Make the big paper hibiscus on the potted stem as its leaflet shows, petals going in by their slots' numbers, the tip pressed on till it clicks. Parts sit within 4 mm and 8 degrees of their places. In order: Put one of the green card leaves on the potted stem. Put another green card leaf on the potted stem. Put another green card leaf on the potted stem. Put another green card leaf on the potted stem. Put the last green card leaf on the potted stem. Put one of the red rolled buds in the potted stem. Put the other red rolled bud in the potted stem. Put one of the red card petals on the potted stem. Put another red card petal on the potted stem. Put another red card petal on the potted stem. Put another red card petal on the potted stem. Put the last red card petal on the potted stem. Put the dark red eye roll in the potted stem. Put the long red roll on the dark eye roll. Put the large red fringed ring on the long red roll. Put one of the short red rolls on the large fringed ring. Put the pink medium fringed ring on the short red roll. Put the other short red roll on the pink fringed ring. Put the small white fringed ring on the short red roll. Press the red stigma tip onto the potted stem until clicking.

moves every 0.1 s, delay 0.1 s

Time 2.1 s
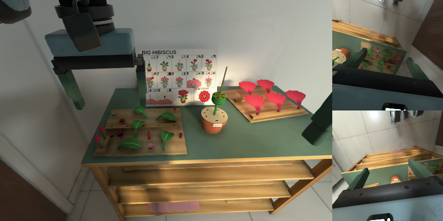C538 R558538285500600500400500492110e617486234 L470542311500600500400500492110e403503275 E495538

hold
R500498500 L500498500e500503503
R500492500e499492498 L500492499e500507507
R500485499e498484496 L500485499e501505508
R500479499501500500500e498479495 L500479500501500500500e503499507
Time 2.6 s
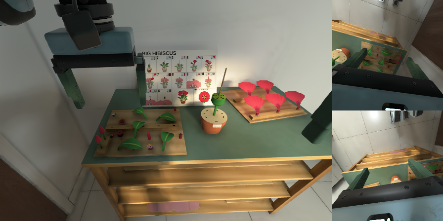C538 R558537285500600500400500492110e616485234 L470542311500600500400500493110e403508278 E495538

R500474499e497476495 L500474500e505494506
R500473500e497476496 L500473500e505491504
R500477500e497477497 L501476500e505488502
R500480500e498478497 L501479499e504487501
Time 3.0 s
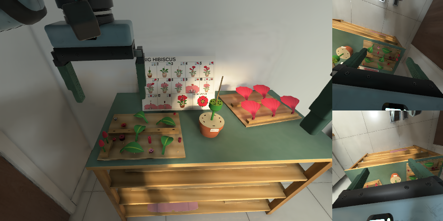C538 R558535287500600501400500492110e615486235 L470540313501600501400501492110e404514282 E495538

R500480500e498478497 L500480499e503486500
R500479500e498478497 L500480500e503486500
R500480499e499478497 L500481500e503486499
R500480500e499477497 L500480500e503485498
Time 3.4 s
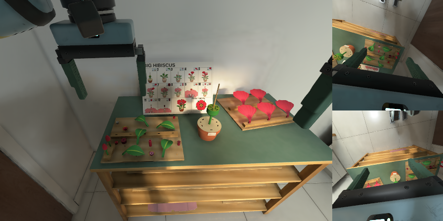C538 R558536290500600501400500492110e614486237 L470540316501600501400501492110e405517286 E495538

R500481500e498476497 L500481500e503484498
R500482500e498476497 L500482500e504485498
R500484501e498476498 L500484500e504487497
R500489502e498476500 L500490501e503489497
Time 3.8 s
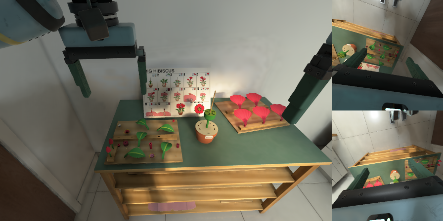C538 R557538295500600500400500492110e612486240 L469542321501600501400501493110e406521290 E495538

R500496502499500500500 L499498502499500500500e502497499
R500501501 L500502502e501504501
L500503501
hold
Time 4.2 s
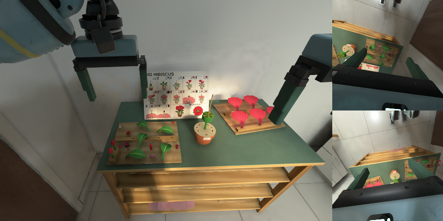C538 R557542299500600499400500492110e611485244 L469547325501600499400501492110e407525292 E495538

hold
hold
B504499496
R500500501 B513496487
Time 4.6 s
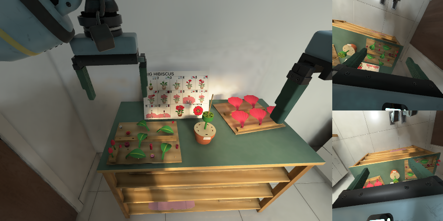C538 R557542299500600500400500492110e611485244 L469546325501600500400501492110e407525292 E495538

B524492476
B535488465
B545484455
B552482447
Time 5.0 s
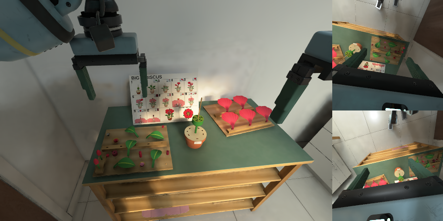C538 R557542299500600500400500492110e610485244 L469546325501600500400501493110e405525289 E495538

B557480443
B560478440
B560478439
B558479440
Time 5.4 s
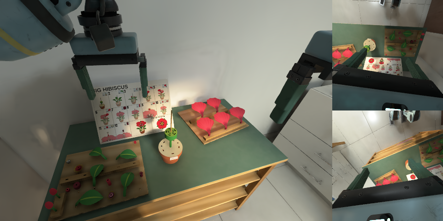C538 R557542299500600500400500492110e610485243 L469546325501600500400501493110e405525287 E495538

B554480444
B548483451
B540486460
B530490470
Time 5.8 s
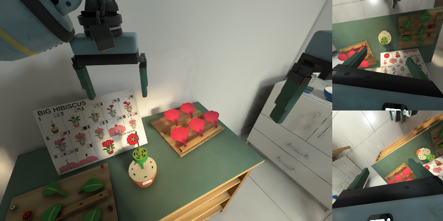C538 R557542299500600499400500492110e610485243 L469546325500600499400500492110e405525288 E495538

B519494480
B508498491
hold
hold
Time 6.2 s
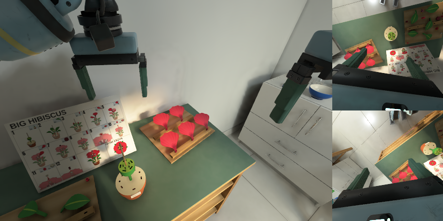C538 R557542299500600499400500492110e611485244 L469546325500600499400500492110e407525292 E495538

hold
hold
hold
hold
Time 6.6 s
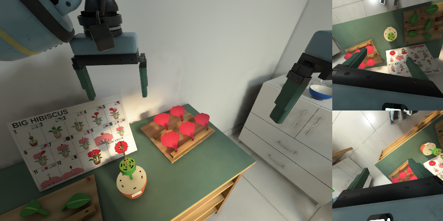C538 R557542299500600500400500492110e611485244 L469546325501600500400501492110e407525292 E495538

hold
E501501
E516514
E542537
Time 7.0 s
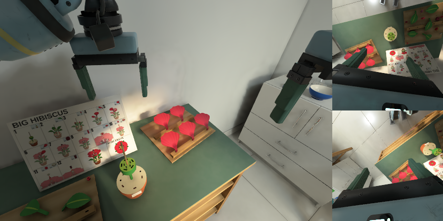C538 R557542299500600500400500492110e611485244 L469546325501600500400501493110e407525293 E495538

E566558
E573564
E556549
hold
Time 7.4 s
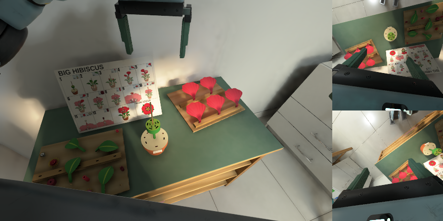C551 R573537283500600500402500518110e611481216 L494542331501600500402501518110e426521316 E510551

hold
hold
hold
hold
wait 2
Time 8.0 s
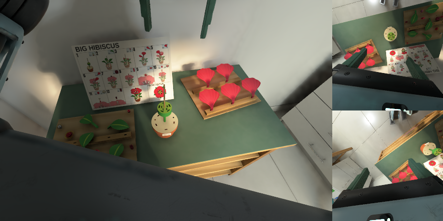C555 R576536278500600500403500525110e609480209 L501541332500600500403501525110e432520321 E514555

R501500500
R503500500
R506500499501502500500
R509499499502503501500
R512499498502503501500e504505491
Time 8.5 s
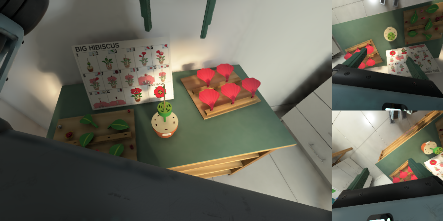C555 R578536278500600501404500526110e610480208 L501541332501600500403501525110e432520321 E514555

R516500498502504501500e505505488
R519500497503504502500e507508486
R522501496503505502500e509511484
R525503495503506503500e510514484
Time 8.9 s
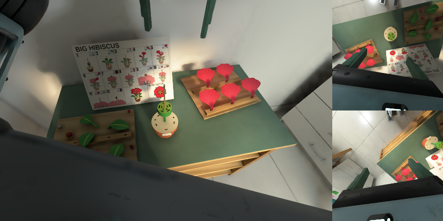C555 R585536277497600505405496532110e613483203 L501541332501600500403501525110e432520321 E514555

R526504495503506503500e511516483
R527505494503506503500e512518482
R528508493503506504500e513520482
R528511492503506505500e513523482
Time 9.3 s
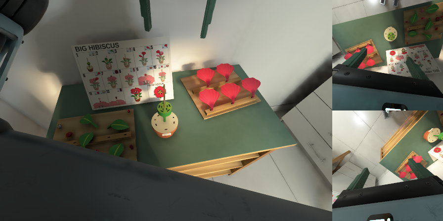C555 R597538274492599510409489540110e618490195 L501541332501600500403501525110e432520321 E514555

R527515492503505505500e513526483
R525519493503505505500e514530486
R522522495502504506500e514532488
R519525496502503506500e513533492
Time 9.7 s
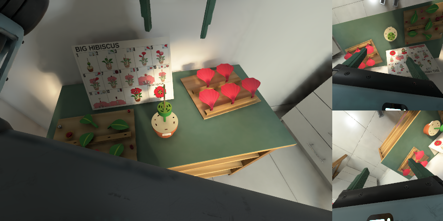C555 R608545271485598516414479546110e624503188 L501541332501600500403501525110e432520321 E514555

R516528499501502506500e514536495
R511530501501500507500e513536499
R507533504501499507500e512536503
R502534508500497506500e511535507
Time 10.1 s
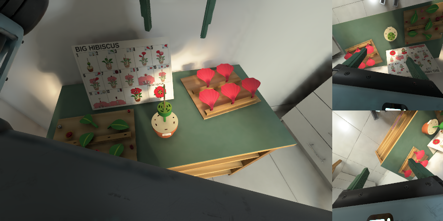C555 R614558271474595518417469547110e630518185 L501541332501600500403501525110e432520321 E514555

R496534511500495505500e511537515
R491534513499494504500e510537518
R487532516500493504500e509531522
R483532519499492504500e506530526
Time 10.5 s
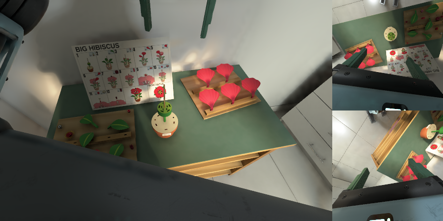C555 R611575277465592515417462540110e635537193 L501541332500600500403501525110e432520321 E514555

R480527524500492503500e506525531
R476526526501491502500e503522533
R472524529501490501500e502519536
R471521528500490500500e499515540
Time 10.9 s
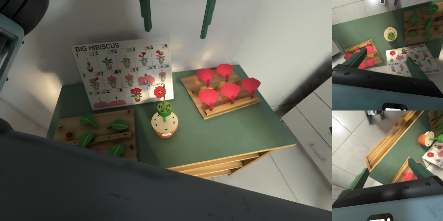C555 R603585287460591511414458529110e637545203 L501541332500600500403500525110e432519321 E514555

R472517526500490498500e497509539
R472516523501490497500e496504537
R473515522501490496500e495500536
R475512521501489495500e493496536
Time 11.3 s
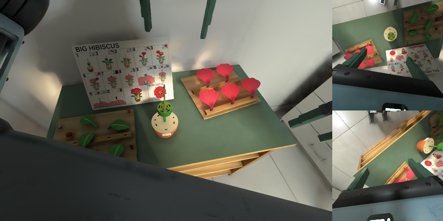C555 R590593298462592505409461515110e636550220 L501541332500600499403500525110e432519321 E514555

R477509519501489493500e492493534
R479510517500490492500e491491533
R482508515501491492500e490489531
R486505514501492492500e490487527
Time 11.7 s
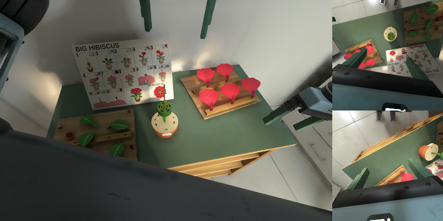C555 R580598307473596500404473498110e632546239 L501541332500600500403501525110e432520321 E514555

R489505512501492491500e490486524
R491504512501493491500e489485523
R493503510501494492500e490486519
R496503509502494492500e490487517
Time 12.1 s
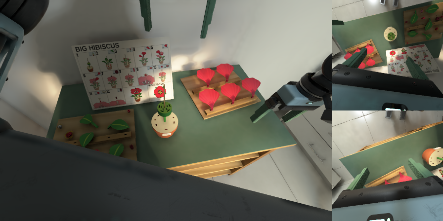C555 R576600312484599498402484488110e628541248 L501541332500600500403501525110e432520321 E514555

R498502508502495492500e491487514
R499500507501496493500e492488512
R499500506501497495500e492490511
R500501504501497496500e494493508
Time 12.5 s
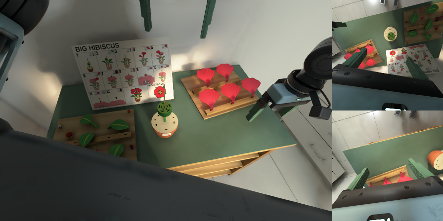C555 R575600315495600499402495481110e624536254 L501541332500600500403501525110e432519321 E514555

R501499503501498496500e495493506
R500500502500499497500
R500500501500499499500
hold
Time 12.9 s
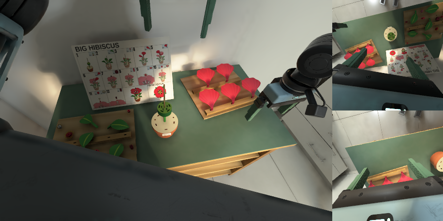C555 R575600316500600500402500478110e622533256 L501541332501600500403501525110e432520321 E514555

hold
hold
L493506501499492499461e489496499
L485513502498483499500e474491496
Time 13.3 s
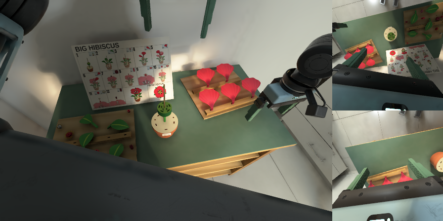C555 R575600316500600500402500478110e622533256 L500542332501600499402501521110e430519321 E514555

L476519503496473498500e463487493
L471524503495466497500e456495492
R500500500 L468528503494462496500e456508494
L468526504494462496500
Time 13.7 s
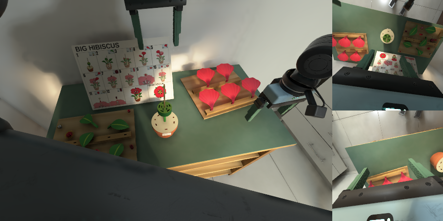C555 R575600316500600500402500478110e622533256 L489552333507600494404505473071e413517318 E514555

L468529504493462498500
L469525503494463498500
L469527503493463499500
L468528504491462499500
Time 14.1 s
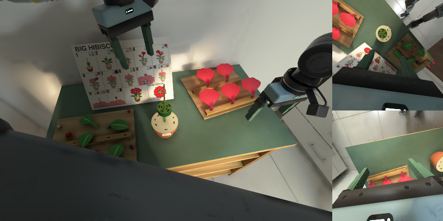C555 R575600316500600500402500478110e622533256 L477562334513599490429503430071e399523315 E514555

L469528504490463499500
L469527504490463500500
L468527503490463501500
L468527504489464501500
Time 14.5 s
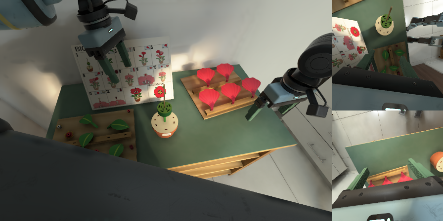C555 R575600316500600500402500478110e623533256 L463574336521597485478490403071e385531309 E514555

L469527504488464501500
L469527504488464501500
L468527504487464502500
L468527503486464502500e483507482
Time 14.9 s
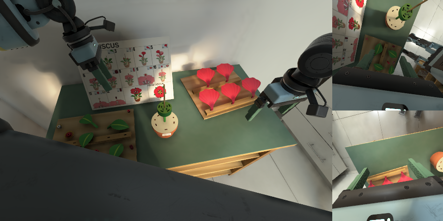C555 R575600316500600500402500478110e622533256 L449586338529594481532472410071e374537301 E514555

L469526503485465503500
L469526504484466503500
L468528504484466503500
L468527504484466504500
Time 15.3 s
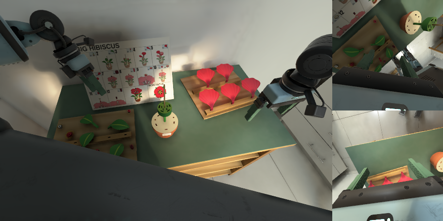C555 R575601316500600500402500478110e622533257 L435599341536590476574457448071e368542294 E514555

L469526503483466504500
L469527503482467505500
L468527504481468505500
L468526504481468506500
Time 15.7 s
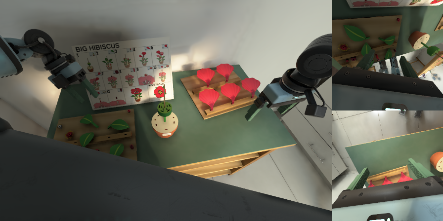C555 R575601316500600500402500478110e622533257 L421611343543586473590456503071e364545290 E514555

L468526504480468506500
L469526504480469506500e504505505
L468527504479469507500
L470526504479470506500
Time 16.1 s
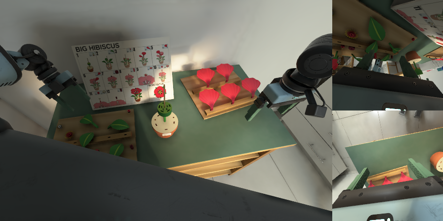C555 R575600316500600500402500478110e622533256 L407622345550581469578474557071e365548291 E514555

L474526502481473506500
L481525501485477505500
L493522498491486503500
L504517496497495501500
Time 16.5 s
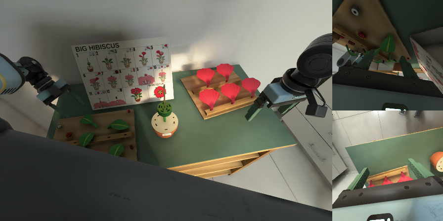C555 R575600316500600500402500478110e622533256 L398633345556577468551498586071e369554294 E514555

L506509497
hold
hold
hold
hold
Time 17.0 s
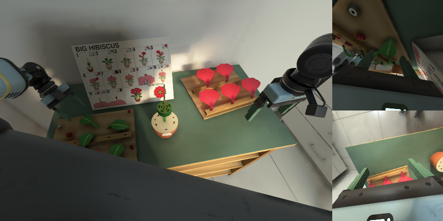C555 R575600316500600500402500478110e622533256 L399637344556576468550500587071e369556295 E514555

L505505498
L511509496
L514513494
L513515494
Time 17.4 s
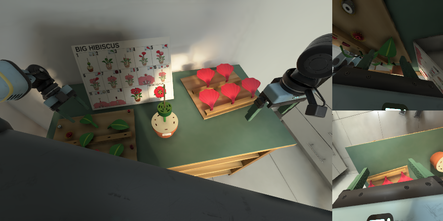C555 R575600316500600500402500478110e622533256 L402639343556577469550499587071e369556295 E514555

L509512494
L505507497
hold
L501501499
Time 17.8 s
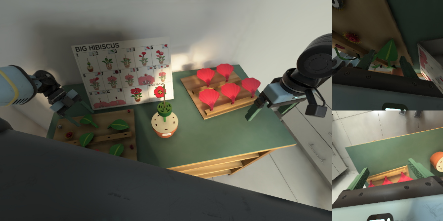C555 R575600316500600500402500478110e622533256 L406644341556577468550499587071e370558295 E514555

L500500500500500500480
hold
L500500500
hold
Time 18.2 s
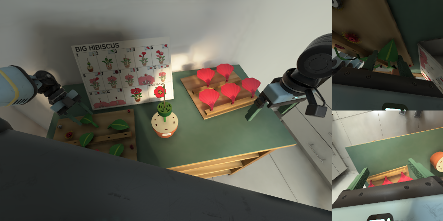C555 R575600316500600500402500478110e622533256 L406644341556576468550499587053e370558295 E514555

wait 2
L500493500
L500484500500501500500
L502476499503504499500
L506472499506509498500
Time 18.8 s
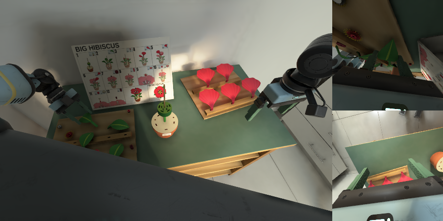C555 R575600316500600500402500478110e622533256 L406641341556577468550500586053e369556294 E514555

L511478498512518496500
L516488496518526494500
L519493496521530493500e497493498
L519494496521531493500
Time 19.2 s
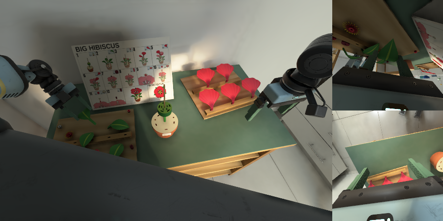C555 R575600316500600500402500478110e622533256 L411631340551580469573478564053e365551290 E514555

L519494496521532493500
L519494496521532493500
L519495497521532493500
L519495496520533493500
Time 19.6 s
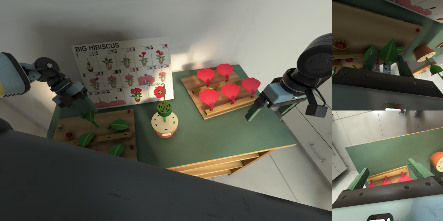C555 R575600316500600500402500478110e622533256 L419629338546584471589458519053e364550289 E514555

L519494496519533494500
L519494496518534495500
L519494497518534495500
L519494496517534495500e503496505
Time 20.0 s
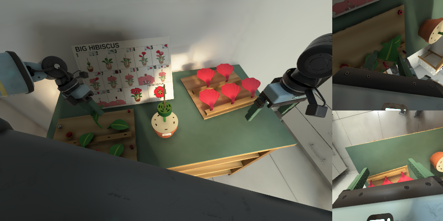C555 R575600316500600500402500478110e622533256 L427626336541588475579452461053e365550290 E514555

L519494496517535495500
L519494497516535495500
L519494496515535496500
L519495496515536497500
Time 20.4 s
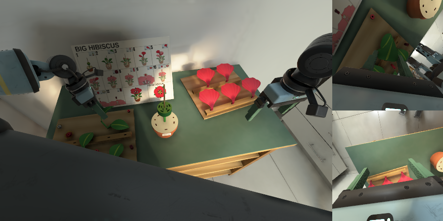C555 R575600316500600500402500478110e622533256 L435623334535591478542464417053e366549292 E514555

L519495496514536497500
L519494496514536497500
L519494496513537497500e510497511
L519494496512537498500e511496512
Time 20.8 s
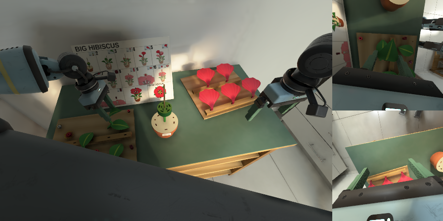C555 R575600316500600500402500478110e622533256 L444621332528594482489484402053e369549296 E514555

L519494497512537498500e511497512
L519495496511537498500
L519494496511537499500
L519493497510537499500
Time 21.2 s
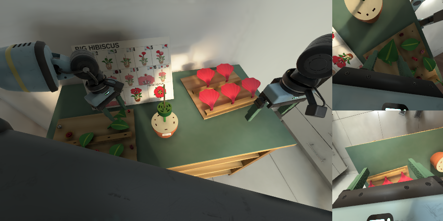C555 R575600316500600500402500478110e622533256 L452619331522596485437502422053e374548301 E514555

L519494497509538500500
L519494496509538500500e517495514
L519493496508538500500
L519493497508538501500
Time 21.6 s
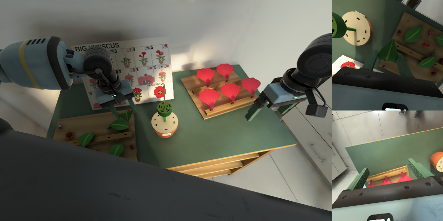C555 R575600316500600500402500478110e622533256 L461615329515598490403512478053e383547308 E514555

L519494496507539501500
L519494496506539501500
L519494496505538502500e523493514
L519494497505538503500
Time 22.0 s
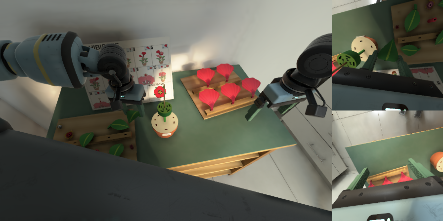C555 R575600316500600500402500478110e622533256 L470613327508599494408510537053e392545314 E514555

R500500500 L519494497504539503500
L519494497504538502500
L515501497504532502500
L511509498503523502500
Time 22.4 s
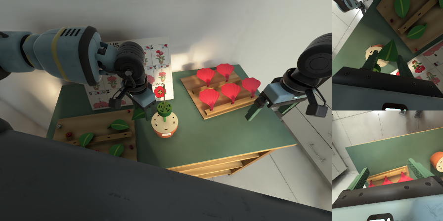C555 R575600316500600500402500478110e622533256 L477610325502600497437503578053e400543318 E514555

L506515498501513501500
L502516499
L500511500
hold
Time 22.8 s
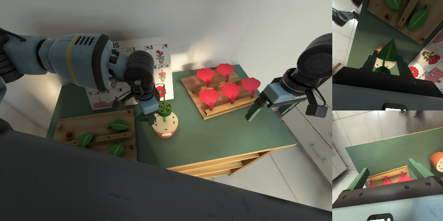C555 R575600316500600500402500478110e622533256 L480616325500600500457500590053e404546319 E514555

hold
hold
hold
L500502499
L500504499499499500500
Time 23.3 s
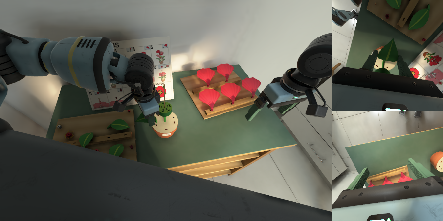C555 R575600316500600500402500478110e622533256 L480617325500600500456500590053e404546319 E514555

L500506498
L500507499499499500500e500500500
L500508499
L500509500
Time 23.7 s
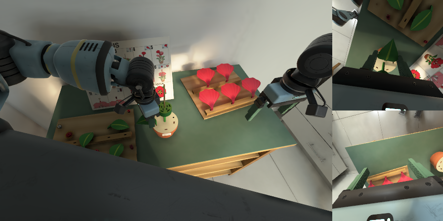C555 R575600316500600500402500478110e622533256 L480619324500600498455502589053e404547319 E514555

L499511500
L500510500
L500508500
L500505500
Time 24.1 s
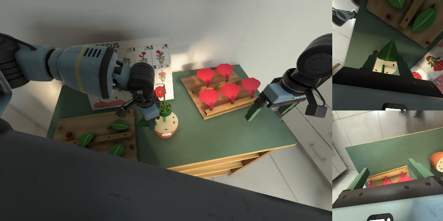C555 R575600316500600500402500478110e622533256 L480624324500600498455502589053e405550319 E514555

hold
L500501500
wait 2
L500501500500500500507
hold
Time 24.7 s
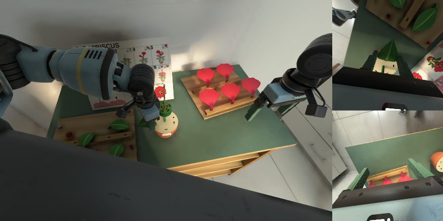C555 R575600316500600500402500478110e622533256 L480625324500600498455502589054e405550319 E514555

hold
hold
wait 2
L500494500
L500487500
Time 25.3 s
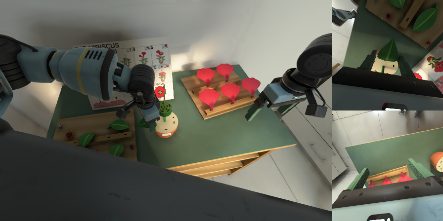C555 R575600316500600500402500478110e622533256 L480625324500600498455502589060e405550319 E514555

L499477500499497500500
L497472499499492501510
L493479496498481502500
L488491494496470504500
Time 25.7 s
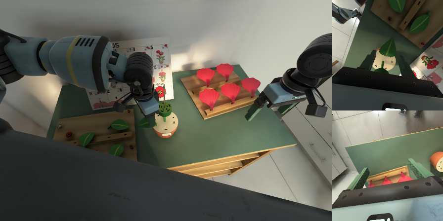C555 R575600316500600500402500478110e622533256 L479615324500600497447502585068e403546319 E514555

L486498492494464505500e492498497
L486500492494463505500e491498496
L486500492495462505500e491499496
L486500491495462506500
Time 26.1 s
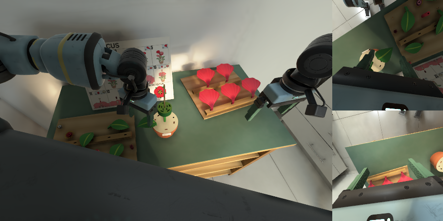C555 R575601316500600500402500478110e622533256 L473614321496599488411502545070e400545318 E514555

L486500491496463507500
L486499492496463508500
L485500491496462510500
L486500492496463511500e493497496
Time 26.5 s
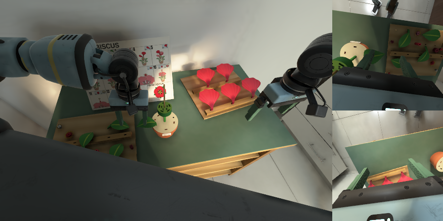C555 R575600316500600500402500478110e622533256 L466613316494597478402490482070e394545315 E514555

L486500491496463511500
L486499492496463512500
L486501492496464513500
L488502494497464513500
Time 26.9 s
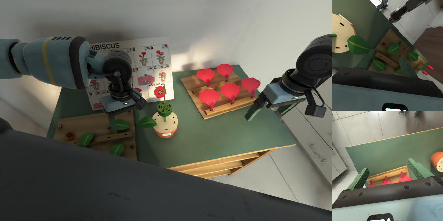C555 R575601316500600500402500478110e622533257 L460614313492595469425474440070e391545314 E514555

L490504495497464513500e494499497
L490506496497465514500e496498498
L492508498497465516500
L493510500497465517500
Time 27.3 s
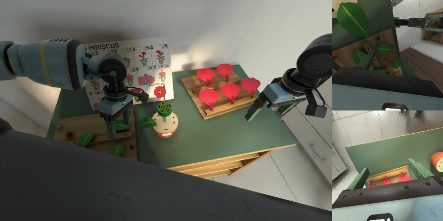C555 R575600316500600500402500478110e622533256 L456615311491591460473460413070e389545312 E514555

L494513501497466518500
L494513502498467518500
L494513502498467519500e506502503
L494513502499467520500
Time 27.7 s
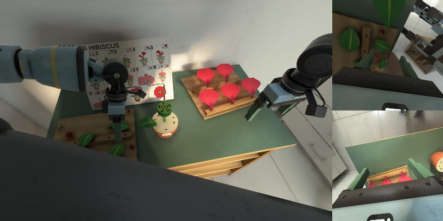C555 R575600316500600500402500478110e622533256 L453621312490587451531457416070e390547313 E514555

L494513502499468521500
L494514502498469522500
L494513502498469523500
L495513501499469523500
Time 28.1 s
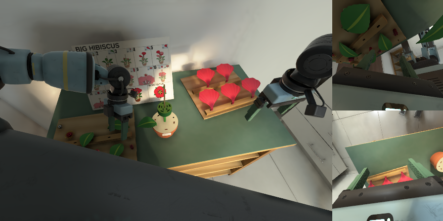C555 R575601316500600500402500478110e622533257 L451627313488582444579473444070e393549314 E514555

L495514499499472520500e506503503
L495515497499477517500
L496516493499486510500
L497515490500494504500
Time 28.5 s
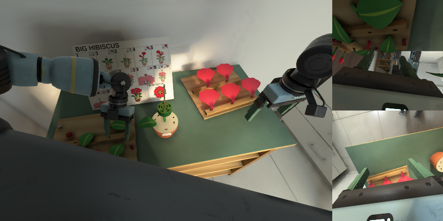C555 R575600316500600500402500478110e622533256 L448633312488577437598499479070e396551316 E514555

L498509493
hold
L500500500
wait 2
L500505494499501499500
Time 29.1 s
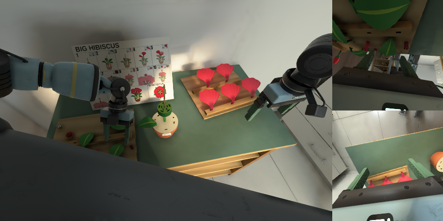C555 R575600316500600500402500478110e622533256 L448637309488577437598500482070e395553315 E514555

L499510489
L498514486
L498514487
L499511490
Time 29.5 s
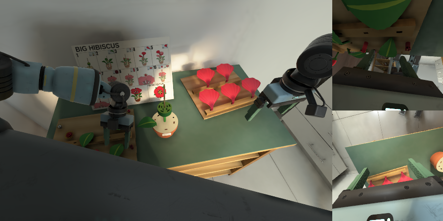C555 R575600316500600500402500478110e622533256 L447641305488576437598499481070e395556314 E514555

L500507494
L500503497
hold
hold
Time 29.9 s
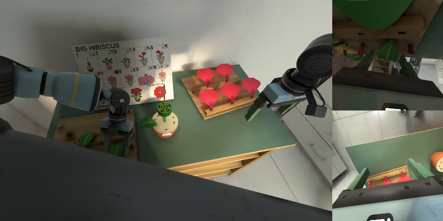C555 R575600316500600500402500478110e622533256 L447644302488576437598499481070e394557314 E514555

L500500501500500500481
hold
L500500500
hold
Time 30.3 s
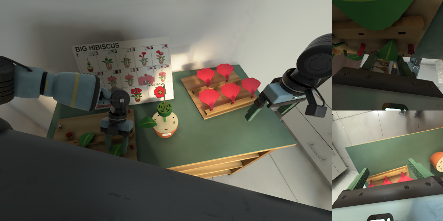C555 R575600316500600500402500478110e622533256 L447644303488576437598499481053e394557314 E514555

hold
hold
L500493500
L501485501
L503474507502497501500
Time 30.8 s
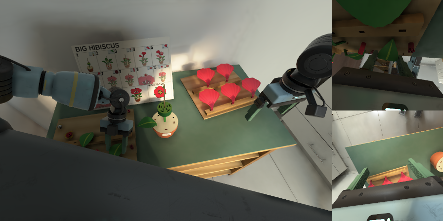C555 R575600316500600500402500478110e622533256 L447642303489577437598499481053e394556314 E514555

L506467516506493502500
L512467535512487505500e499474502
L518472550516481507500e507474506
L521474559519477508500
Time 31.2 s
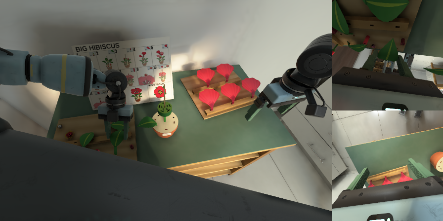C555 R575600316500600500402500478110e622533257 L452627317494586449600507501053e393545315 E514555

L522476560520476509500
L526475555521476508500
L532476546521475507500
L543478530521474505500
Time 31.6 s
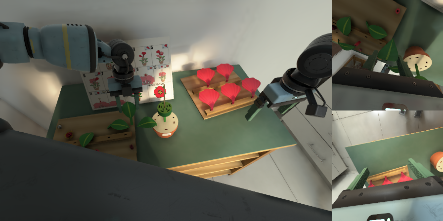C555 R575600316500600500402500478110e622533256 L462617338498596472593513536053e399538317 E514555

L550482515520475502500e530478508
L544494504516480500500e529484507
L532506500510486500500
L516513499505493500500
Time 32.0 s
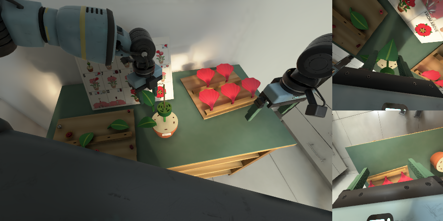C555 R575600316500600500402500478110e622533256 L481612344500600497575502566053e411530321 E514555

L504513500
L500509500
hold
L500500499
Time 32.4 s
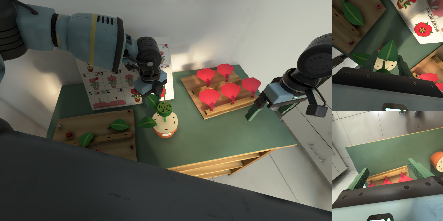C555 R575600316500600500402500478110e623533256 L484616343500600500572500569053e415532322 E514555

hold
hold
hold
L500502500
L500505500499499500500
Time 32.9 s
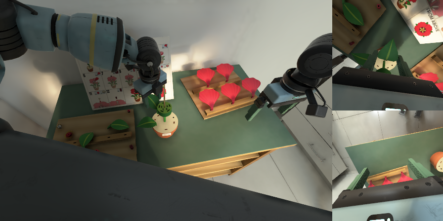C555 R575600316500600500402500478110e622533256 L484616343500600500573500569053e415532322 E514555

L500507499
L501507499499500500500
L501508500
L500509500
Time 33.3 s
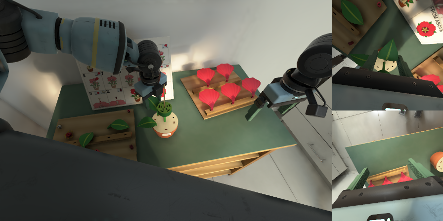C555 R575600316500600500402500478110e622533256 L484619343500600499572501569053e416533322 E514555

L500510500
L500511500
L500509500
L500505500
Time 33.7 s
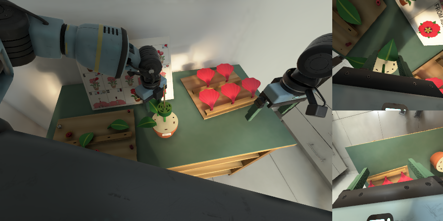C555 R575600316500600500402500478110e622533256 L484624343500600498572501569053e417536323 E514555

L500502500
hold
hold
L500500500500500500507
hold
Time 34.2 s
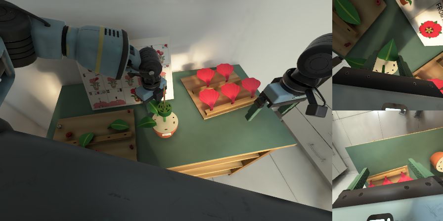C555 R575600316500600500402500478110e622533256 L484625343500600499572501569053e417537323 E514555

hold
hold
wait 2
L500495500
L499489500
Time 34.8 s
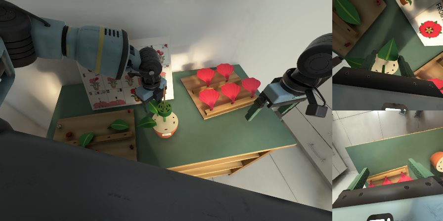C555 R575600316500600500402500478110e622533256 L484624343500600498572501569060e417537323 E514555

L496479499499501501500
L490472496498505502510
L472478490497515505500
L452490482495524509500e474488491
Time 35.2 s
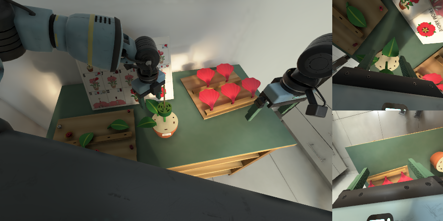C555 R575600316500600500402500478110e622533256 L480615342498600497576504564070e414532322 E514555

L440497478493530511500e468490488
L437498477493532512500e466492486
L438500474492532512500e467495485
L441500470490532512500e466503484
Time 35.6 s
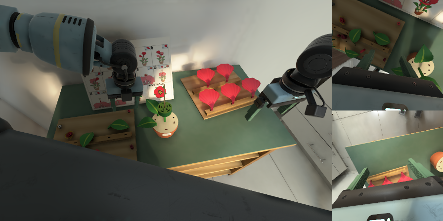C555 R575601316500600500402500478110e622533256 L454614333479598494595522524070e400528317 E514555

L445498464489532511500e466508482
L448499458487531511500e464516480
L451498455485530511500
L452500453483529511500
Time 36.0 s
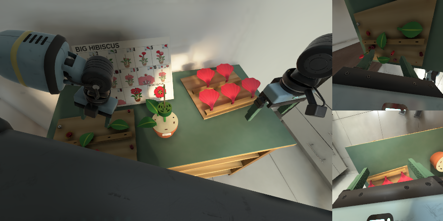C555 R575600316500600500402500478110e622533256 L431613317460591492589537474070e384531309 E514555

L457501455481529511500
L464504458480528511500
L477511465479527510500
L493519473478525510500e527512524
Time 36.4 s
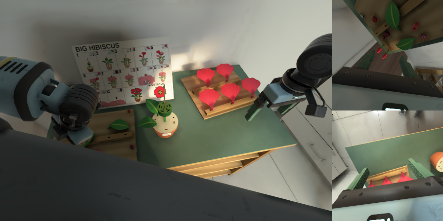C555 R575600316500600500402500478110e623533257 L413614298442581490562536430070e375535302 E514555

L511528482476525510500e553519540
L524535489476523510500e568530542
L526537492479520508500
L521535494483516506500
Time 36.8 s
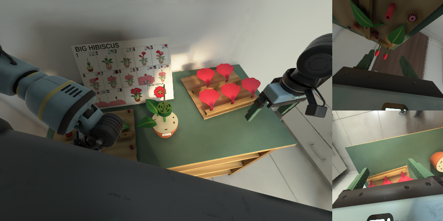C555 R575600316500600500402500478110e622533256 L419627291426566488527512404070e395544316 E514555

L506527496490509503500
L494516498
L493507499
L497502500500500500500
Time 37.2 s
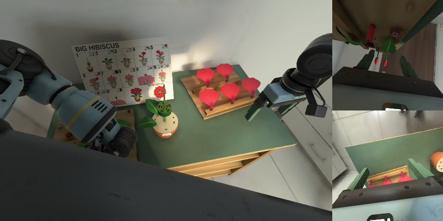C555 R575600316500600500402500478110e622533256 L421637289422561489515501401070e408555320 E514555

hold
L500500500
hold
hold
L495504499
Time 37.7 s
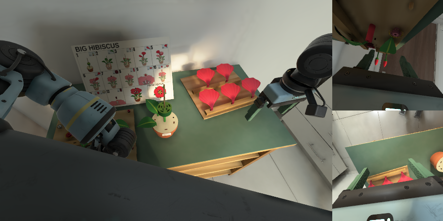C555 R575600316500600500402500478110e622533256 L420638289422561489515501401070e408555320 E514555

L489509498499500500500
L485512498
L485511498e487507494
L489508498e486508493
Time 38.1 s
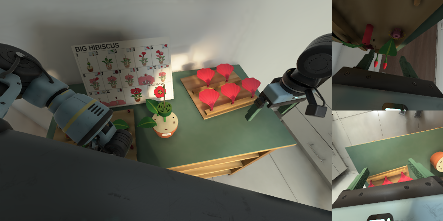C555 R575600316500600500402500478110e622533256 L416641289422561488515500401070e405557318 E514555

L493505499e489507494
L497503499e495504497
hold
hold
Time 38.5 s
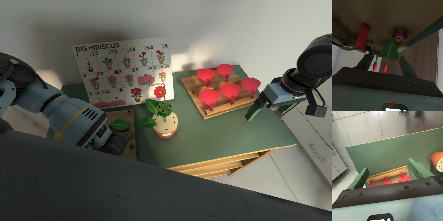C555 R575600316500600500402500478110e622533256 L413644288422561488515500401070e401560316 E514555

L500500500500501500481
hold
hold
hold
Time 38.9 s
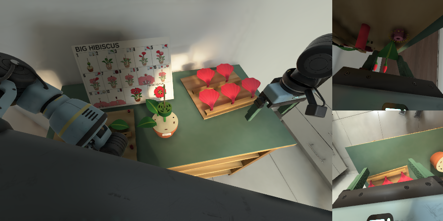C555 R575600316500600500402500478110e622533256 L413644288422561489514500401054e401560316 E514555

hold
L500500500500500500497
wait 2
L500493500
L501485501
L501474505
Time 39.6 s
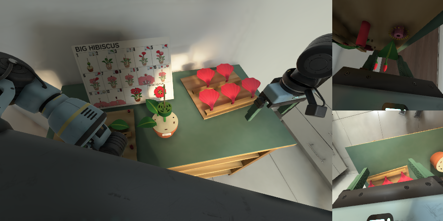C555 R575600316500600500402500478110e622533256 L413641288422561489514500401053e401559316 E514555

L502464512
L503460527500499500500
L505461540
L508462546500499499500
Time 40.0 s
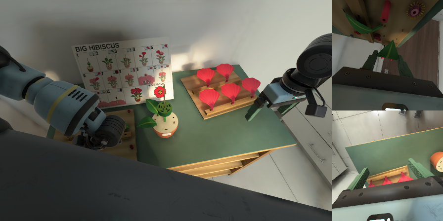C555 R575600316500600500402500478110e622533256 L414624299422562489515500401053e395545316 E514555

L512464548501498499500
L519468547503496497500e508475503
L526472544504493495500e514479505
L534476542506491494500
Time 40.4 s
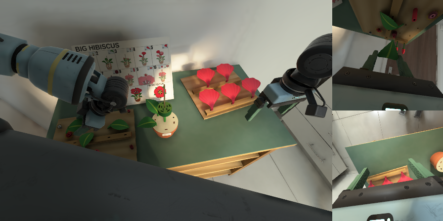C555 R575600316500600500402500478110e622533256 L421611317425565487520502402053e396536316 E514555

L541480540508489492500
L548484537509487490500
L552486536510485489500
L554488535510485488500
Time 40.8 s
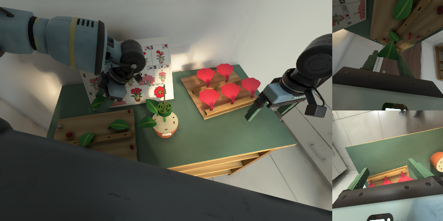C555 R575601316500600500402500478110e622533256 L440602334438576482538509408053e405531319 E514555

L555489534510485488500
L555492529510484488500e535497507
L556498523509484488500
L558505515509483488500
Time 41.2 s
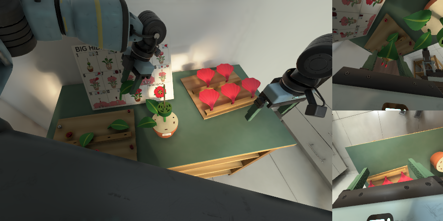C555 R575600316500600500402500478110e622533256 L465598347457588480561512422053e420530322 E514555

L559512506508483488500
L560519498506482488500
L558525492505482488500
L547529491504486490500
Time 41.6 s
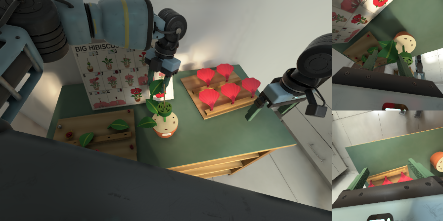C555 R575600316500600500402500478110e622533256 L491603348479596480581506442053e433534324 E514555

L533530492503490493500
L517526496502494496500
L505520498
L500511500
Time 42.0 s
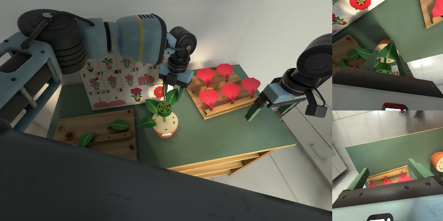C555 R575600316500600500402500478110e622533256 L503614346490598481588500453053e440542324 E514555

hold
hold
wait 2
L500502499500501500500
L500505499
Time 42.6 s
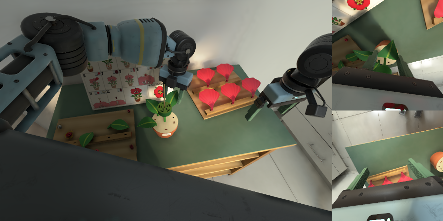C555 R575600316500600500402500478110e622533256 L503616346490598482588500453053e440543324 E514555

L501507499499501500500
L501508499499501500500
L501508499
L500509500
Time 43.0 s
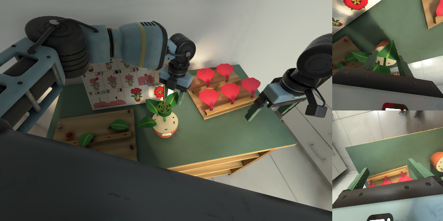C555 R575600316500600500402500478110e622533256 L503619345490598481587499451053e441545324 E514555

L500510500
L500511500
L500509500
L500506500
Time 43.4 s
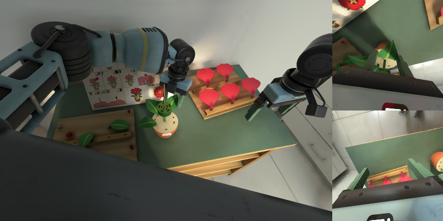C555 R575600316500600500402500478110e622533256 L503623345490598481587499451053e442548323 E514555

hold
hold
L500501500500500500507
hold
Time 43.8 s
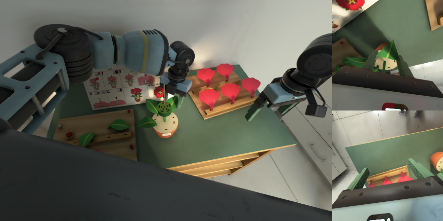C555 R575600316500600500402500478110e622533256 L503625345490598481587499451053e442548323 E514555

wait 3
L500500500
hold
hold
L501495501
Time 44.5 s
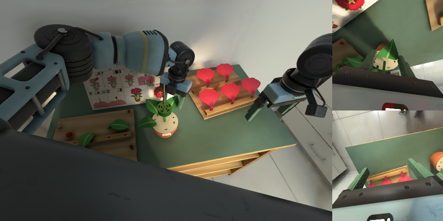C555 R575600316500600500402500478110e622533256 L503625345490598481587499451060e442549323 E514555

L500487502
L497475505
L490468507501499500464e489478502
L470472507502496500500
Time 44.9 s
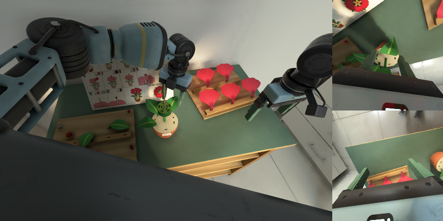C555 R575600316500600500402500478110e622533256 L502617347490598481587499452060e441545324 E514555

L449480505502494500500
L439489500503493499500
L438495493503493499500
L439501485503493500500
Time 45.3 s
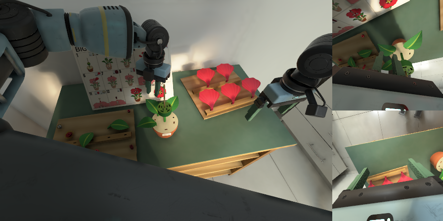C555 R575600316500600500402500478110e623533256 L481609348493599485591501460024e421537323 E514555

L440506479503493500500
L440510475503493499500e440499473
L441512472502493499500
L441512471502492499500
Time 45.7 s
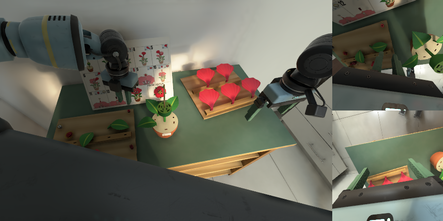C555 R575601316500600500402500478110e622533256 L454613339495599490595502470024e393536314 E514555

L442514470503492500500
L446516468503493500500
L451520464503493499500
L458525460502493499500
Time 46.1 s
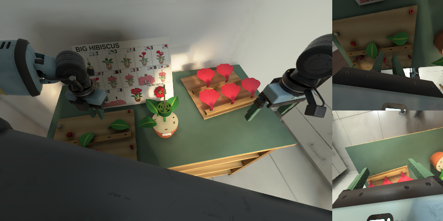C555 R575601316500600500402500478110e622533256 L429619326497600494598501481024e369540295 E514555

L464529457502493499500
L471532459503494499500
L478532465502495499500
L487527479501497500500
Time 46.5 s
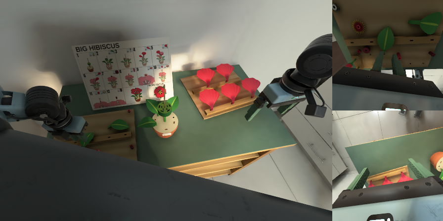C555 R575601316500600500402500478110e622533257 L413634307500600498600500492024e354546271 E514555

L495521492
L500512499
L500504500
hold
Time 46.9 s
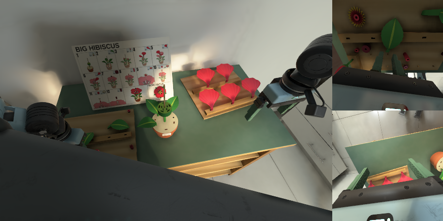C555 R575601316500600500402500478110e622533256 L412640305500600499600500493024e354547271 E514555

hold
hold
hold
L500507502
L500514502501500499500
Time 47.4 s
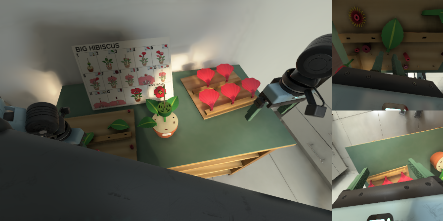C555 R575601316500600500402500478110e622533256 L412640305500600499600500493024e354547271 E514555

L500518501
L499519501
L500515500
L500509500
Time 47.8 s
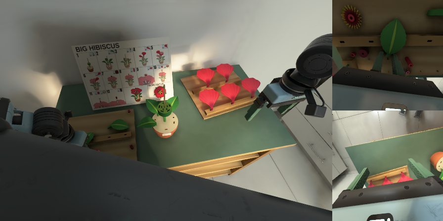C555 R575601316500600500402500478110e622533257 L412647306501600499600499493024e356548275 E514555

hold
hold
L500500500500500500476
hold
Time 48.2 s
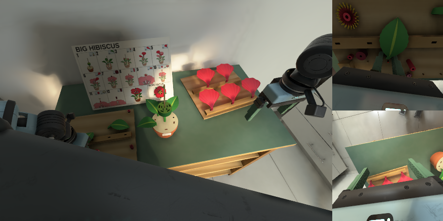C555 R575601316500600500402500478110e622533257 L412650306501600500600499493024e356549276 E514555

hold
hold
hold
hold
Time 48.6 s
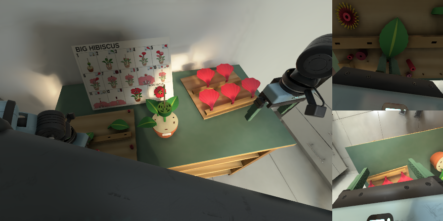C555 R575601316500600500402500478110e622533257 L412650306501600500600499493009e356549276 E514555

R490493497501498501497 L500493500500500500497
R477486494503496502500 L501484500
R463477490504493502497 L506474500499504498500
R453471486505491503497 L512469499498510496506
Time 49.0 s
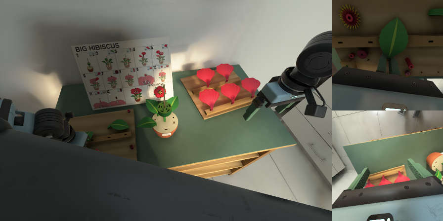C555 R570598315498600502403499475107e622532257 L412646306501600500600499493009e355548274 E514555

R448468485506490504497e489482510 L524472497497520492500
R447469485506489505497e486481512 L535477496495529489500
R446473485505489504497e483485516 L541480496494533487500
R446478485505490504497e479484518 L543481496495535485500
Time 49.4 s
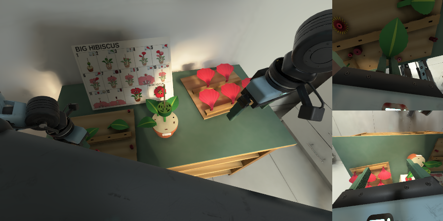C555 R549584309492599510408497461101e617525261 L422634304510599493593488465009e355546273 E514555

R444486484506490504497 L543481495496535483500
R442490483507490504497 L542480495497534483500
R441496482507490503497 L542481496499534482500
R441501483506490503497 L542481496500533480500
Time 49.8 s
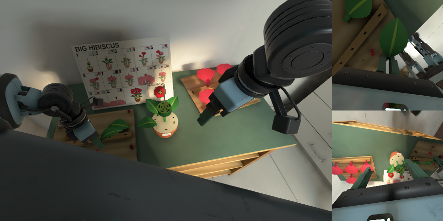C555 R524577302485597518415497447095e606519270 L440625302525594477557466425009e360546284 E514555

R443505484506490503497e457495525 L542480495501532478500
R448506485506491503497e460494520 L542480495503531477500
R462504488505494503497 L542480495504530476500
R476502493503496502497 L542480496505529475500
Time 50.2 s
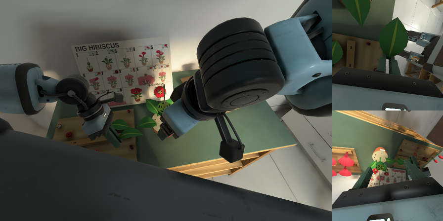C555 R500578295479595524424500435089e588516281 L459617299539584462503458409009e368547294 E514555

R490502497501498501497 L542481496506528474500
R497500499500499501497 L542479496507526473500
R500500500500500500497 L540480496507525473500
R500500500500500500497 L537482496507523474500
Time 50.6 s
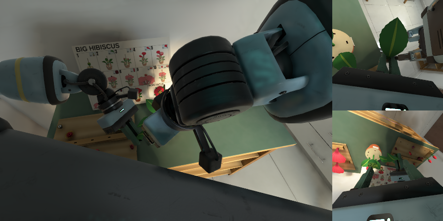C555 R493579293476594526427500432083e582517284 L477608297551570450451475416009e377551303 E514555

R500500500500500500497 L527486497505517480500e518510513
R501500500500500500497 L516491498503510488500
R501500500500500500497 L508495499502505494500
R500499500500500500497
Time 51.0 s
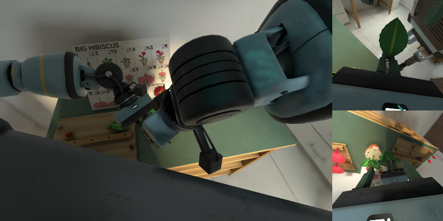C555 R493579293476594526427500432077e582516284 L489601295555558440427499432009e385555309 E514555

R500501500500500500497
R500501500500500500497
R500500500
hold
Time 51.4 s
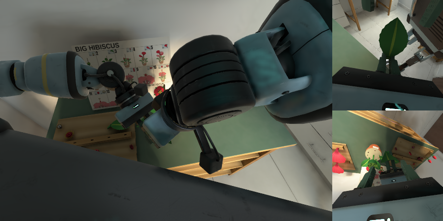C555 R493579293476594526427500432071e582516284 L490601295555558440426501433009e386555309 E514555

hold
hold
R497507501501500500500
R494514502502499501500
R493518503
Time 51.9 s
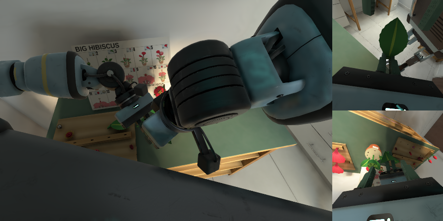C555 R492581293476593527427501432071e582517284 L490601295555558440426501433009e386555309 E514555

R494519504
R495515504
R497509502
R499504501
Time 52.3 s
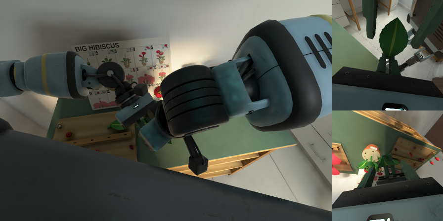C555 R490588294475593527427501431071e579522286 L490601295555558440426501433009e386555309 E514555

hold
hold
R500500500500500500480
hold
hold
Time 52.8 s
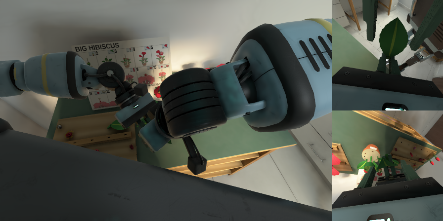C555 R490589295475593527427501431065e579523287 L490601295555558440426501433009e386555309 E514555

hold
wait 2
L500500500500500500515
hold
hold
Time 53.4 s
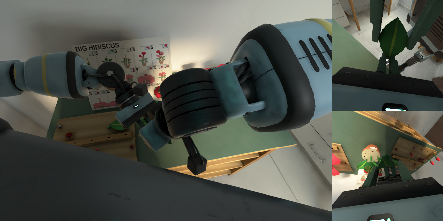C555 R490589295475593527427501432053e579523287 L490601295555558440426501433014e386555309 E514555

hold
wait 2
L496496504
R500500501e499496499 L491492509
R501502503501502500500 L482490517500498503500
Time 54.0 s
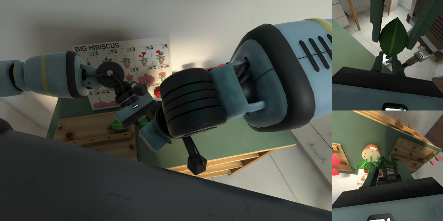C555 R490589295475593527427501431053e579523287 L489600296555558440426501433024e385555309 E514555

R502507508503506501500 L473494524502495507500
R506519519506516503500 L463510527504490515500
R509528531509525505500 L455527527506486524500
R512534538511530506500 L452536527508483527500
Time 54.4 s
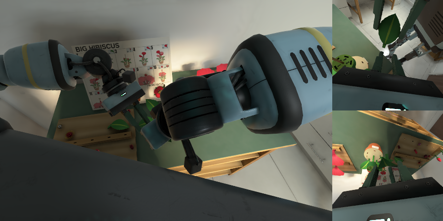C555 R491593299477591534419502441053e578524288 L478600306553566446432495427024e379551305 E514555

R513536538511530506500 L451538528509481527500e487489489
R510536530509524505500 L450538528510480526500
R507533521507517503500e491528504 L450536528511479525500
R504526510504509502500e493519502 L450535528512479524500
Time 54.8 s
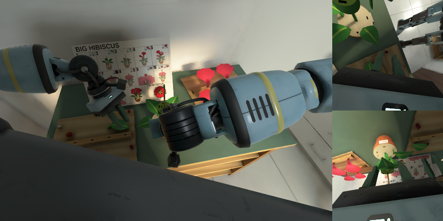C555 R496608314489583554402501479053e575538290 L457616318533589469460483410024e373547299 E514555

R502518503 L451535527513479523500
R500509500 L458535523512481520500
R500503500 L467533518510485515500
L481526511506492509500
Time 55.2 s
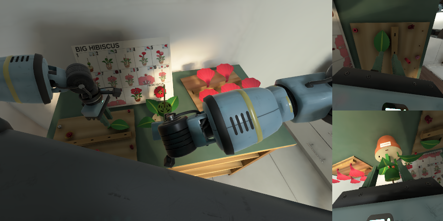C555 R497617317492581558401500486053e573544291 L436631330508599492495493400024e370548297 E514555

L493520503
L500511500
hold
hold
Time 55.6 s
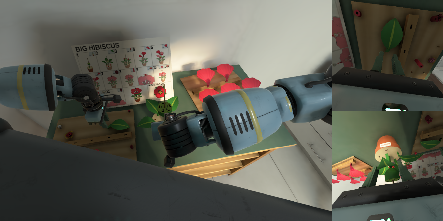C555 R497617317492581558401500486053e573544291 L432640333500600498502498400024e372551298 E514555

hold
hold
R500502499
R499504499
R498507498 L500500500500499500500
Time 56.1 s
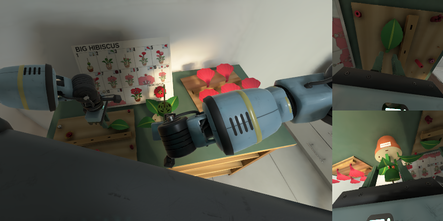C555 R497617317492581558401500486053e573544291 L432640333500600498502498400024e372551298 E514555

R498508498500500499500
R499509499
R500509500
R500510500
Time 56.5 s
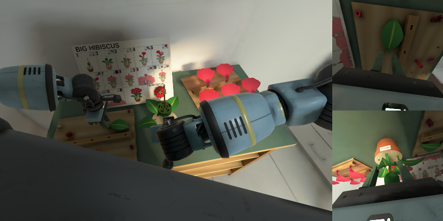C555 R496621316492581558401501486053e572547291 L432640333500600498503498400024e372551298 E514555

R500511499
R500510499
R500506500
hold
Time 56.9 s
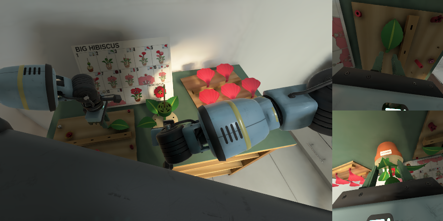C555 R496625316492581558401501486053e571550291 L432640333500600498503498400024e372551298 E514555

hold
hold
R500502501500500500507
hold
hold
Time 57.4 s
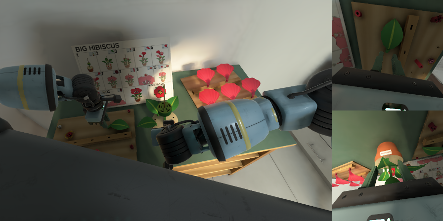C555 R496625316492581558401501486060e571551291 L432640333500600498503498400024e372551298 E514555

hold
hold
hold
R501497498e500495501 L501507500501501500500
R501493495e501492501 L501514501502501500500e504503504
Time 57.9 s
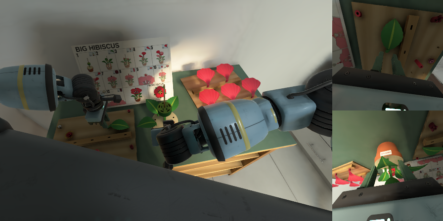C555 R496625316492581558401501486060e571551291 L432640333501600498503498400024e372551298 E514555

R501487490e503491500 L500519500e506504505
R502481487e504489500 L500519501
R502483487e503489500 L500515499
R502487490 L500509500
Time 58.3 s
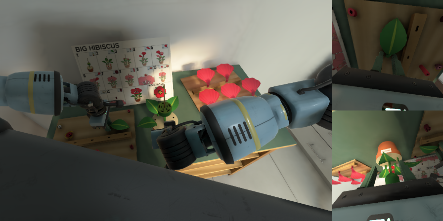C555 R497619311492581558401500486060e572547291 L432648333500600499502499400024e374553300 E514555

R501492495
hold
hold
L500500500501500500476
L500500500
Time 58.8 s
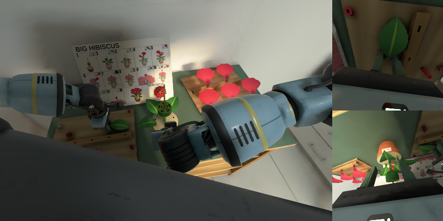C555 R498616310492581558401501486060e573545291 L432650333501600500502500400024e374554300 E514555

hold
hold
hold
hold
R493488497500491501510 L500494500500500500506
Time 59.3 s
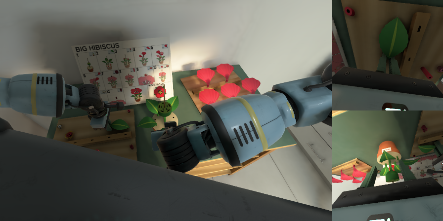C555 R497616310492581558401501486060e573545291 L432650333501600500502500400009e374554300 E514555

R485476494500481501500 L501487500
R477463491501471501500e512467496 L502476497499502499500
R470456487501464502500e513461494 L504467491498504496500
R464463483502461503500e509469494 L511462479496509490500
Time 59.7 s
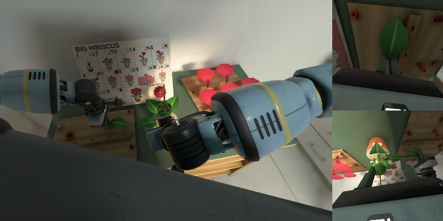C555 R488601306468580551415499448070e577532289 L433639331503600499499499400009e370550297 E514555

R460477481504461503500e502482497 L518462466494514484500
R461492482505466504500e494496501 L526464460494517480500
R466504484504474504500e490506504 L532467459494518478500
R481506490503485503500e493507503 L541473463495518478500
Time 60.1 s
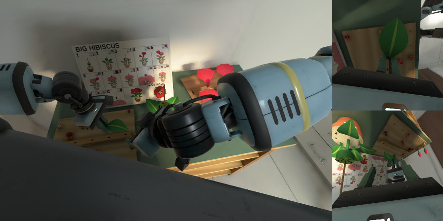C555 R473596299444575535447500415070e576527289 L441626317525596489478495403009e364547289 E514555

R494502497e498503501 L546477468496517478500
L540484476497513482500
L528490485498509487500
L515496492499505493500
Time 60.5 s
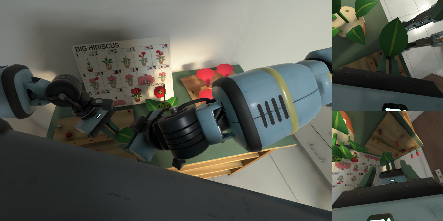C555 R470597297440574531454501411070e574529289 L458616304547585477456500410009e363547288 E514555

hold
hold
hold
hold
R496506501
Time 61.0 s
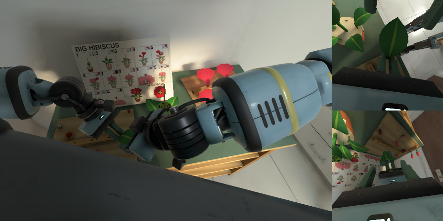C555 R470597297440574532454501411070e574529289 L460616303549583475453501411009e364548289 E514555

R492512503499499500500
R489515505
R488515505
R491512504
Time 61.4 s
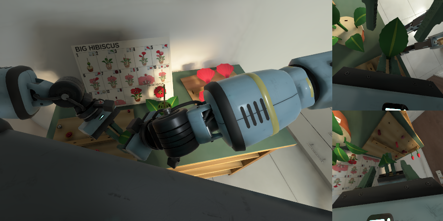C555 R466603299440574530455500411070e570534291 L460616303549583475454501411009e364548289 E514555

R495506503
R498502501
hold
hold
R500500500500500500481
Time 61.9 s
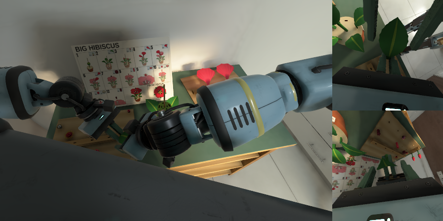C555 R464605300440574530455500411070e569536291 L460616303549583475454501411009e364548289 E514555

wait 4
R500500500500500500497
hold
hold
L500500500500500500515
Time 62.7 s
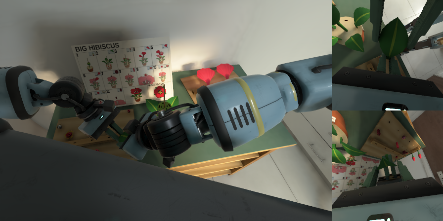C555 R464605300440574530455500411053e569536291 L460616303549583475453501412009e364548289 E514555

hold
hold
hold
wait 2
L496493502
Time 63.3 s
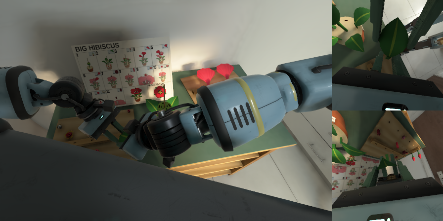C555 R464605300440574530455500411053e569536291 L460616303549583475453501412024e364548289 E514555

L490485505500499501500
R503498499 L478480513501496504500
R509495497500499500500 L465481523502491510500
R525486493500497499500e522478492 L452490533503483518500
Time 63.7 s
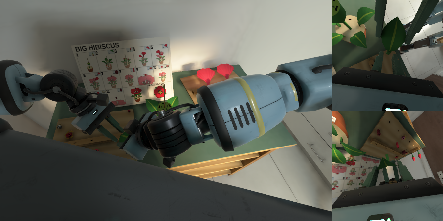C555 R465604299440574530455500411053e571535291 L453609307546586478458500409024e360545283 E514555

R541479491499494497500 L443502539505478525500
R550481499499493497500 L441506541506476528500
R550489507499493497500 L445506539505477527500
R542495514499494497500e524461478 L461504527503484519500
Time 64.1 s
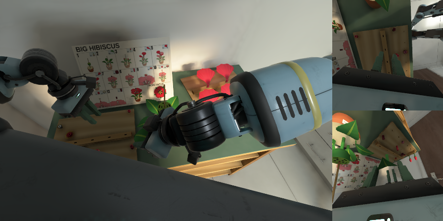C555 R481598298440576526461501408053e583523286 L432610322522597494485497401024e358543281 E514555

R534500517499495498500e507463482 L478502515502491511500e502497505
R529503518499495498500e494460485 L486502509502494507500
R525502519500496498500e494471489 L491500506502496505500
R519503519500498499500e508501496 L496501502
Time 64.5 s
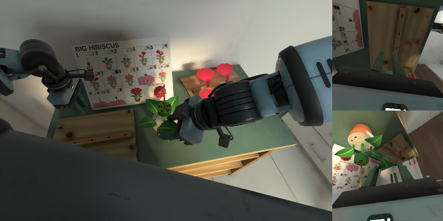C555 R497597304440578519469500405053e588507277 L420610331503600500503500400024e359542282 E514555

R516507516499498499500e523524500
R515507515499497499500e526532500 L501500501
R514505515500497498500e523531499
R513510519500496498500e518534501
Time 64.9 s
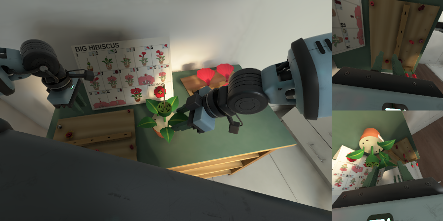C555 R504599311441579517473500404053e595513276 L419610331500600501505501400024e359542282 E514555

R511520532500495498500e508542507
R509530538499494498500e498546512
R505532531499495499500e493538511
R501529518e492527508
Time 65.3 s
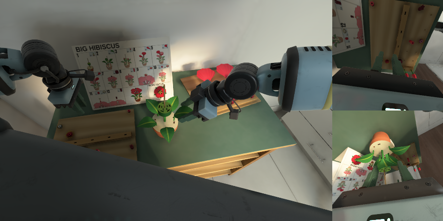C555 R509607324442581512480500402053e599531279 L419611331500600501505501400024e360542283 E514555

R500520507e495515504
R500512501
R500506500
hold
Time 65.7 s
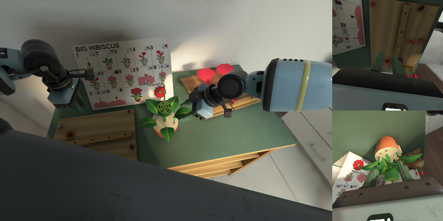C555 R510617329442581510482500402053e597540281 L419610331500600501505501400024e360542283 E514555

R500500500
hold
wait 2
R500502500
R500505500499499499500
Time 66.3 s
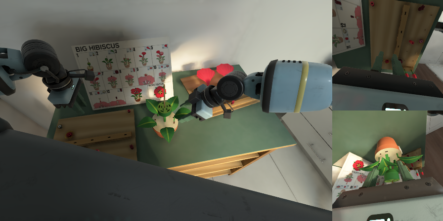C555 R510617329442581511482500402053e597539281 L419611331500600501505501400024e360542283 E514555

R500507499
R500507499
R500508500
R500509500
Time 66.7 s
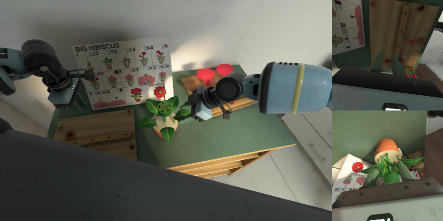C555 R510620328443581509483499402053e597541281 L419611331500600501505501400024e360542283 E514555

R500510500
R500510500
R500508500
R501505500
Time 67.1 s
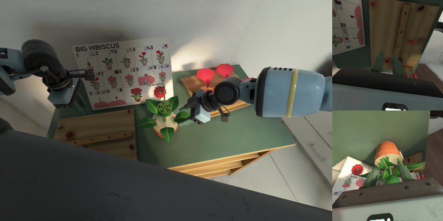C555 R509624328443581509483499402053e596544282 L419611331500600501505501400024e360542283 E514555

hold
hold
hold
R500501500499500500507
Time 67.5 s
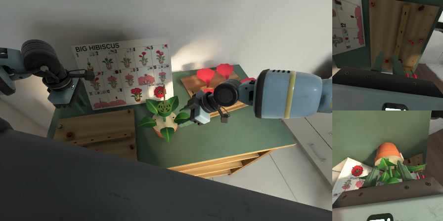C555 R510625328443581510483499402053e596545282 L419611331500600501505501400024e360542283 E514555

hold
hold
hold
hold
hold
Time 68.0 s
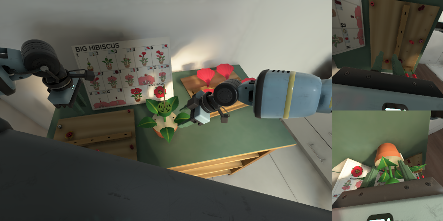C555 R510625328443581509483498402060e596545282 L419611331500600501505501400024e360542283 E514555

R503495500
R507490499e506490497
R517481497
R528475494
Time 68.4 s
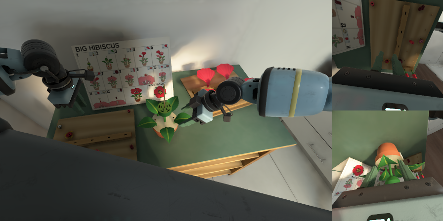C555 R512622328443581509482498402060e597543281 L419610331500600501505501400024e360542283 E514555

R544478491
R556486487e541494466
R562490485e541496460
R562491484e538500457
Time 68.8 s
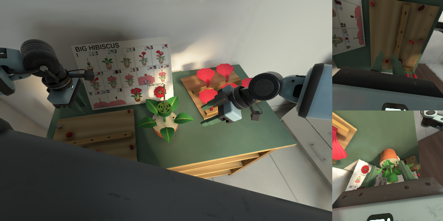C555 R533613323443581509482499402060e612538270 L419610331500600501505501400024e359542283 E514555

R561492485e532501458
R556495485e526502462
R542494490
R526497494
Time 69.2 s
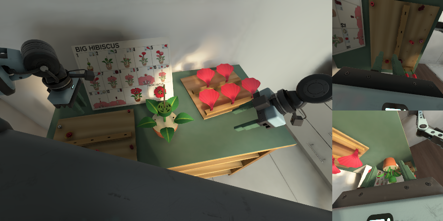C555 R558610317442581509482499402060e626539251 L419610331500600501505501400024e359542283 E514555

R512498498
hold
hold
hold
hold
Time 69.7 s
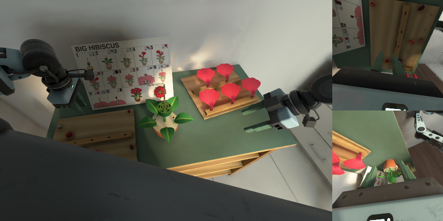C555 R562609315442581509483499402060e629539246 L419610331500600501505501400024e359542283 E514555

B500498504
B501493510
B502488517
B502484523
B503480529
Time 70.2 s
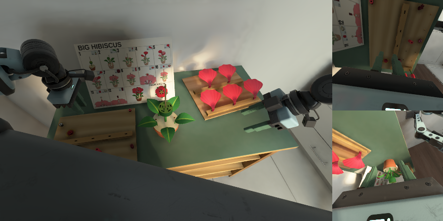C555 R563609315443581509483499402060e629539246 L419610331501600501505501400024e360542283 E514555

B504476535
B505472540
B505470544
R501500500 B506467548
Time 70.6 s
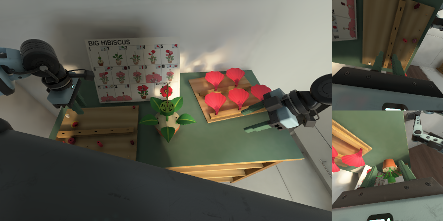C555 R563609315443581509483499402060e629539246 L419610331501600501505501400024e360542283 E514555

B506466551
B506464553
B506464553
B507463554
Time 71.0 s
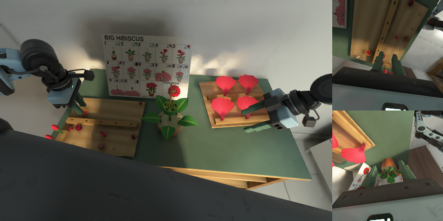C555 R562609315443581509483498402060e629539246 L419610331500600501505501400024e360542283 E514555

B507464553
B506465551
B506467549
B506469546
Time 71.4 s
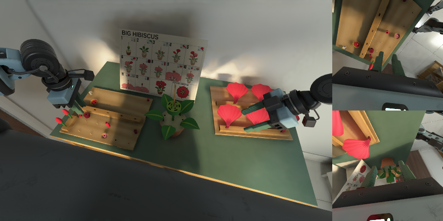C555 R562609315442581509483498402060e628539246 L419610331500600501505501400024e359542282 E514555

B505472541
B504475536
B503479531
B502483525
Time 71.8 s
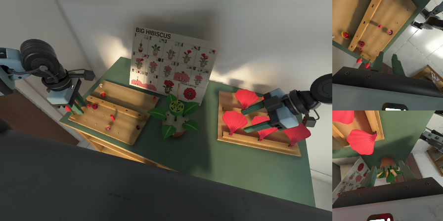C555 R562609315442581509483498402060e628539246 L419610331500600501505501400024e359542283 E514555

B502488518
B501492512
hold
hold
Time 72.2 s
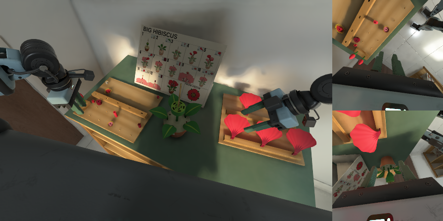C555 R562609315442581509483498402060e628539246 L419610331500600501505501400024e359542282 E514555

hold
hold
hold
R505499487500497494500 L490503511499497505506
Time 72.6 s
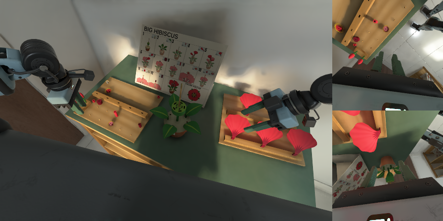C555 R562609315443581509483499402060e629539246 L419610331500600501505501400024e360542283 E514555

R509498470500494487500 L478507525498493510500
R514497454500491479500 L465511538497489515500
R518496442499488473500e507474477 L457513547496487519500
R520495439499488471500e504478480 L457515546496487520500
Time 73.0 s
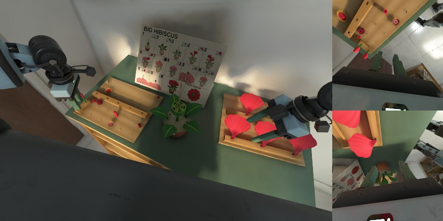C555 R566608303458591505491501400060e631534241 L410613341487599497514499401030e364542289 E514555

R519494443499488473500e505492481 L461517540497488518500
R515495457499491479500e505501486 L472518524498492511500
R510497473500495487500e501500494 L484517508500497505500
R504499487500497493500e500497499 L493511501501500502500e501502501
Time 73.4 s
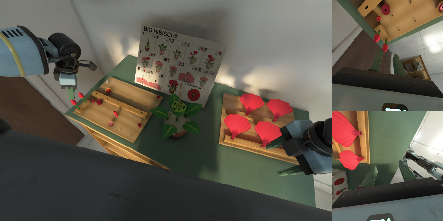C555 R573606280494600500508501400060e633530232 L395621358466593487531499405030e375545302 E514555

hold
hold
hold
R500500500
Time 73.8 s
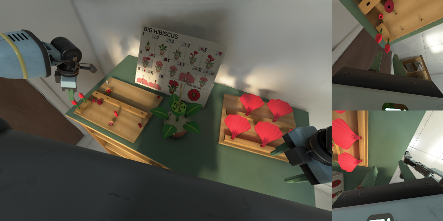C555 R574606277500600500511500401060e633529232 L393624358464593488531500405030e375545302 E514555

R500499500
hold
hold
L499507501
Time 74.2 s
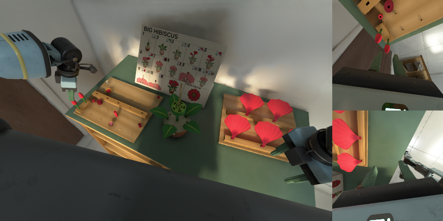C555 R574606277500600500511500401060e633529232 L393624358464593488531500405030e375545302 E514555

L497514502500501499500
L496518501
L494518499
L495514498
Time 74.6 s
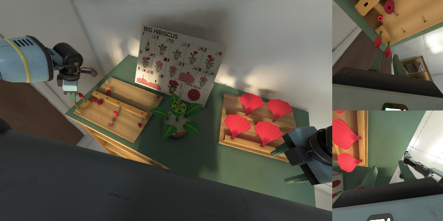C555 R575606277500600500511500401060e633529232 L392630358465593488531500405030e376547303 E514555

L497508499501500500500
L498503500
L499501500
hold
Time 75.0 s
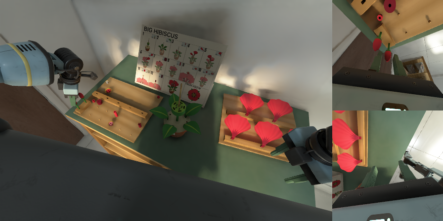C555 R574606277500600500511500401060e633529232 L391633358465593489531500405030e376549303 E514555

L500500500500500500484
hold
hold
hold
hold
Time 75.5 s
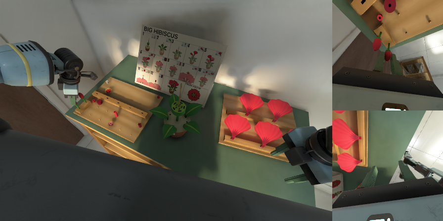C555 R574606277500600500511500401060e633529232 L391633358465593489531500405017e376549302 E514555

hold
L500496500
L500491500
L501486500
L502481499
L509474495
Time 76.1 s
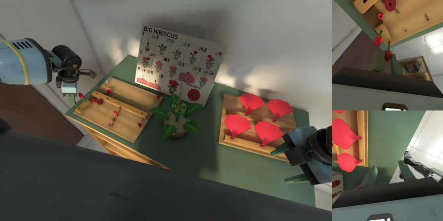C555 R574606277500600500511500401060e633529232 L391629358465593489531500405017e375547302 E514555

L520469490
L536468482
L549470476
L555471473e509488509
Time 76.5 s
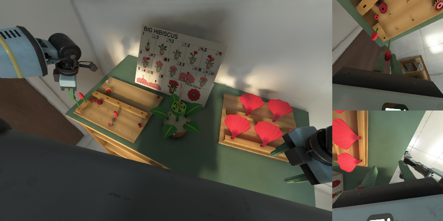C555 R575606277500600500511500401060e633529232 L400616353465593490530501405017e373543300 E514555

L556471473e514486513
L556470473e519488516
L556470473499501499500e522488517
L556471472499502499500e527487519
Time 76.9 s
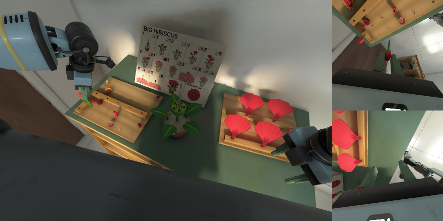C555 R574605277500600500511500401060e633529232 L423603341464593490530501405017e379538305 E514555

L556470472499504499500e533480520
L557470473499506500500e538474520
L557470473500507499500e545465517
L556471473500508499500e548467514
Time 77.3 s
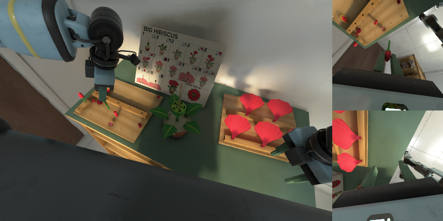C555 R574606277500600500511500401060e633529232 L447590329464593492524501403017e393529313 E514555

L556470474499509499500e549474512
L557472474499510499500e553469507
L557473475500510499500e555468501
L559477477500510499500e557476499
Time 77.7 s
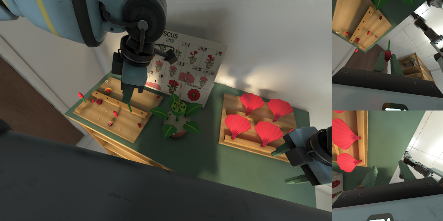C555 R574605276500600500511500401060e633529231 L471577316464593496510500401017e414515318 E514555

L561486479499511499500e562488498
L564492483500511499500
L564499487500510499500
L560510497501510500500
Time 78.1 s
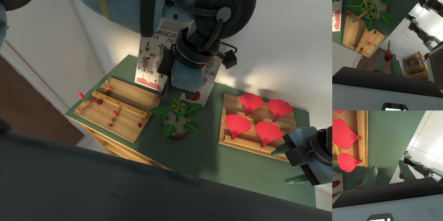C555 R574605276500600500511500401060e633529231 L502569306465594503492500400017e448508315 E514555

L554522509501511500500
L542535521500511500500
L529545529500510500500e527529498
L510552533501510500500e513529503
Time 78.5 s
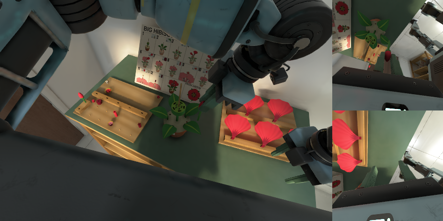C555 R574605277500600500511500401060e633529232 L523581310465593508477499403017e467519313 E514555

L496555534501511500500e500528507
L486556534501511500500
L482552532501510500500
L484540524501507501500e488524508
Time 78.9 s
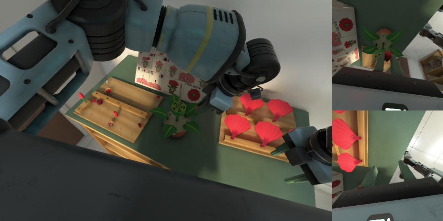C555 R574606277500600500511500401060e633529232 L523601323466593513464500407017e467529315 E514555

L489525514500504501500e492518505
L495511507500502500500e495509503
hold
L500500500
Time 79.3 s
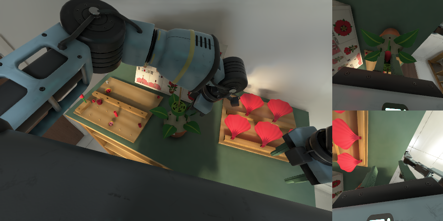C555 R574606277500600500511500401060e633529232 L518614330466593516457500410017e464536318 E514555

hold
hold
L501502499
L502505499500500499500
L502506499
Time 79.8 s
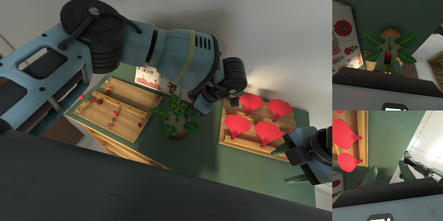C555 R574606277500600500511500401060e633529232 L518614330466593516457500410017e464537318 E514555

L501507499500500499500
L500508499
L499509500
L500510500
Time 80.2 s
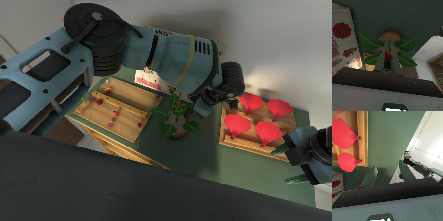C555 R574606277500600500511500401060e633529232 L519617329468593516457500410017e464538318 E514555

L500510500
L500508500
L500505500
hold
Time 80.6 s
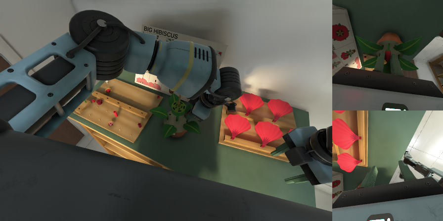C555 R574606277500600500511500401060e633529232 L519621329467593516457501410017e465541317 E514555

hold
L500501500500500500510
L500501500500500500505
hold
hold
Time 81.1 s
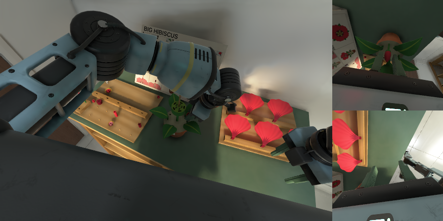C555 R574606277500600500511500401060e633529232 L519621329467593516457501410023e465541317 E514555

hold
hold
hold
L502495500
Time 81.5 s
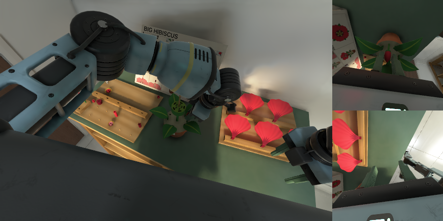C555 R574606277500600500511500401060e633529232 L519621329467593516457501410022e465541317 E514555

L504488498
L509476493501499499500
L512466487501496498508
L514459474502487496500
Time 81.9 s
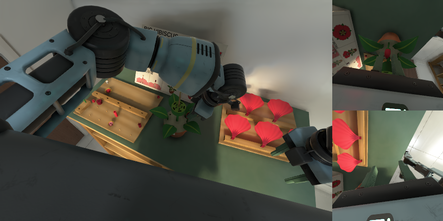C555 R574606277500600500511500401060e633529232 L521616328468593517457501410022e465538317 E514555

L512457462504478493500
L500459459505474491500
L484463463504472491500
L466471472503471491500e460475508
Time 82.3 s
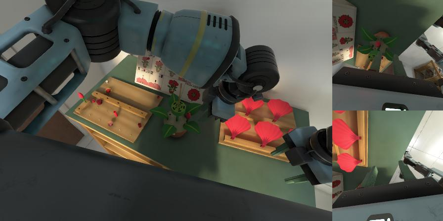C555 R574606277500600500511500401060e633529232 L523595312474596513490511401030e460524317 E514555

L451479483503471492500e446477509
L442489499502471493500e436485508
L439497512501471493500
L439503519500471494500
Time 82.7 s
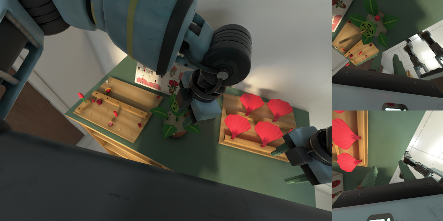C555 R574606277500600500511500401060e633529232 L505588307481598508529514405030e442518320 E514555

L440507523500471494500
L443510526500471495500
L444513527499471495500
L445515529499471495500e442515480
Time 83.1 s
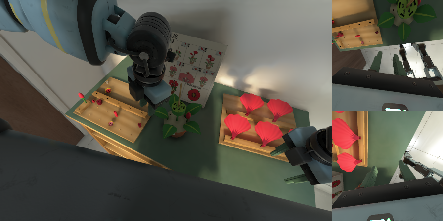C555 R575606277500600500511500401060e633529232 L479590317488599502568509427030e410521318 E514555

L446517531499471496500e447514477
L447518531498471496500e454516476
L447518532498471496500e459517475
L446518531497471497500e467516477
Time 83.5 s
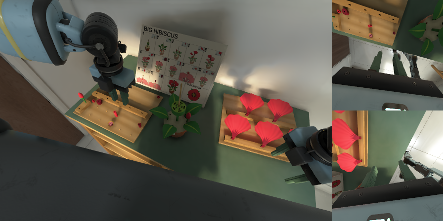C555 R574605277500600500511500401060e633529231 L456597330496600496593502464030e385528309 E514555

L447517531497471498500e475512480
L447518531496471498500
L447518532496471498500
L446518531495471499500
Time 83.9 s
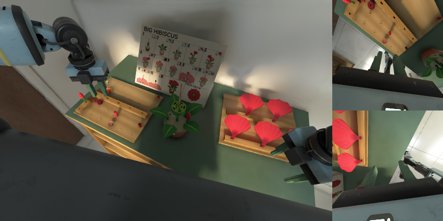C555 R575606277500600500511500401060e633529232 L430606347505599489599496513030e372536299 E514555

L446517532495471499500
L447517532495472499500
L448517531495472499500
L455518528495475499500e514508514
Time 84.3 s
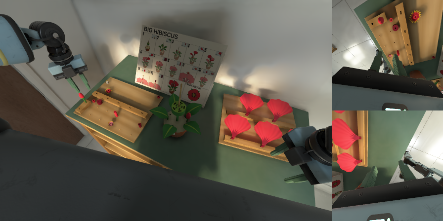C555 R575606277500600500511500401060e633529232 L409613359512598485586497550030e372540299 E514555

L463519523496479499500
L481519513498488500500
L496518503500496501500
L502511500
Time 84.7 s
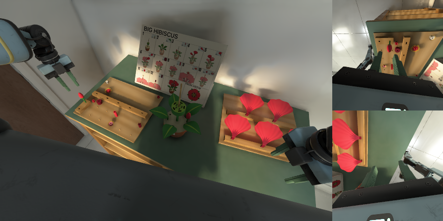C555 R574606277500600500511500401060e633529232 L393622368519597483567500575030e378545304 E514555

hold
L501501500500500500500
hold
hold
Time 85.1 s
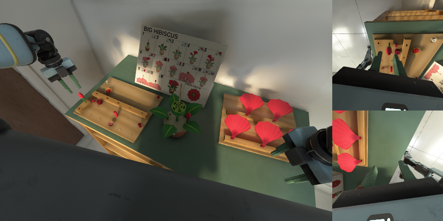C555 R574606277500600500511500401060e633529232 L394624369518597484566500575030e378545305 E514555

hold
L502506501500501499500
L504514501
L505519500
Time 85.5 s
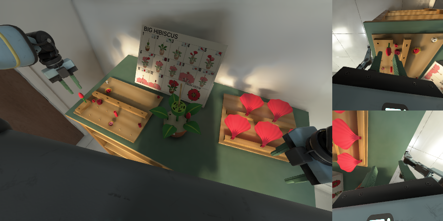C555 R574606277500600500511500401060e633529232 L394626369519597483567500574030e379546305 E514555

L505519499500500499500
L504515498
L502509498
L501504499
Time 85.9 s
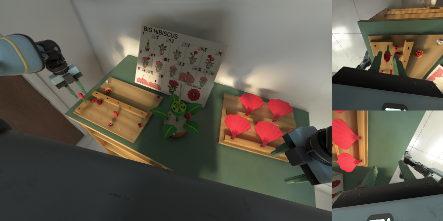C555 R574606277500600500511500401060e633529232 L396634368520597483567499574030e381550306 E514555

hold
hold
L500499500500500500484
hold
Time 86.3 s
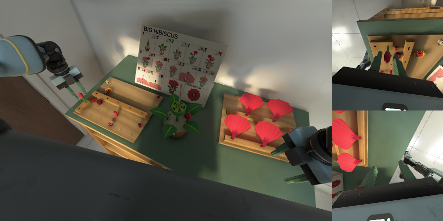C555 R574606277500600500511500401060e633529232 L396634368520597483567499574030e381550306 E514555

hold
hold
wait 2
R499502506500507500540 L500497500
R498504513500516500540 L500492500
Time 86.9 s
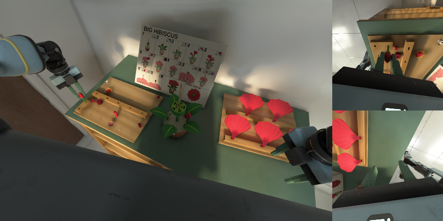C555 R574606278500600500507500400060e633529233 L396633368520597483567499574017e380550306 E514555

R497505521501525500540 L500487501
R497507528502532500534 L501483500
R497508531502536501500e490499524 L509479499500501500500
R497508531502536501500e489499524 L520478497
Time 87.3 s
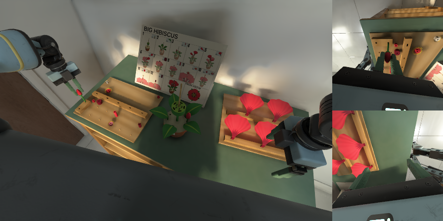C555 R573609289500600502462502408108e630529242 L398626368520597483567499574017e378546304 E514555

R497508530502536500500e489501523 L538483494500502500500
R496508531503536500500e488502523 L556490492500502500500
R497508531503537501500e488502521 L565495491499503500500
R497509531503537502500 L565497491499503500500
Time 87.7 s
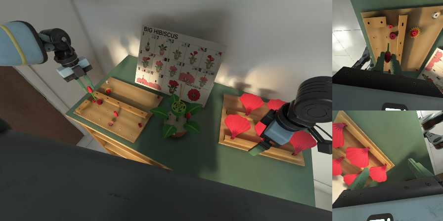C555 R572612301502600504423504436108e626529250 L416621365519597483569499572017e379543305 E514555

R497507531503536502500 L565495491500503500500
R496508530502536502500 L565496490500503500500
R496507531503536501500e486504520 L566494491500503499500e529493518
R497508530503535501500e485505520 L565495491500503499500
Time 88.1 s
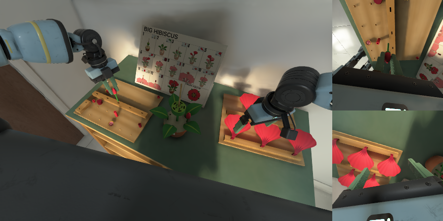C555 R570616315502600506401503487108e621532259 L444619361518597482573500569017e388541312 E514555

R498511527503531502500e487507516 L564495489500502500500
R498514522502525502500e488509514 L563495486500503500500
R500516514502515501500e491508510 L562495483500503500500
R500518505501505500500e495510506 L560497478500503500500
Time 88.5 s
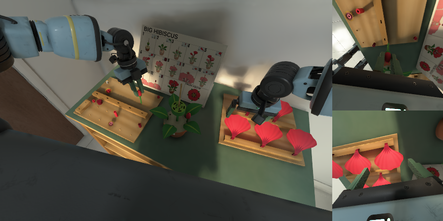C555 R569621325503600508404501529108e614535267 L472617354517597481576500565017e403538319 E514555

R500510501 L558494473500503499500
R500503500 L553495471500502499500
L539497477500502500500
R500500500500500500500 L525498484
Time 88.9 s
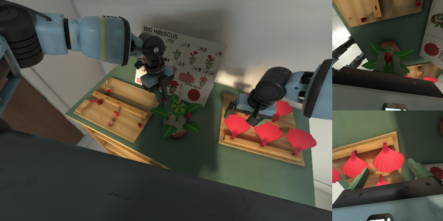C555 R570625326504600509405501531108e613538268 L498615342516597480578500562017e421537324 E514555

L512498492
L504499498
hold
hold
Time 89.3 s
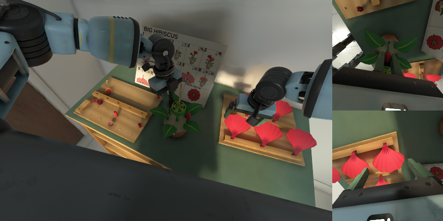C555 R570625326504600508405501531108e613538268 L501615339516597480578500562017e424537324 E514555

hold
L501502500501500499500
L502505500
L501507500501500499500
L501507500
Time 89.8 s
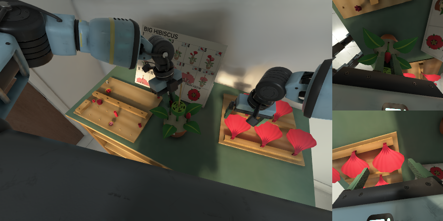C555 R570625326504600508405501531108e613538268 L502616339517597481578499562017e424537324 E514555

L500508500
L500509500
L500510500
L500510500
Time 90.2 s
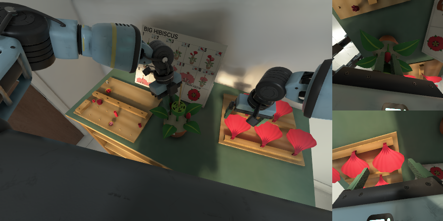C555 R570625326504600508405501531108e613538268 L502620339517597481578498562017e424539324 E514555

L500508500
L500505500
hold
hold
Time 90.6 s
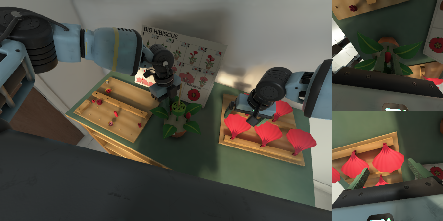C555 R570625326504600509405501531108e613538268 L502623339518597481578498562017e425541324 E514555

L500501500500500500505
hold
hold
hold
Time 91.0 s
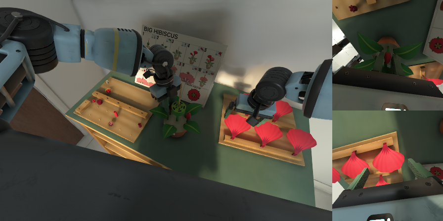C555 R570625326504600508405501531108e613538268 L502623339517597481578498562022e424541324 E514555

R499507501 L500496500
R499514502500499501500 L499492501
R500519501 L497484504
R501520501 L496478505
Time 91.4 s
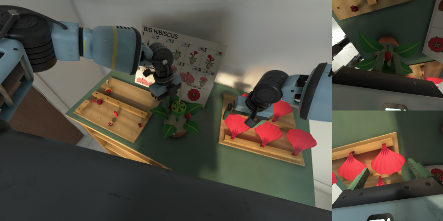C555 R569629327503600508405500530108e613540269 L501620340517597481578498562022e424541324 E514555

R500515501 L496478504
R500509501 L497483503
R500504501 L498491501
hold
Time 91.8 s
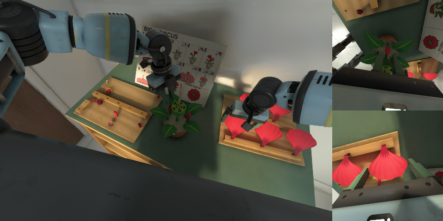C555 R570635327503600508405500530108e611544270 L500612341518597481578498562022e422536323 E514555

hold
R500500500500500500492
hold
hold
hold
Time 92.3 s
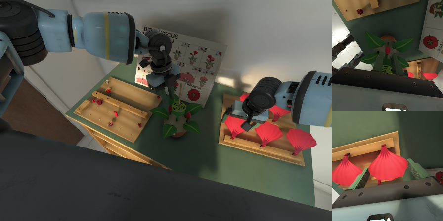C555 R570635327503600508405500530103e611544270 L500612341517597481578498562022e421536323 E514555

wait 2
R500496500 L490500507501501501500
R500492500 L478500515502501502500
R500485500 L464499524504501503500
R498479501e501486499 L454499530505501504500
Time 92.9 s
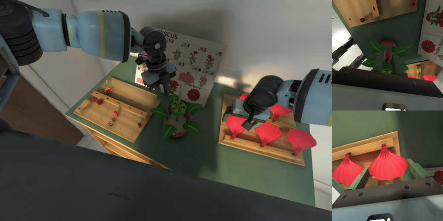C555 R570632327503600508405500530103e612542269 L491612348515598484579498561022e417535323 E514555

R490471505500501500500e496483504 L448498533505501505500
R478466508500502500500e490482509 L447499534505501505500
R464464512500504500500e480482516 L448499535505501505500e481496494
R455462515501505499500e471481521 L449498534506502505500e484496494
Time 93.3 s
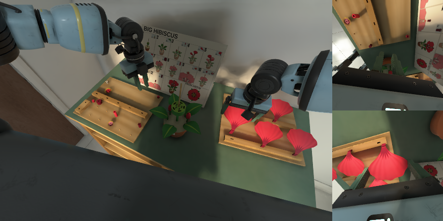C555 R560617330503600509406500533103e608534273 L468611363508599492580499560022e407534320 E514555

R451462517501505499500e466482522 L451499532506501504500e486498495
R450462517501505500500e463483521 L455500528505501504500
R450463517501505500500e460484520 L468499521503501503500
R450462517502505500500e457483518 L481499513502500502500
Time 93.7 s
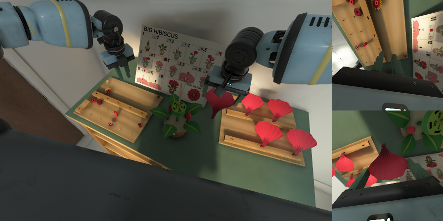C555 R542603337505599510408500540103e596528280 L451611374503600498581499558022e402534318 E514555

R450463516501505499500e454485516 L491500506
R451464516502505500500e453485513 L497499502501500501500
R460479513501504500500
R472491510501503500500
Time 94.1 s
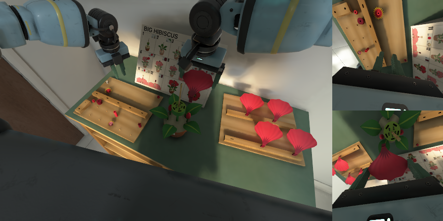C555 R519586345506599512412500547103e573521288 L448610377501600500581499558022e402534318 E514555

R486507505
R496513502
R501510500
R501503500
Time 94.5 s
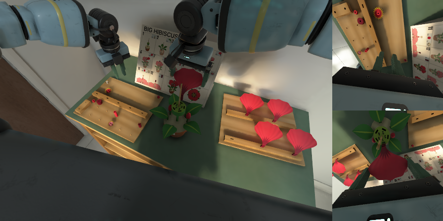C555 R515590346507599512412500548103e568523290 L447611377501600500581499558022e401534318 E514555

hold
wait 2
R500503500
R501505500
R501507500
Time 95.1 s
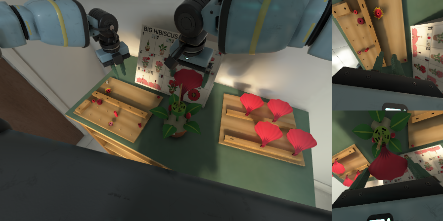C555 R515590346506599512412500548103e569524290 L448611377501600500581499558022e401534318 E514555

R501508500499500501500
R500510500
R500510500
R500511500
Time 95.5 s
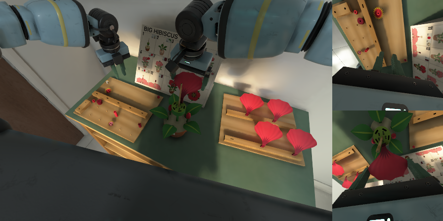C555 R515594346506599511412500548103e569526290 L448611377501600500581499558022e401534318 E514555

R500512500
R500510500
R500506500
R500503500
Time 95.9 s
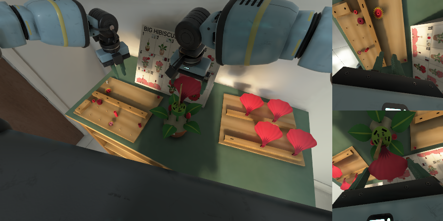C555 R515599346506599511412500548103e569529291 L448611377501600500581499558022e401534318 E514555

hold
hold
R500501500500500500505
hold
hold
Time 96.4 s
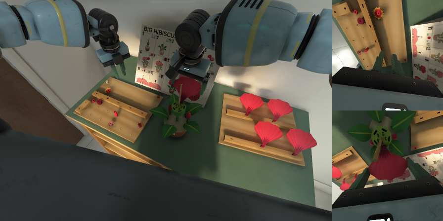C555 R515599346506599511412500548105e569529291 L448611377501600500581499558022e401534318 E514555

hold
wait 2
R499494499
R501488499e501490498
R511482499
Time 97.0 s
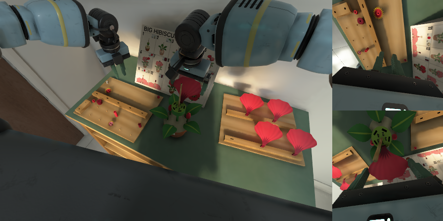C555 R515598346505599511412499548108e569527290 L448611377501600500581499558022e401534318 E514555

R525479500501499499500
R544482503501497499500
R559489506501496499500e541494486 L501500500
R564497507501496499500e541497484
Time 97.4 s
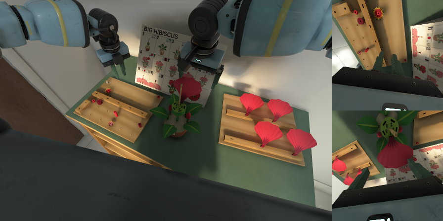C555 R526591347506599513411500546108e578524287 L448611377501600500581499558022e402534318 E514555

R562503507502496499500e539502483
R560510507502496499500e536507483
R558519506501496499500e531512485
R556527506501497499500e527516486
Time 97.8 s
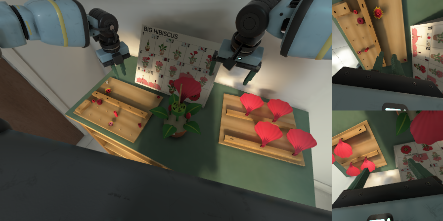C555 R553592349506599516409500540108e595524280 L448611377501600500581499558022e401534318 E514555

R554533506502497499500e523519488
R553537506502496498500e520520488
R550540506502496498500
R546541505502497499500
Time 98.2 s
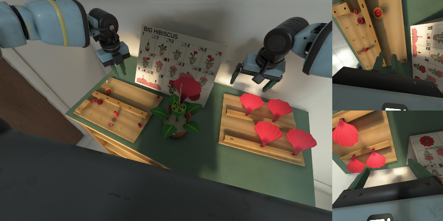C555 R577605352507598518406500535108e605532274 L448611377501600500581499558022e401534318 E514555

R539537506502497499500
R524531505
R509523504
R501511503
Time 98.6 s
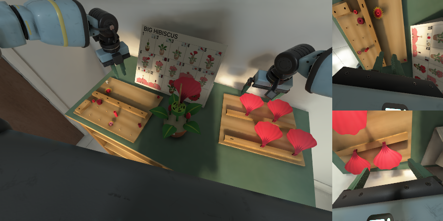C555 R594622354508598520405501531108e609543272 L448610377501600500581499558022e401534318 E514555

hold
hold
hold
hold
R500507502
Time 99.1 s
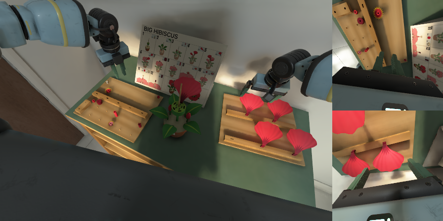C555 R594625355508598521405501531108e608545273 L448610377501600500581499558022e401534318 E514555

R500515505499499501500
R501521505e490511507
R501520505
R501516503
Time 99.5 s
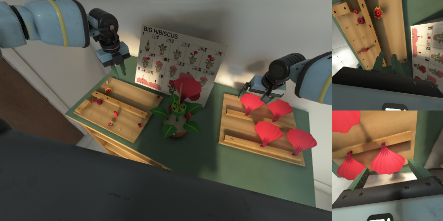C555 R594630356507598520405500530108e605548275 L448611377501600500581499558022e401534318 E514555

R501509502
R501504501
hold
hold
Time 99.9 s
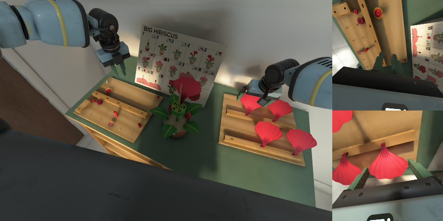C555 R595635357507598520405500530108e603551276 L448611377501600500581499558022e401534318 E514555

R499500500500500500493
hold
hold
R500500500
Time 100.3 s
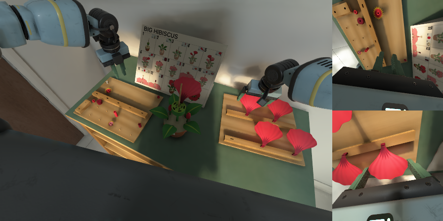C555 R595635357507598520405500530103e603551276 L448611377501600500581499558022e401534318 E514555

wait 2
R500496500
R500491500
R500484501
R499479499500499500500
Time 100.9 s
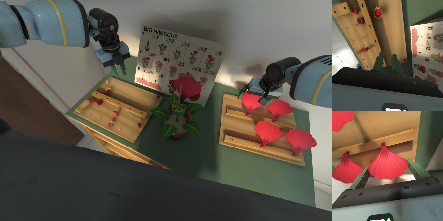C555 R595632357507598520405500530103e604550276 L448611377501600500581499558022e401534318 E514555

R490474492499494500500
R480470483498487500500
R467469473498478500500e516474487
R458470465497472500500e515474486
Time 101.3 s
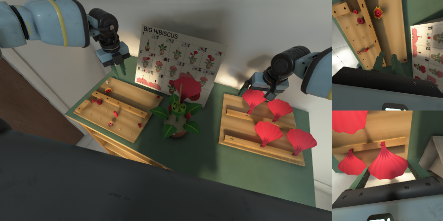C555 R586619350503598519401501511103e610540271 L448611377501600500581499558022e401534318 E514555

R453471461496470500500e511478488
R453472461496470500500e507481491
R453471461496469500500
R453472460496469500500
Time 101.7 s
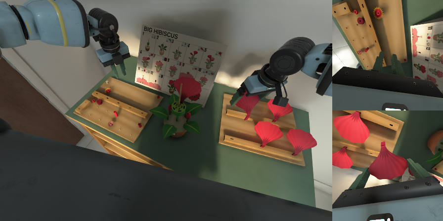C555 R568607336497599515404501472103e613533268 L448610377501600500581499558022e401534318 E514555

R453471461496469500500
R453471461496469500500e491481504
R452471460496469501500
R452471460497470502500
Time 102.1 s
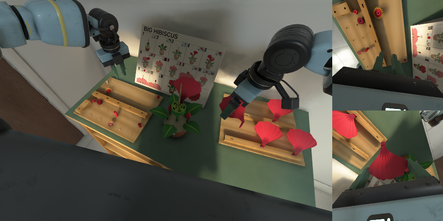C555 R548595319492599507427499432103e612526267 L448611377501600500581499558022e401534318 E514555

R453472462498470502500
R453472466499469503500
R452477477499469504500e477491516
R453485492500470504500e470496521
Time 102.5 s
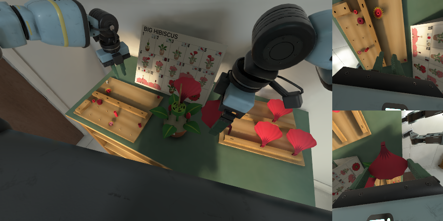C555 R527582303486599501465496406103e606520271 L448611377501600500581499558022e401534318 E514555

R453493512500470505500e466506525
R453500528501470506500e460513527
R454505539501470506500
R456508543502471506500
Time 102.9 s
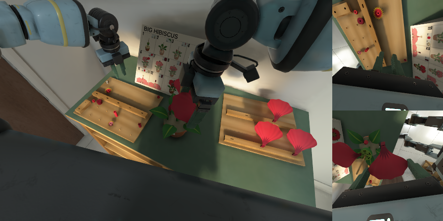C555 R507580311480598494511496401103e591522282 L448610377501600500581499558022e401534318 E514555

R464514537502477505500
R474519527502483504500
R486520515501491502500
R496518506e494508502
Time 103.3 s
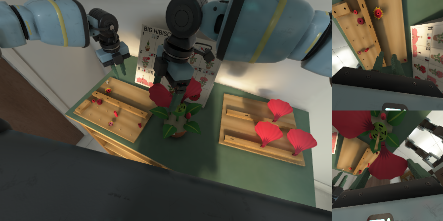C555 R493586324477597488542499409103e573532290 L448611377501600500581499558022e401534318 E514555

R501511502
hold
hold
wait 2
R500503500
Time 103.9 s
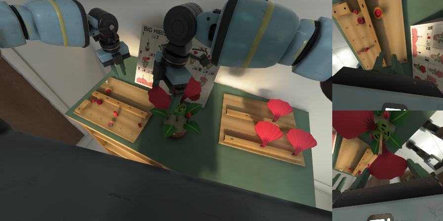C555 R493590325477597489543500410103e571534291 L448610377501600500581499558022e401534318 E514555

R500505499
R500507499500501499500
R501508500
R500510500
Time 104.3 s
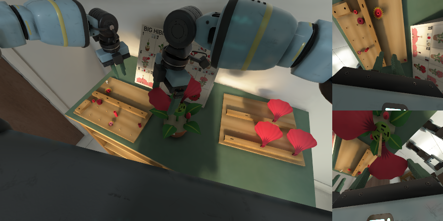C555 R493592325477597489542499409103e571535291 L448610377501600500581499558022e401534318 E514555

R500510500
R500511500
R500512500
R500510500
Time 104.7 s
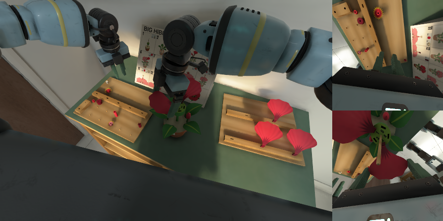C555 R493596325478597489542499409103e571537291 L448610377501600500581499558022e401534318 E514555

R500507500
hold
hold
hold
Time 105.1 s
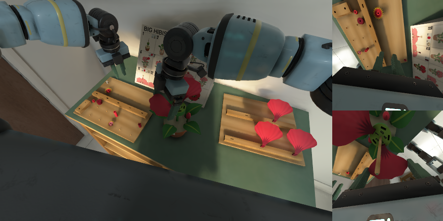C555 R493599325477597489542499409103e571539291 L448610377501600500581499558022e401534318 E514555

R501501500500500500506
hold
hold
hold
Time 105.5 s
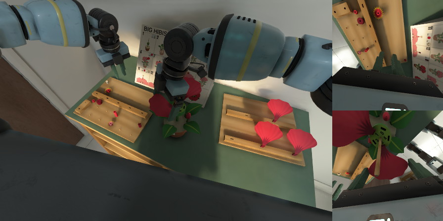C555 R493599325477597489542499409109e571539291 L448610377501600500581499558022e401534318 E514555

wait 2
R501495501
R504489502500501499500
R516483504500506499500e512485496
R530480506500513498500
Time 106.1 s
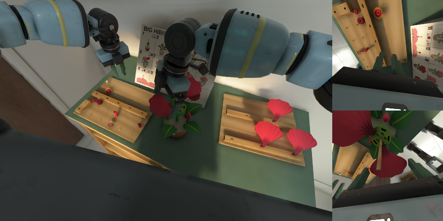C555 R494596326478597489540499408109e571538291 L448610377501600500581499558022e401534318 E514555

R548484508500522497500
R561492509499529496500
R566495510499532495500e544488480
R566495510499532495500e539487479
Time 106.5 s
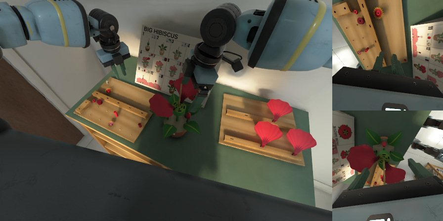C555 R517591329480598497505497400109e586532286 L448611377501600500581499558022e401534318 E514555

R566495510499532495500e536490478
R567497510499533495500e532493478
R566502510499533496500e529496478
R565506510500532497500e527500478
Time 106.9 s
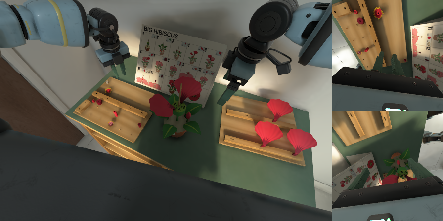C555 R546589333487599503456498410109e603527276 L448610377501600500581499558022e401534318 E514555

R563513509501532498500e525504479
R562517509502532499500e522505480
R561523509503532499500
R561526510504533499500
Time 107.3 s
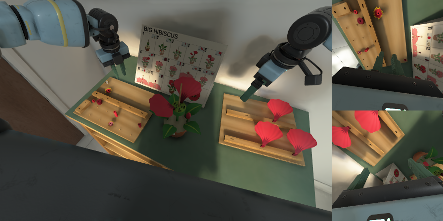C555 R574595337493599510419500442109e614529266 L448610377501600500581499558022e401534318 E514555

R560529509504533500500
R560528509504532500500e511514489
R560529509504532500500e508513491
R559529509504532500500e505515494
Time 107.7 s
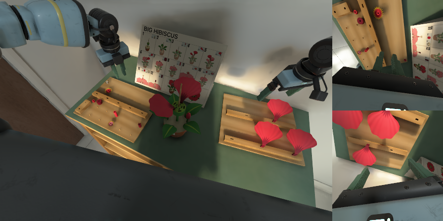C555 R600608341500598517401502488109e620535260 L448611377501600500581499558022e401534318 E514555

R554529508504529500500e501515500
R546528508504524500500
R528526507502514500500
R510521505501505500500
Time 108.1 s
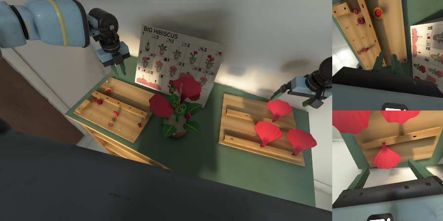C555 R622621344507598521404501529109e621542259 L448611377501600500581499558022e401534318 E514555

R501511504
hold
hold
R499500500
hold
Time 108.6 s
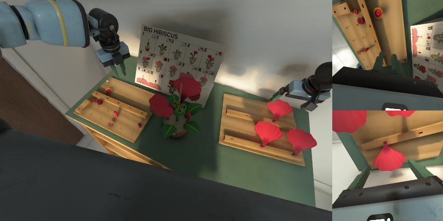C555 R623625346508597521405501530109e619546261 L448611377501600500581499558022e401534318 E514555

hold
R499507502499500500500
R499515504499501501500
R499520506
R500520506
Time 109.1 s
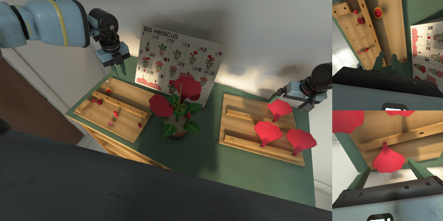C555 R623629347507598520405501531109e617549264 L448611377501600500581499558022e401534318 E514555

R500516504
R501510501
R501504500
R500501501
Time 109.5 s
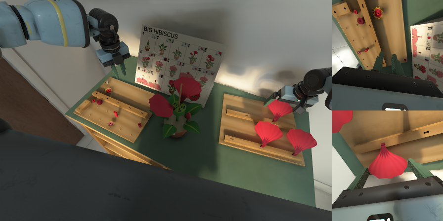C555 R623635348507598520405500531109e615552265 L448611377501600500581499558022e401534318 E514555

hold
R500500500499500500492
hold
hold
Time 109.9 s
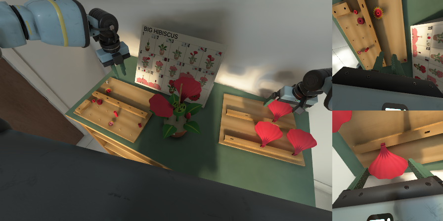C555 R623635348507598520405501531108e614553266 L448611377501600500581499558022e401534318 E514555

hold
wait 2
R500497500
R500492500
R500485501
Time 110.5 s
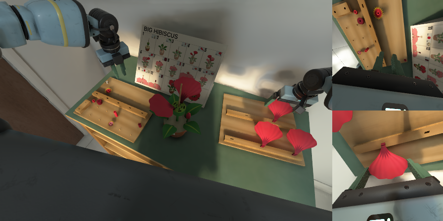C555 R623634348507598519405501531103e614553266 L448611377501600500581499558022e401534318 E514555

R499478502500499500500e503485499
R491471508500497500500
R482465515500494500500
R471461524500491501500
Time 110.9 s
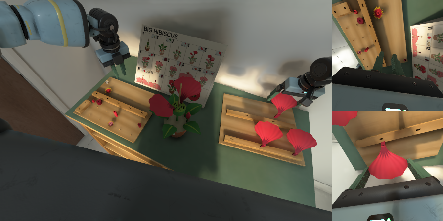C555 R621623351507598520404501528103e615547266 L448610377501600500581499558022e401534318 E514555

R464460530499489501500
R458461531499488500500
R455463528500487500500e469484524
R453466522500487500500
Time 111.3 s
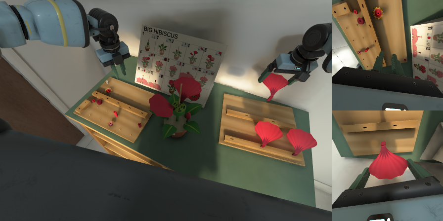C555 R605606363502598520401500511103e606541275 L448610377501600500581499558022e401534318 E514555

R450468517500488500500
R446473511500488501500
R442475506500487501500e480485509
R440477501500487500500e482484507
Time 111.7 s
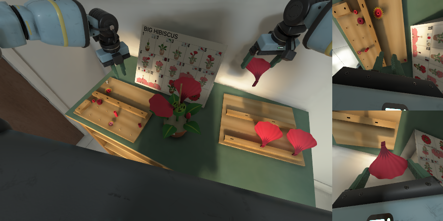C555 R579592370497598520401499489103e592533283 L448611377501600500581499558022e401534318 E514555

R438478498501488500500e482486507
R437480497501488501500e480488507
R437479498501487501500e475488508
R438482496500487501500e471491510
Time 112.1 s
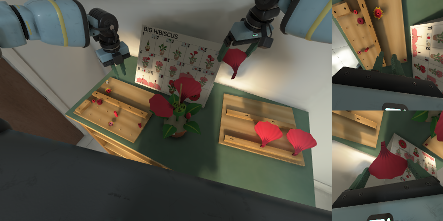C555 R554583370493598521404499473103e586529285 L448611377501600500581499558022e401534318 E514555

R438481495501487501500e470490509
R440485491501487501500
R443492484501488500500
R446498478501488500500
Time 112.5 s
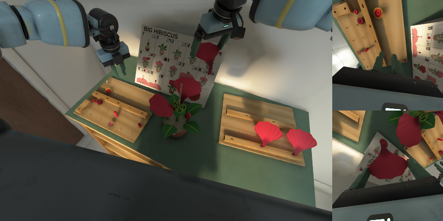C555 R528576366489597520411499454103e574525289 L448611377501600500581499558022e401534318 E514555

R449504472501487501500
R452511465501487501500e497497500
R456515461502488501500e500496499
R465520466501490501500e500502500
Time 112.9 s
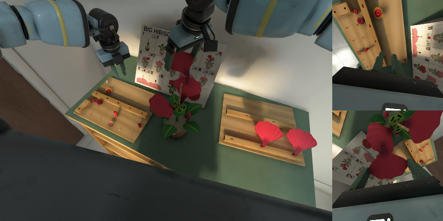C555 R505579353485597519421500438103e570523289 L448611377501600500581499558022e401534318 E514555

R475524475500493501500
R486523487500496500500
R496518496
R500510499
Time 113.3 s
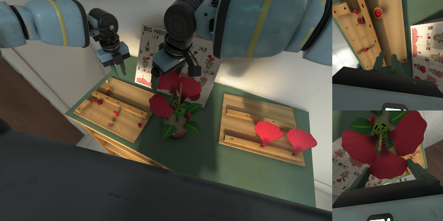C555 R496588344483597519427500431103e569525290 L448610377501600500581499558022e401534318 E514555

R501504500
hold
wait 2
R500502500500501500500
R501504501
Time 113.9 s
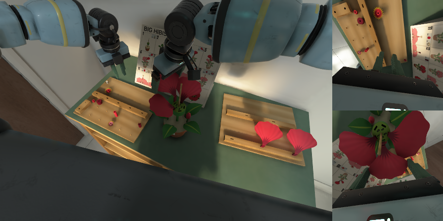C555 R496590344483597519427500431103e569527290 L448610377501600500581499558022e401534318 E514555

R501506501499501500500
R500507500
R500509500
R500509500
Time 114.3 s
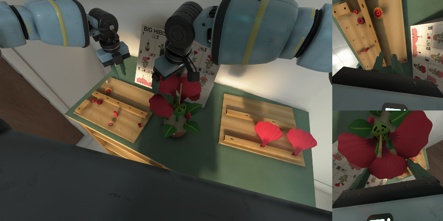C555 R496592344483597518426500432103e569528291 L448610377501600500581499558022e401534318 E514555

R500508500
R500507500
hold
hold
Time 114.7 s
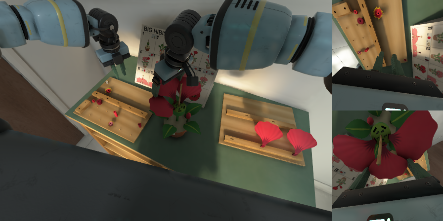C555 R496596344483597518426499432103e569530291 L448610377501600500581499558022e401534318 E514555

hold
R500500500500500500506
hold
hold
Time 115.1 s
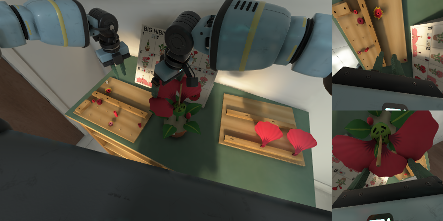C555 R496596344483597518426499432109e569531291 L448610377501600500581499558022e401534318 E514555

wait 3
R501495499
R504489497
R515485493e516485494
R528486487
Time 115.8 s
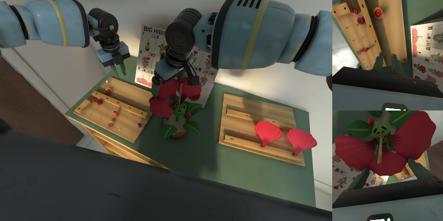C555 R497594343483597518426500432109e570529290 L448610377501600500581499558022e401534318 E514555

R544494482
R557505479
R563509477e557500474
R562510476499502500500e554499469
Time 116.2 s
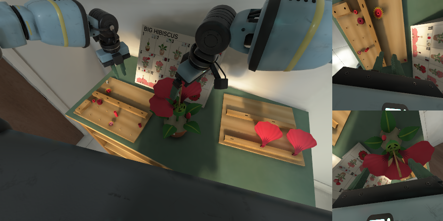C555 R515592336483597518426500432109e588526284 L448611377501600500581499558022e401534318 E514555

R562509476498507500500e550502466
R563509477497511499500e545503464
R563512478496516499500e540504463
R563512479495519499500e536505462
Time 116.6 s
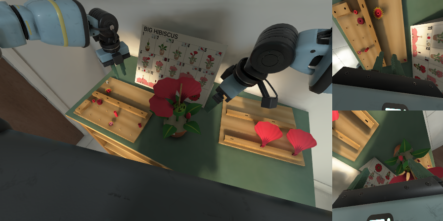C555 R546597324485597518418498442109e615527265 L448611377501600500581499558022e401534318 E514555

R564514481495521499500e532508462
R564516485496521499500e527507463
R564517488497521498500
R564518490497521498500
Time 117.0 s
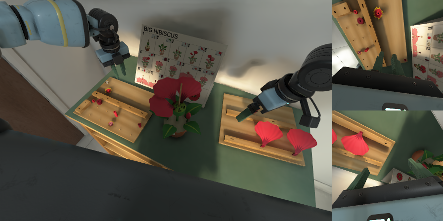C555 R570602317490598516406496467109e625529252 L448610377501600500581499558022e401534318 E514555

R564520489497521498500
R564520490497522498500e513509472
R564520490497521498500e510506475
R563519490498521498500
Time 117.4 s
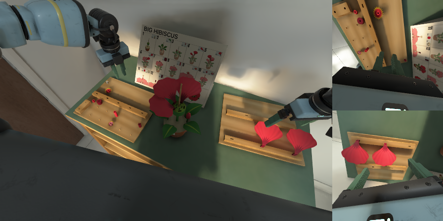C555 R599610312498599513400498499109e632534238 L448611377501600500581499558022e401534318 E514555

R558520491498519498500
R548522492498516499500
R529522496499509499500
R511519500500503499500
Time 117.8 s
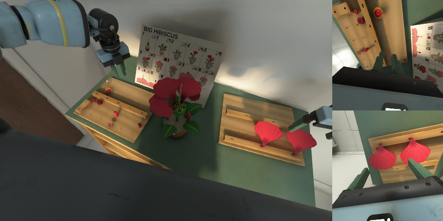C555 R624620308502600510404500528109e634539231 L448611377501600500581499558022e401534318 E514555

R502511502
R499504501500500500500
hold
hold
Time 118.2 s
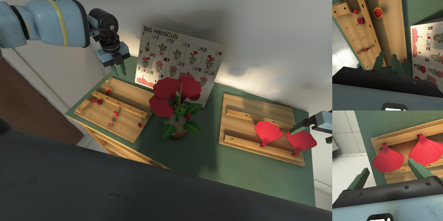C555 R627625308503600509405500530109e634541232 L448611377501600500581499558022e401534318 E514555

hold
R500507501
R501514502499500500500e497500510
R501519502e497504510
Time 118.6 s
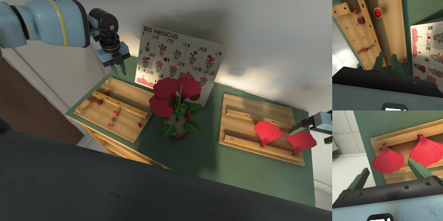C555 R626627308503600509405500530109e634541233 L448611377501600500581499558022e401534318 E514555

R501519502e498507507
R501516500e498506506
R500509501
R500504501
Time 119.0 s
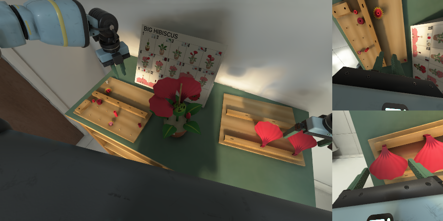C555 R627634309503600508405501530109e633543236 L448610377501600500581499558022e401534318 E514555

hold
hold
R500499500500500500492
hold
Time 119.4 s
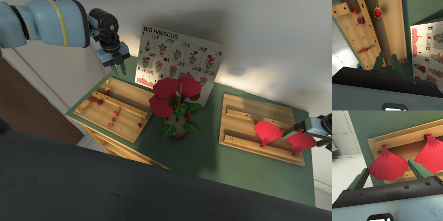C555 R627635309503600508405501530104e633543237 L448611377501600500581499558022e401534318 E514555

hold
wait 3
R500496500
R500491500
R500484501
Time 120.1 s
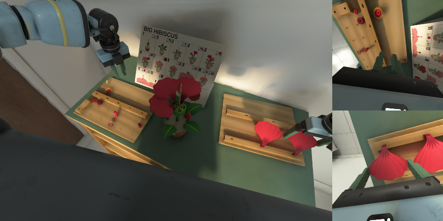C555 R627634309503600508405501530103e633543237 L448611377501600500581499558022e401534318 E514555

R498479501500499500500
R489476501499491500500
R479477501498481499500
R467479502497471499500
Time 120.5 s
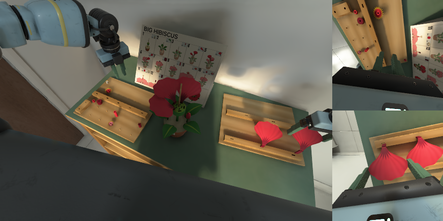C555 R624625309503600508402501521103e633540235 L448611377501600500581499558022e401534318 E514555

R459483503496465498500e495489513
R456485503497462498500e493488517
R456485503497461499500
R456484502496462499500
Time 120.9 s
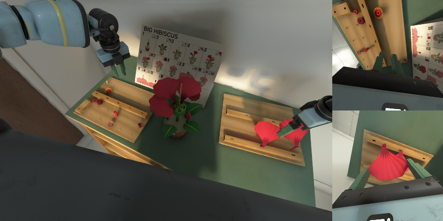C555 R604616311502600504408503461103e631535241 L448611377501600500581499558022e401534318 E514555

R456485502496462499500
R456485503497462499500e487489523
R456485502497462500500e485488524
R455484502497462500500
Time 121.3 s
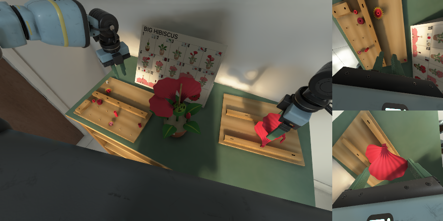C555 R584609312502600500445501416103e625531251 L448611377501600500581499558022e402534318 E514555

R456485502497462501500
R456485503496462501500
R456485502496461501500e478491526
R455484502497461502500e476489525
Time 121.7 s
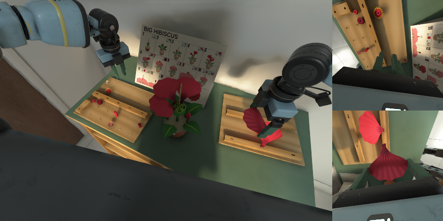C555 R567604313502600497493497400103e619529260 L448611377501600500581499558022e401534318 E514555

R456484502497462502500
R456484503497462502500
R457485503497462503500
R456485502497462504500e472496521
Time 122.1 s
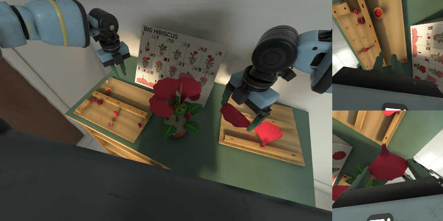C555 R548596314502600493550493414103e608526271 L448611377501600500581499558022e401534318 E514555

R456485502497462504500e469496521
R456484502498462504500e468498520
R456485502497462504500e467501519
R456485502497462504500e464500518
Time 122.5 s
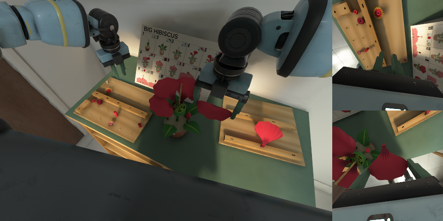C555 R529589315501599490590494456103e595524280 L448611377501600500581499558022e401534318 E514555

R458487502497463504500e463500516
R465494502498469504500
R474503501499477503500
R486512501499488502500
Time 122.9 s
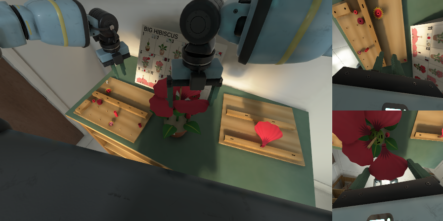C555 R511586316502599486600499509103e578526288 L448611377501600500581499558022e402534318 E514555

R496515501500496501500
R500511500
hold
hold
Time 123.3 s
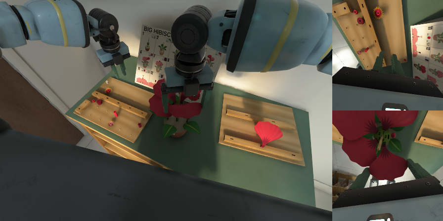C555 R509590316502599486599500513103e577529289 L448611377501600500581499558022e401534318 E514555

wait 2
R500503500
R500505501
R500507501
R500508500500501501500
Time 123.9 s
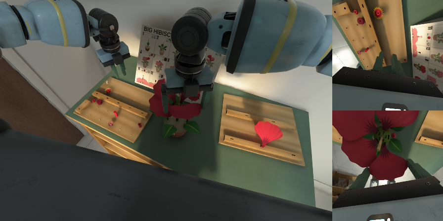C555 R509591316501599486599500513103e577530289 L448611377501600500581499558022e401534318 E514555

R500510500
R500510500500500500500e499502501
R500509500
R500506500
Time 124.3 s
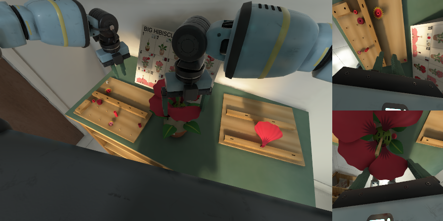C555 R509595316501599486599501512103e577531289 L448610377501600500581499558022e401534318 E514555

R500503500
hold
hold
R500500500500500500506
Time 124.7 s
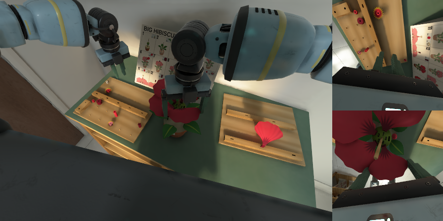C555 R509597316501599486599501512103e577532289 L448610377501600500581499558022e401534318 E514555

hold
hold
hold
R500495501
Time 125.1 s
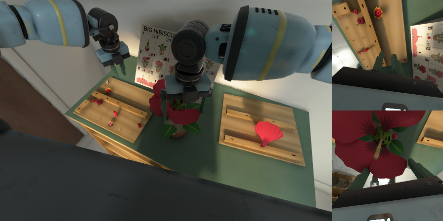C555 R509597316501599486599501512109e577532289 L448610377501600500581499558022e401534318 E514555

R501489502500501500500
R506485502500507499500
R514484502501515498500
R524491502502525497500e520489491
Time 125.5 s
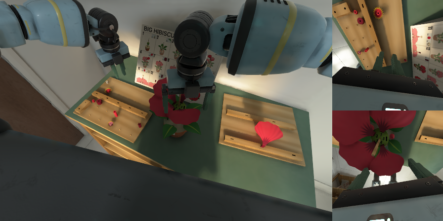C555 R511592317501599486600500505109e578530288 L448610377501600500581499558022e401534318 E514555

R531501501502534497500e527491488
R534506500502538497500e529494487
R535507500503538496500e527496487
R535505500503538495500e525495486
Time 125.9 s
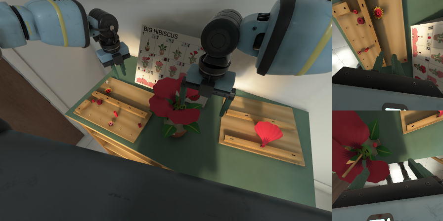C555 R525592317499599490589496455109e588526284 L448611377501600500581500558022e401534318 E514555

R535505500502538496500e524494485
R535506500502537497500
R535506500503538497500
R535506499503538497500
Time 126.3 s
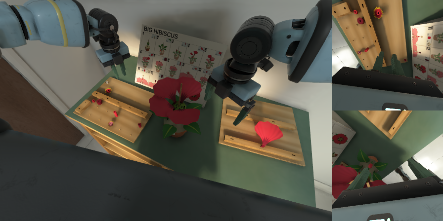C555 R540595317500600494550494413109e600524277 L448611377501600500581499558022e401534318 E514555

R534507500503538497500e521499483
R534508500503538498500e519498483
R533510500503538499500e518499483
R532514499502538500500
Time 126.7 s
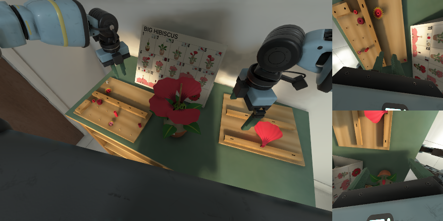C555 R557599317501600498486498401109e611524267 L448611377501600500581499558022e401534318 E514555

R532515500503538500500
R532516500503538500500
R531515500503537500500e515506484
R532515500503538500500e513505485
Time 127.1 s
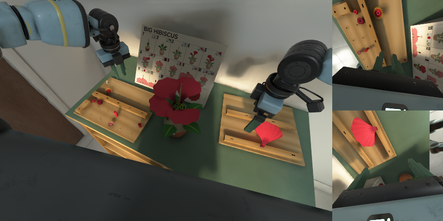C555 R569605317501600501440502420109e617527262 L448611377501600500581499558022e401534318 E514555

R532515500503538501500e513506484
R532515500503538502500e512508485
R532515500503538502500e512508484
R532516500503538502500e511509485
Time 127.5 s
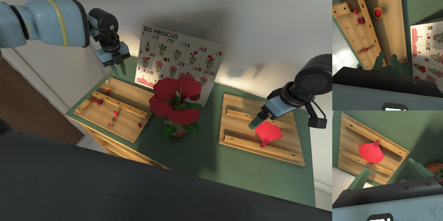C555 R583611316501600505406502467109e623530255 L448611377501600500581499558022e401534318 E514555

R531515500503537502500e510508485
R528518500503534501500e508510488
R524518501503528501500e505510493
R515521501501517501500e502509498
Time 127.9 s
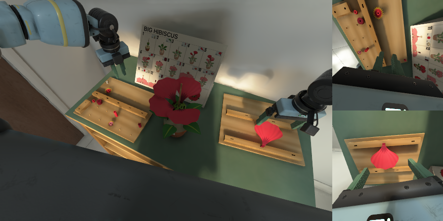C555 R596619317502600509402500520109e627534249 L448610377501600500581499558022e401534318 E514555

R505519501501506500500
R500511501
R500503500500500500500
hold
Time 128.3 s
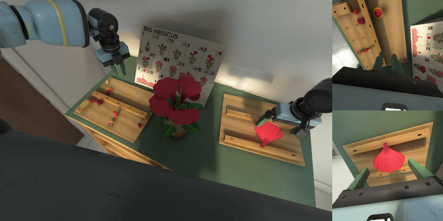C555 R599625317503600509405500530109e627537249 L448610377501600500581499558022e401534318 E514555

R500500500
hold
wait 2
R499507501
R498514503
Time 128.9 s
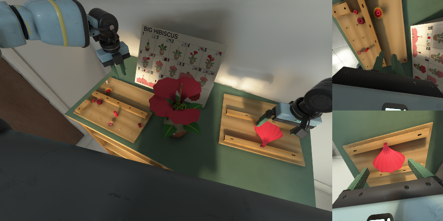C555 R599625317503600509405500530109e627537249 L448610377501600500581499558022e401534318 E514555

R498519503499500500500
R499519503
R500515501
R501509500
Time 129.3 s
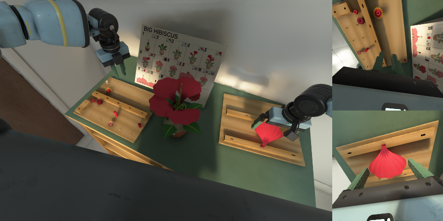C555 R598633318502600508405500530109e626541252 L448611377501600500581499558022e401534318 E514555

R500504500
hold
hold
R500500500500500500492
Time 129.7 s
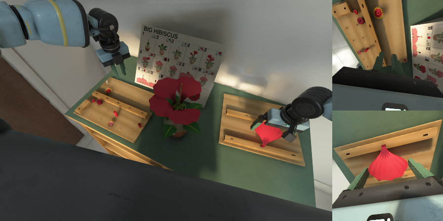C555 R598635318503600508405500530109e625542253 L448610377501600500581499558022e401534318 E514555

hold
hold
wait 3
R500496500 L494504499498507501515
R500492501 L487508498496515501500
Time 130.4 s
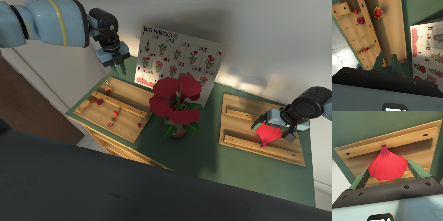C555 R598635318503600508405500530103e625542252 L447611377501600499582500557022e401534318 E514555

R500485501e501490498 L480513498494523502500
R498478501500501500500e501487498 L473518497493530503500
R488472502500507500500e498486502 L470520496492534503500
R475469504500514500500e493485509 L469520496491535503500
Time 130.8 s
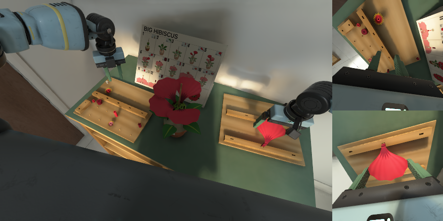C555 R597627318503600508405500532103e626537252 L438617376495599491597507522037e401539318 E514555

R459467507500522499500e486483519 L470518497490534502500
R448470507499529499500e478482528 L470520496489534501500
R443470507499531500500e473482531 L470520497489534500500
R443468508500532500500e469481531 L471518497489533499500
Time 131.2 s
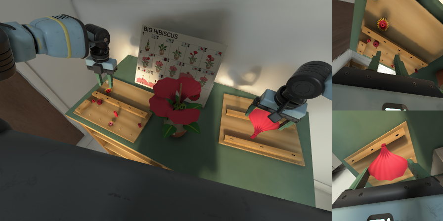C555 R578613321506600506423501563103e617529263 L424626374486597481595508469037e403545319 E514555

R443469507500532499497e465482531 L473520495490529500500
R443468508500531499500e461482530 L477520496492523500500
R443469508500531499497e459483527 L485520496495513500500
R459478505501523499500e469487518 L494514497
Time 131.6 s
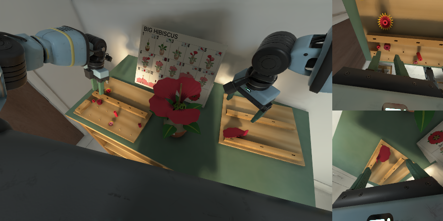C555 R556601324510599503455502589098e605523273 L414634373478594475577501436037e404550319 E514555

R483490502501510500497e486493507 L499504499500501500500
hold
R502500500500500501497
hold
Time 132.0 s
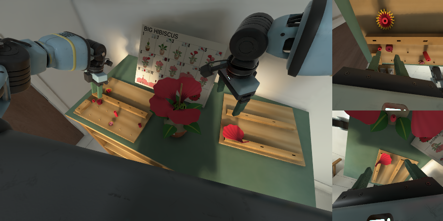C555 R546595326511599501475502597092e597519278 L413637372477594475574500433037e405552319 E514555

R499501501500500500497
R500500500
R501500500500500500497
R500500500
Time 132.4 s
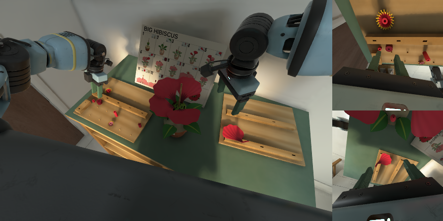C555 R546595326511599501475502597086e597520277 L413637372477594475574500433037e405552319 E514555

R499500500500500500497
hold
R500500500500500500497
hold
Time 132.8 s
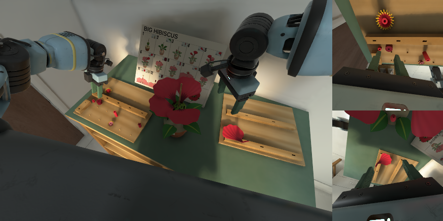C555 R546595326511599501475502597080e597520278 L413637372477594475574500433037e405552319 E514555

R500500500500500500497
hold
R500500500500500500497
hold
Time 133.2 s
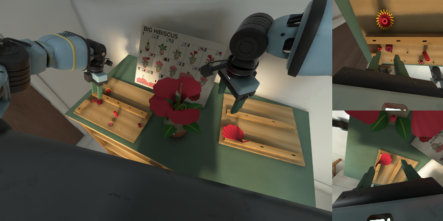C555 R546595326511599501475502597074e597520278 L413637372477594475574500433037e404552319 E514555

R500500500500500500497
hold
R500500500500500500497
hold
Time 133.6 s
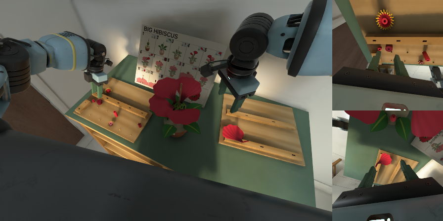C555 R546595326511599501475502597068e597520278 L413637372477594475574500433037e404552319 E514555

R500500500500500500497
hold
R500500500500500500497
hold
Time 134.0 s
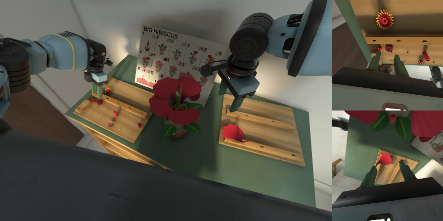C555 R546595326511599501475502597059e597520278 L413637372477594475574500433037e404552319 E514555

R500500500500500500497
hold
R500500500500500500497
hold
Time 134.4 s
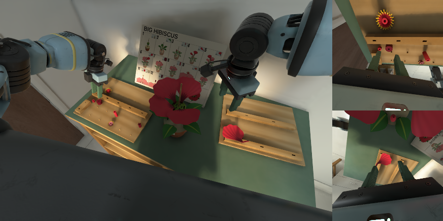C555 R546595326511599501475502597056e597520278 L413637372477594475574500433037e404552319 E514555

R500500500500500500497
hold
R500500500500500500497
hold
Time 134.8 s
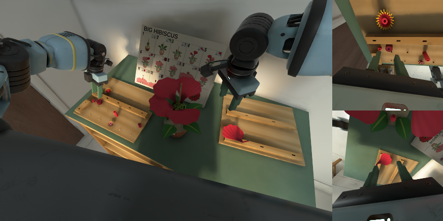C555 R546595326511599501475502597050e597520278 L413637372477594475574500433037e404552319 E514555

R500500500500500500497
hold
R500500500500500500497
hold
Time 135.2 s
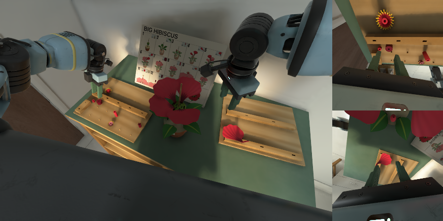C555 R546595326511599501475502597044e597520278 L413637372477594475574500433037e404552319 E514555

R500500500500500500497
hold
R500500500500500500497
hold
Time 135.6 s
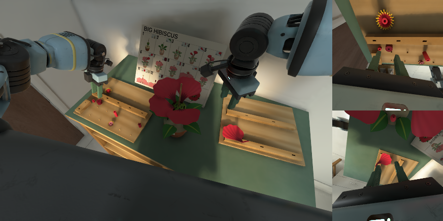C555 R546595326511599501475502597038e597520278 L413637372477594475574500433037e404552319 E514555

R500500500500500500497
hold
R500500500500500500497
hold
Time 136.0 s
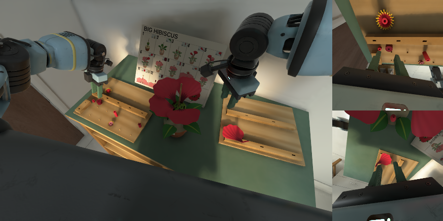C555 R546595326511599501475502597032e597520278 L413637372477594475574500433037e404552319 E514555

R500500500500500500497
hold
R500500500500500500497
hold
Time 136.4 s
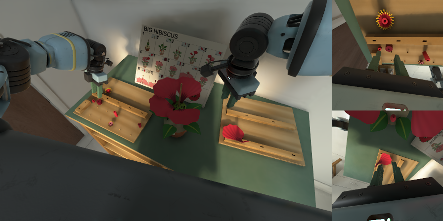C555 R546595326511599501475502597026e597520278 L413637372477594475574500433037e404552319 E514555

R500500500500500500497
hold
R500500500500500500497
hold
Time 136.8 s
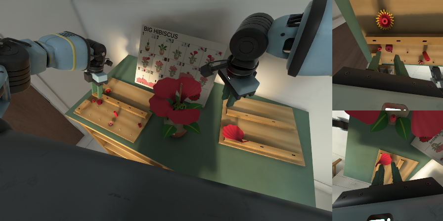C555 R546595326511599501475502597020e597520278 L413637372477594475574500433037e404552319 E514555

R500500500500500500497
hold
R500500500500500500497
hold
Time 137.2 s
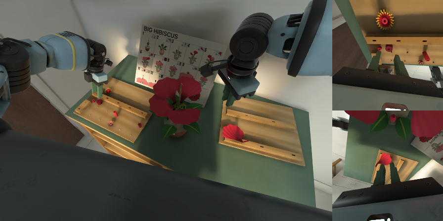C555 R546595326511599501475502597014e597520278 L413637372477594475574500433037e404552319 E514555

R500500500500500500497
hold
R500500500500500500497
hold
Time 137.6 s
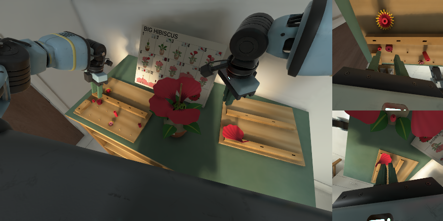C555 R546595326511599501475502597006e597520278 L413637372477594475574500433037e404552319 E514555

R503503499499496501526
R508508497497489502500
R514515494495479504500
R520522491494470506500
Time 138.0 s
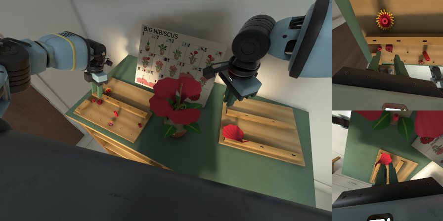C555 R548598325509600499464504593022e601523276 L413637372477594475574500433037e405552319 E514555

R525525489493465507500e524520487
R526525488493464507500e521518487
R525525489493463508500e519519487
R525525489494463509500e517521488
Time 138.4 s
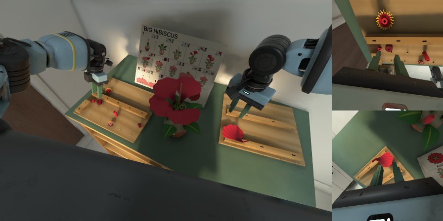C555 R557607320501600493426506567026e608529272 L413637372477594475574500433037e404552319 E514555

R525526488495463510500e516521487
R525525488496464510500e514520488
R524525489496466510500e511518489
R521527489496469509500
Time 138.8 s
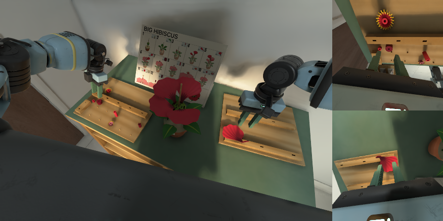C555 R568618316493598483402496518026e615538266 L413637372477594475574500433037e404552319 E514555

R514524491498477507500
R506523493499489503500
R501516496500497501500
hold
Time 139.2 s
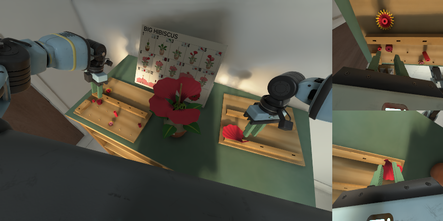C555 R574629311489597477402486485026e617546264 L413637372477594475574500433037e404552319 E514555

hold
hold
hold
hold
R500507498
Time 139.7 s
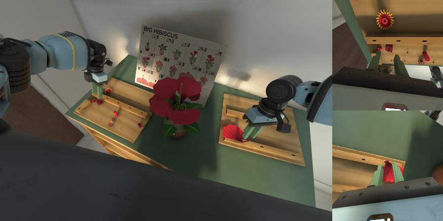C555 R574631311489597477402485485026e617547263 L413637372477594475574500433037e405552319 E514555

R501515497
R500519496499500500500
R499519495
R498515496e498505501
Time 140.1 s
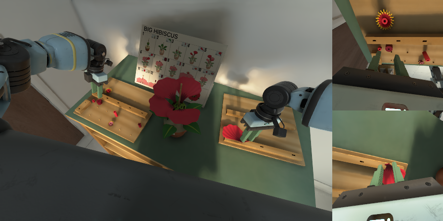C555 R574638309489596476402485485026e617551264 L413637372477594475574500433037e405552319 E514555

R499509498e499501501
hold
hold
R500500500500500500474
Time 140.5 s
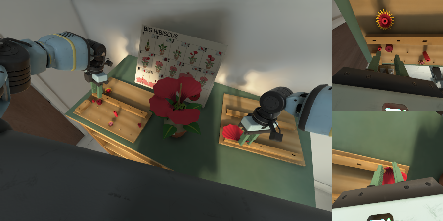C555 R574640308489596476402485485026e616551264 L413637372477594475574500433037e405552319 E514555

hold
hold
hold
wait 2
R500493500500500500506 L508495490498494496540
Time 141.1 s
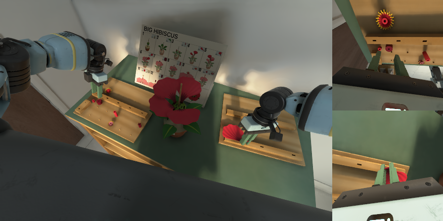C555 R574640308489596476402485485011e616551264 L413637372477594475574500433037e404552319 E514555

R499485500501499501500 L517490479495487491540
R495472498502497503500 L526483467493479485540
R489464493503493505500 L534479458491472481540
R477460487507484511500e514482483 L537475454489470479538
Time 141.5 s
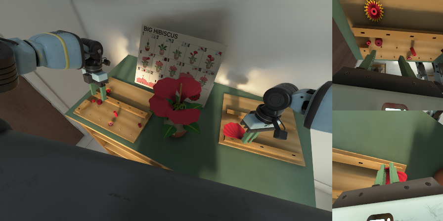C555 R573634308488597477403483482011e618548262 L419633363494594466584486448070e397550316 E514555

R465461480511477516500 L539474455488470478500
R458461477513473519500 L539473456487470478500
R457462476514471520500 L538473456485471479500
R456461476515472520500 L538471456482473479500
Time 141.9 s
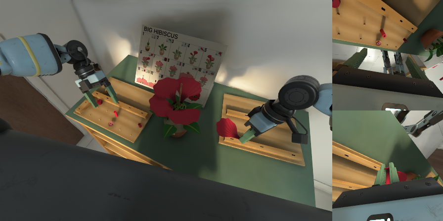C555 R559617301473595486419470450011e624543254 L436622344540582458588454493108e378548304 E514555

R456461475517472520500e509497485 L538471457479474478500e473502470
R456462476519473519500 L538472459477476478500
R454464479522474517500 L540473461475479478500
R450469487523475516500 L542475462474482478500
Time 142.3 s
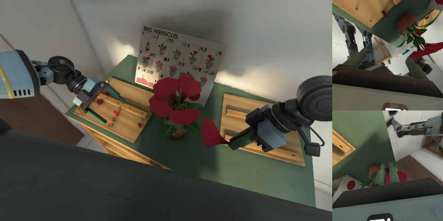C555 R540599290451587494457470415011e628541247 L452609325576551460564435541108e366549291 E514555

R448476494523477515500e491504516 L544477464472485478500
R457484498518483512500e490503517 L543478465471488477500
R471490500513490508500 L543478465471491476500
R486496501506495504500 L542478465471493476500
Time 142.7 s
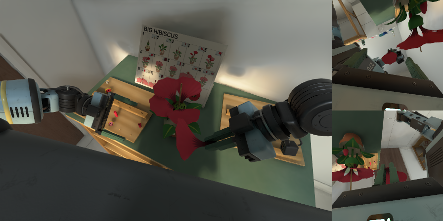C555 R519588286434575502492496400011e625543253 L471599309594507468531445578108e364556288 E514555

L542478465471494476500
L539480467473495476500
L535482470475495478500e527548504
R500500500 L525487478481496484500
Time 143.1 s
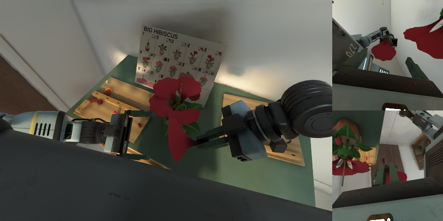C555 R516587287432573503497501400011e624544255 L488589294591462483509477597108e371572290 E514555

L516492486488498490500
L507496494494499495500
L502499498
hold
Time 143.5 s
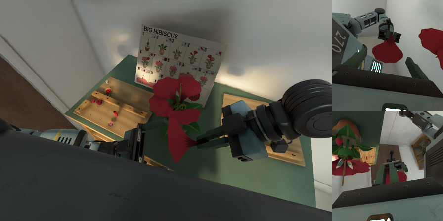C555 R516587286432573503497501400011e624543254 L496585287583445496502497600108e379584289 E514555

hold
hold
L503494501
L508488502
L513485501
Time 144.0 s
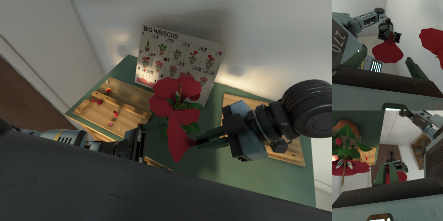C555 R516587286432573503497501400011e624544254 L496583287583445496502497600108e379584289 E514555

L515486500
L512490500
L508494500
L504497500
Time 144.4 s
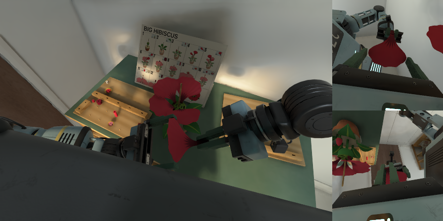C555 R516587286432573503497501400011e624543254 L502578287583445496502497600108e382586291 E514555

hold
hold
L500500500500501500493
hold
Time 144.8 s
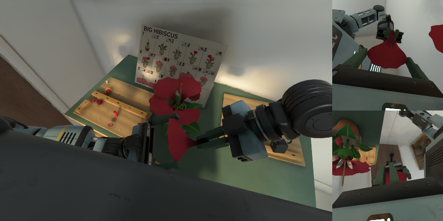C555 R516587286432573503497501400011e624543254 L503577287583445496503497600108e382586292 E514555

L500500500500500500500
hold
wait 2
R500500500501500500515
hold
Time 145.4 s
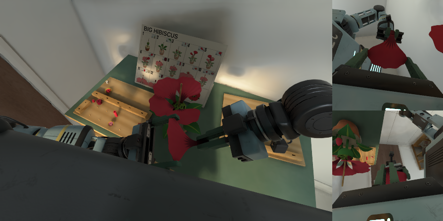C555 R516587286432573503497501400014e624543254 L503577287583445496503497600103e382586292 E514555

hold
hold
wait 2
R506494500
R513489500 L500500500500500501500
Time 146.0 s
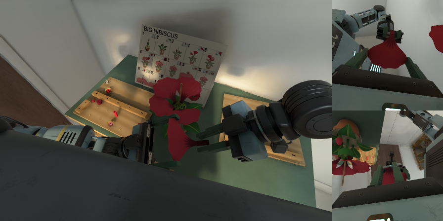C555 R516587286432573503497502400026e624543254 L503577287583445496503497600103e382586292 E514555

R525489501501496496500 L502498502501500504500
R535495503503489490500 L505495506501500508500
R541513507506481483500e502492496 L511488515501500519500
R544531510509475478500e497495505 L516482523502501529500
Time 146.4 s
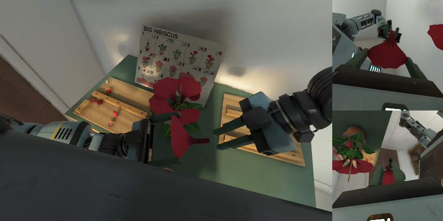C555 R528584287439580499508505400026e628541249 L505576289588454495503496600103e381584293 E514555

R544537512509474476500e494497510 L516481525503501533500
R542537512509475476500 L515482524503501534500
R538531511509477478500 L513484522503501531500e509452527
R535528510507479480500 L512490521502500529500e515459525
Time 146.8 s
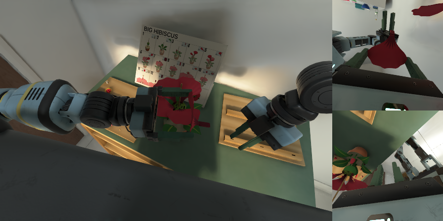C555 R547599292471596494547509412026e626540251 L512567299600500492508494600103e379566301 E514555

R531525510507481482500 L511493521502500528500e520466523
R525520509506485485500 L511498525503501531500e530463526
R518515506504490489500 L512506527503502535500e540460528
R511508504503494494500 L512513529503501537500e551460527
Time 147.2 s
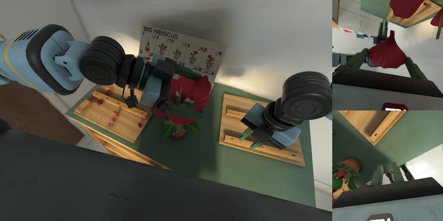C555 R559609296496600498569502428026e625540254 L517566309589544492512494599103e389549312 E514555

L511520531503501538500e557463523
L510527531503501538500e564469518
L509528531503502537500e567472512
L507532526503501531500
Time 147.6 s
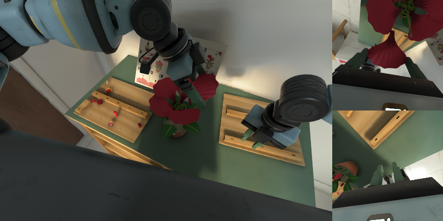C555 R561610297499600500572501430026e624541255 L522575322551585493517498598103e413534322 E514555

L505532519503500522500
L502527511502500512500
L499521504
L499512500500500501500
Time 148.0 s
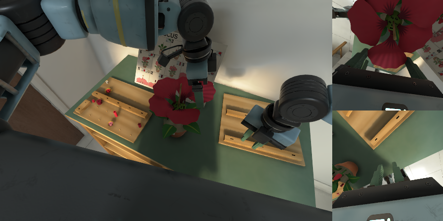C555 R561610296499600500572501430026e624541254 L524587329526597495519500598103e433530323 E514555

L500504500
hold
hold
hold
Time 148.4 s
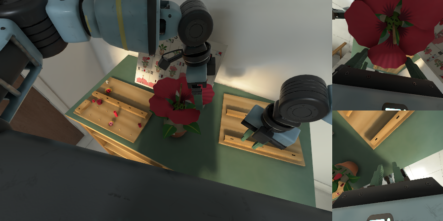C555 R561610296499600500572501430026e624541254 L524589329525597495519500598103e433532324 E514555

L500502500
L501504499
L501506499500500499500
L501507499
L500507499
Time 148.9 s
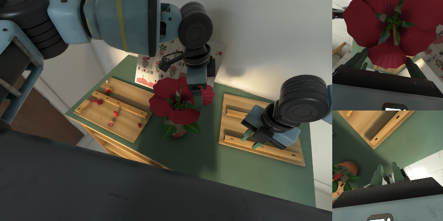C555 R561610296499600500572501430026e624541254 L525590329526596495519500598103e433533324 E514555

L500507499
L500507500
L500507500
hold
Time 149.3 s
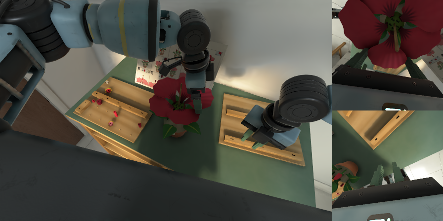C555 R561610296499600500572501430026e624541254 L525594328526596495519500598103e433535324 E514555

hold
L500500500
hold
L500500500500500500505
hold
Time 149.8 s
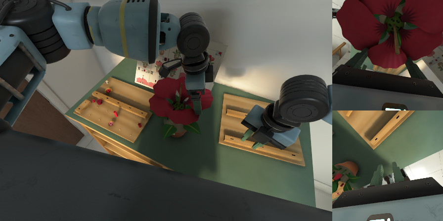C555 R561610296499600500572501430026e624541254 L525595328526596495519500598103e433535324 E514555

hold
hold
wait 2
L499495500
L499487500e498490499
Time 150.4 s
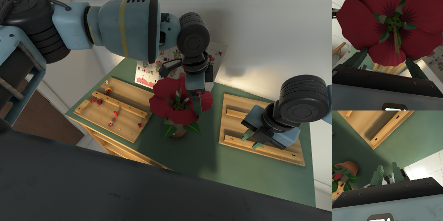C555 R561610296499600500572501430026e624541254 L525594328526596495519500598108e433535324 E514555

L505474499e504483498
L510463497500500500460e509480497
L505460494500500500460e504481497
L491463493500500500460e491482497
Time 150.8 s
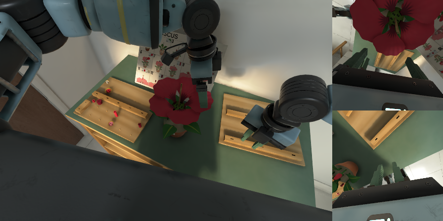C555 R561610297499600500572501430026e624541254 L527582327526596495519500598100e435529323 E514555

L467468494500500500460e467484496
L447473498500500500460e449489494
L438487508499499500468e443499492
L438501519499497501500e446506490
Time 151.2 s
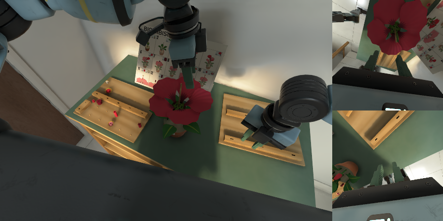C555 R561610296499600500572501430026e624541254 L511569326526596496518499598042e422522321 E514555

L440509528498492503500e452508488
L441513531497487504500e459509487
L440515531497485505500e462511486
L441518530497484506500e467510486
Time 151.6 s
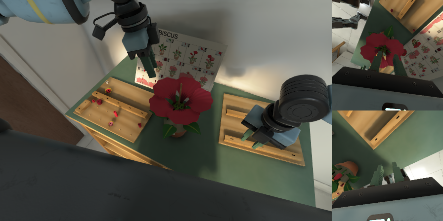C555 R561610297499600500572501430026e624541254 L484573339523597496504503600032e400526316 E514555

L443523528498483506500e472511487
L446527526498483505500e475511487
L448535523498483505500e477514487
L451539521499484505500e480515488
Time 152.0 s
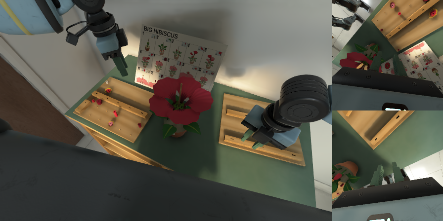C555 R561610296499600500572501430026e624541254 L460583351516599498478506597032e387530310 E514555

L452545518499483505500e484515490
L453547517500483505500
L454547517500483505500
L453549516499483505500
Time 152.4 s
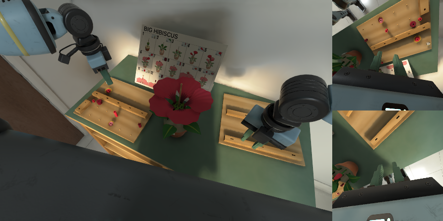C555 R561610297499600500572501430026e624541254 L436606361509600500451505587032e379539305 E514555

L453548516500483505500
L454547516500484505500
L459546514500485504500e503514502
L465543512500487504500
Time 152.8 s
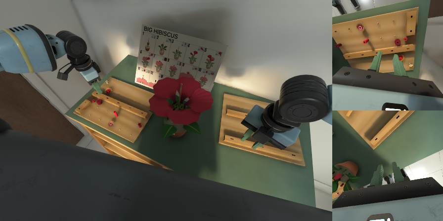C555 R561610296499600500572501430026e624541254 L419625367503600500433502574032e378545304 E514555

L479534508501493503500
L492525503501497501500
L500512501
L501503500500500500500
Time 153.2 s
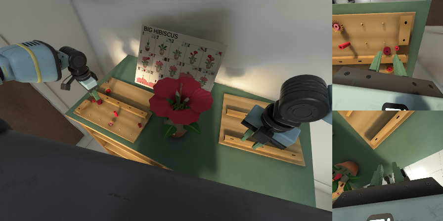C555 R561610296499600500572501430026e624541254 L411638370500600500425500567032e380551306 E514555

hold
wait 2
L501507501500501500500
L502514501
L502518501500501499500
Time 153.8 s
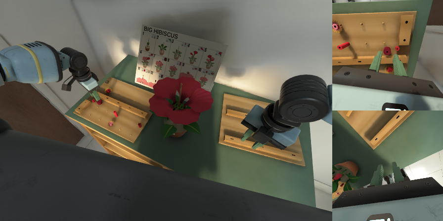C555 R561610296499600500572501430026e624541254 L411640370500600500426500567032e381552306 E514555

L502519501
L501515500
L500508500
L500503500
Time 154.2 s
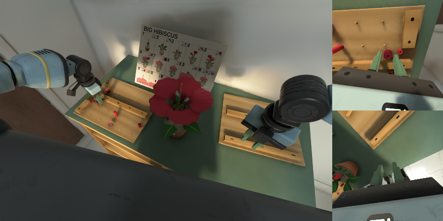C555 R561610296499600500572501430026e624541254 L412647370501600500426501568032e384556307 E514555

hold
hold
L500500500500500500490
hold
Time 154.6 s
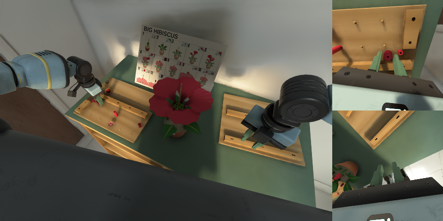C555 R561610296499600500572501430026e624541254 L412648370501600500426501568032e384557307 E514555

hold
hold
L500500500500500500497
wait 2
L500493500
L501485500500501500500
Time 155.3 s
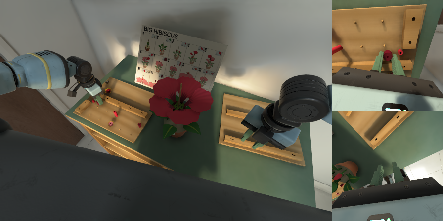C555 R561610296499600500572501430026e624541254 L412648370501600500427501568024e384557307 E514555

L506473498500504500500e493484498
L513465495500508500500e492480497
L527461490500516500500e494481498
L540462485499525500500e499483501
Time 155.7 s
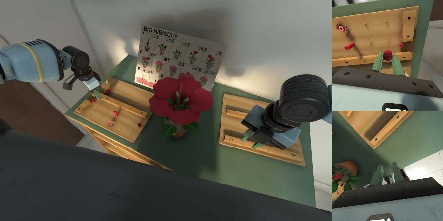C555 R561610296499600500572501430026e624541254 L419633368501600501437500577024e380549306 E514555

L547464482499530500500e504484504
L551464481500531500500
L552463481500531500500
L551464481499532500500
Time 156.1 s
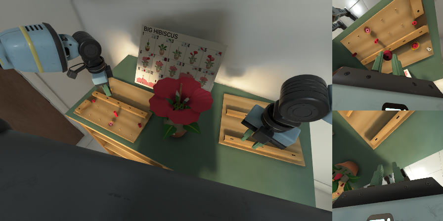C555 R561610296499600500572501430026e624541254 L440616359501600501478499598024e383542309 E514555

L551463481499532500500e520483513
L551463481499531500500e524482514
L551463481500531500500e527482514
L551464481500532500500e530483514
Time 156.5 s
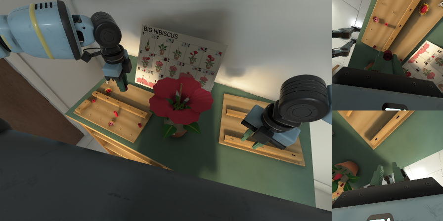C555 R561610297499600500572501430026e624541254 L462600350500600500526500596024e393535315 E514555

L551464481499532500500e534483514
L551464481499531500500e536483512
L551463482500531500500e539482510
L551463482500532500500e542482508
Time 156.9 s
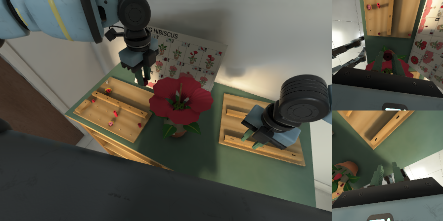C555 R561610297499600500572501430026e624541254 L484584341500600500569500573024e410527320 E514555

L551464481499531500500e545483506
L550465482500530500500e544484503
L540478485500525500500e535490501
L529492489500518500500
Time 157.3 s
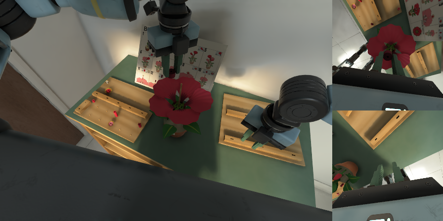C555 R561610296499600500572501430026e624541254 L503571334500600500592500540024e424521321 E514555

L515506494500509500500
L504513498500503499500
L499511501
hold
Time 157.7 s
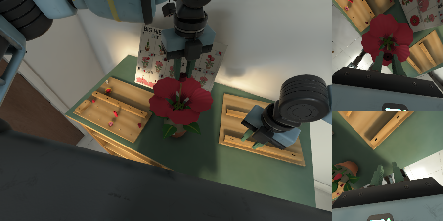C555 R561610296499600500572501430026e624541254 L508573332500600500596500528024e432522322 E514555

hold
hold
hold
hold
L500503499
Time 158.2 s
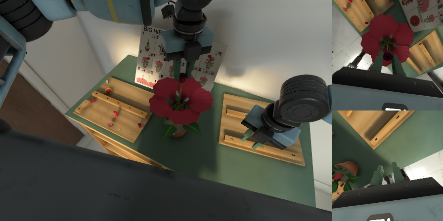C555 R561610296499600500572501430026e624541254 L508574332500600500596500528024e431523322 E514555

L501505498
L500507499499500500500
L500508499
L500508500
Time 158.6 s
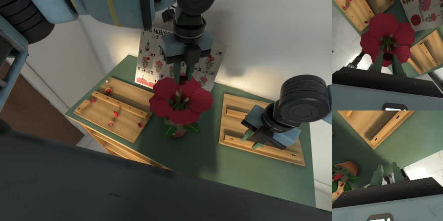C555 R561610296499600500572501430026e624541254 L509576331500600499596500528024e431524322 E514555

L500507500
hold
hold
L500500500
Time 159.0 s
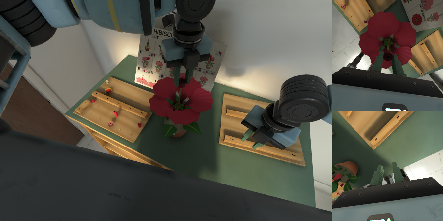C555 R561610296499600500572501430026e624541254 L509578331500600499596500528024e431525322 E514555

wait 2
L500505500
L500512500
L500520500e499506501
L500525500
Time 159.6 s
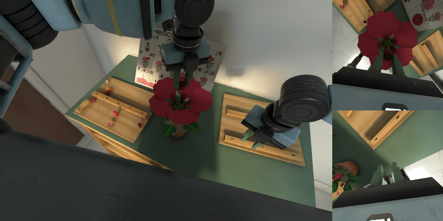C555 R561610296499600500572501430026e624541254 L509582331500600499596500528024e431527323 E514555

L500527500
L500528500
L500524500
L500520500
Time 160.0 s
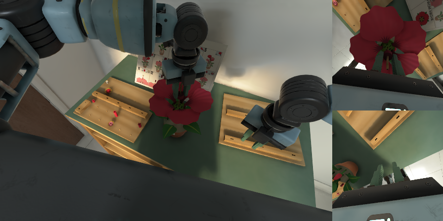C555 R561610296499600500572501430026e624541254 L509594331500600499596500528024e431532323 E514555

L500513500
L500507500
hold
L500501500
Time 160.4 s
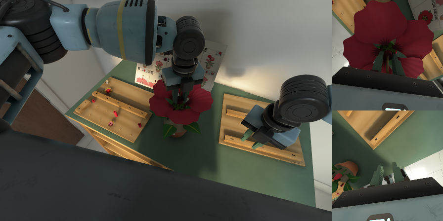C555 R561610296499600500572501430026e624541254 L509599331500600499596500528024e432535324 E514555

hold
hold
L500500500500500500504
hold
hold
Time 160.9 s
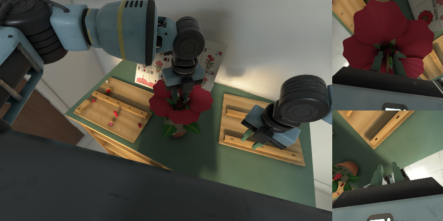C555 R561610296499600500572501430026e624541254 L509599331500600499596500528028e432536324 E514555

hold
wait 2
L500495500
L500487500
L500474500e498483498
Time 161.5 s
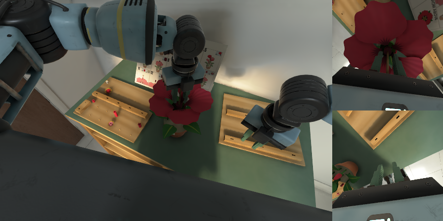C555 R561610296499600500572501430026e624541254 L509597331500600499596500528028e432535324 E514555

L500464500
L499459502500499500500
L494462507500496501497
L482476521501487503500
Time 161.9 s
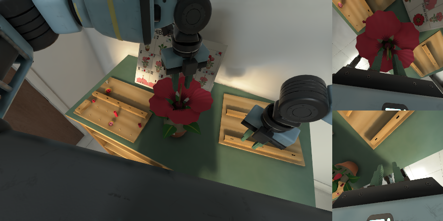C555 R561610297499600500572501430026e624541254 L508582332500600499596500529028e431528323 E514555

L470494533502478505500e487492498
L460510535503473507500
L456520529505471507500
L453531518506470506500
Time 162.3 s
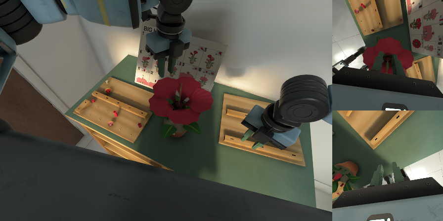C555 R561610296499600500572501430026e624541254 L494581345492600502580506560025e425524322 E514555

L452538508506470506500e470511497
L451542502506471506500e471512496
L451543499507473506500e471515495
L451545498506477506500e472518494
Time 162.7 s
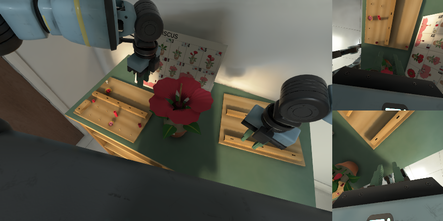C555 R561610296499600500572501430026e624541254 L473598349482598505545504589025e413529321 E514555

L452544499504481504500e473519493
L452544499502487502500e472518491
L453544498501493502500
L458542498
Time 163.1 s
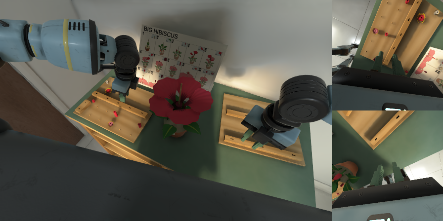C555 R561610296499600500572501430026e624541254 L452618349475597505521501598025e400537318 E514555

L465539499
L478530500
L490520501
L497510501501500500500
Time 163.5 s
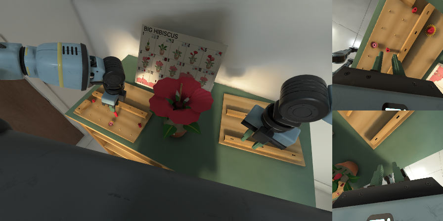C555 R561610296499600500572501430026e624541254 L439633349474597505520501598025e392545314 E514555

hold
hold
hold
hold
L499507500500500499500
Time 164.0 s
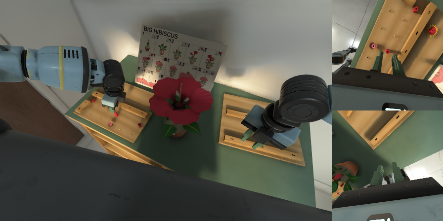C555 R561610296499600500572501430026e624541254 L439634349474597505520500598025e391546314 E514555

L497514501
L495519501
L495519501e503506501
L496514501
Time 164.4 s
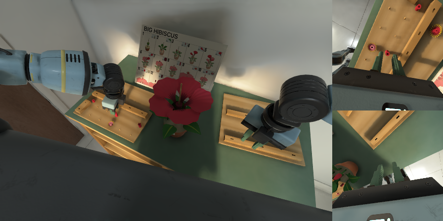C555 R561610296499600500572501430026e624541254 L438640349475597505520500598025e392549314 E514555

L498508501
L499505500
hold
hold
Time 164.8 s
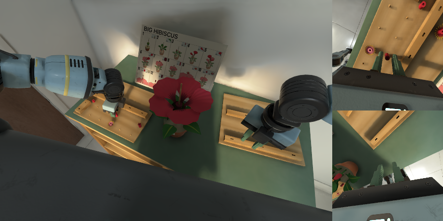C555 R561610296499600500572501430026e624541254 L436644350475597505520500598025e392550314 E514555

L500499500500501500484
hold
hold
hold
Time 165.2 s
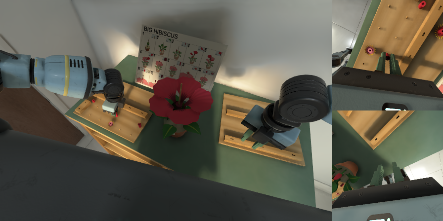C555 R561610296499600500572501430026e624541254 L436644350475597505521500598012e392550314 E514555

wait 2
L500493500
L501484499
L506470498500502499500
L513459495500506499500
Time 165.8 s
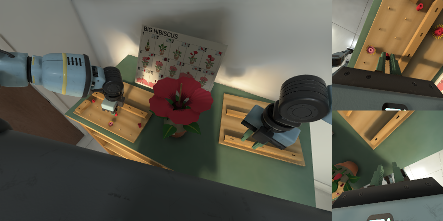C555 R561610296499600500572501430026e624541254 L437641349475597506521500598012e391549313 E514555

L525452490500512500507e500476501
L535451485499516500500e509475505
L541450483499519499500e515475507
L544450483499520499500
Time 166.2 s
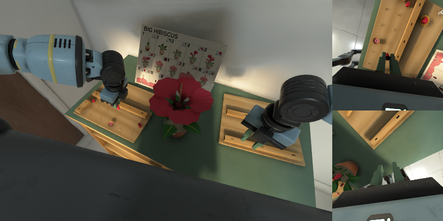C555 R561610296499600500572501430026e624541254 L446621345478597510537499593012e391539314 E514555

L544451483499521499500
L545451485499521500500
L547453488499520500500
L549454491500520500500e536473507
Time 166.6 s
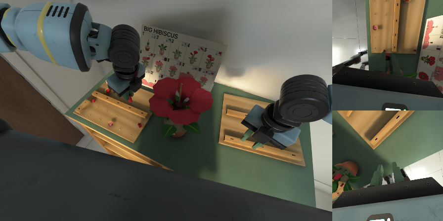C555 R561610296499600500572501430026e624541254 L466599337482597515564500577012e400529317 E514555

L551455494500520500500e539472505
L552455495501521500500
L553457497501521501500
L552460498501520501500
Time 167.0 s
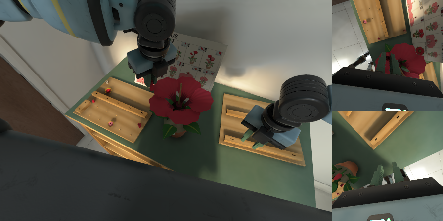C555 R561610296499600500572501430026e624541254 L488578334488597520585500553012e417517319 E514555

L545472498501516500500
L533486499501512500500e527492498
L518502500501507500500e515498499
L506512500
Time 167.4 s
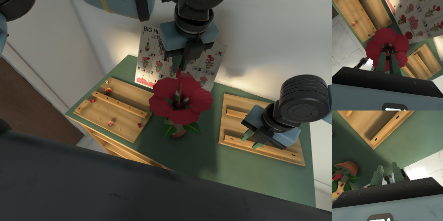C555 R561610296499600500572501430026e624541254 L508566332492597524596501529012e435512319 E514555

L500512500
hold
hold
hold
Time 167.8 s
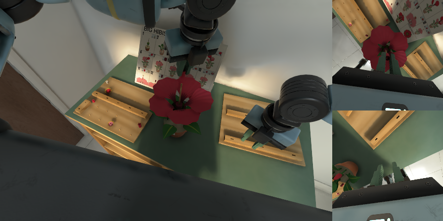C555 R561610296499600500572501430026e624541254 L508570332493597525596500528012e435513319 E514555

hold
L499503500
L499506500
L500508500499500499500
L500508500
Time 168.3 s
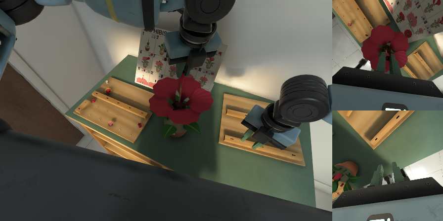C555 R561610296499600500572501430026e624541254 L508571332493597525596500528012e435514319 E514555

L500508500
L500507500
L500504500
hold
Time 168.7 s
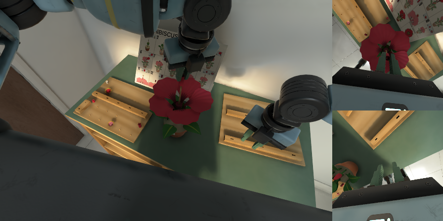C555 R561610296499600500572501430026e624541254 L508575332493597524596500528012e434516320 E514555

hold
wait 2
L500507500
L500515500
L500523500
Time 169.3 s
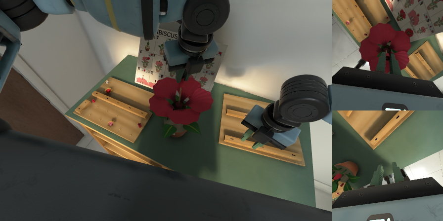C555 R561610296499600500572501430026e624541254 L508578332493597524596500528012e434518321 E514555

L500528501e503511503
L500531500
L500531500
L500530500
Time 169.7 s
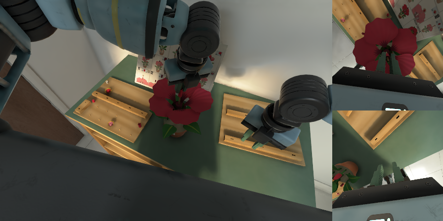C555 R561610296499600500572501430026e624541254 L508589332493597524596500529012e435522322 E514555

L500526500500501500500
L500516500
L500509500
hold
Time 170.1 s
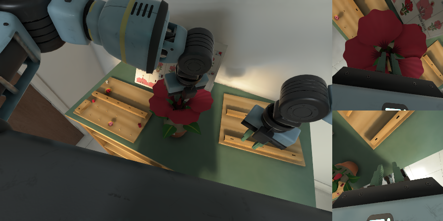C555 R561610296499600500572501430026e624541254 L508598332493597524596500528012e436528323 E514555

hold
hold
L500502500500500500510
L500502500500500500507
hold
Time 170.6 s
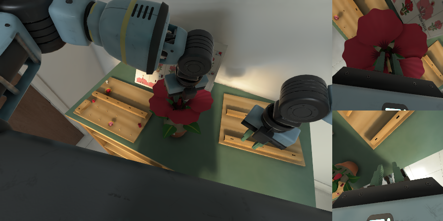C555 R561610296499600500572501430026e624541254 L508599332493597524596500528022e436528323 E514555

hold
hold
hold
L500495499
L501487497
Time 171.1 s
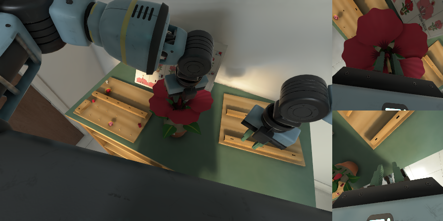C555 R561610296499600500572501430026e624541254 L508599332493597524596500528019e436529323 E514555

L502475494e501484497
L502465491e501477495
L499460489
L492461488500500500533
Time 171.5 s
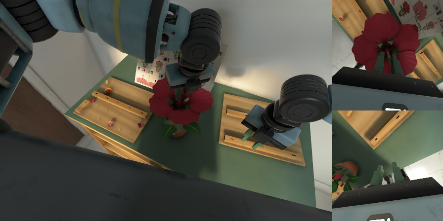C555 R561610296499600500572501430026e624541254 L509586329494597525596499528019e436522322 E514555

L474471489499499500500
L457480490
L446490494e449494492
L443498497e444499489
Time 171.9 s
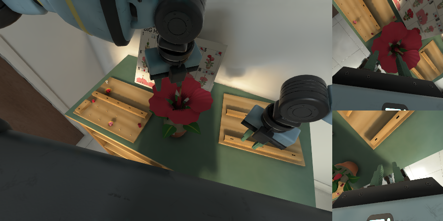C555 R561610296499600500572501430026e624541254 L495575325494597524596499528052e425516320 E514555

L445506504
L448514512499499501500
L453522521
L457528528
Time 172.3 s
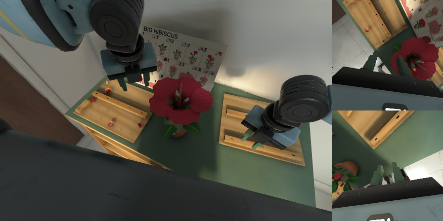C555 R561610296499600500572501430026e624541254 L470580330493597524596500529052e396521313 E514555

L461534534e469521488
L464537537e478518490
L465538539
L465538540501499500500
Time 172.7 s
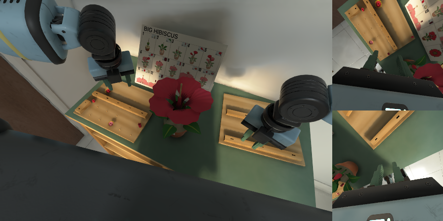C555 R561610296499600500572501430026e624541254 L455594344493597523596500529052e387528310 E514555

L465539540
L465539539
L465539540
L465538540500499500500
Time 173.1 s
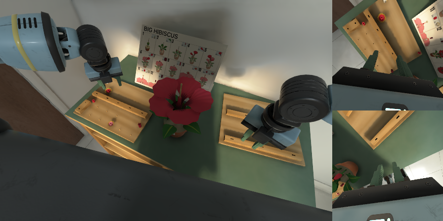C555 R561610296499600500572501430026e624541254 L440611362493597524595500530052e382537307 E514555

L465538540e507514505
L466538540e511514508
L469537537
L475536531
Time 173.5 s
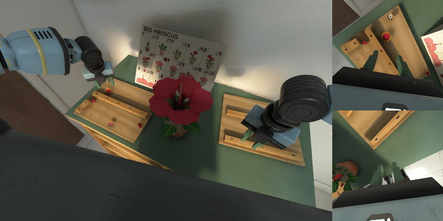C555 R561610296499600500572501430026e624541254 L423630381492597523595500531052e386546310 E514555

L485528522
L494521511
L500511505
hold
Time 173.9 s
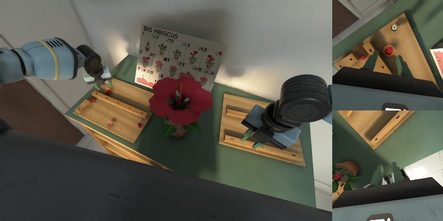C555 R561610296499600500572501430026e624541254 L419639387493597523595500531052e390552312 E514555

L502500501501500501500
L501500500
hold
hold
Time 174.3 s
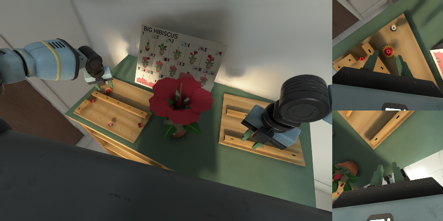C555 R561610296499600500572501430026e624541254 L419639387492597524595500531052e390552312 E514555

L501507502
L502514505501500499500
L501519506
L499518506
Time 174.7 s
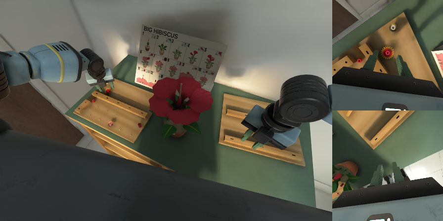C555 R561610296499600500572501430026e624541254 L420644389493597525595499531052e393556313 E514555

L499515504
L499509503
L500504501
hold
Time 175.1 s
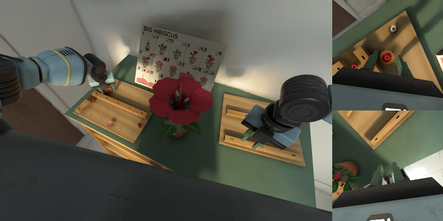C555 R561610296499600500572501430026e624541254 L419649390493597525595499531052e396559314 E514555

hold
L500500500500500500485
hold
hold
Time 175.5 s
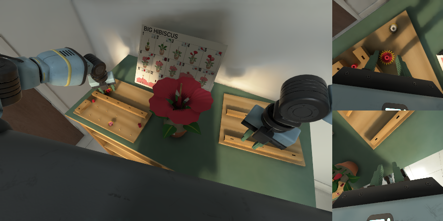C555 R561610296499600500572501430026e624541254 L419649390493597525595499531040e396559314 E514555

hold
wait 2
L500493500
L501485499
L505473497e492481499
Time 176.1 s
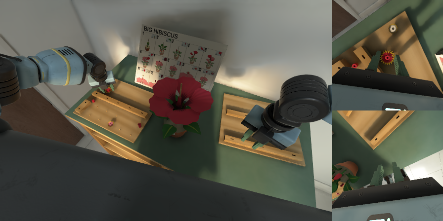C555 R561610296499600500572501430026e624541254 L420647390493597525595499531039e395558314 E514555

L512464493
L525460484
L538464476499501500500
L545463473500505500500
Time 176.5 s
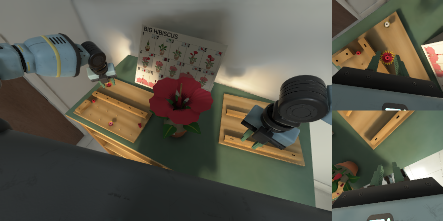C555 R561611297499600500572501430026e624541254 L428632385493597525595499531039e391549313 E514555

L547463471500509500500e500479501
L548463471499513500500e504479503
L549463471499517500500e507481504
L549464471499521500500e508483504
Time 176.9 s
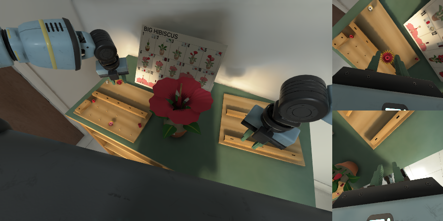C555 R561610296499600500572501430026e624541254 L448615372496596526599499515039e390540313 E514555

L549463471499525500500e510482504
L549464470499527500500e515483506
L549463471500527500500e517482506
L549463471499525500500
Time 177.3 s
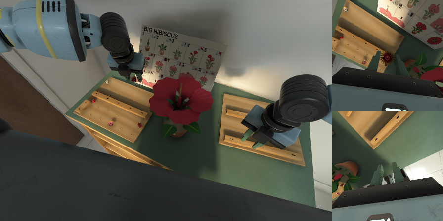C555 R561610296499600500572501430026e624541254 L469599359506596526598500478039e394533315 E514555

L549463470499523500500
L548464470500518500500
L548463471500513500500e533479507
L547463471499508500500e538475505
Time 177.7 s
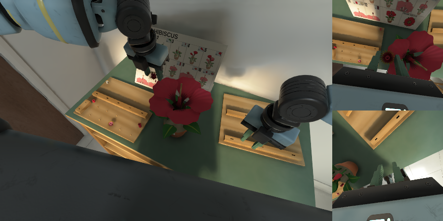C555 R561610297499600500572501430026e624541254 L490583345513597523586500449039e404525318 E514555

L545466472e539477503
L537478477500501499500e533483501
L526494484e523492501
L513506493e513501502
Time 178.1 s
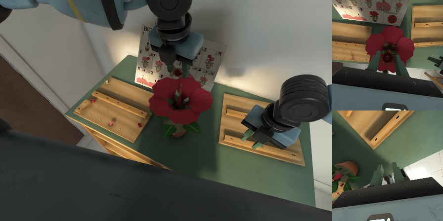C555 R561610297499600500572501430026e624541255 L507571334514597522583500444039e420516319 E514555

L503514498e503508503
L500509500500500500500
hold
hold
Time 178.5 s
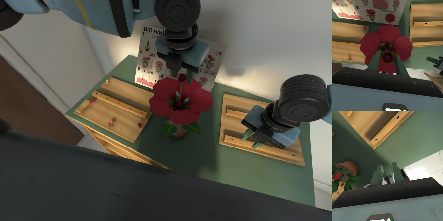C555 R561611297499600500572501430026e624541255 L509575333514597521583500444039e424517320 E514555

hold
hold
L499503501
L499506501500500499500
L499508500
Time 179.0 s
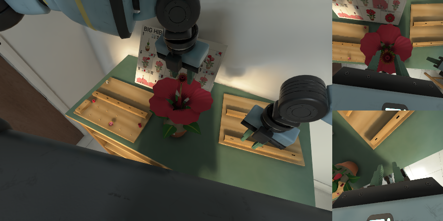C555 R561611297499600500572501430026e624541255 L509576333514597521583500444039e423518320 E514555

L500508500
L500508500
L500506500
L500506499500500500500
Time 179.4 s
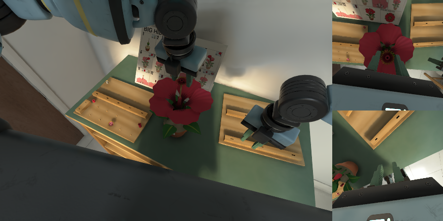C555 R561610297499600500572501430026e624541255 L509578333515596522583499444039e423519321 E514555

hold
hold
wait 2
L500505500
L500512500
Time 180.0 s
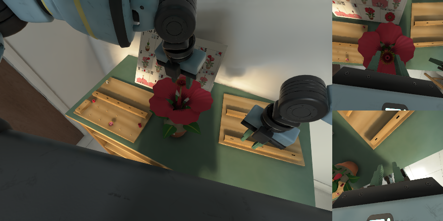C555 R561610297499600500572501430026e624541255 L509580333515596522583499444038e423520321 E514555

L500521500
L500526501
L499526500
L500522499500500500497e502508502
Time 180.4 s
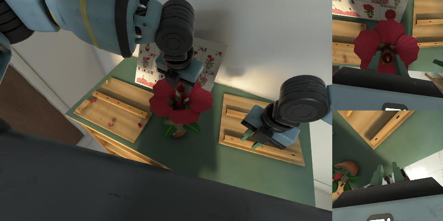C555 R561611297499600500572501430026e624541254 L509589333515596521583499445037e424526322 E514555

L499515500
L500508500
L499503500
hold
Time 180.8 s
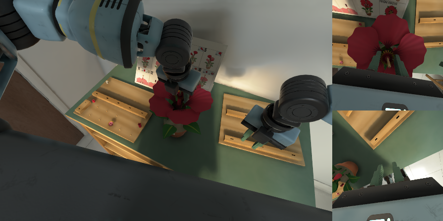C555 R561610297499600500572501430026e624541254 L509595333516596521583499445037e424527322 E514555

L500501500500500500497
hold
hold
L499499500500500500507
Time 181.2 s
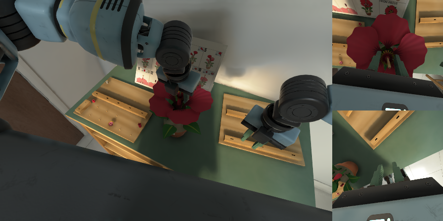C555 R561610297499600500572501430026e624541254 L509595333516596521583499445036e424527322 E514555

hold
hold
hold
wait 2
L500495499
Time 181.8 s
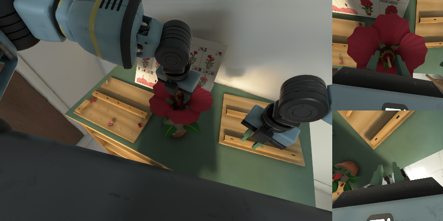C555 R561610297499600500572501430026e624541254 L509595333516596521583499445043e424527322 E514555

L499489497
L496477494
L494467493500499500500
L491464499499495499500
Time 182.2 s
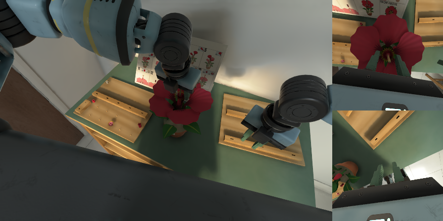C555 R561610296499600500572501430026e624541254 L508590331516596522583499445043e423524322 E514555

L489467508497489497481e488485494
L485476523494480495500e484492495
L481485536492472493500e484501497
L479493543491467492500e485505498
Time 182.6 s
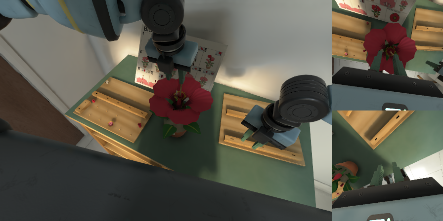C555 R561610296499600500572501430026e624541255 L503576335516597520591493460024e417518319 E514555

L480501543491466492500e487508499
L483515537491466493500e491513501
L486530529491466493500e494519503
L489540524491465494500e498521504
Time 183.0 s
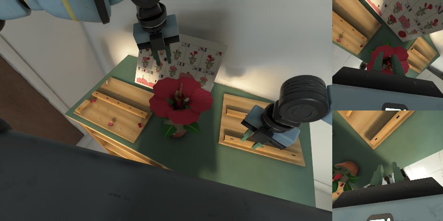C555 R561610296499600500572501430026e624541254 L495577353518597514597480512024e411522319 E514555

L490547521490465494500e499524504
L491550519490466495500e502526504
L490550519490465496500e505526504
L491550519490465496500e507527504
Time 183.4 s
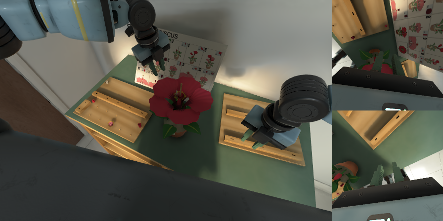C555 R561610297499600500572501430026e624541254 L490599364521597509571479568024e412536322 E514555

L491550519490466496500e508528503
L491549519489466496500e511528502
L491548519489466496500e513529501
L493547517491470497500e515530500
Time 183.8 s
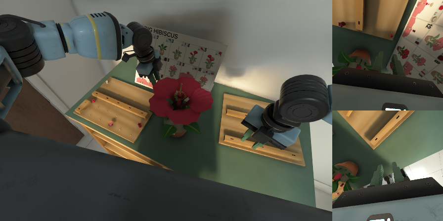C555 R561610296499600500572501430026e624541254 L487618371523597504531489594024e415545322 E514555

L496543514493475497500e516528499
L500533509496485498500e515521499
L503522503
L503511500
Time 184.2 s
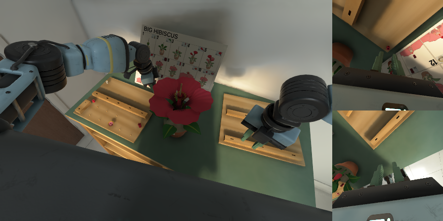C555 R561610296499600500572501430026e624541254 L485636377526597501495501600024e422557322 E514555

L501503500501500500500
hold
hold
hold
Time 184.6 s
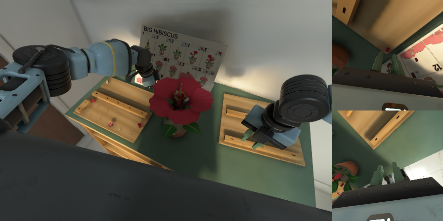C555 R561610296499600500572501430026e624541254 L486639377526597502494500600024e424559322 E514555

L502506501
L505514501
L506519500
L506519501
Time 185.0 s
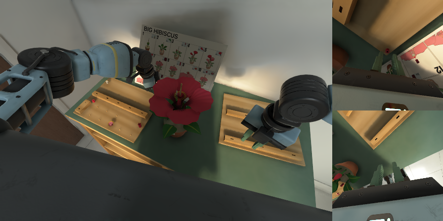C555 R561610296499600500572501430026e624541254 L486642378526597501494500600024e426561322 E514555

L504515501
L503509500
hold
hold
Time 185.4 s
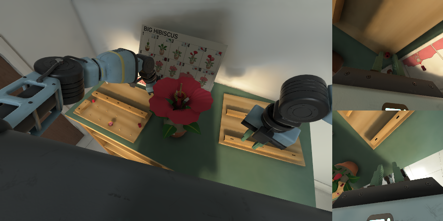C555 R561610296499600500572501430026e624541254 L488649378526597501494500600024e430565321 E514555

L500500501500500499485
hold
hold
hold
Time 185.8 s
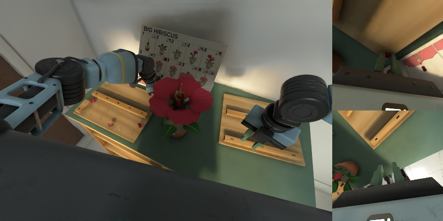C555 R561610296499600500572501430026e624541254 L489649378527596501494500600012e430566321 E514555

hold
hold
L500493500
L500483499
L499469495500504501500e484477504
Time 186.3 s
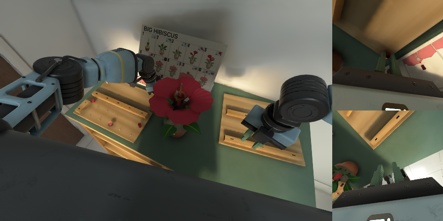C555 R561610296499600500572501430026e624541254 L489645378527596502494500600012e428563321 E514555

L496458489500509501500e477469505
L494449479500517501500e470465502
L491445469500525503500
L490442465500530503500
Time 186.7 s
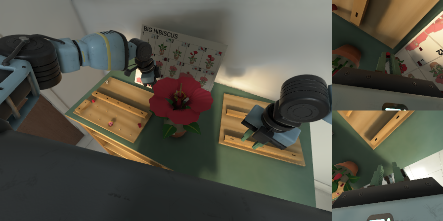C555 R561610296499600500572501430026e624541254 L486628371525597498514499599012e420553322 E514555

L489443463500531503500
L489442462500531503500e477467494
L490442463500531503500e482467493
L491443463499532502500e487472493
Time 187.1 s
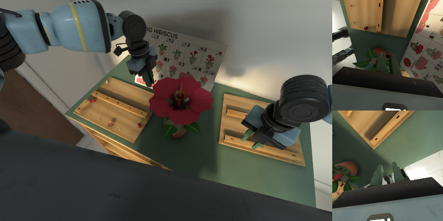C555 R561610296499600500572501430026e624541254 L481602355517598490556498583012e408538320 E514555

L498445465498532501500e495476495
L518454469497532500500e516482503
L539463474496532500500e538485509
L553467476496532500500e553486510
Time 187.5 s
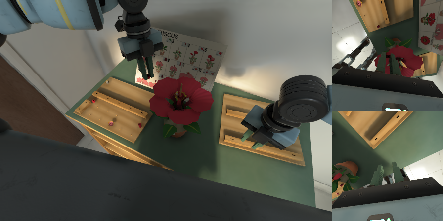C555 R561610296499600500572500430026e625541254 L485581341509598482588500548012e407528319 E514555

L555470478496530499500e557488507
L546482481496525499500e550494504
L534494486497519499500e537499501
L519507493499510499500
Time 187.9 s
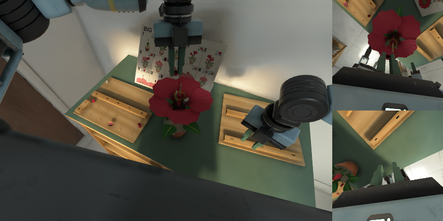C555 R561610296499600500572501430026e624541254 L505571332501597475600501508012e429523322 E514555

L506514498500503499500
L500512500
hold
L500500500
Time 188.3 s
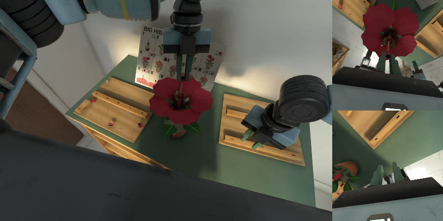C555 R561610296499600500572501430026e624541254 L509575331500597474600500502012e435526322 E514555

hold
hold
hold
L499503500
L499505500
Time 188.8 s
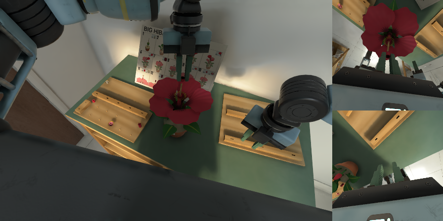C555 R561610297499600500572501430026e624541254 L509575331501597474600500502012e434526323 E514555

L499507500500500499500
L499508500
L500508500
L500507500
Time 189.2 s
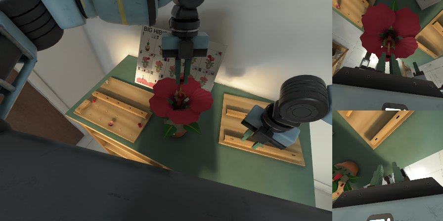C555 R561610297499600500572501430026e624541254 L508578331501597474600499502012e433527323 E514555

L500504500
hold
L500500500
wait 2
L500504500
L500510500
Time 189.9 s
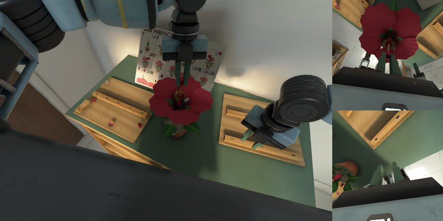C555 R561610297499600500572501430026e624541254 L508580331501597474600499502012e433529323 E514555

L500517500
L500522500e499507501
L500522500
L500516500
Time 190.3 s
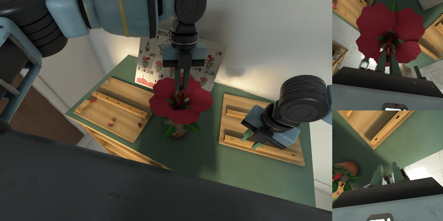C555 R561610296499600500572501430026e624541254 L508586331501597474600499502012e433531323 E514555

L500510500
L500506500
L500503500
hold
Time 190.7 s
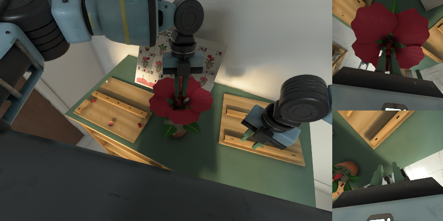C555 R561610296499600500572501430026e624541254 L509591331501597474600499502012e433534324 E514555

hold
L500501500500500500507
hold
hold
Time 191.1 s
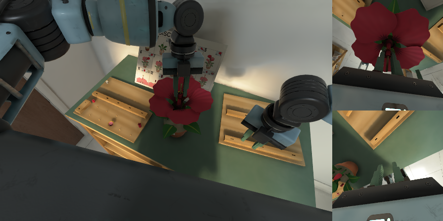C555 R561610296499600500572501430026e624541254 L509592331502597474600499502019e433534324 E514555

hold
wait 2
L500494502
L500487504
L500475506
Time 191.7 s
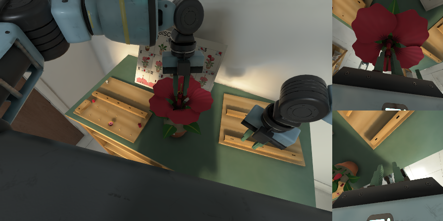C555 R561610296499600500572501430026e624541254 L508590331502597474600499502019e433534324 E514555

L497467510500500500523
L486471520501499501500e493484497
L473482529502497501500e485488498
L460498531503496501500e472497498
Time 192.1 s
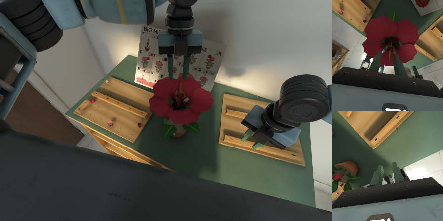C555 R561610296499600500572501430026e624541254 L504578338501597475600500503040e432528323 E514555

L451512528504495502500e464504498
L448524519505495502500e458509496
L448532510505495501500e453513493
L448536503505495501500e451515489
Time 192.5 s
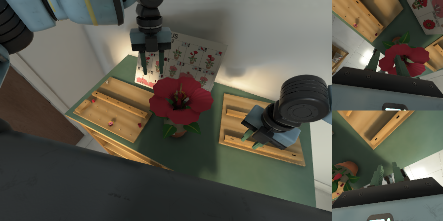C555 R561610296499600500572501430026e624541254 L484585349501598482599501511042e418529322 E514555

L447540500504495502500e455515487
L448540500505495501500
L450540498505495501500
L452541493504495501500
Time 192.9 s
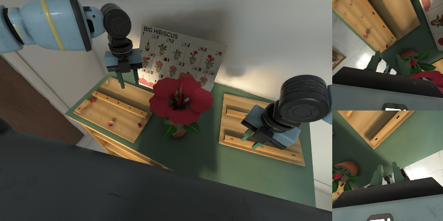C555 R561610296499600500572501430026e624541254 L461602350501599489598501519042e397536316 E514555

L455543488504495501500
L459545482505494501500
L464546478505495501500e471513477
L470545477504496501500e477512480
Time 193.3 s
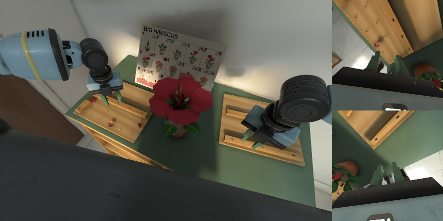C555 R561610296499600500572501430026e624541254 L442621344500600496596501527042e381544307 E514555

L476542480503496500500e484513484
L486533488502498500500
L495522496
L500512499
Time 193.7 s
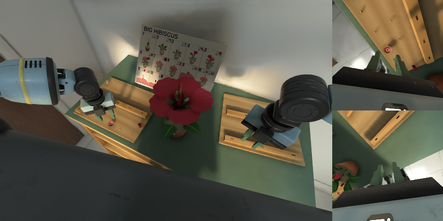C555 R561610297499600500572501430026e624541254 L433638337500600500595500531042e373549300 E514555

hold
hold
hold
hold
L500507501
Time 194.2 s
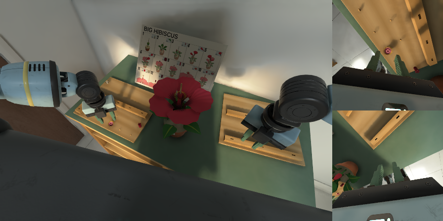C555 R561610296499600500572501430026e624541254 L433640337500600500595500531042e374550300 E514555

L500515502
L500519501
L500519501
L500515500
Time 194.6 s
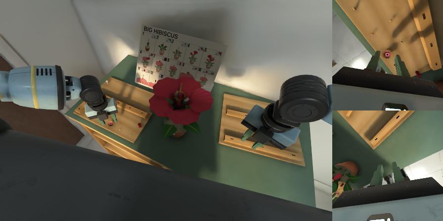C555 R561610296499600500572501430026e624541254 L433646337500600500595500531042e375552301 E514555

L500509500
hold
L500501500
L500500500500500500485
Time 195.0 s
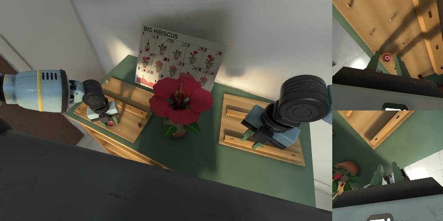C555 R561610296499600500572501430026e624541254 L433649337500600500595500531042e377555302 E514555

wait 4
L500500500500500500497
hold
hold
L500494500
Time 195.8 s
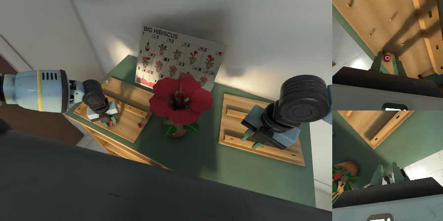C555 R561610296499600500572501430026e624541254 L433650337500600500595500531029e377555302 E514555

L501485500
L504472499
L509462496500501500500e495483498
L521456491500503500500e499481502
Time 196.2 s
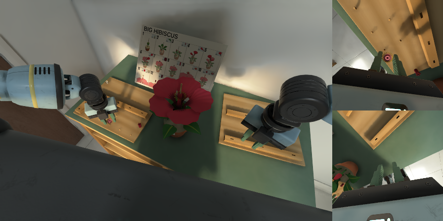C555 R561610296499600500572501430026e624541254 L434641337500600500595500531030e375552301 E514555

L531454487499505500507e507484508
L537453485499506500500e510484511
L539452484500507500500e516483514
L539452484500507500500e520481516
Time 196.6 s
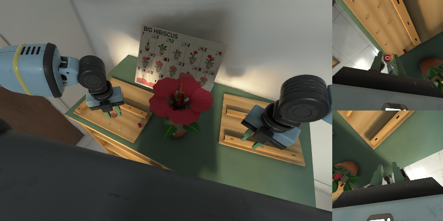C555 R561610296499600500572501430026e624541254 L450617330500600501598500522029e379543305 E514555

L540452485499506500500
L541454488499506500500
L543456492500507500500
L545459497500507500500
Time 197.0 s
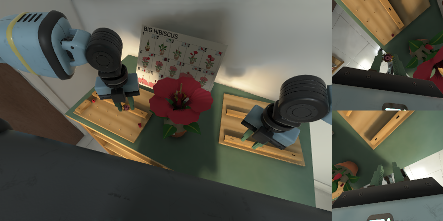C555 R561610296499600500572501430026e624541254 L465599325500600500599500513029e387536311 E514555

L548460502499506500500e544477518
L550462507500506500500e548476515
L551465511500507500500e550480512
L552466515500507499500e552484509
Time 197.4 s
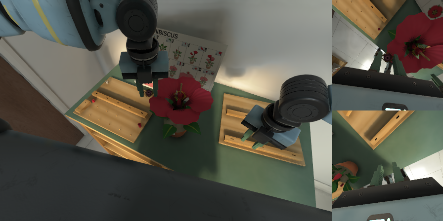C555 R561610297499600500572501430026e624541254 L489580326499600500600501502029e412524320 E514555

L550471515500506499500e551488506
L541481512501505500500e541490502
L529495508501504500500
L515508505
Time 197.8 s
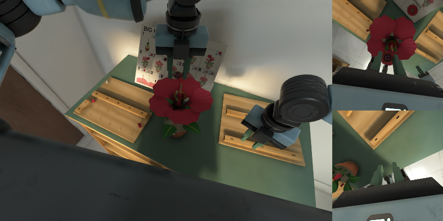C555 R561610296499600500572501430026e624541254 L506571331499600500600501494029e428520321 E514555

L504514502
L499510501
hold
hold
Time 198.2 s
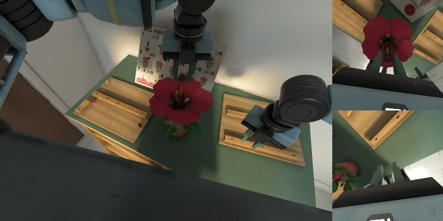C555 R561610296499600500572501430026e624541254 L509575332500600500600500493029e432522322 E514555

hold
hold
L500503500499500500500
L500506500
L500508501
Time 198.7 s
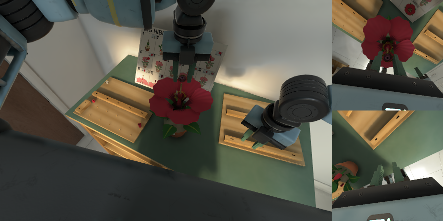C555 R561610296499600500572501430026e624541254 L509577332500600499600500493029e432523322 E514555

L500508501
L500508500
L500506500
L500504500
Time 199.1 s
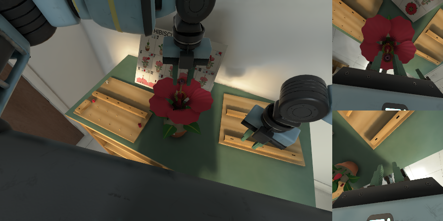C555 R561610296499600500572501430026e624541254 L509580332500600499600500493029e432525322 E514555

hold
L500500500499500500500
L500500500
hold
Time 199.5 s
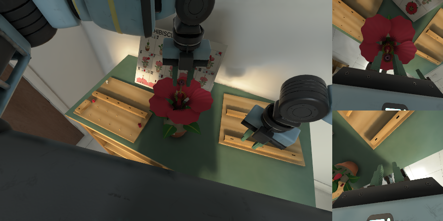C555 R561610296499600500572501430026e624541254 L509580332500600498600500493029e432526323 E514555

hold
L500506500
L500513500
L500519500e500506501
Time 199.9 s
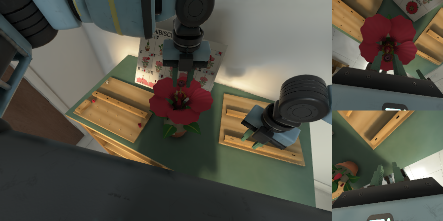C555 R561610296499600500572501430026e624541254 L509582332500600498600500493029e432526323 E514555

L500520500
L500516500
L500509500
L500503500
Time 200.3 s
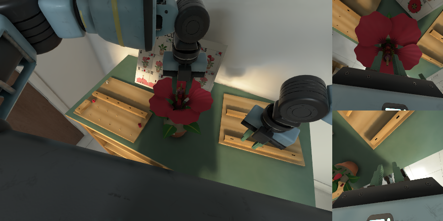C555 R561610297499600500572501430026e624541254 L509590332500600498600500493029e432529323 E514555

hold
hold
L500501500500500500510
L500501500500500500507
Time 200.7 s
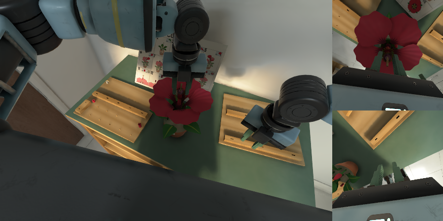C555 R561610297499600500572501430026e624541255 L509590332500600499600500493029e432530323 E514555

hold
hold
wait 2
L500494500
L500487500
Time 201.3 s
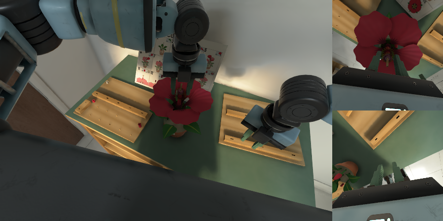C555 R561610297499600500572501430026e624541254 L509590332500600498600500493036e432530323 E514555

L499476502500499500500
L496467508500496500489
L486470523500489500500
L477480539500482500500e486489497
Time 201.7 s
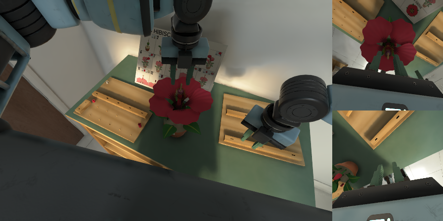C555 R561610297499600500572501430026e624541255 L507578335500600499600500498027e431526323 E514555

L470490549500477500500
L466495552501475501500
L461504545501474501500
L458512535501473500500e476506498
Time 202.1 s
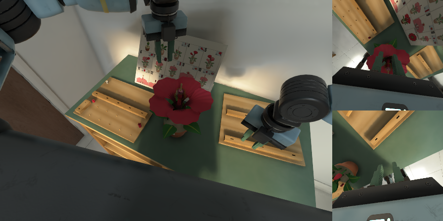C555 R561610296499600500572501430026e624541254 L491575358500600499593501538025e423524322 E514555

L453522523500474500500e469509497
L449529515500474500500e464512495
L446535509501474501500
L446537505501474501500
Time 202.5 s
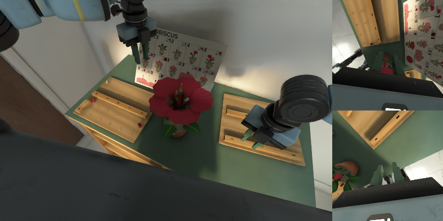C555 R561610296499600500572501430026e624541254 L473585366500600499574501568025e412528321 E514555

L445540504500474500500
L446538505500474500500e465515486
L446538504500474500500e468514485
L446537504501474500500e471515485
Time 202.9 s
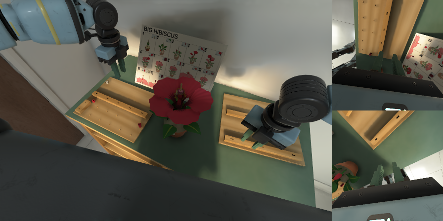C555 R561610296499600500572501430026e624541254 L449602368500600499541501591025e395535315 E514555

L445538504501474501500e475514485
L445538505501474501500
L445538505500474500500
L446538505500475500500
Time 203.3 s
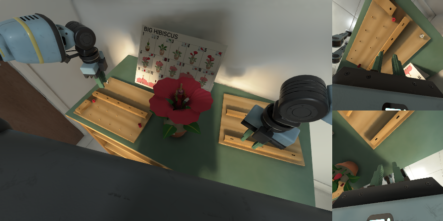C555 R561611297499600500572501430026e624541255 L422621371500600500497500600025e382544308 E514555

L451537504501477500500
L459535503501481500500
L475530502500488501500
L491523501e505507503
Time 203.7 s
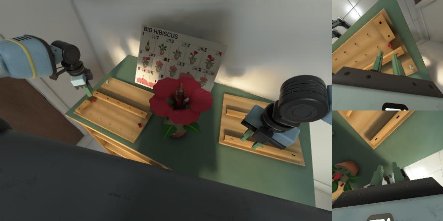C555 R561610297499600500572501430026e624541255 L405635373500600500470500595025e379550305 E514555

L500512501
L500503501501500500500
hold
hold
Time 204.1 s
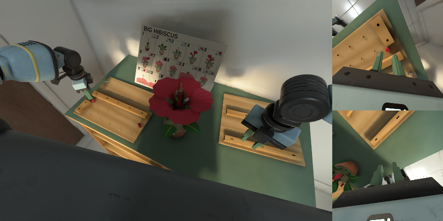C555 R561610296499600500572501430026e624541254 L404639373500600500468500595025e381552306 E514555

hold
hold
L499507499
L499514499500501500500
L499519499
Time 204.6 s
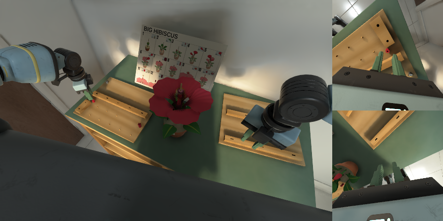C555 R561610296499600500572501430026e624541254 L403641372500600500469500595025e381552306 E514555

L500520500
L500516500
L500510500
hold
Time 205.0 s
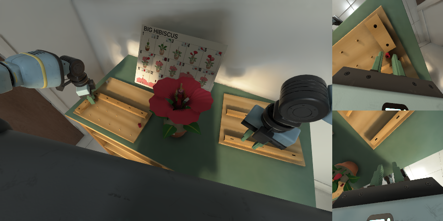C555 R561610296499600500572501430026e624541254 L403649372500600500469500595025e383556307 E514555

hold
L499500500500500500484
L499500500
hold
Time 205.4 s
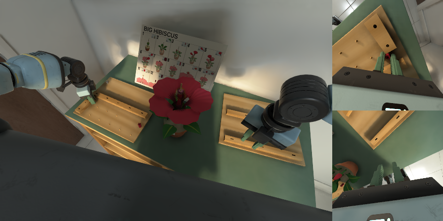C555 R561610296499600500572501430026e624541254 L403650372500600500469500595011e383557307 E514555

hold
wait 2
L500493500
L502484500
L508472498500503499500
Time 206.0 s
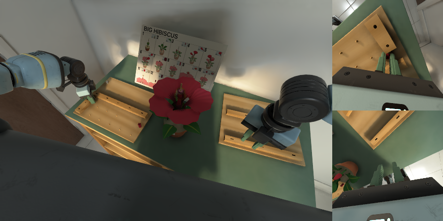C555 R561610296499600500572501430026e624541254 L403648372500600500469500595011e383557307 E514555

L516463494499507499500e490479495
L531461488499513500500e493477497
L545463483500519500500e497481500
L553464481500523500500e501484502
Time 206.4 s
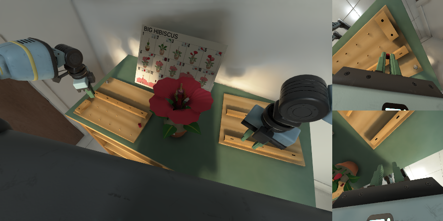C555 R561610296499600500572501430026e624541254 L411634370501600500480500598011e379549305 E514555

L554464480499524500500e506485506
L555464480499524500500e511485509
L556464481500524500500e516485512
L556463481500523500500e519485513
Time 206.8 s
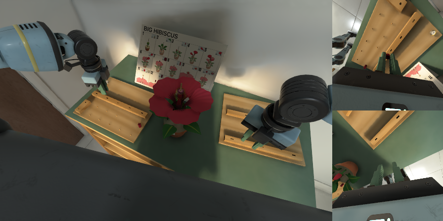C555 R561610296499600500572501430026e624541254 L434618360500600500515500599011e381542307 E514555

L554465480499523500500e524484515
L555464481499524500500
L555464480499524500500
L555464480499523500500
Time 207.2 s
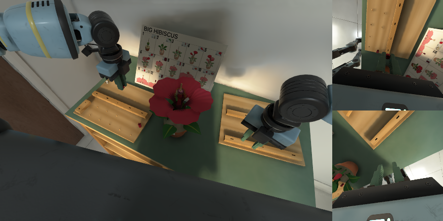C555 R561610297499600500572501430026e624541254 L458602351500600500550500587011e391535313 E514555

L554464481500523500500e537481513
L554464480500524499500e539480511
L555464480500524499500e542480509
L555465480499523500500e547481507
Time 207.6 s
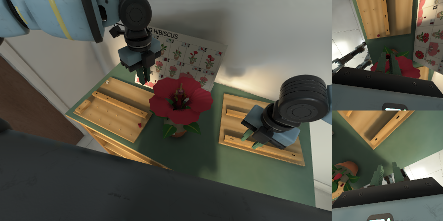C555 R561610297499600500572501430026e624541255 L482586342500600500577500563011e408527319 E514555

L553466481500522500500
L545476484500519500500
L533491488500514500500
L518505494500508500500
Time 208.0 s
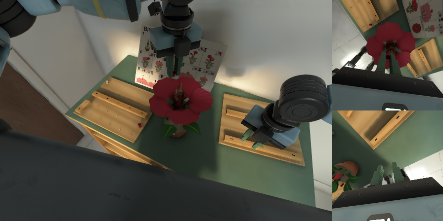C555 R561610297499600500572501430026e624541255 L504572334500600500594500535011e427520321 E514555

L505513498
L499511500
L499504501500500499500
hold
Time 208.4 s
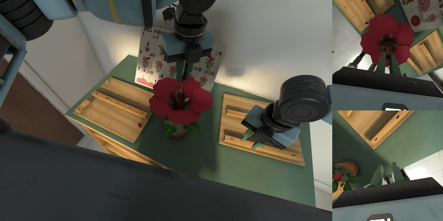C555 R561610296499600500572501430026e624541254 L509575332500600500596500528011e432522322 E514555

hold
hold
L500502500
L500505499499500499500
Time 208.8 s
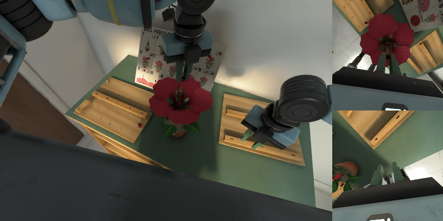C555 R561610297499600500572501430026e624541254 L509576332500600500596500528011e432522322 E514555

L500508499
L500508500
L500507500e499500500
L500506500
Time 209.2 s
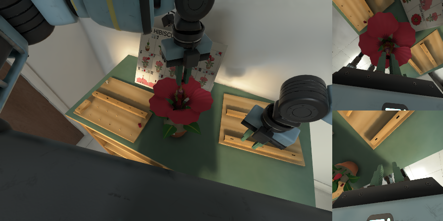C555 R561610296499600500572501430026e624541254 L509579332501600499596499528011e431524322 E514555

L500504500
hold
hold
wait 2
L500506500
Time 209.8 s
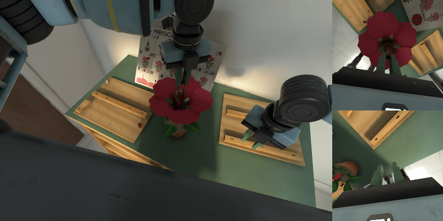C555 R561610296499600500572501430026e624541254 L509580332501600499596499528011e431524322 E514555

L500512500
L500515500
L500513500
L500509500
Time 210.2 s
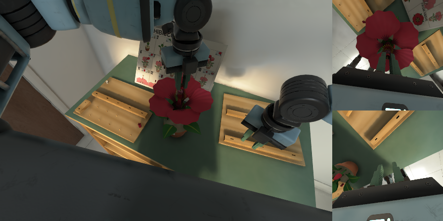C555 R561610296499600500572501430026e624541254 L509585331501600499596499528011e431527323 E514555

L500504500
L500502500
hold
hold
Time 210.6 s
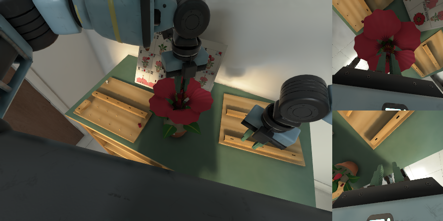C555 R561610296499600500572501430026e624541254 L509586332501600499596499528011e431528323 E514555

L500501500500500500507
hold
hold
hold
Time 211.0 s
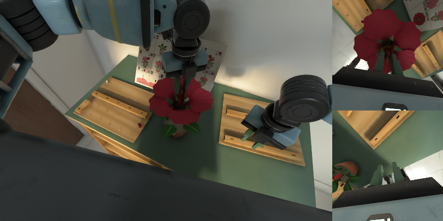C555 R561610296499600500572501430026e624541254 L509587331501600499596499528018e431528323 E514555

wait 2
L500494500
L499488501500499500500
L495481504501496499500
L489479510501490499514e488488497
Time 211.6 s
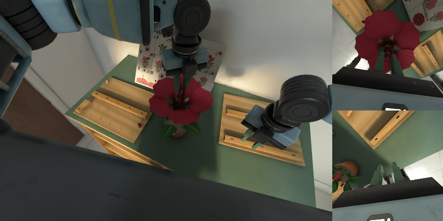C555 R561610296499600500572501430026e624541254 L508584332501600499596499528018e431527323 E514555

L474494523503479498500e475494497
L460514535505468496500e462505497
L453524539506463495500e457509495
L452525540506462496500
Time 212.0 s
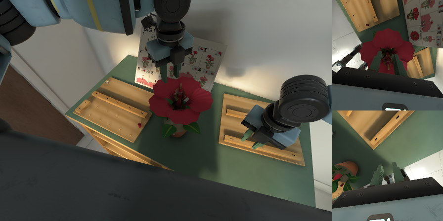C555 R561610296499600500572501430026e624541254 L498582341504600505583494556032e420525322 E514555

L452525540506462496500
L453525540506462495500
L452524540506462493500
L452525539506463492500e472514490
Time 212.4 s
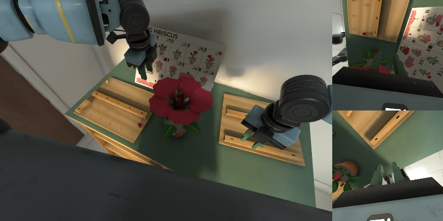C555 R561610296499600500572501430026e624541254 L475594362505598518531482593032e401533318 E514555

L451528535506463490500e472514488
L451530530506463489500e472517487
L450532528506464487500e473519486
L450533527505464486500e475519485
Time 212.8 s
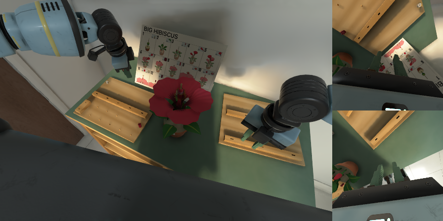C555 R561610297499600500572501430026e624541254 L456605375507596528479474594032e392538314 E514555

L449531527505464485500e479518485
L449532526504465485500e483519486
L449532526505465484500e487519489
L450533526505466483500e492520492
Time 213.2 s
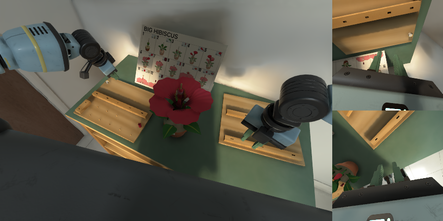C555 R561610297499600500572501430026e624541254 L434620388510592538428480567032e383547308 E514555

L454532526504469484500e499520497
L462529524504474487500e506519501
L479526518502484492500
L495518514501494497500
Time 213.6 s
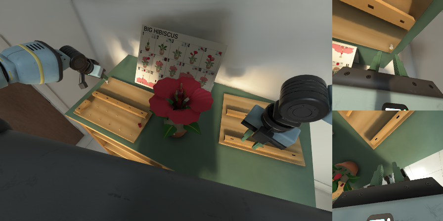C555 R561610297499600500572501430026e624540254 L412635400510587549403499523032e383557307 E514555

L502512507
L502503503501500500500
hold
hold
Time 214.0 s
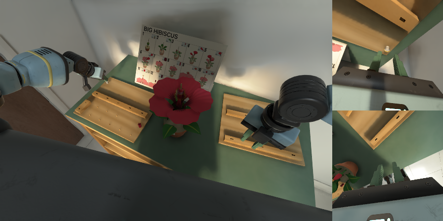C555 R561610297499600500572501430026e624541254 L412639403510586550402500520032e386559308 E514555

hold
hold
L502506503499500500500
L503513506
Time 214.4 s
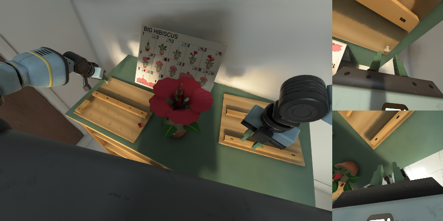C555 R561610297499600500572501430026e624541255 L412640403510586550402500520032e386559308 E514555

L503518509499501500500
L503517511
L502513508
L501507504
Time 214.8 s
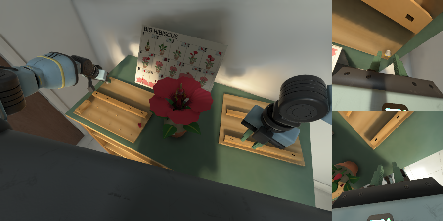C555 R561610297499600500572501430026e624541254 L414647407511587548402501521032e394565311 E514555

L500503502
hold
hold
L501500500500500500485
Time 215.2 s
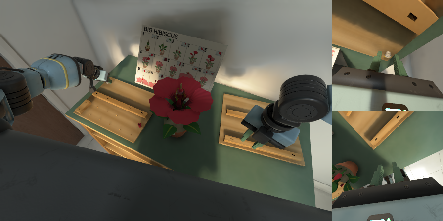C555 R561610297499600500572501430026e624541255 L414649407511587548402501521032e396567312 E514555

hold
hold
hold
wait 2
L500494500
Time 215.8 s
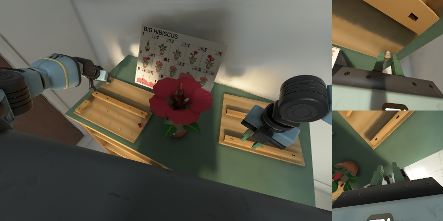C555 R561610297499600500572501430026e624541254 L414649407511587548402501521020e396567312 E514555

L500486500
L504474497500503500500
L511466491498507501500e480475496
L524464482496516503500e480473495
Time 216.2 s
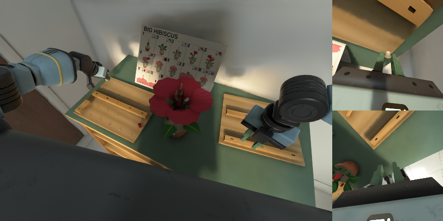C555 R561610297499600500572501430026e624541254 L415640406512587548403500524020e393563311 E514555

L536466473495524504500e483477495
L544467467494529505500e488480495
L547468465494531506500e495481499
L548468464493532506500
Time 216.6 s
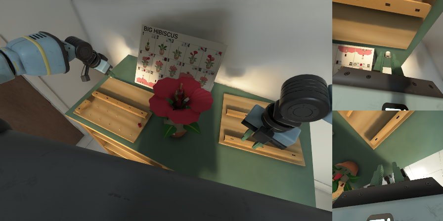C555 R561610296499600500572501430026e624541254 L434623392522592534422496562020e385550309 E514555

L546468464493531506500
L546468464493531505500
L547467464494532504500
L547467464494532502500e515485510
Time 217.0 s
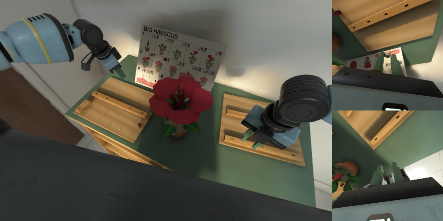C555 R561610296499600500572501430026e624541254 L451611378525595517453497588020e386546311 E514555

L547467464495532500500e517485510
L547467464496532498500e518488510
L548466464496532496500e520490510
L547468465496531494500e521493510
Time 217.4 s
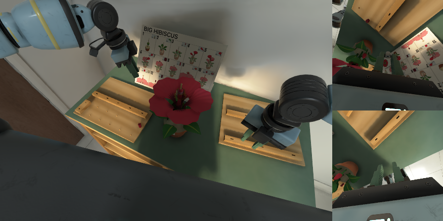C555 R561610296499600500572501430026e624540254 L471596362529596498500502600020e393540315 E514555

L547466465497531493500e524493510
L546467464497531492500e527494511
L545466465496531492500e532493511
L545467465496531492500e537494511
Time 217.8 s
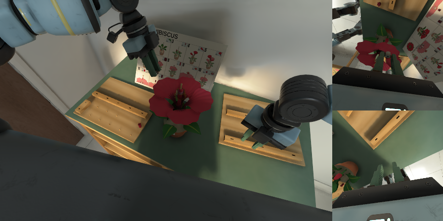C555 R561610296499600500572501430026e624541254 L493579344533591476552504586020e407536320 E514555

L543467466497530492500e538493509
L534482472498524494500e533498507
L524495480498517496500
L512507490498509498500
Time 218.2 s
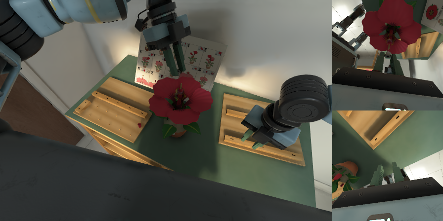C555 R561610296499600500572501430026e624541254 L507570332530588462578501563020e419534323 E514555

L504513498
L500510500500500499500
hold
hold
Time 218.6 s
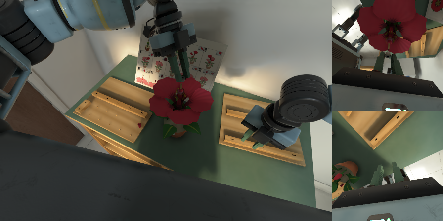C555 R561610296499600500572501430026e624541254 L509574331530586459581500559020e422537323 E514555

hold
hold
L499503501
L499506501
L499507500501500500500
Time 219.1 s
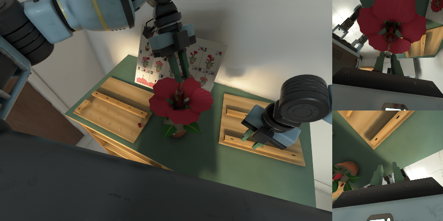C555 R561610296499600500572501430026e624541254 L509575331530586459581500559020e422537323 E514555

L499506500
L500506500
L500506500
hold
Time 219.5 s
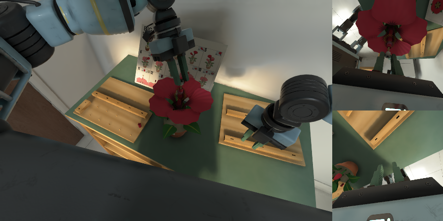C555 R561610296499600500572501430026e624541254 L509578331530587460581499559020e421539323 E514555

L500501500
hold
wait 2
L500506500
L500512500
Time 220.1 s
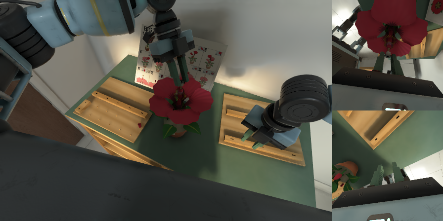C555 R561610296499600500572501430026e624541254 L509579331530587460581499559020e421540323 E514555

L500511500
L500506500
hold
hold
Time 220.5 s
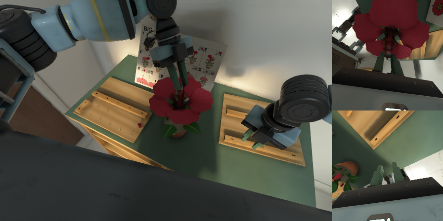C555 R561610296499600500572501430026e624541254 L509582331530587460581499559020e421541323 E514555

hold
L500501500500500501507
hold
hold
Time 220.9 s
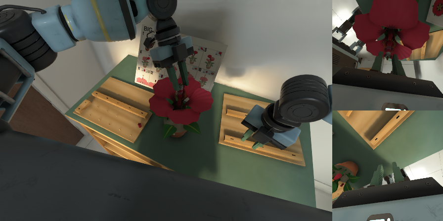C555 R561610296499600500572501430026e624541254 L509582331529587460581500559027e421541323 E514555

L500499500
hold
hold
hold
L498495502e498494499
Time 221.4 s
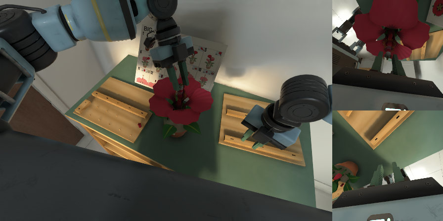C555 R561610296499600500572501430026e624541254 L509582331529587460581500559027e421541323 E514555

L494490504
L482486507501500500500
L467487508502500501500
L452492507503501502500e462494491
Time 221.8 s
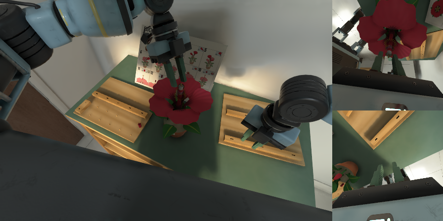C555 R561610296499600500572501430026e624541254 L503578333529588461581500559027e415538322 E514555

L443502504503501503500e455497487
L445512503504501503500e458502486
L453522502504501503500e464507486
L463533502504501504500
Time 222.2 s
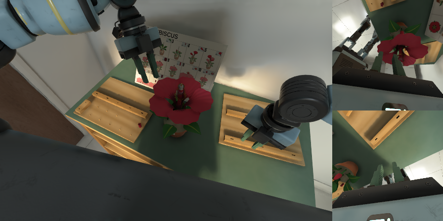C555 R561610297499600500572501430026e624541254 L483579335525590466581499558027e401538318 E514555

L471543502504501504500
L480552501504502504500
L487559501504502503500e494519496
L490563501504501503500e498520497
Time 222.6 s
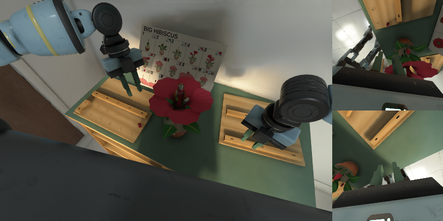C555 R561610296499600500572501430026e624541254 L470597336520594471582500557027e391545314 E514555

L491564501504501504500e501523498
L493561500504501503500e504523499
L495555499504501502500e505521499
L498540498
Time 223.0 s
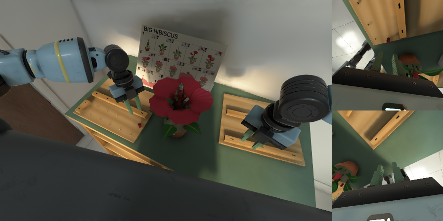C555 R561610296499600500572501430026e624541254 L466625337515596476583501555027e392555313 E514555

L501526497
L502512498
L501503499
hold
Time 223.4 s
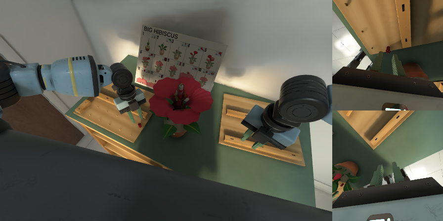C555 R561610296499600500572501430026e624541254 L466638336514596478584500555027e393560313 E514555

hold
hold
L501507499
L503514497501500500500
L504519495
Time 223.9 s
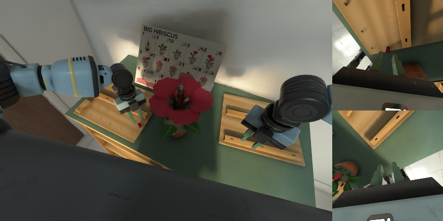C555 R561610297499600500572501430026e624541254 L466639336514596478584500555027e394561313 E514555

L504518496
L502514497
L501508499
L500504499
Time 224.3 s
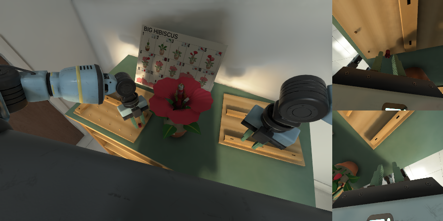C555 R561610296499600500572501430026e624541254 L468646334514597479584500555027e395565312 E514555

hold
L500500500
L500500500500500500486
hold
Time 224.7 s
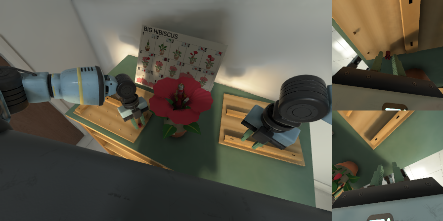C555 R561610297499600500572501430026e624541254 L468647334514597479584500555027e396565312 E514555

L500500500
hold
hold
L500500500500500500497
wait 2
L500493500500500500494
L500485500
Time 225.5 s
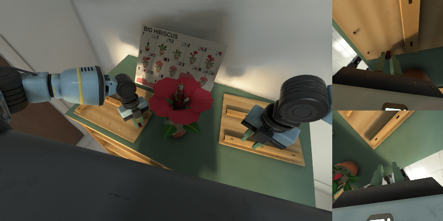C555 R561610296499600500572501430026e624541254 L468647334514597479584500555015e396565312 E514555

L501470500500500500494e495483502
L502457500500501500500e494477503
L504446500500502500500e494475503
L505440500499503500500e496475503
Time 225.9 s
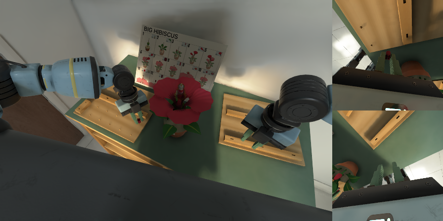C555 R561610297499600500572501430026e624541254 L468635334514597479584499554014e393558313 E514555

L506435500499503500500e499473503
L506435500500504500500e501473503
L506435500500504500500e504473504
L506436500499504501500e506473504
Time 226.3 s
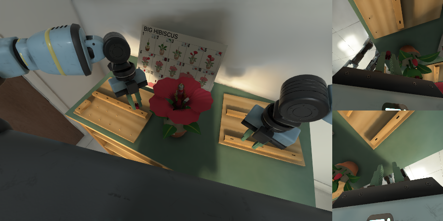C555 R561610297499600500572501430026e624541254 L470607333513597479587499550014e392547314 E514555

L507435500499504501500e509472504
L509438499499504500500e511474504
L517447499499503500500e519477507
L527458499500503500500e529479510
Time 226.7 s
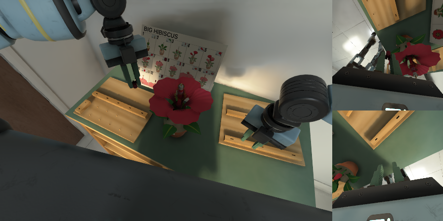C555 R561610296499600500572501430026e624541254 L473579333512597477589500545014e395535316 E514555

L541473499500504500500e538484512
L553486498500504500500e550489514
L561496498500504500500e556493512
L561501498500503500500e557496508
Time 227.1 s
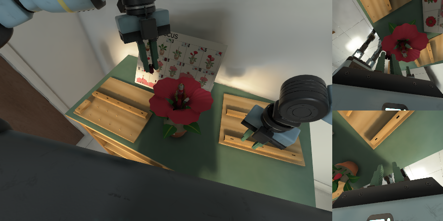C555 R561610296499600500572501430026e624541254 L490566332510597476592501540014e412527321 E514555

L543510498501502500500
L521520499501501499500
L506519500
L501513501
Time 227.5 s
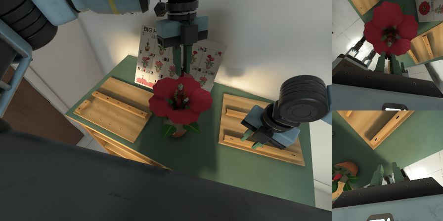C555 R561611297499600500572501430026e624541255 L508570331509597476593501536014e430528323 E514555

L500506500
L500502500
hold
hold
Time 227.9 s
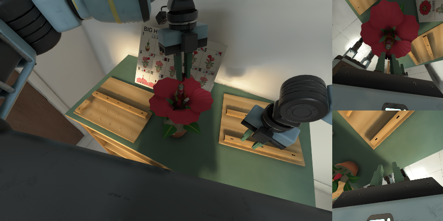C555 R561610297499600500572501430026e624541255 L509573331510597476593500536014e430530323 E514555

hold
L499503500499500501500
L499505499499500502500
L499507499499500502500
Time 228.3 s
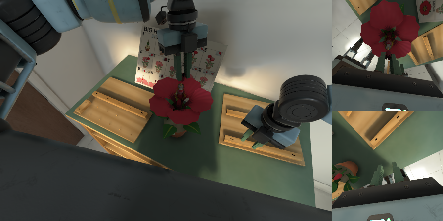C555 R561610297499600500572501430026e624541254 L509574331509597476593501536014e430531323 E514555

L499508500
L499508500
L500506500
L500504500
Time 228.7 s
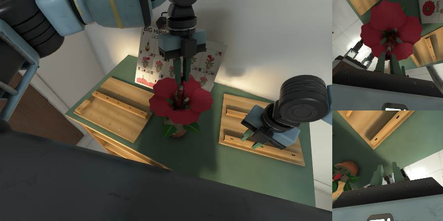C555 R561610297499600500572501430026e624541254 L509577331507596475593503536014e430532324 E514555

hold
hold
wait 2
L500502500
L500504500
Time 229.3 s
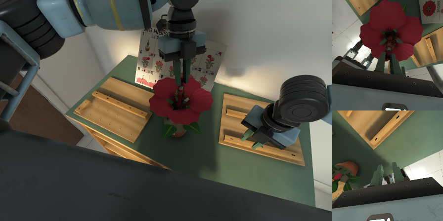C555 R561610297499600500572501430026e624541254 L509578331507596475593502536014e430533324 E514555

L500505500
L500506500
L500507500
hold
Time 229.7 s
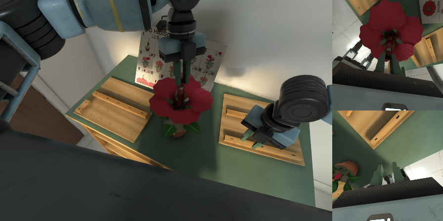C555 R561610297499600500572501430026e624541255 L509579331508596475593502536014e430534324 E514555

L499507501500500501500
hold
hold
L499505500
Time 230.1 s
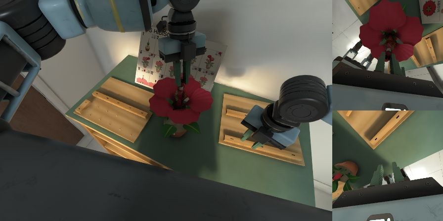C555 R561611297499600500572501430026e624541255 L509579331507596475593502536014e430534324 E514555

L499503500
L499500500e500496500
L499498500
hold
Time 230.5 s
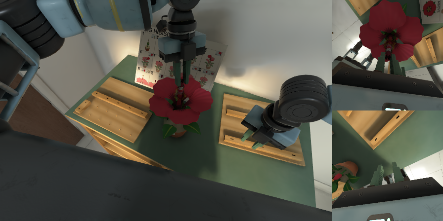C555 R561610296499600500572501430026e624541254 L508578331507597475593503536015e430532323 E514555

L500498500
hold
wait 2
L500499500500500500510
L500499500500500500507
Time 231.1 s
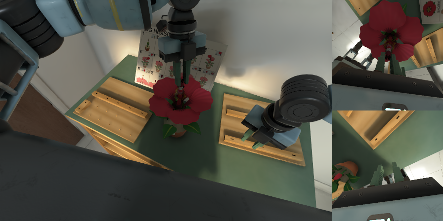C555 R561610296499600500572501430026e624540254 L508578331507597475593503536015e430532323 E514555

hold
hold
hold
hold
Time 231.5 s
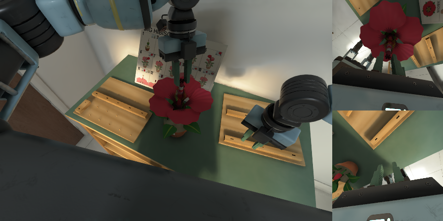C555 R561610296499600500572501430026e624541254 L509578331507597475593503536022e430532323 E514555

L499493502
L495486505
L478482514
L459482522e471493497
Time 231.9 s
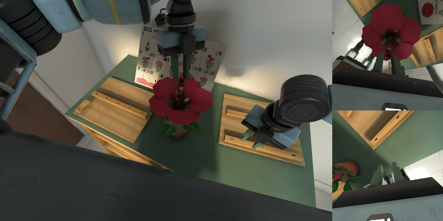C555 R561610296499600500572501430026e624541254 L504573334507597475593503536022e427530323 E514555

L448483526e464494495
L444485527e463495493
L446487526e468496493
L452488523e474496493
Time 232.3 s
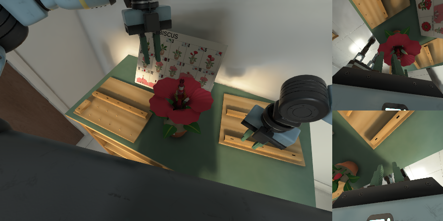C555 R561610296499600500572501430026e624541254 L481566346507597475593502536022e412528321 E514555

L464491518e483497495
L477494511
L490497505
hold
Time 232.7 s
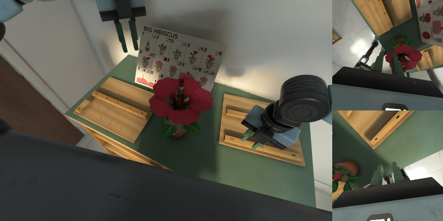C555 R561610296499600500572501430026e624541254 L470563351507597475593502536022e407527319 E514555

hold
L500500500499500500500
hold
R500500500500500500540 L500501500500500500540
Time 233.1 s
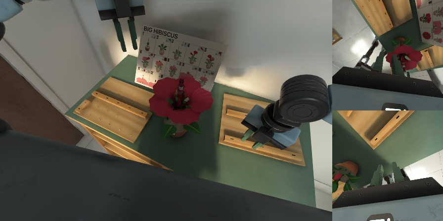C555 R561610296499600500572501430026e624541254 L470563351507596474593503536022e406527319 E514555

R500500500500500500540 L500501500500500500540
R500500500500500500540 L500500500500500500540
R500500500500500500540 L500500500500500500540
R500500500500500500540 L500500500500500500540
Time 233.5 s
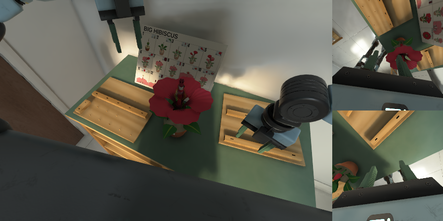C555 R561610296499600500572501430070e624541254 L470563351507596474593503536057e406527319 E514555

R500500500500500500532 L500500500500500500540
L500500500500500500531
hold
hold
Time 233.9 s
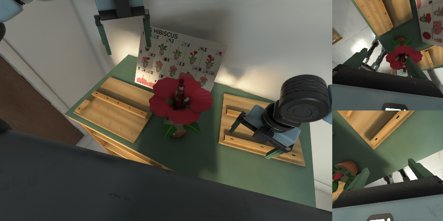C555 R561610296499600500572501430110e624541254 L470563351507596474593503536110e406527319 E514555

hold
hold
hold
hold
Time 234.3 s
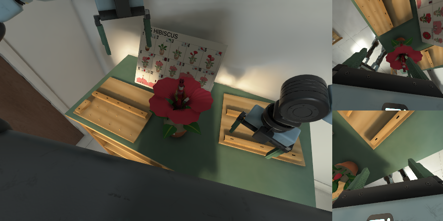C555 R561610296499600500572501430110e624541254 L470563351507596474593503536110e406527319 E514555

hold
hold
hold
hold
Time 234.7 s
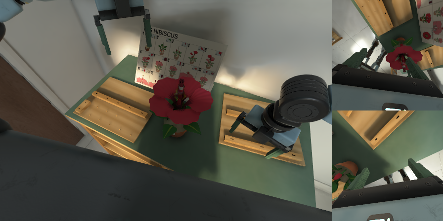C555 R561610296499600500572501430110e624541254 L470563351507596474593503536110e406527319 E514555

done
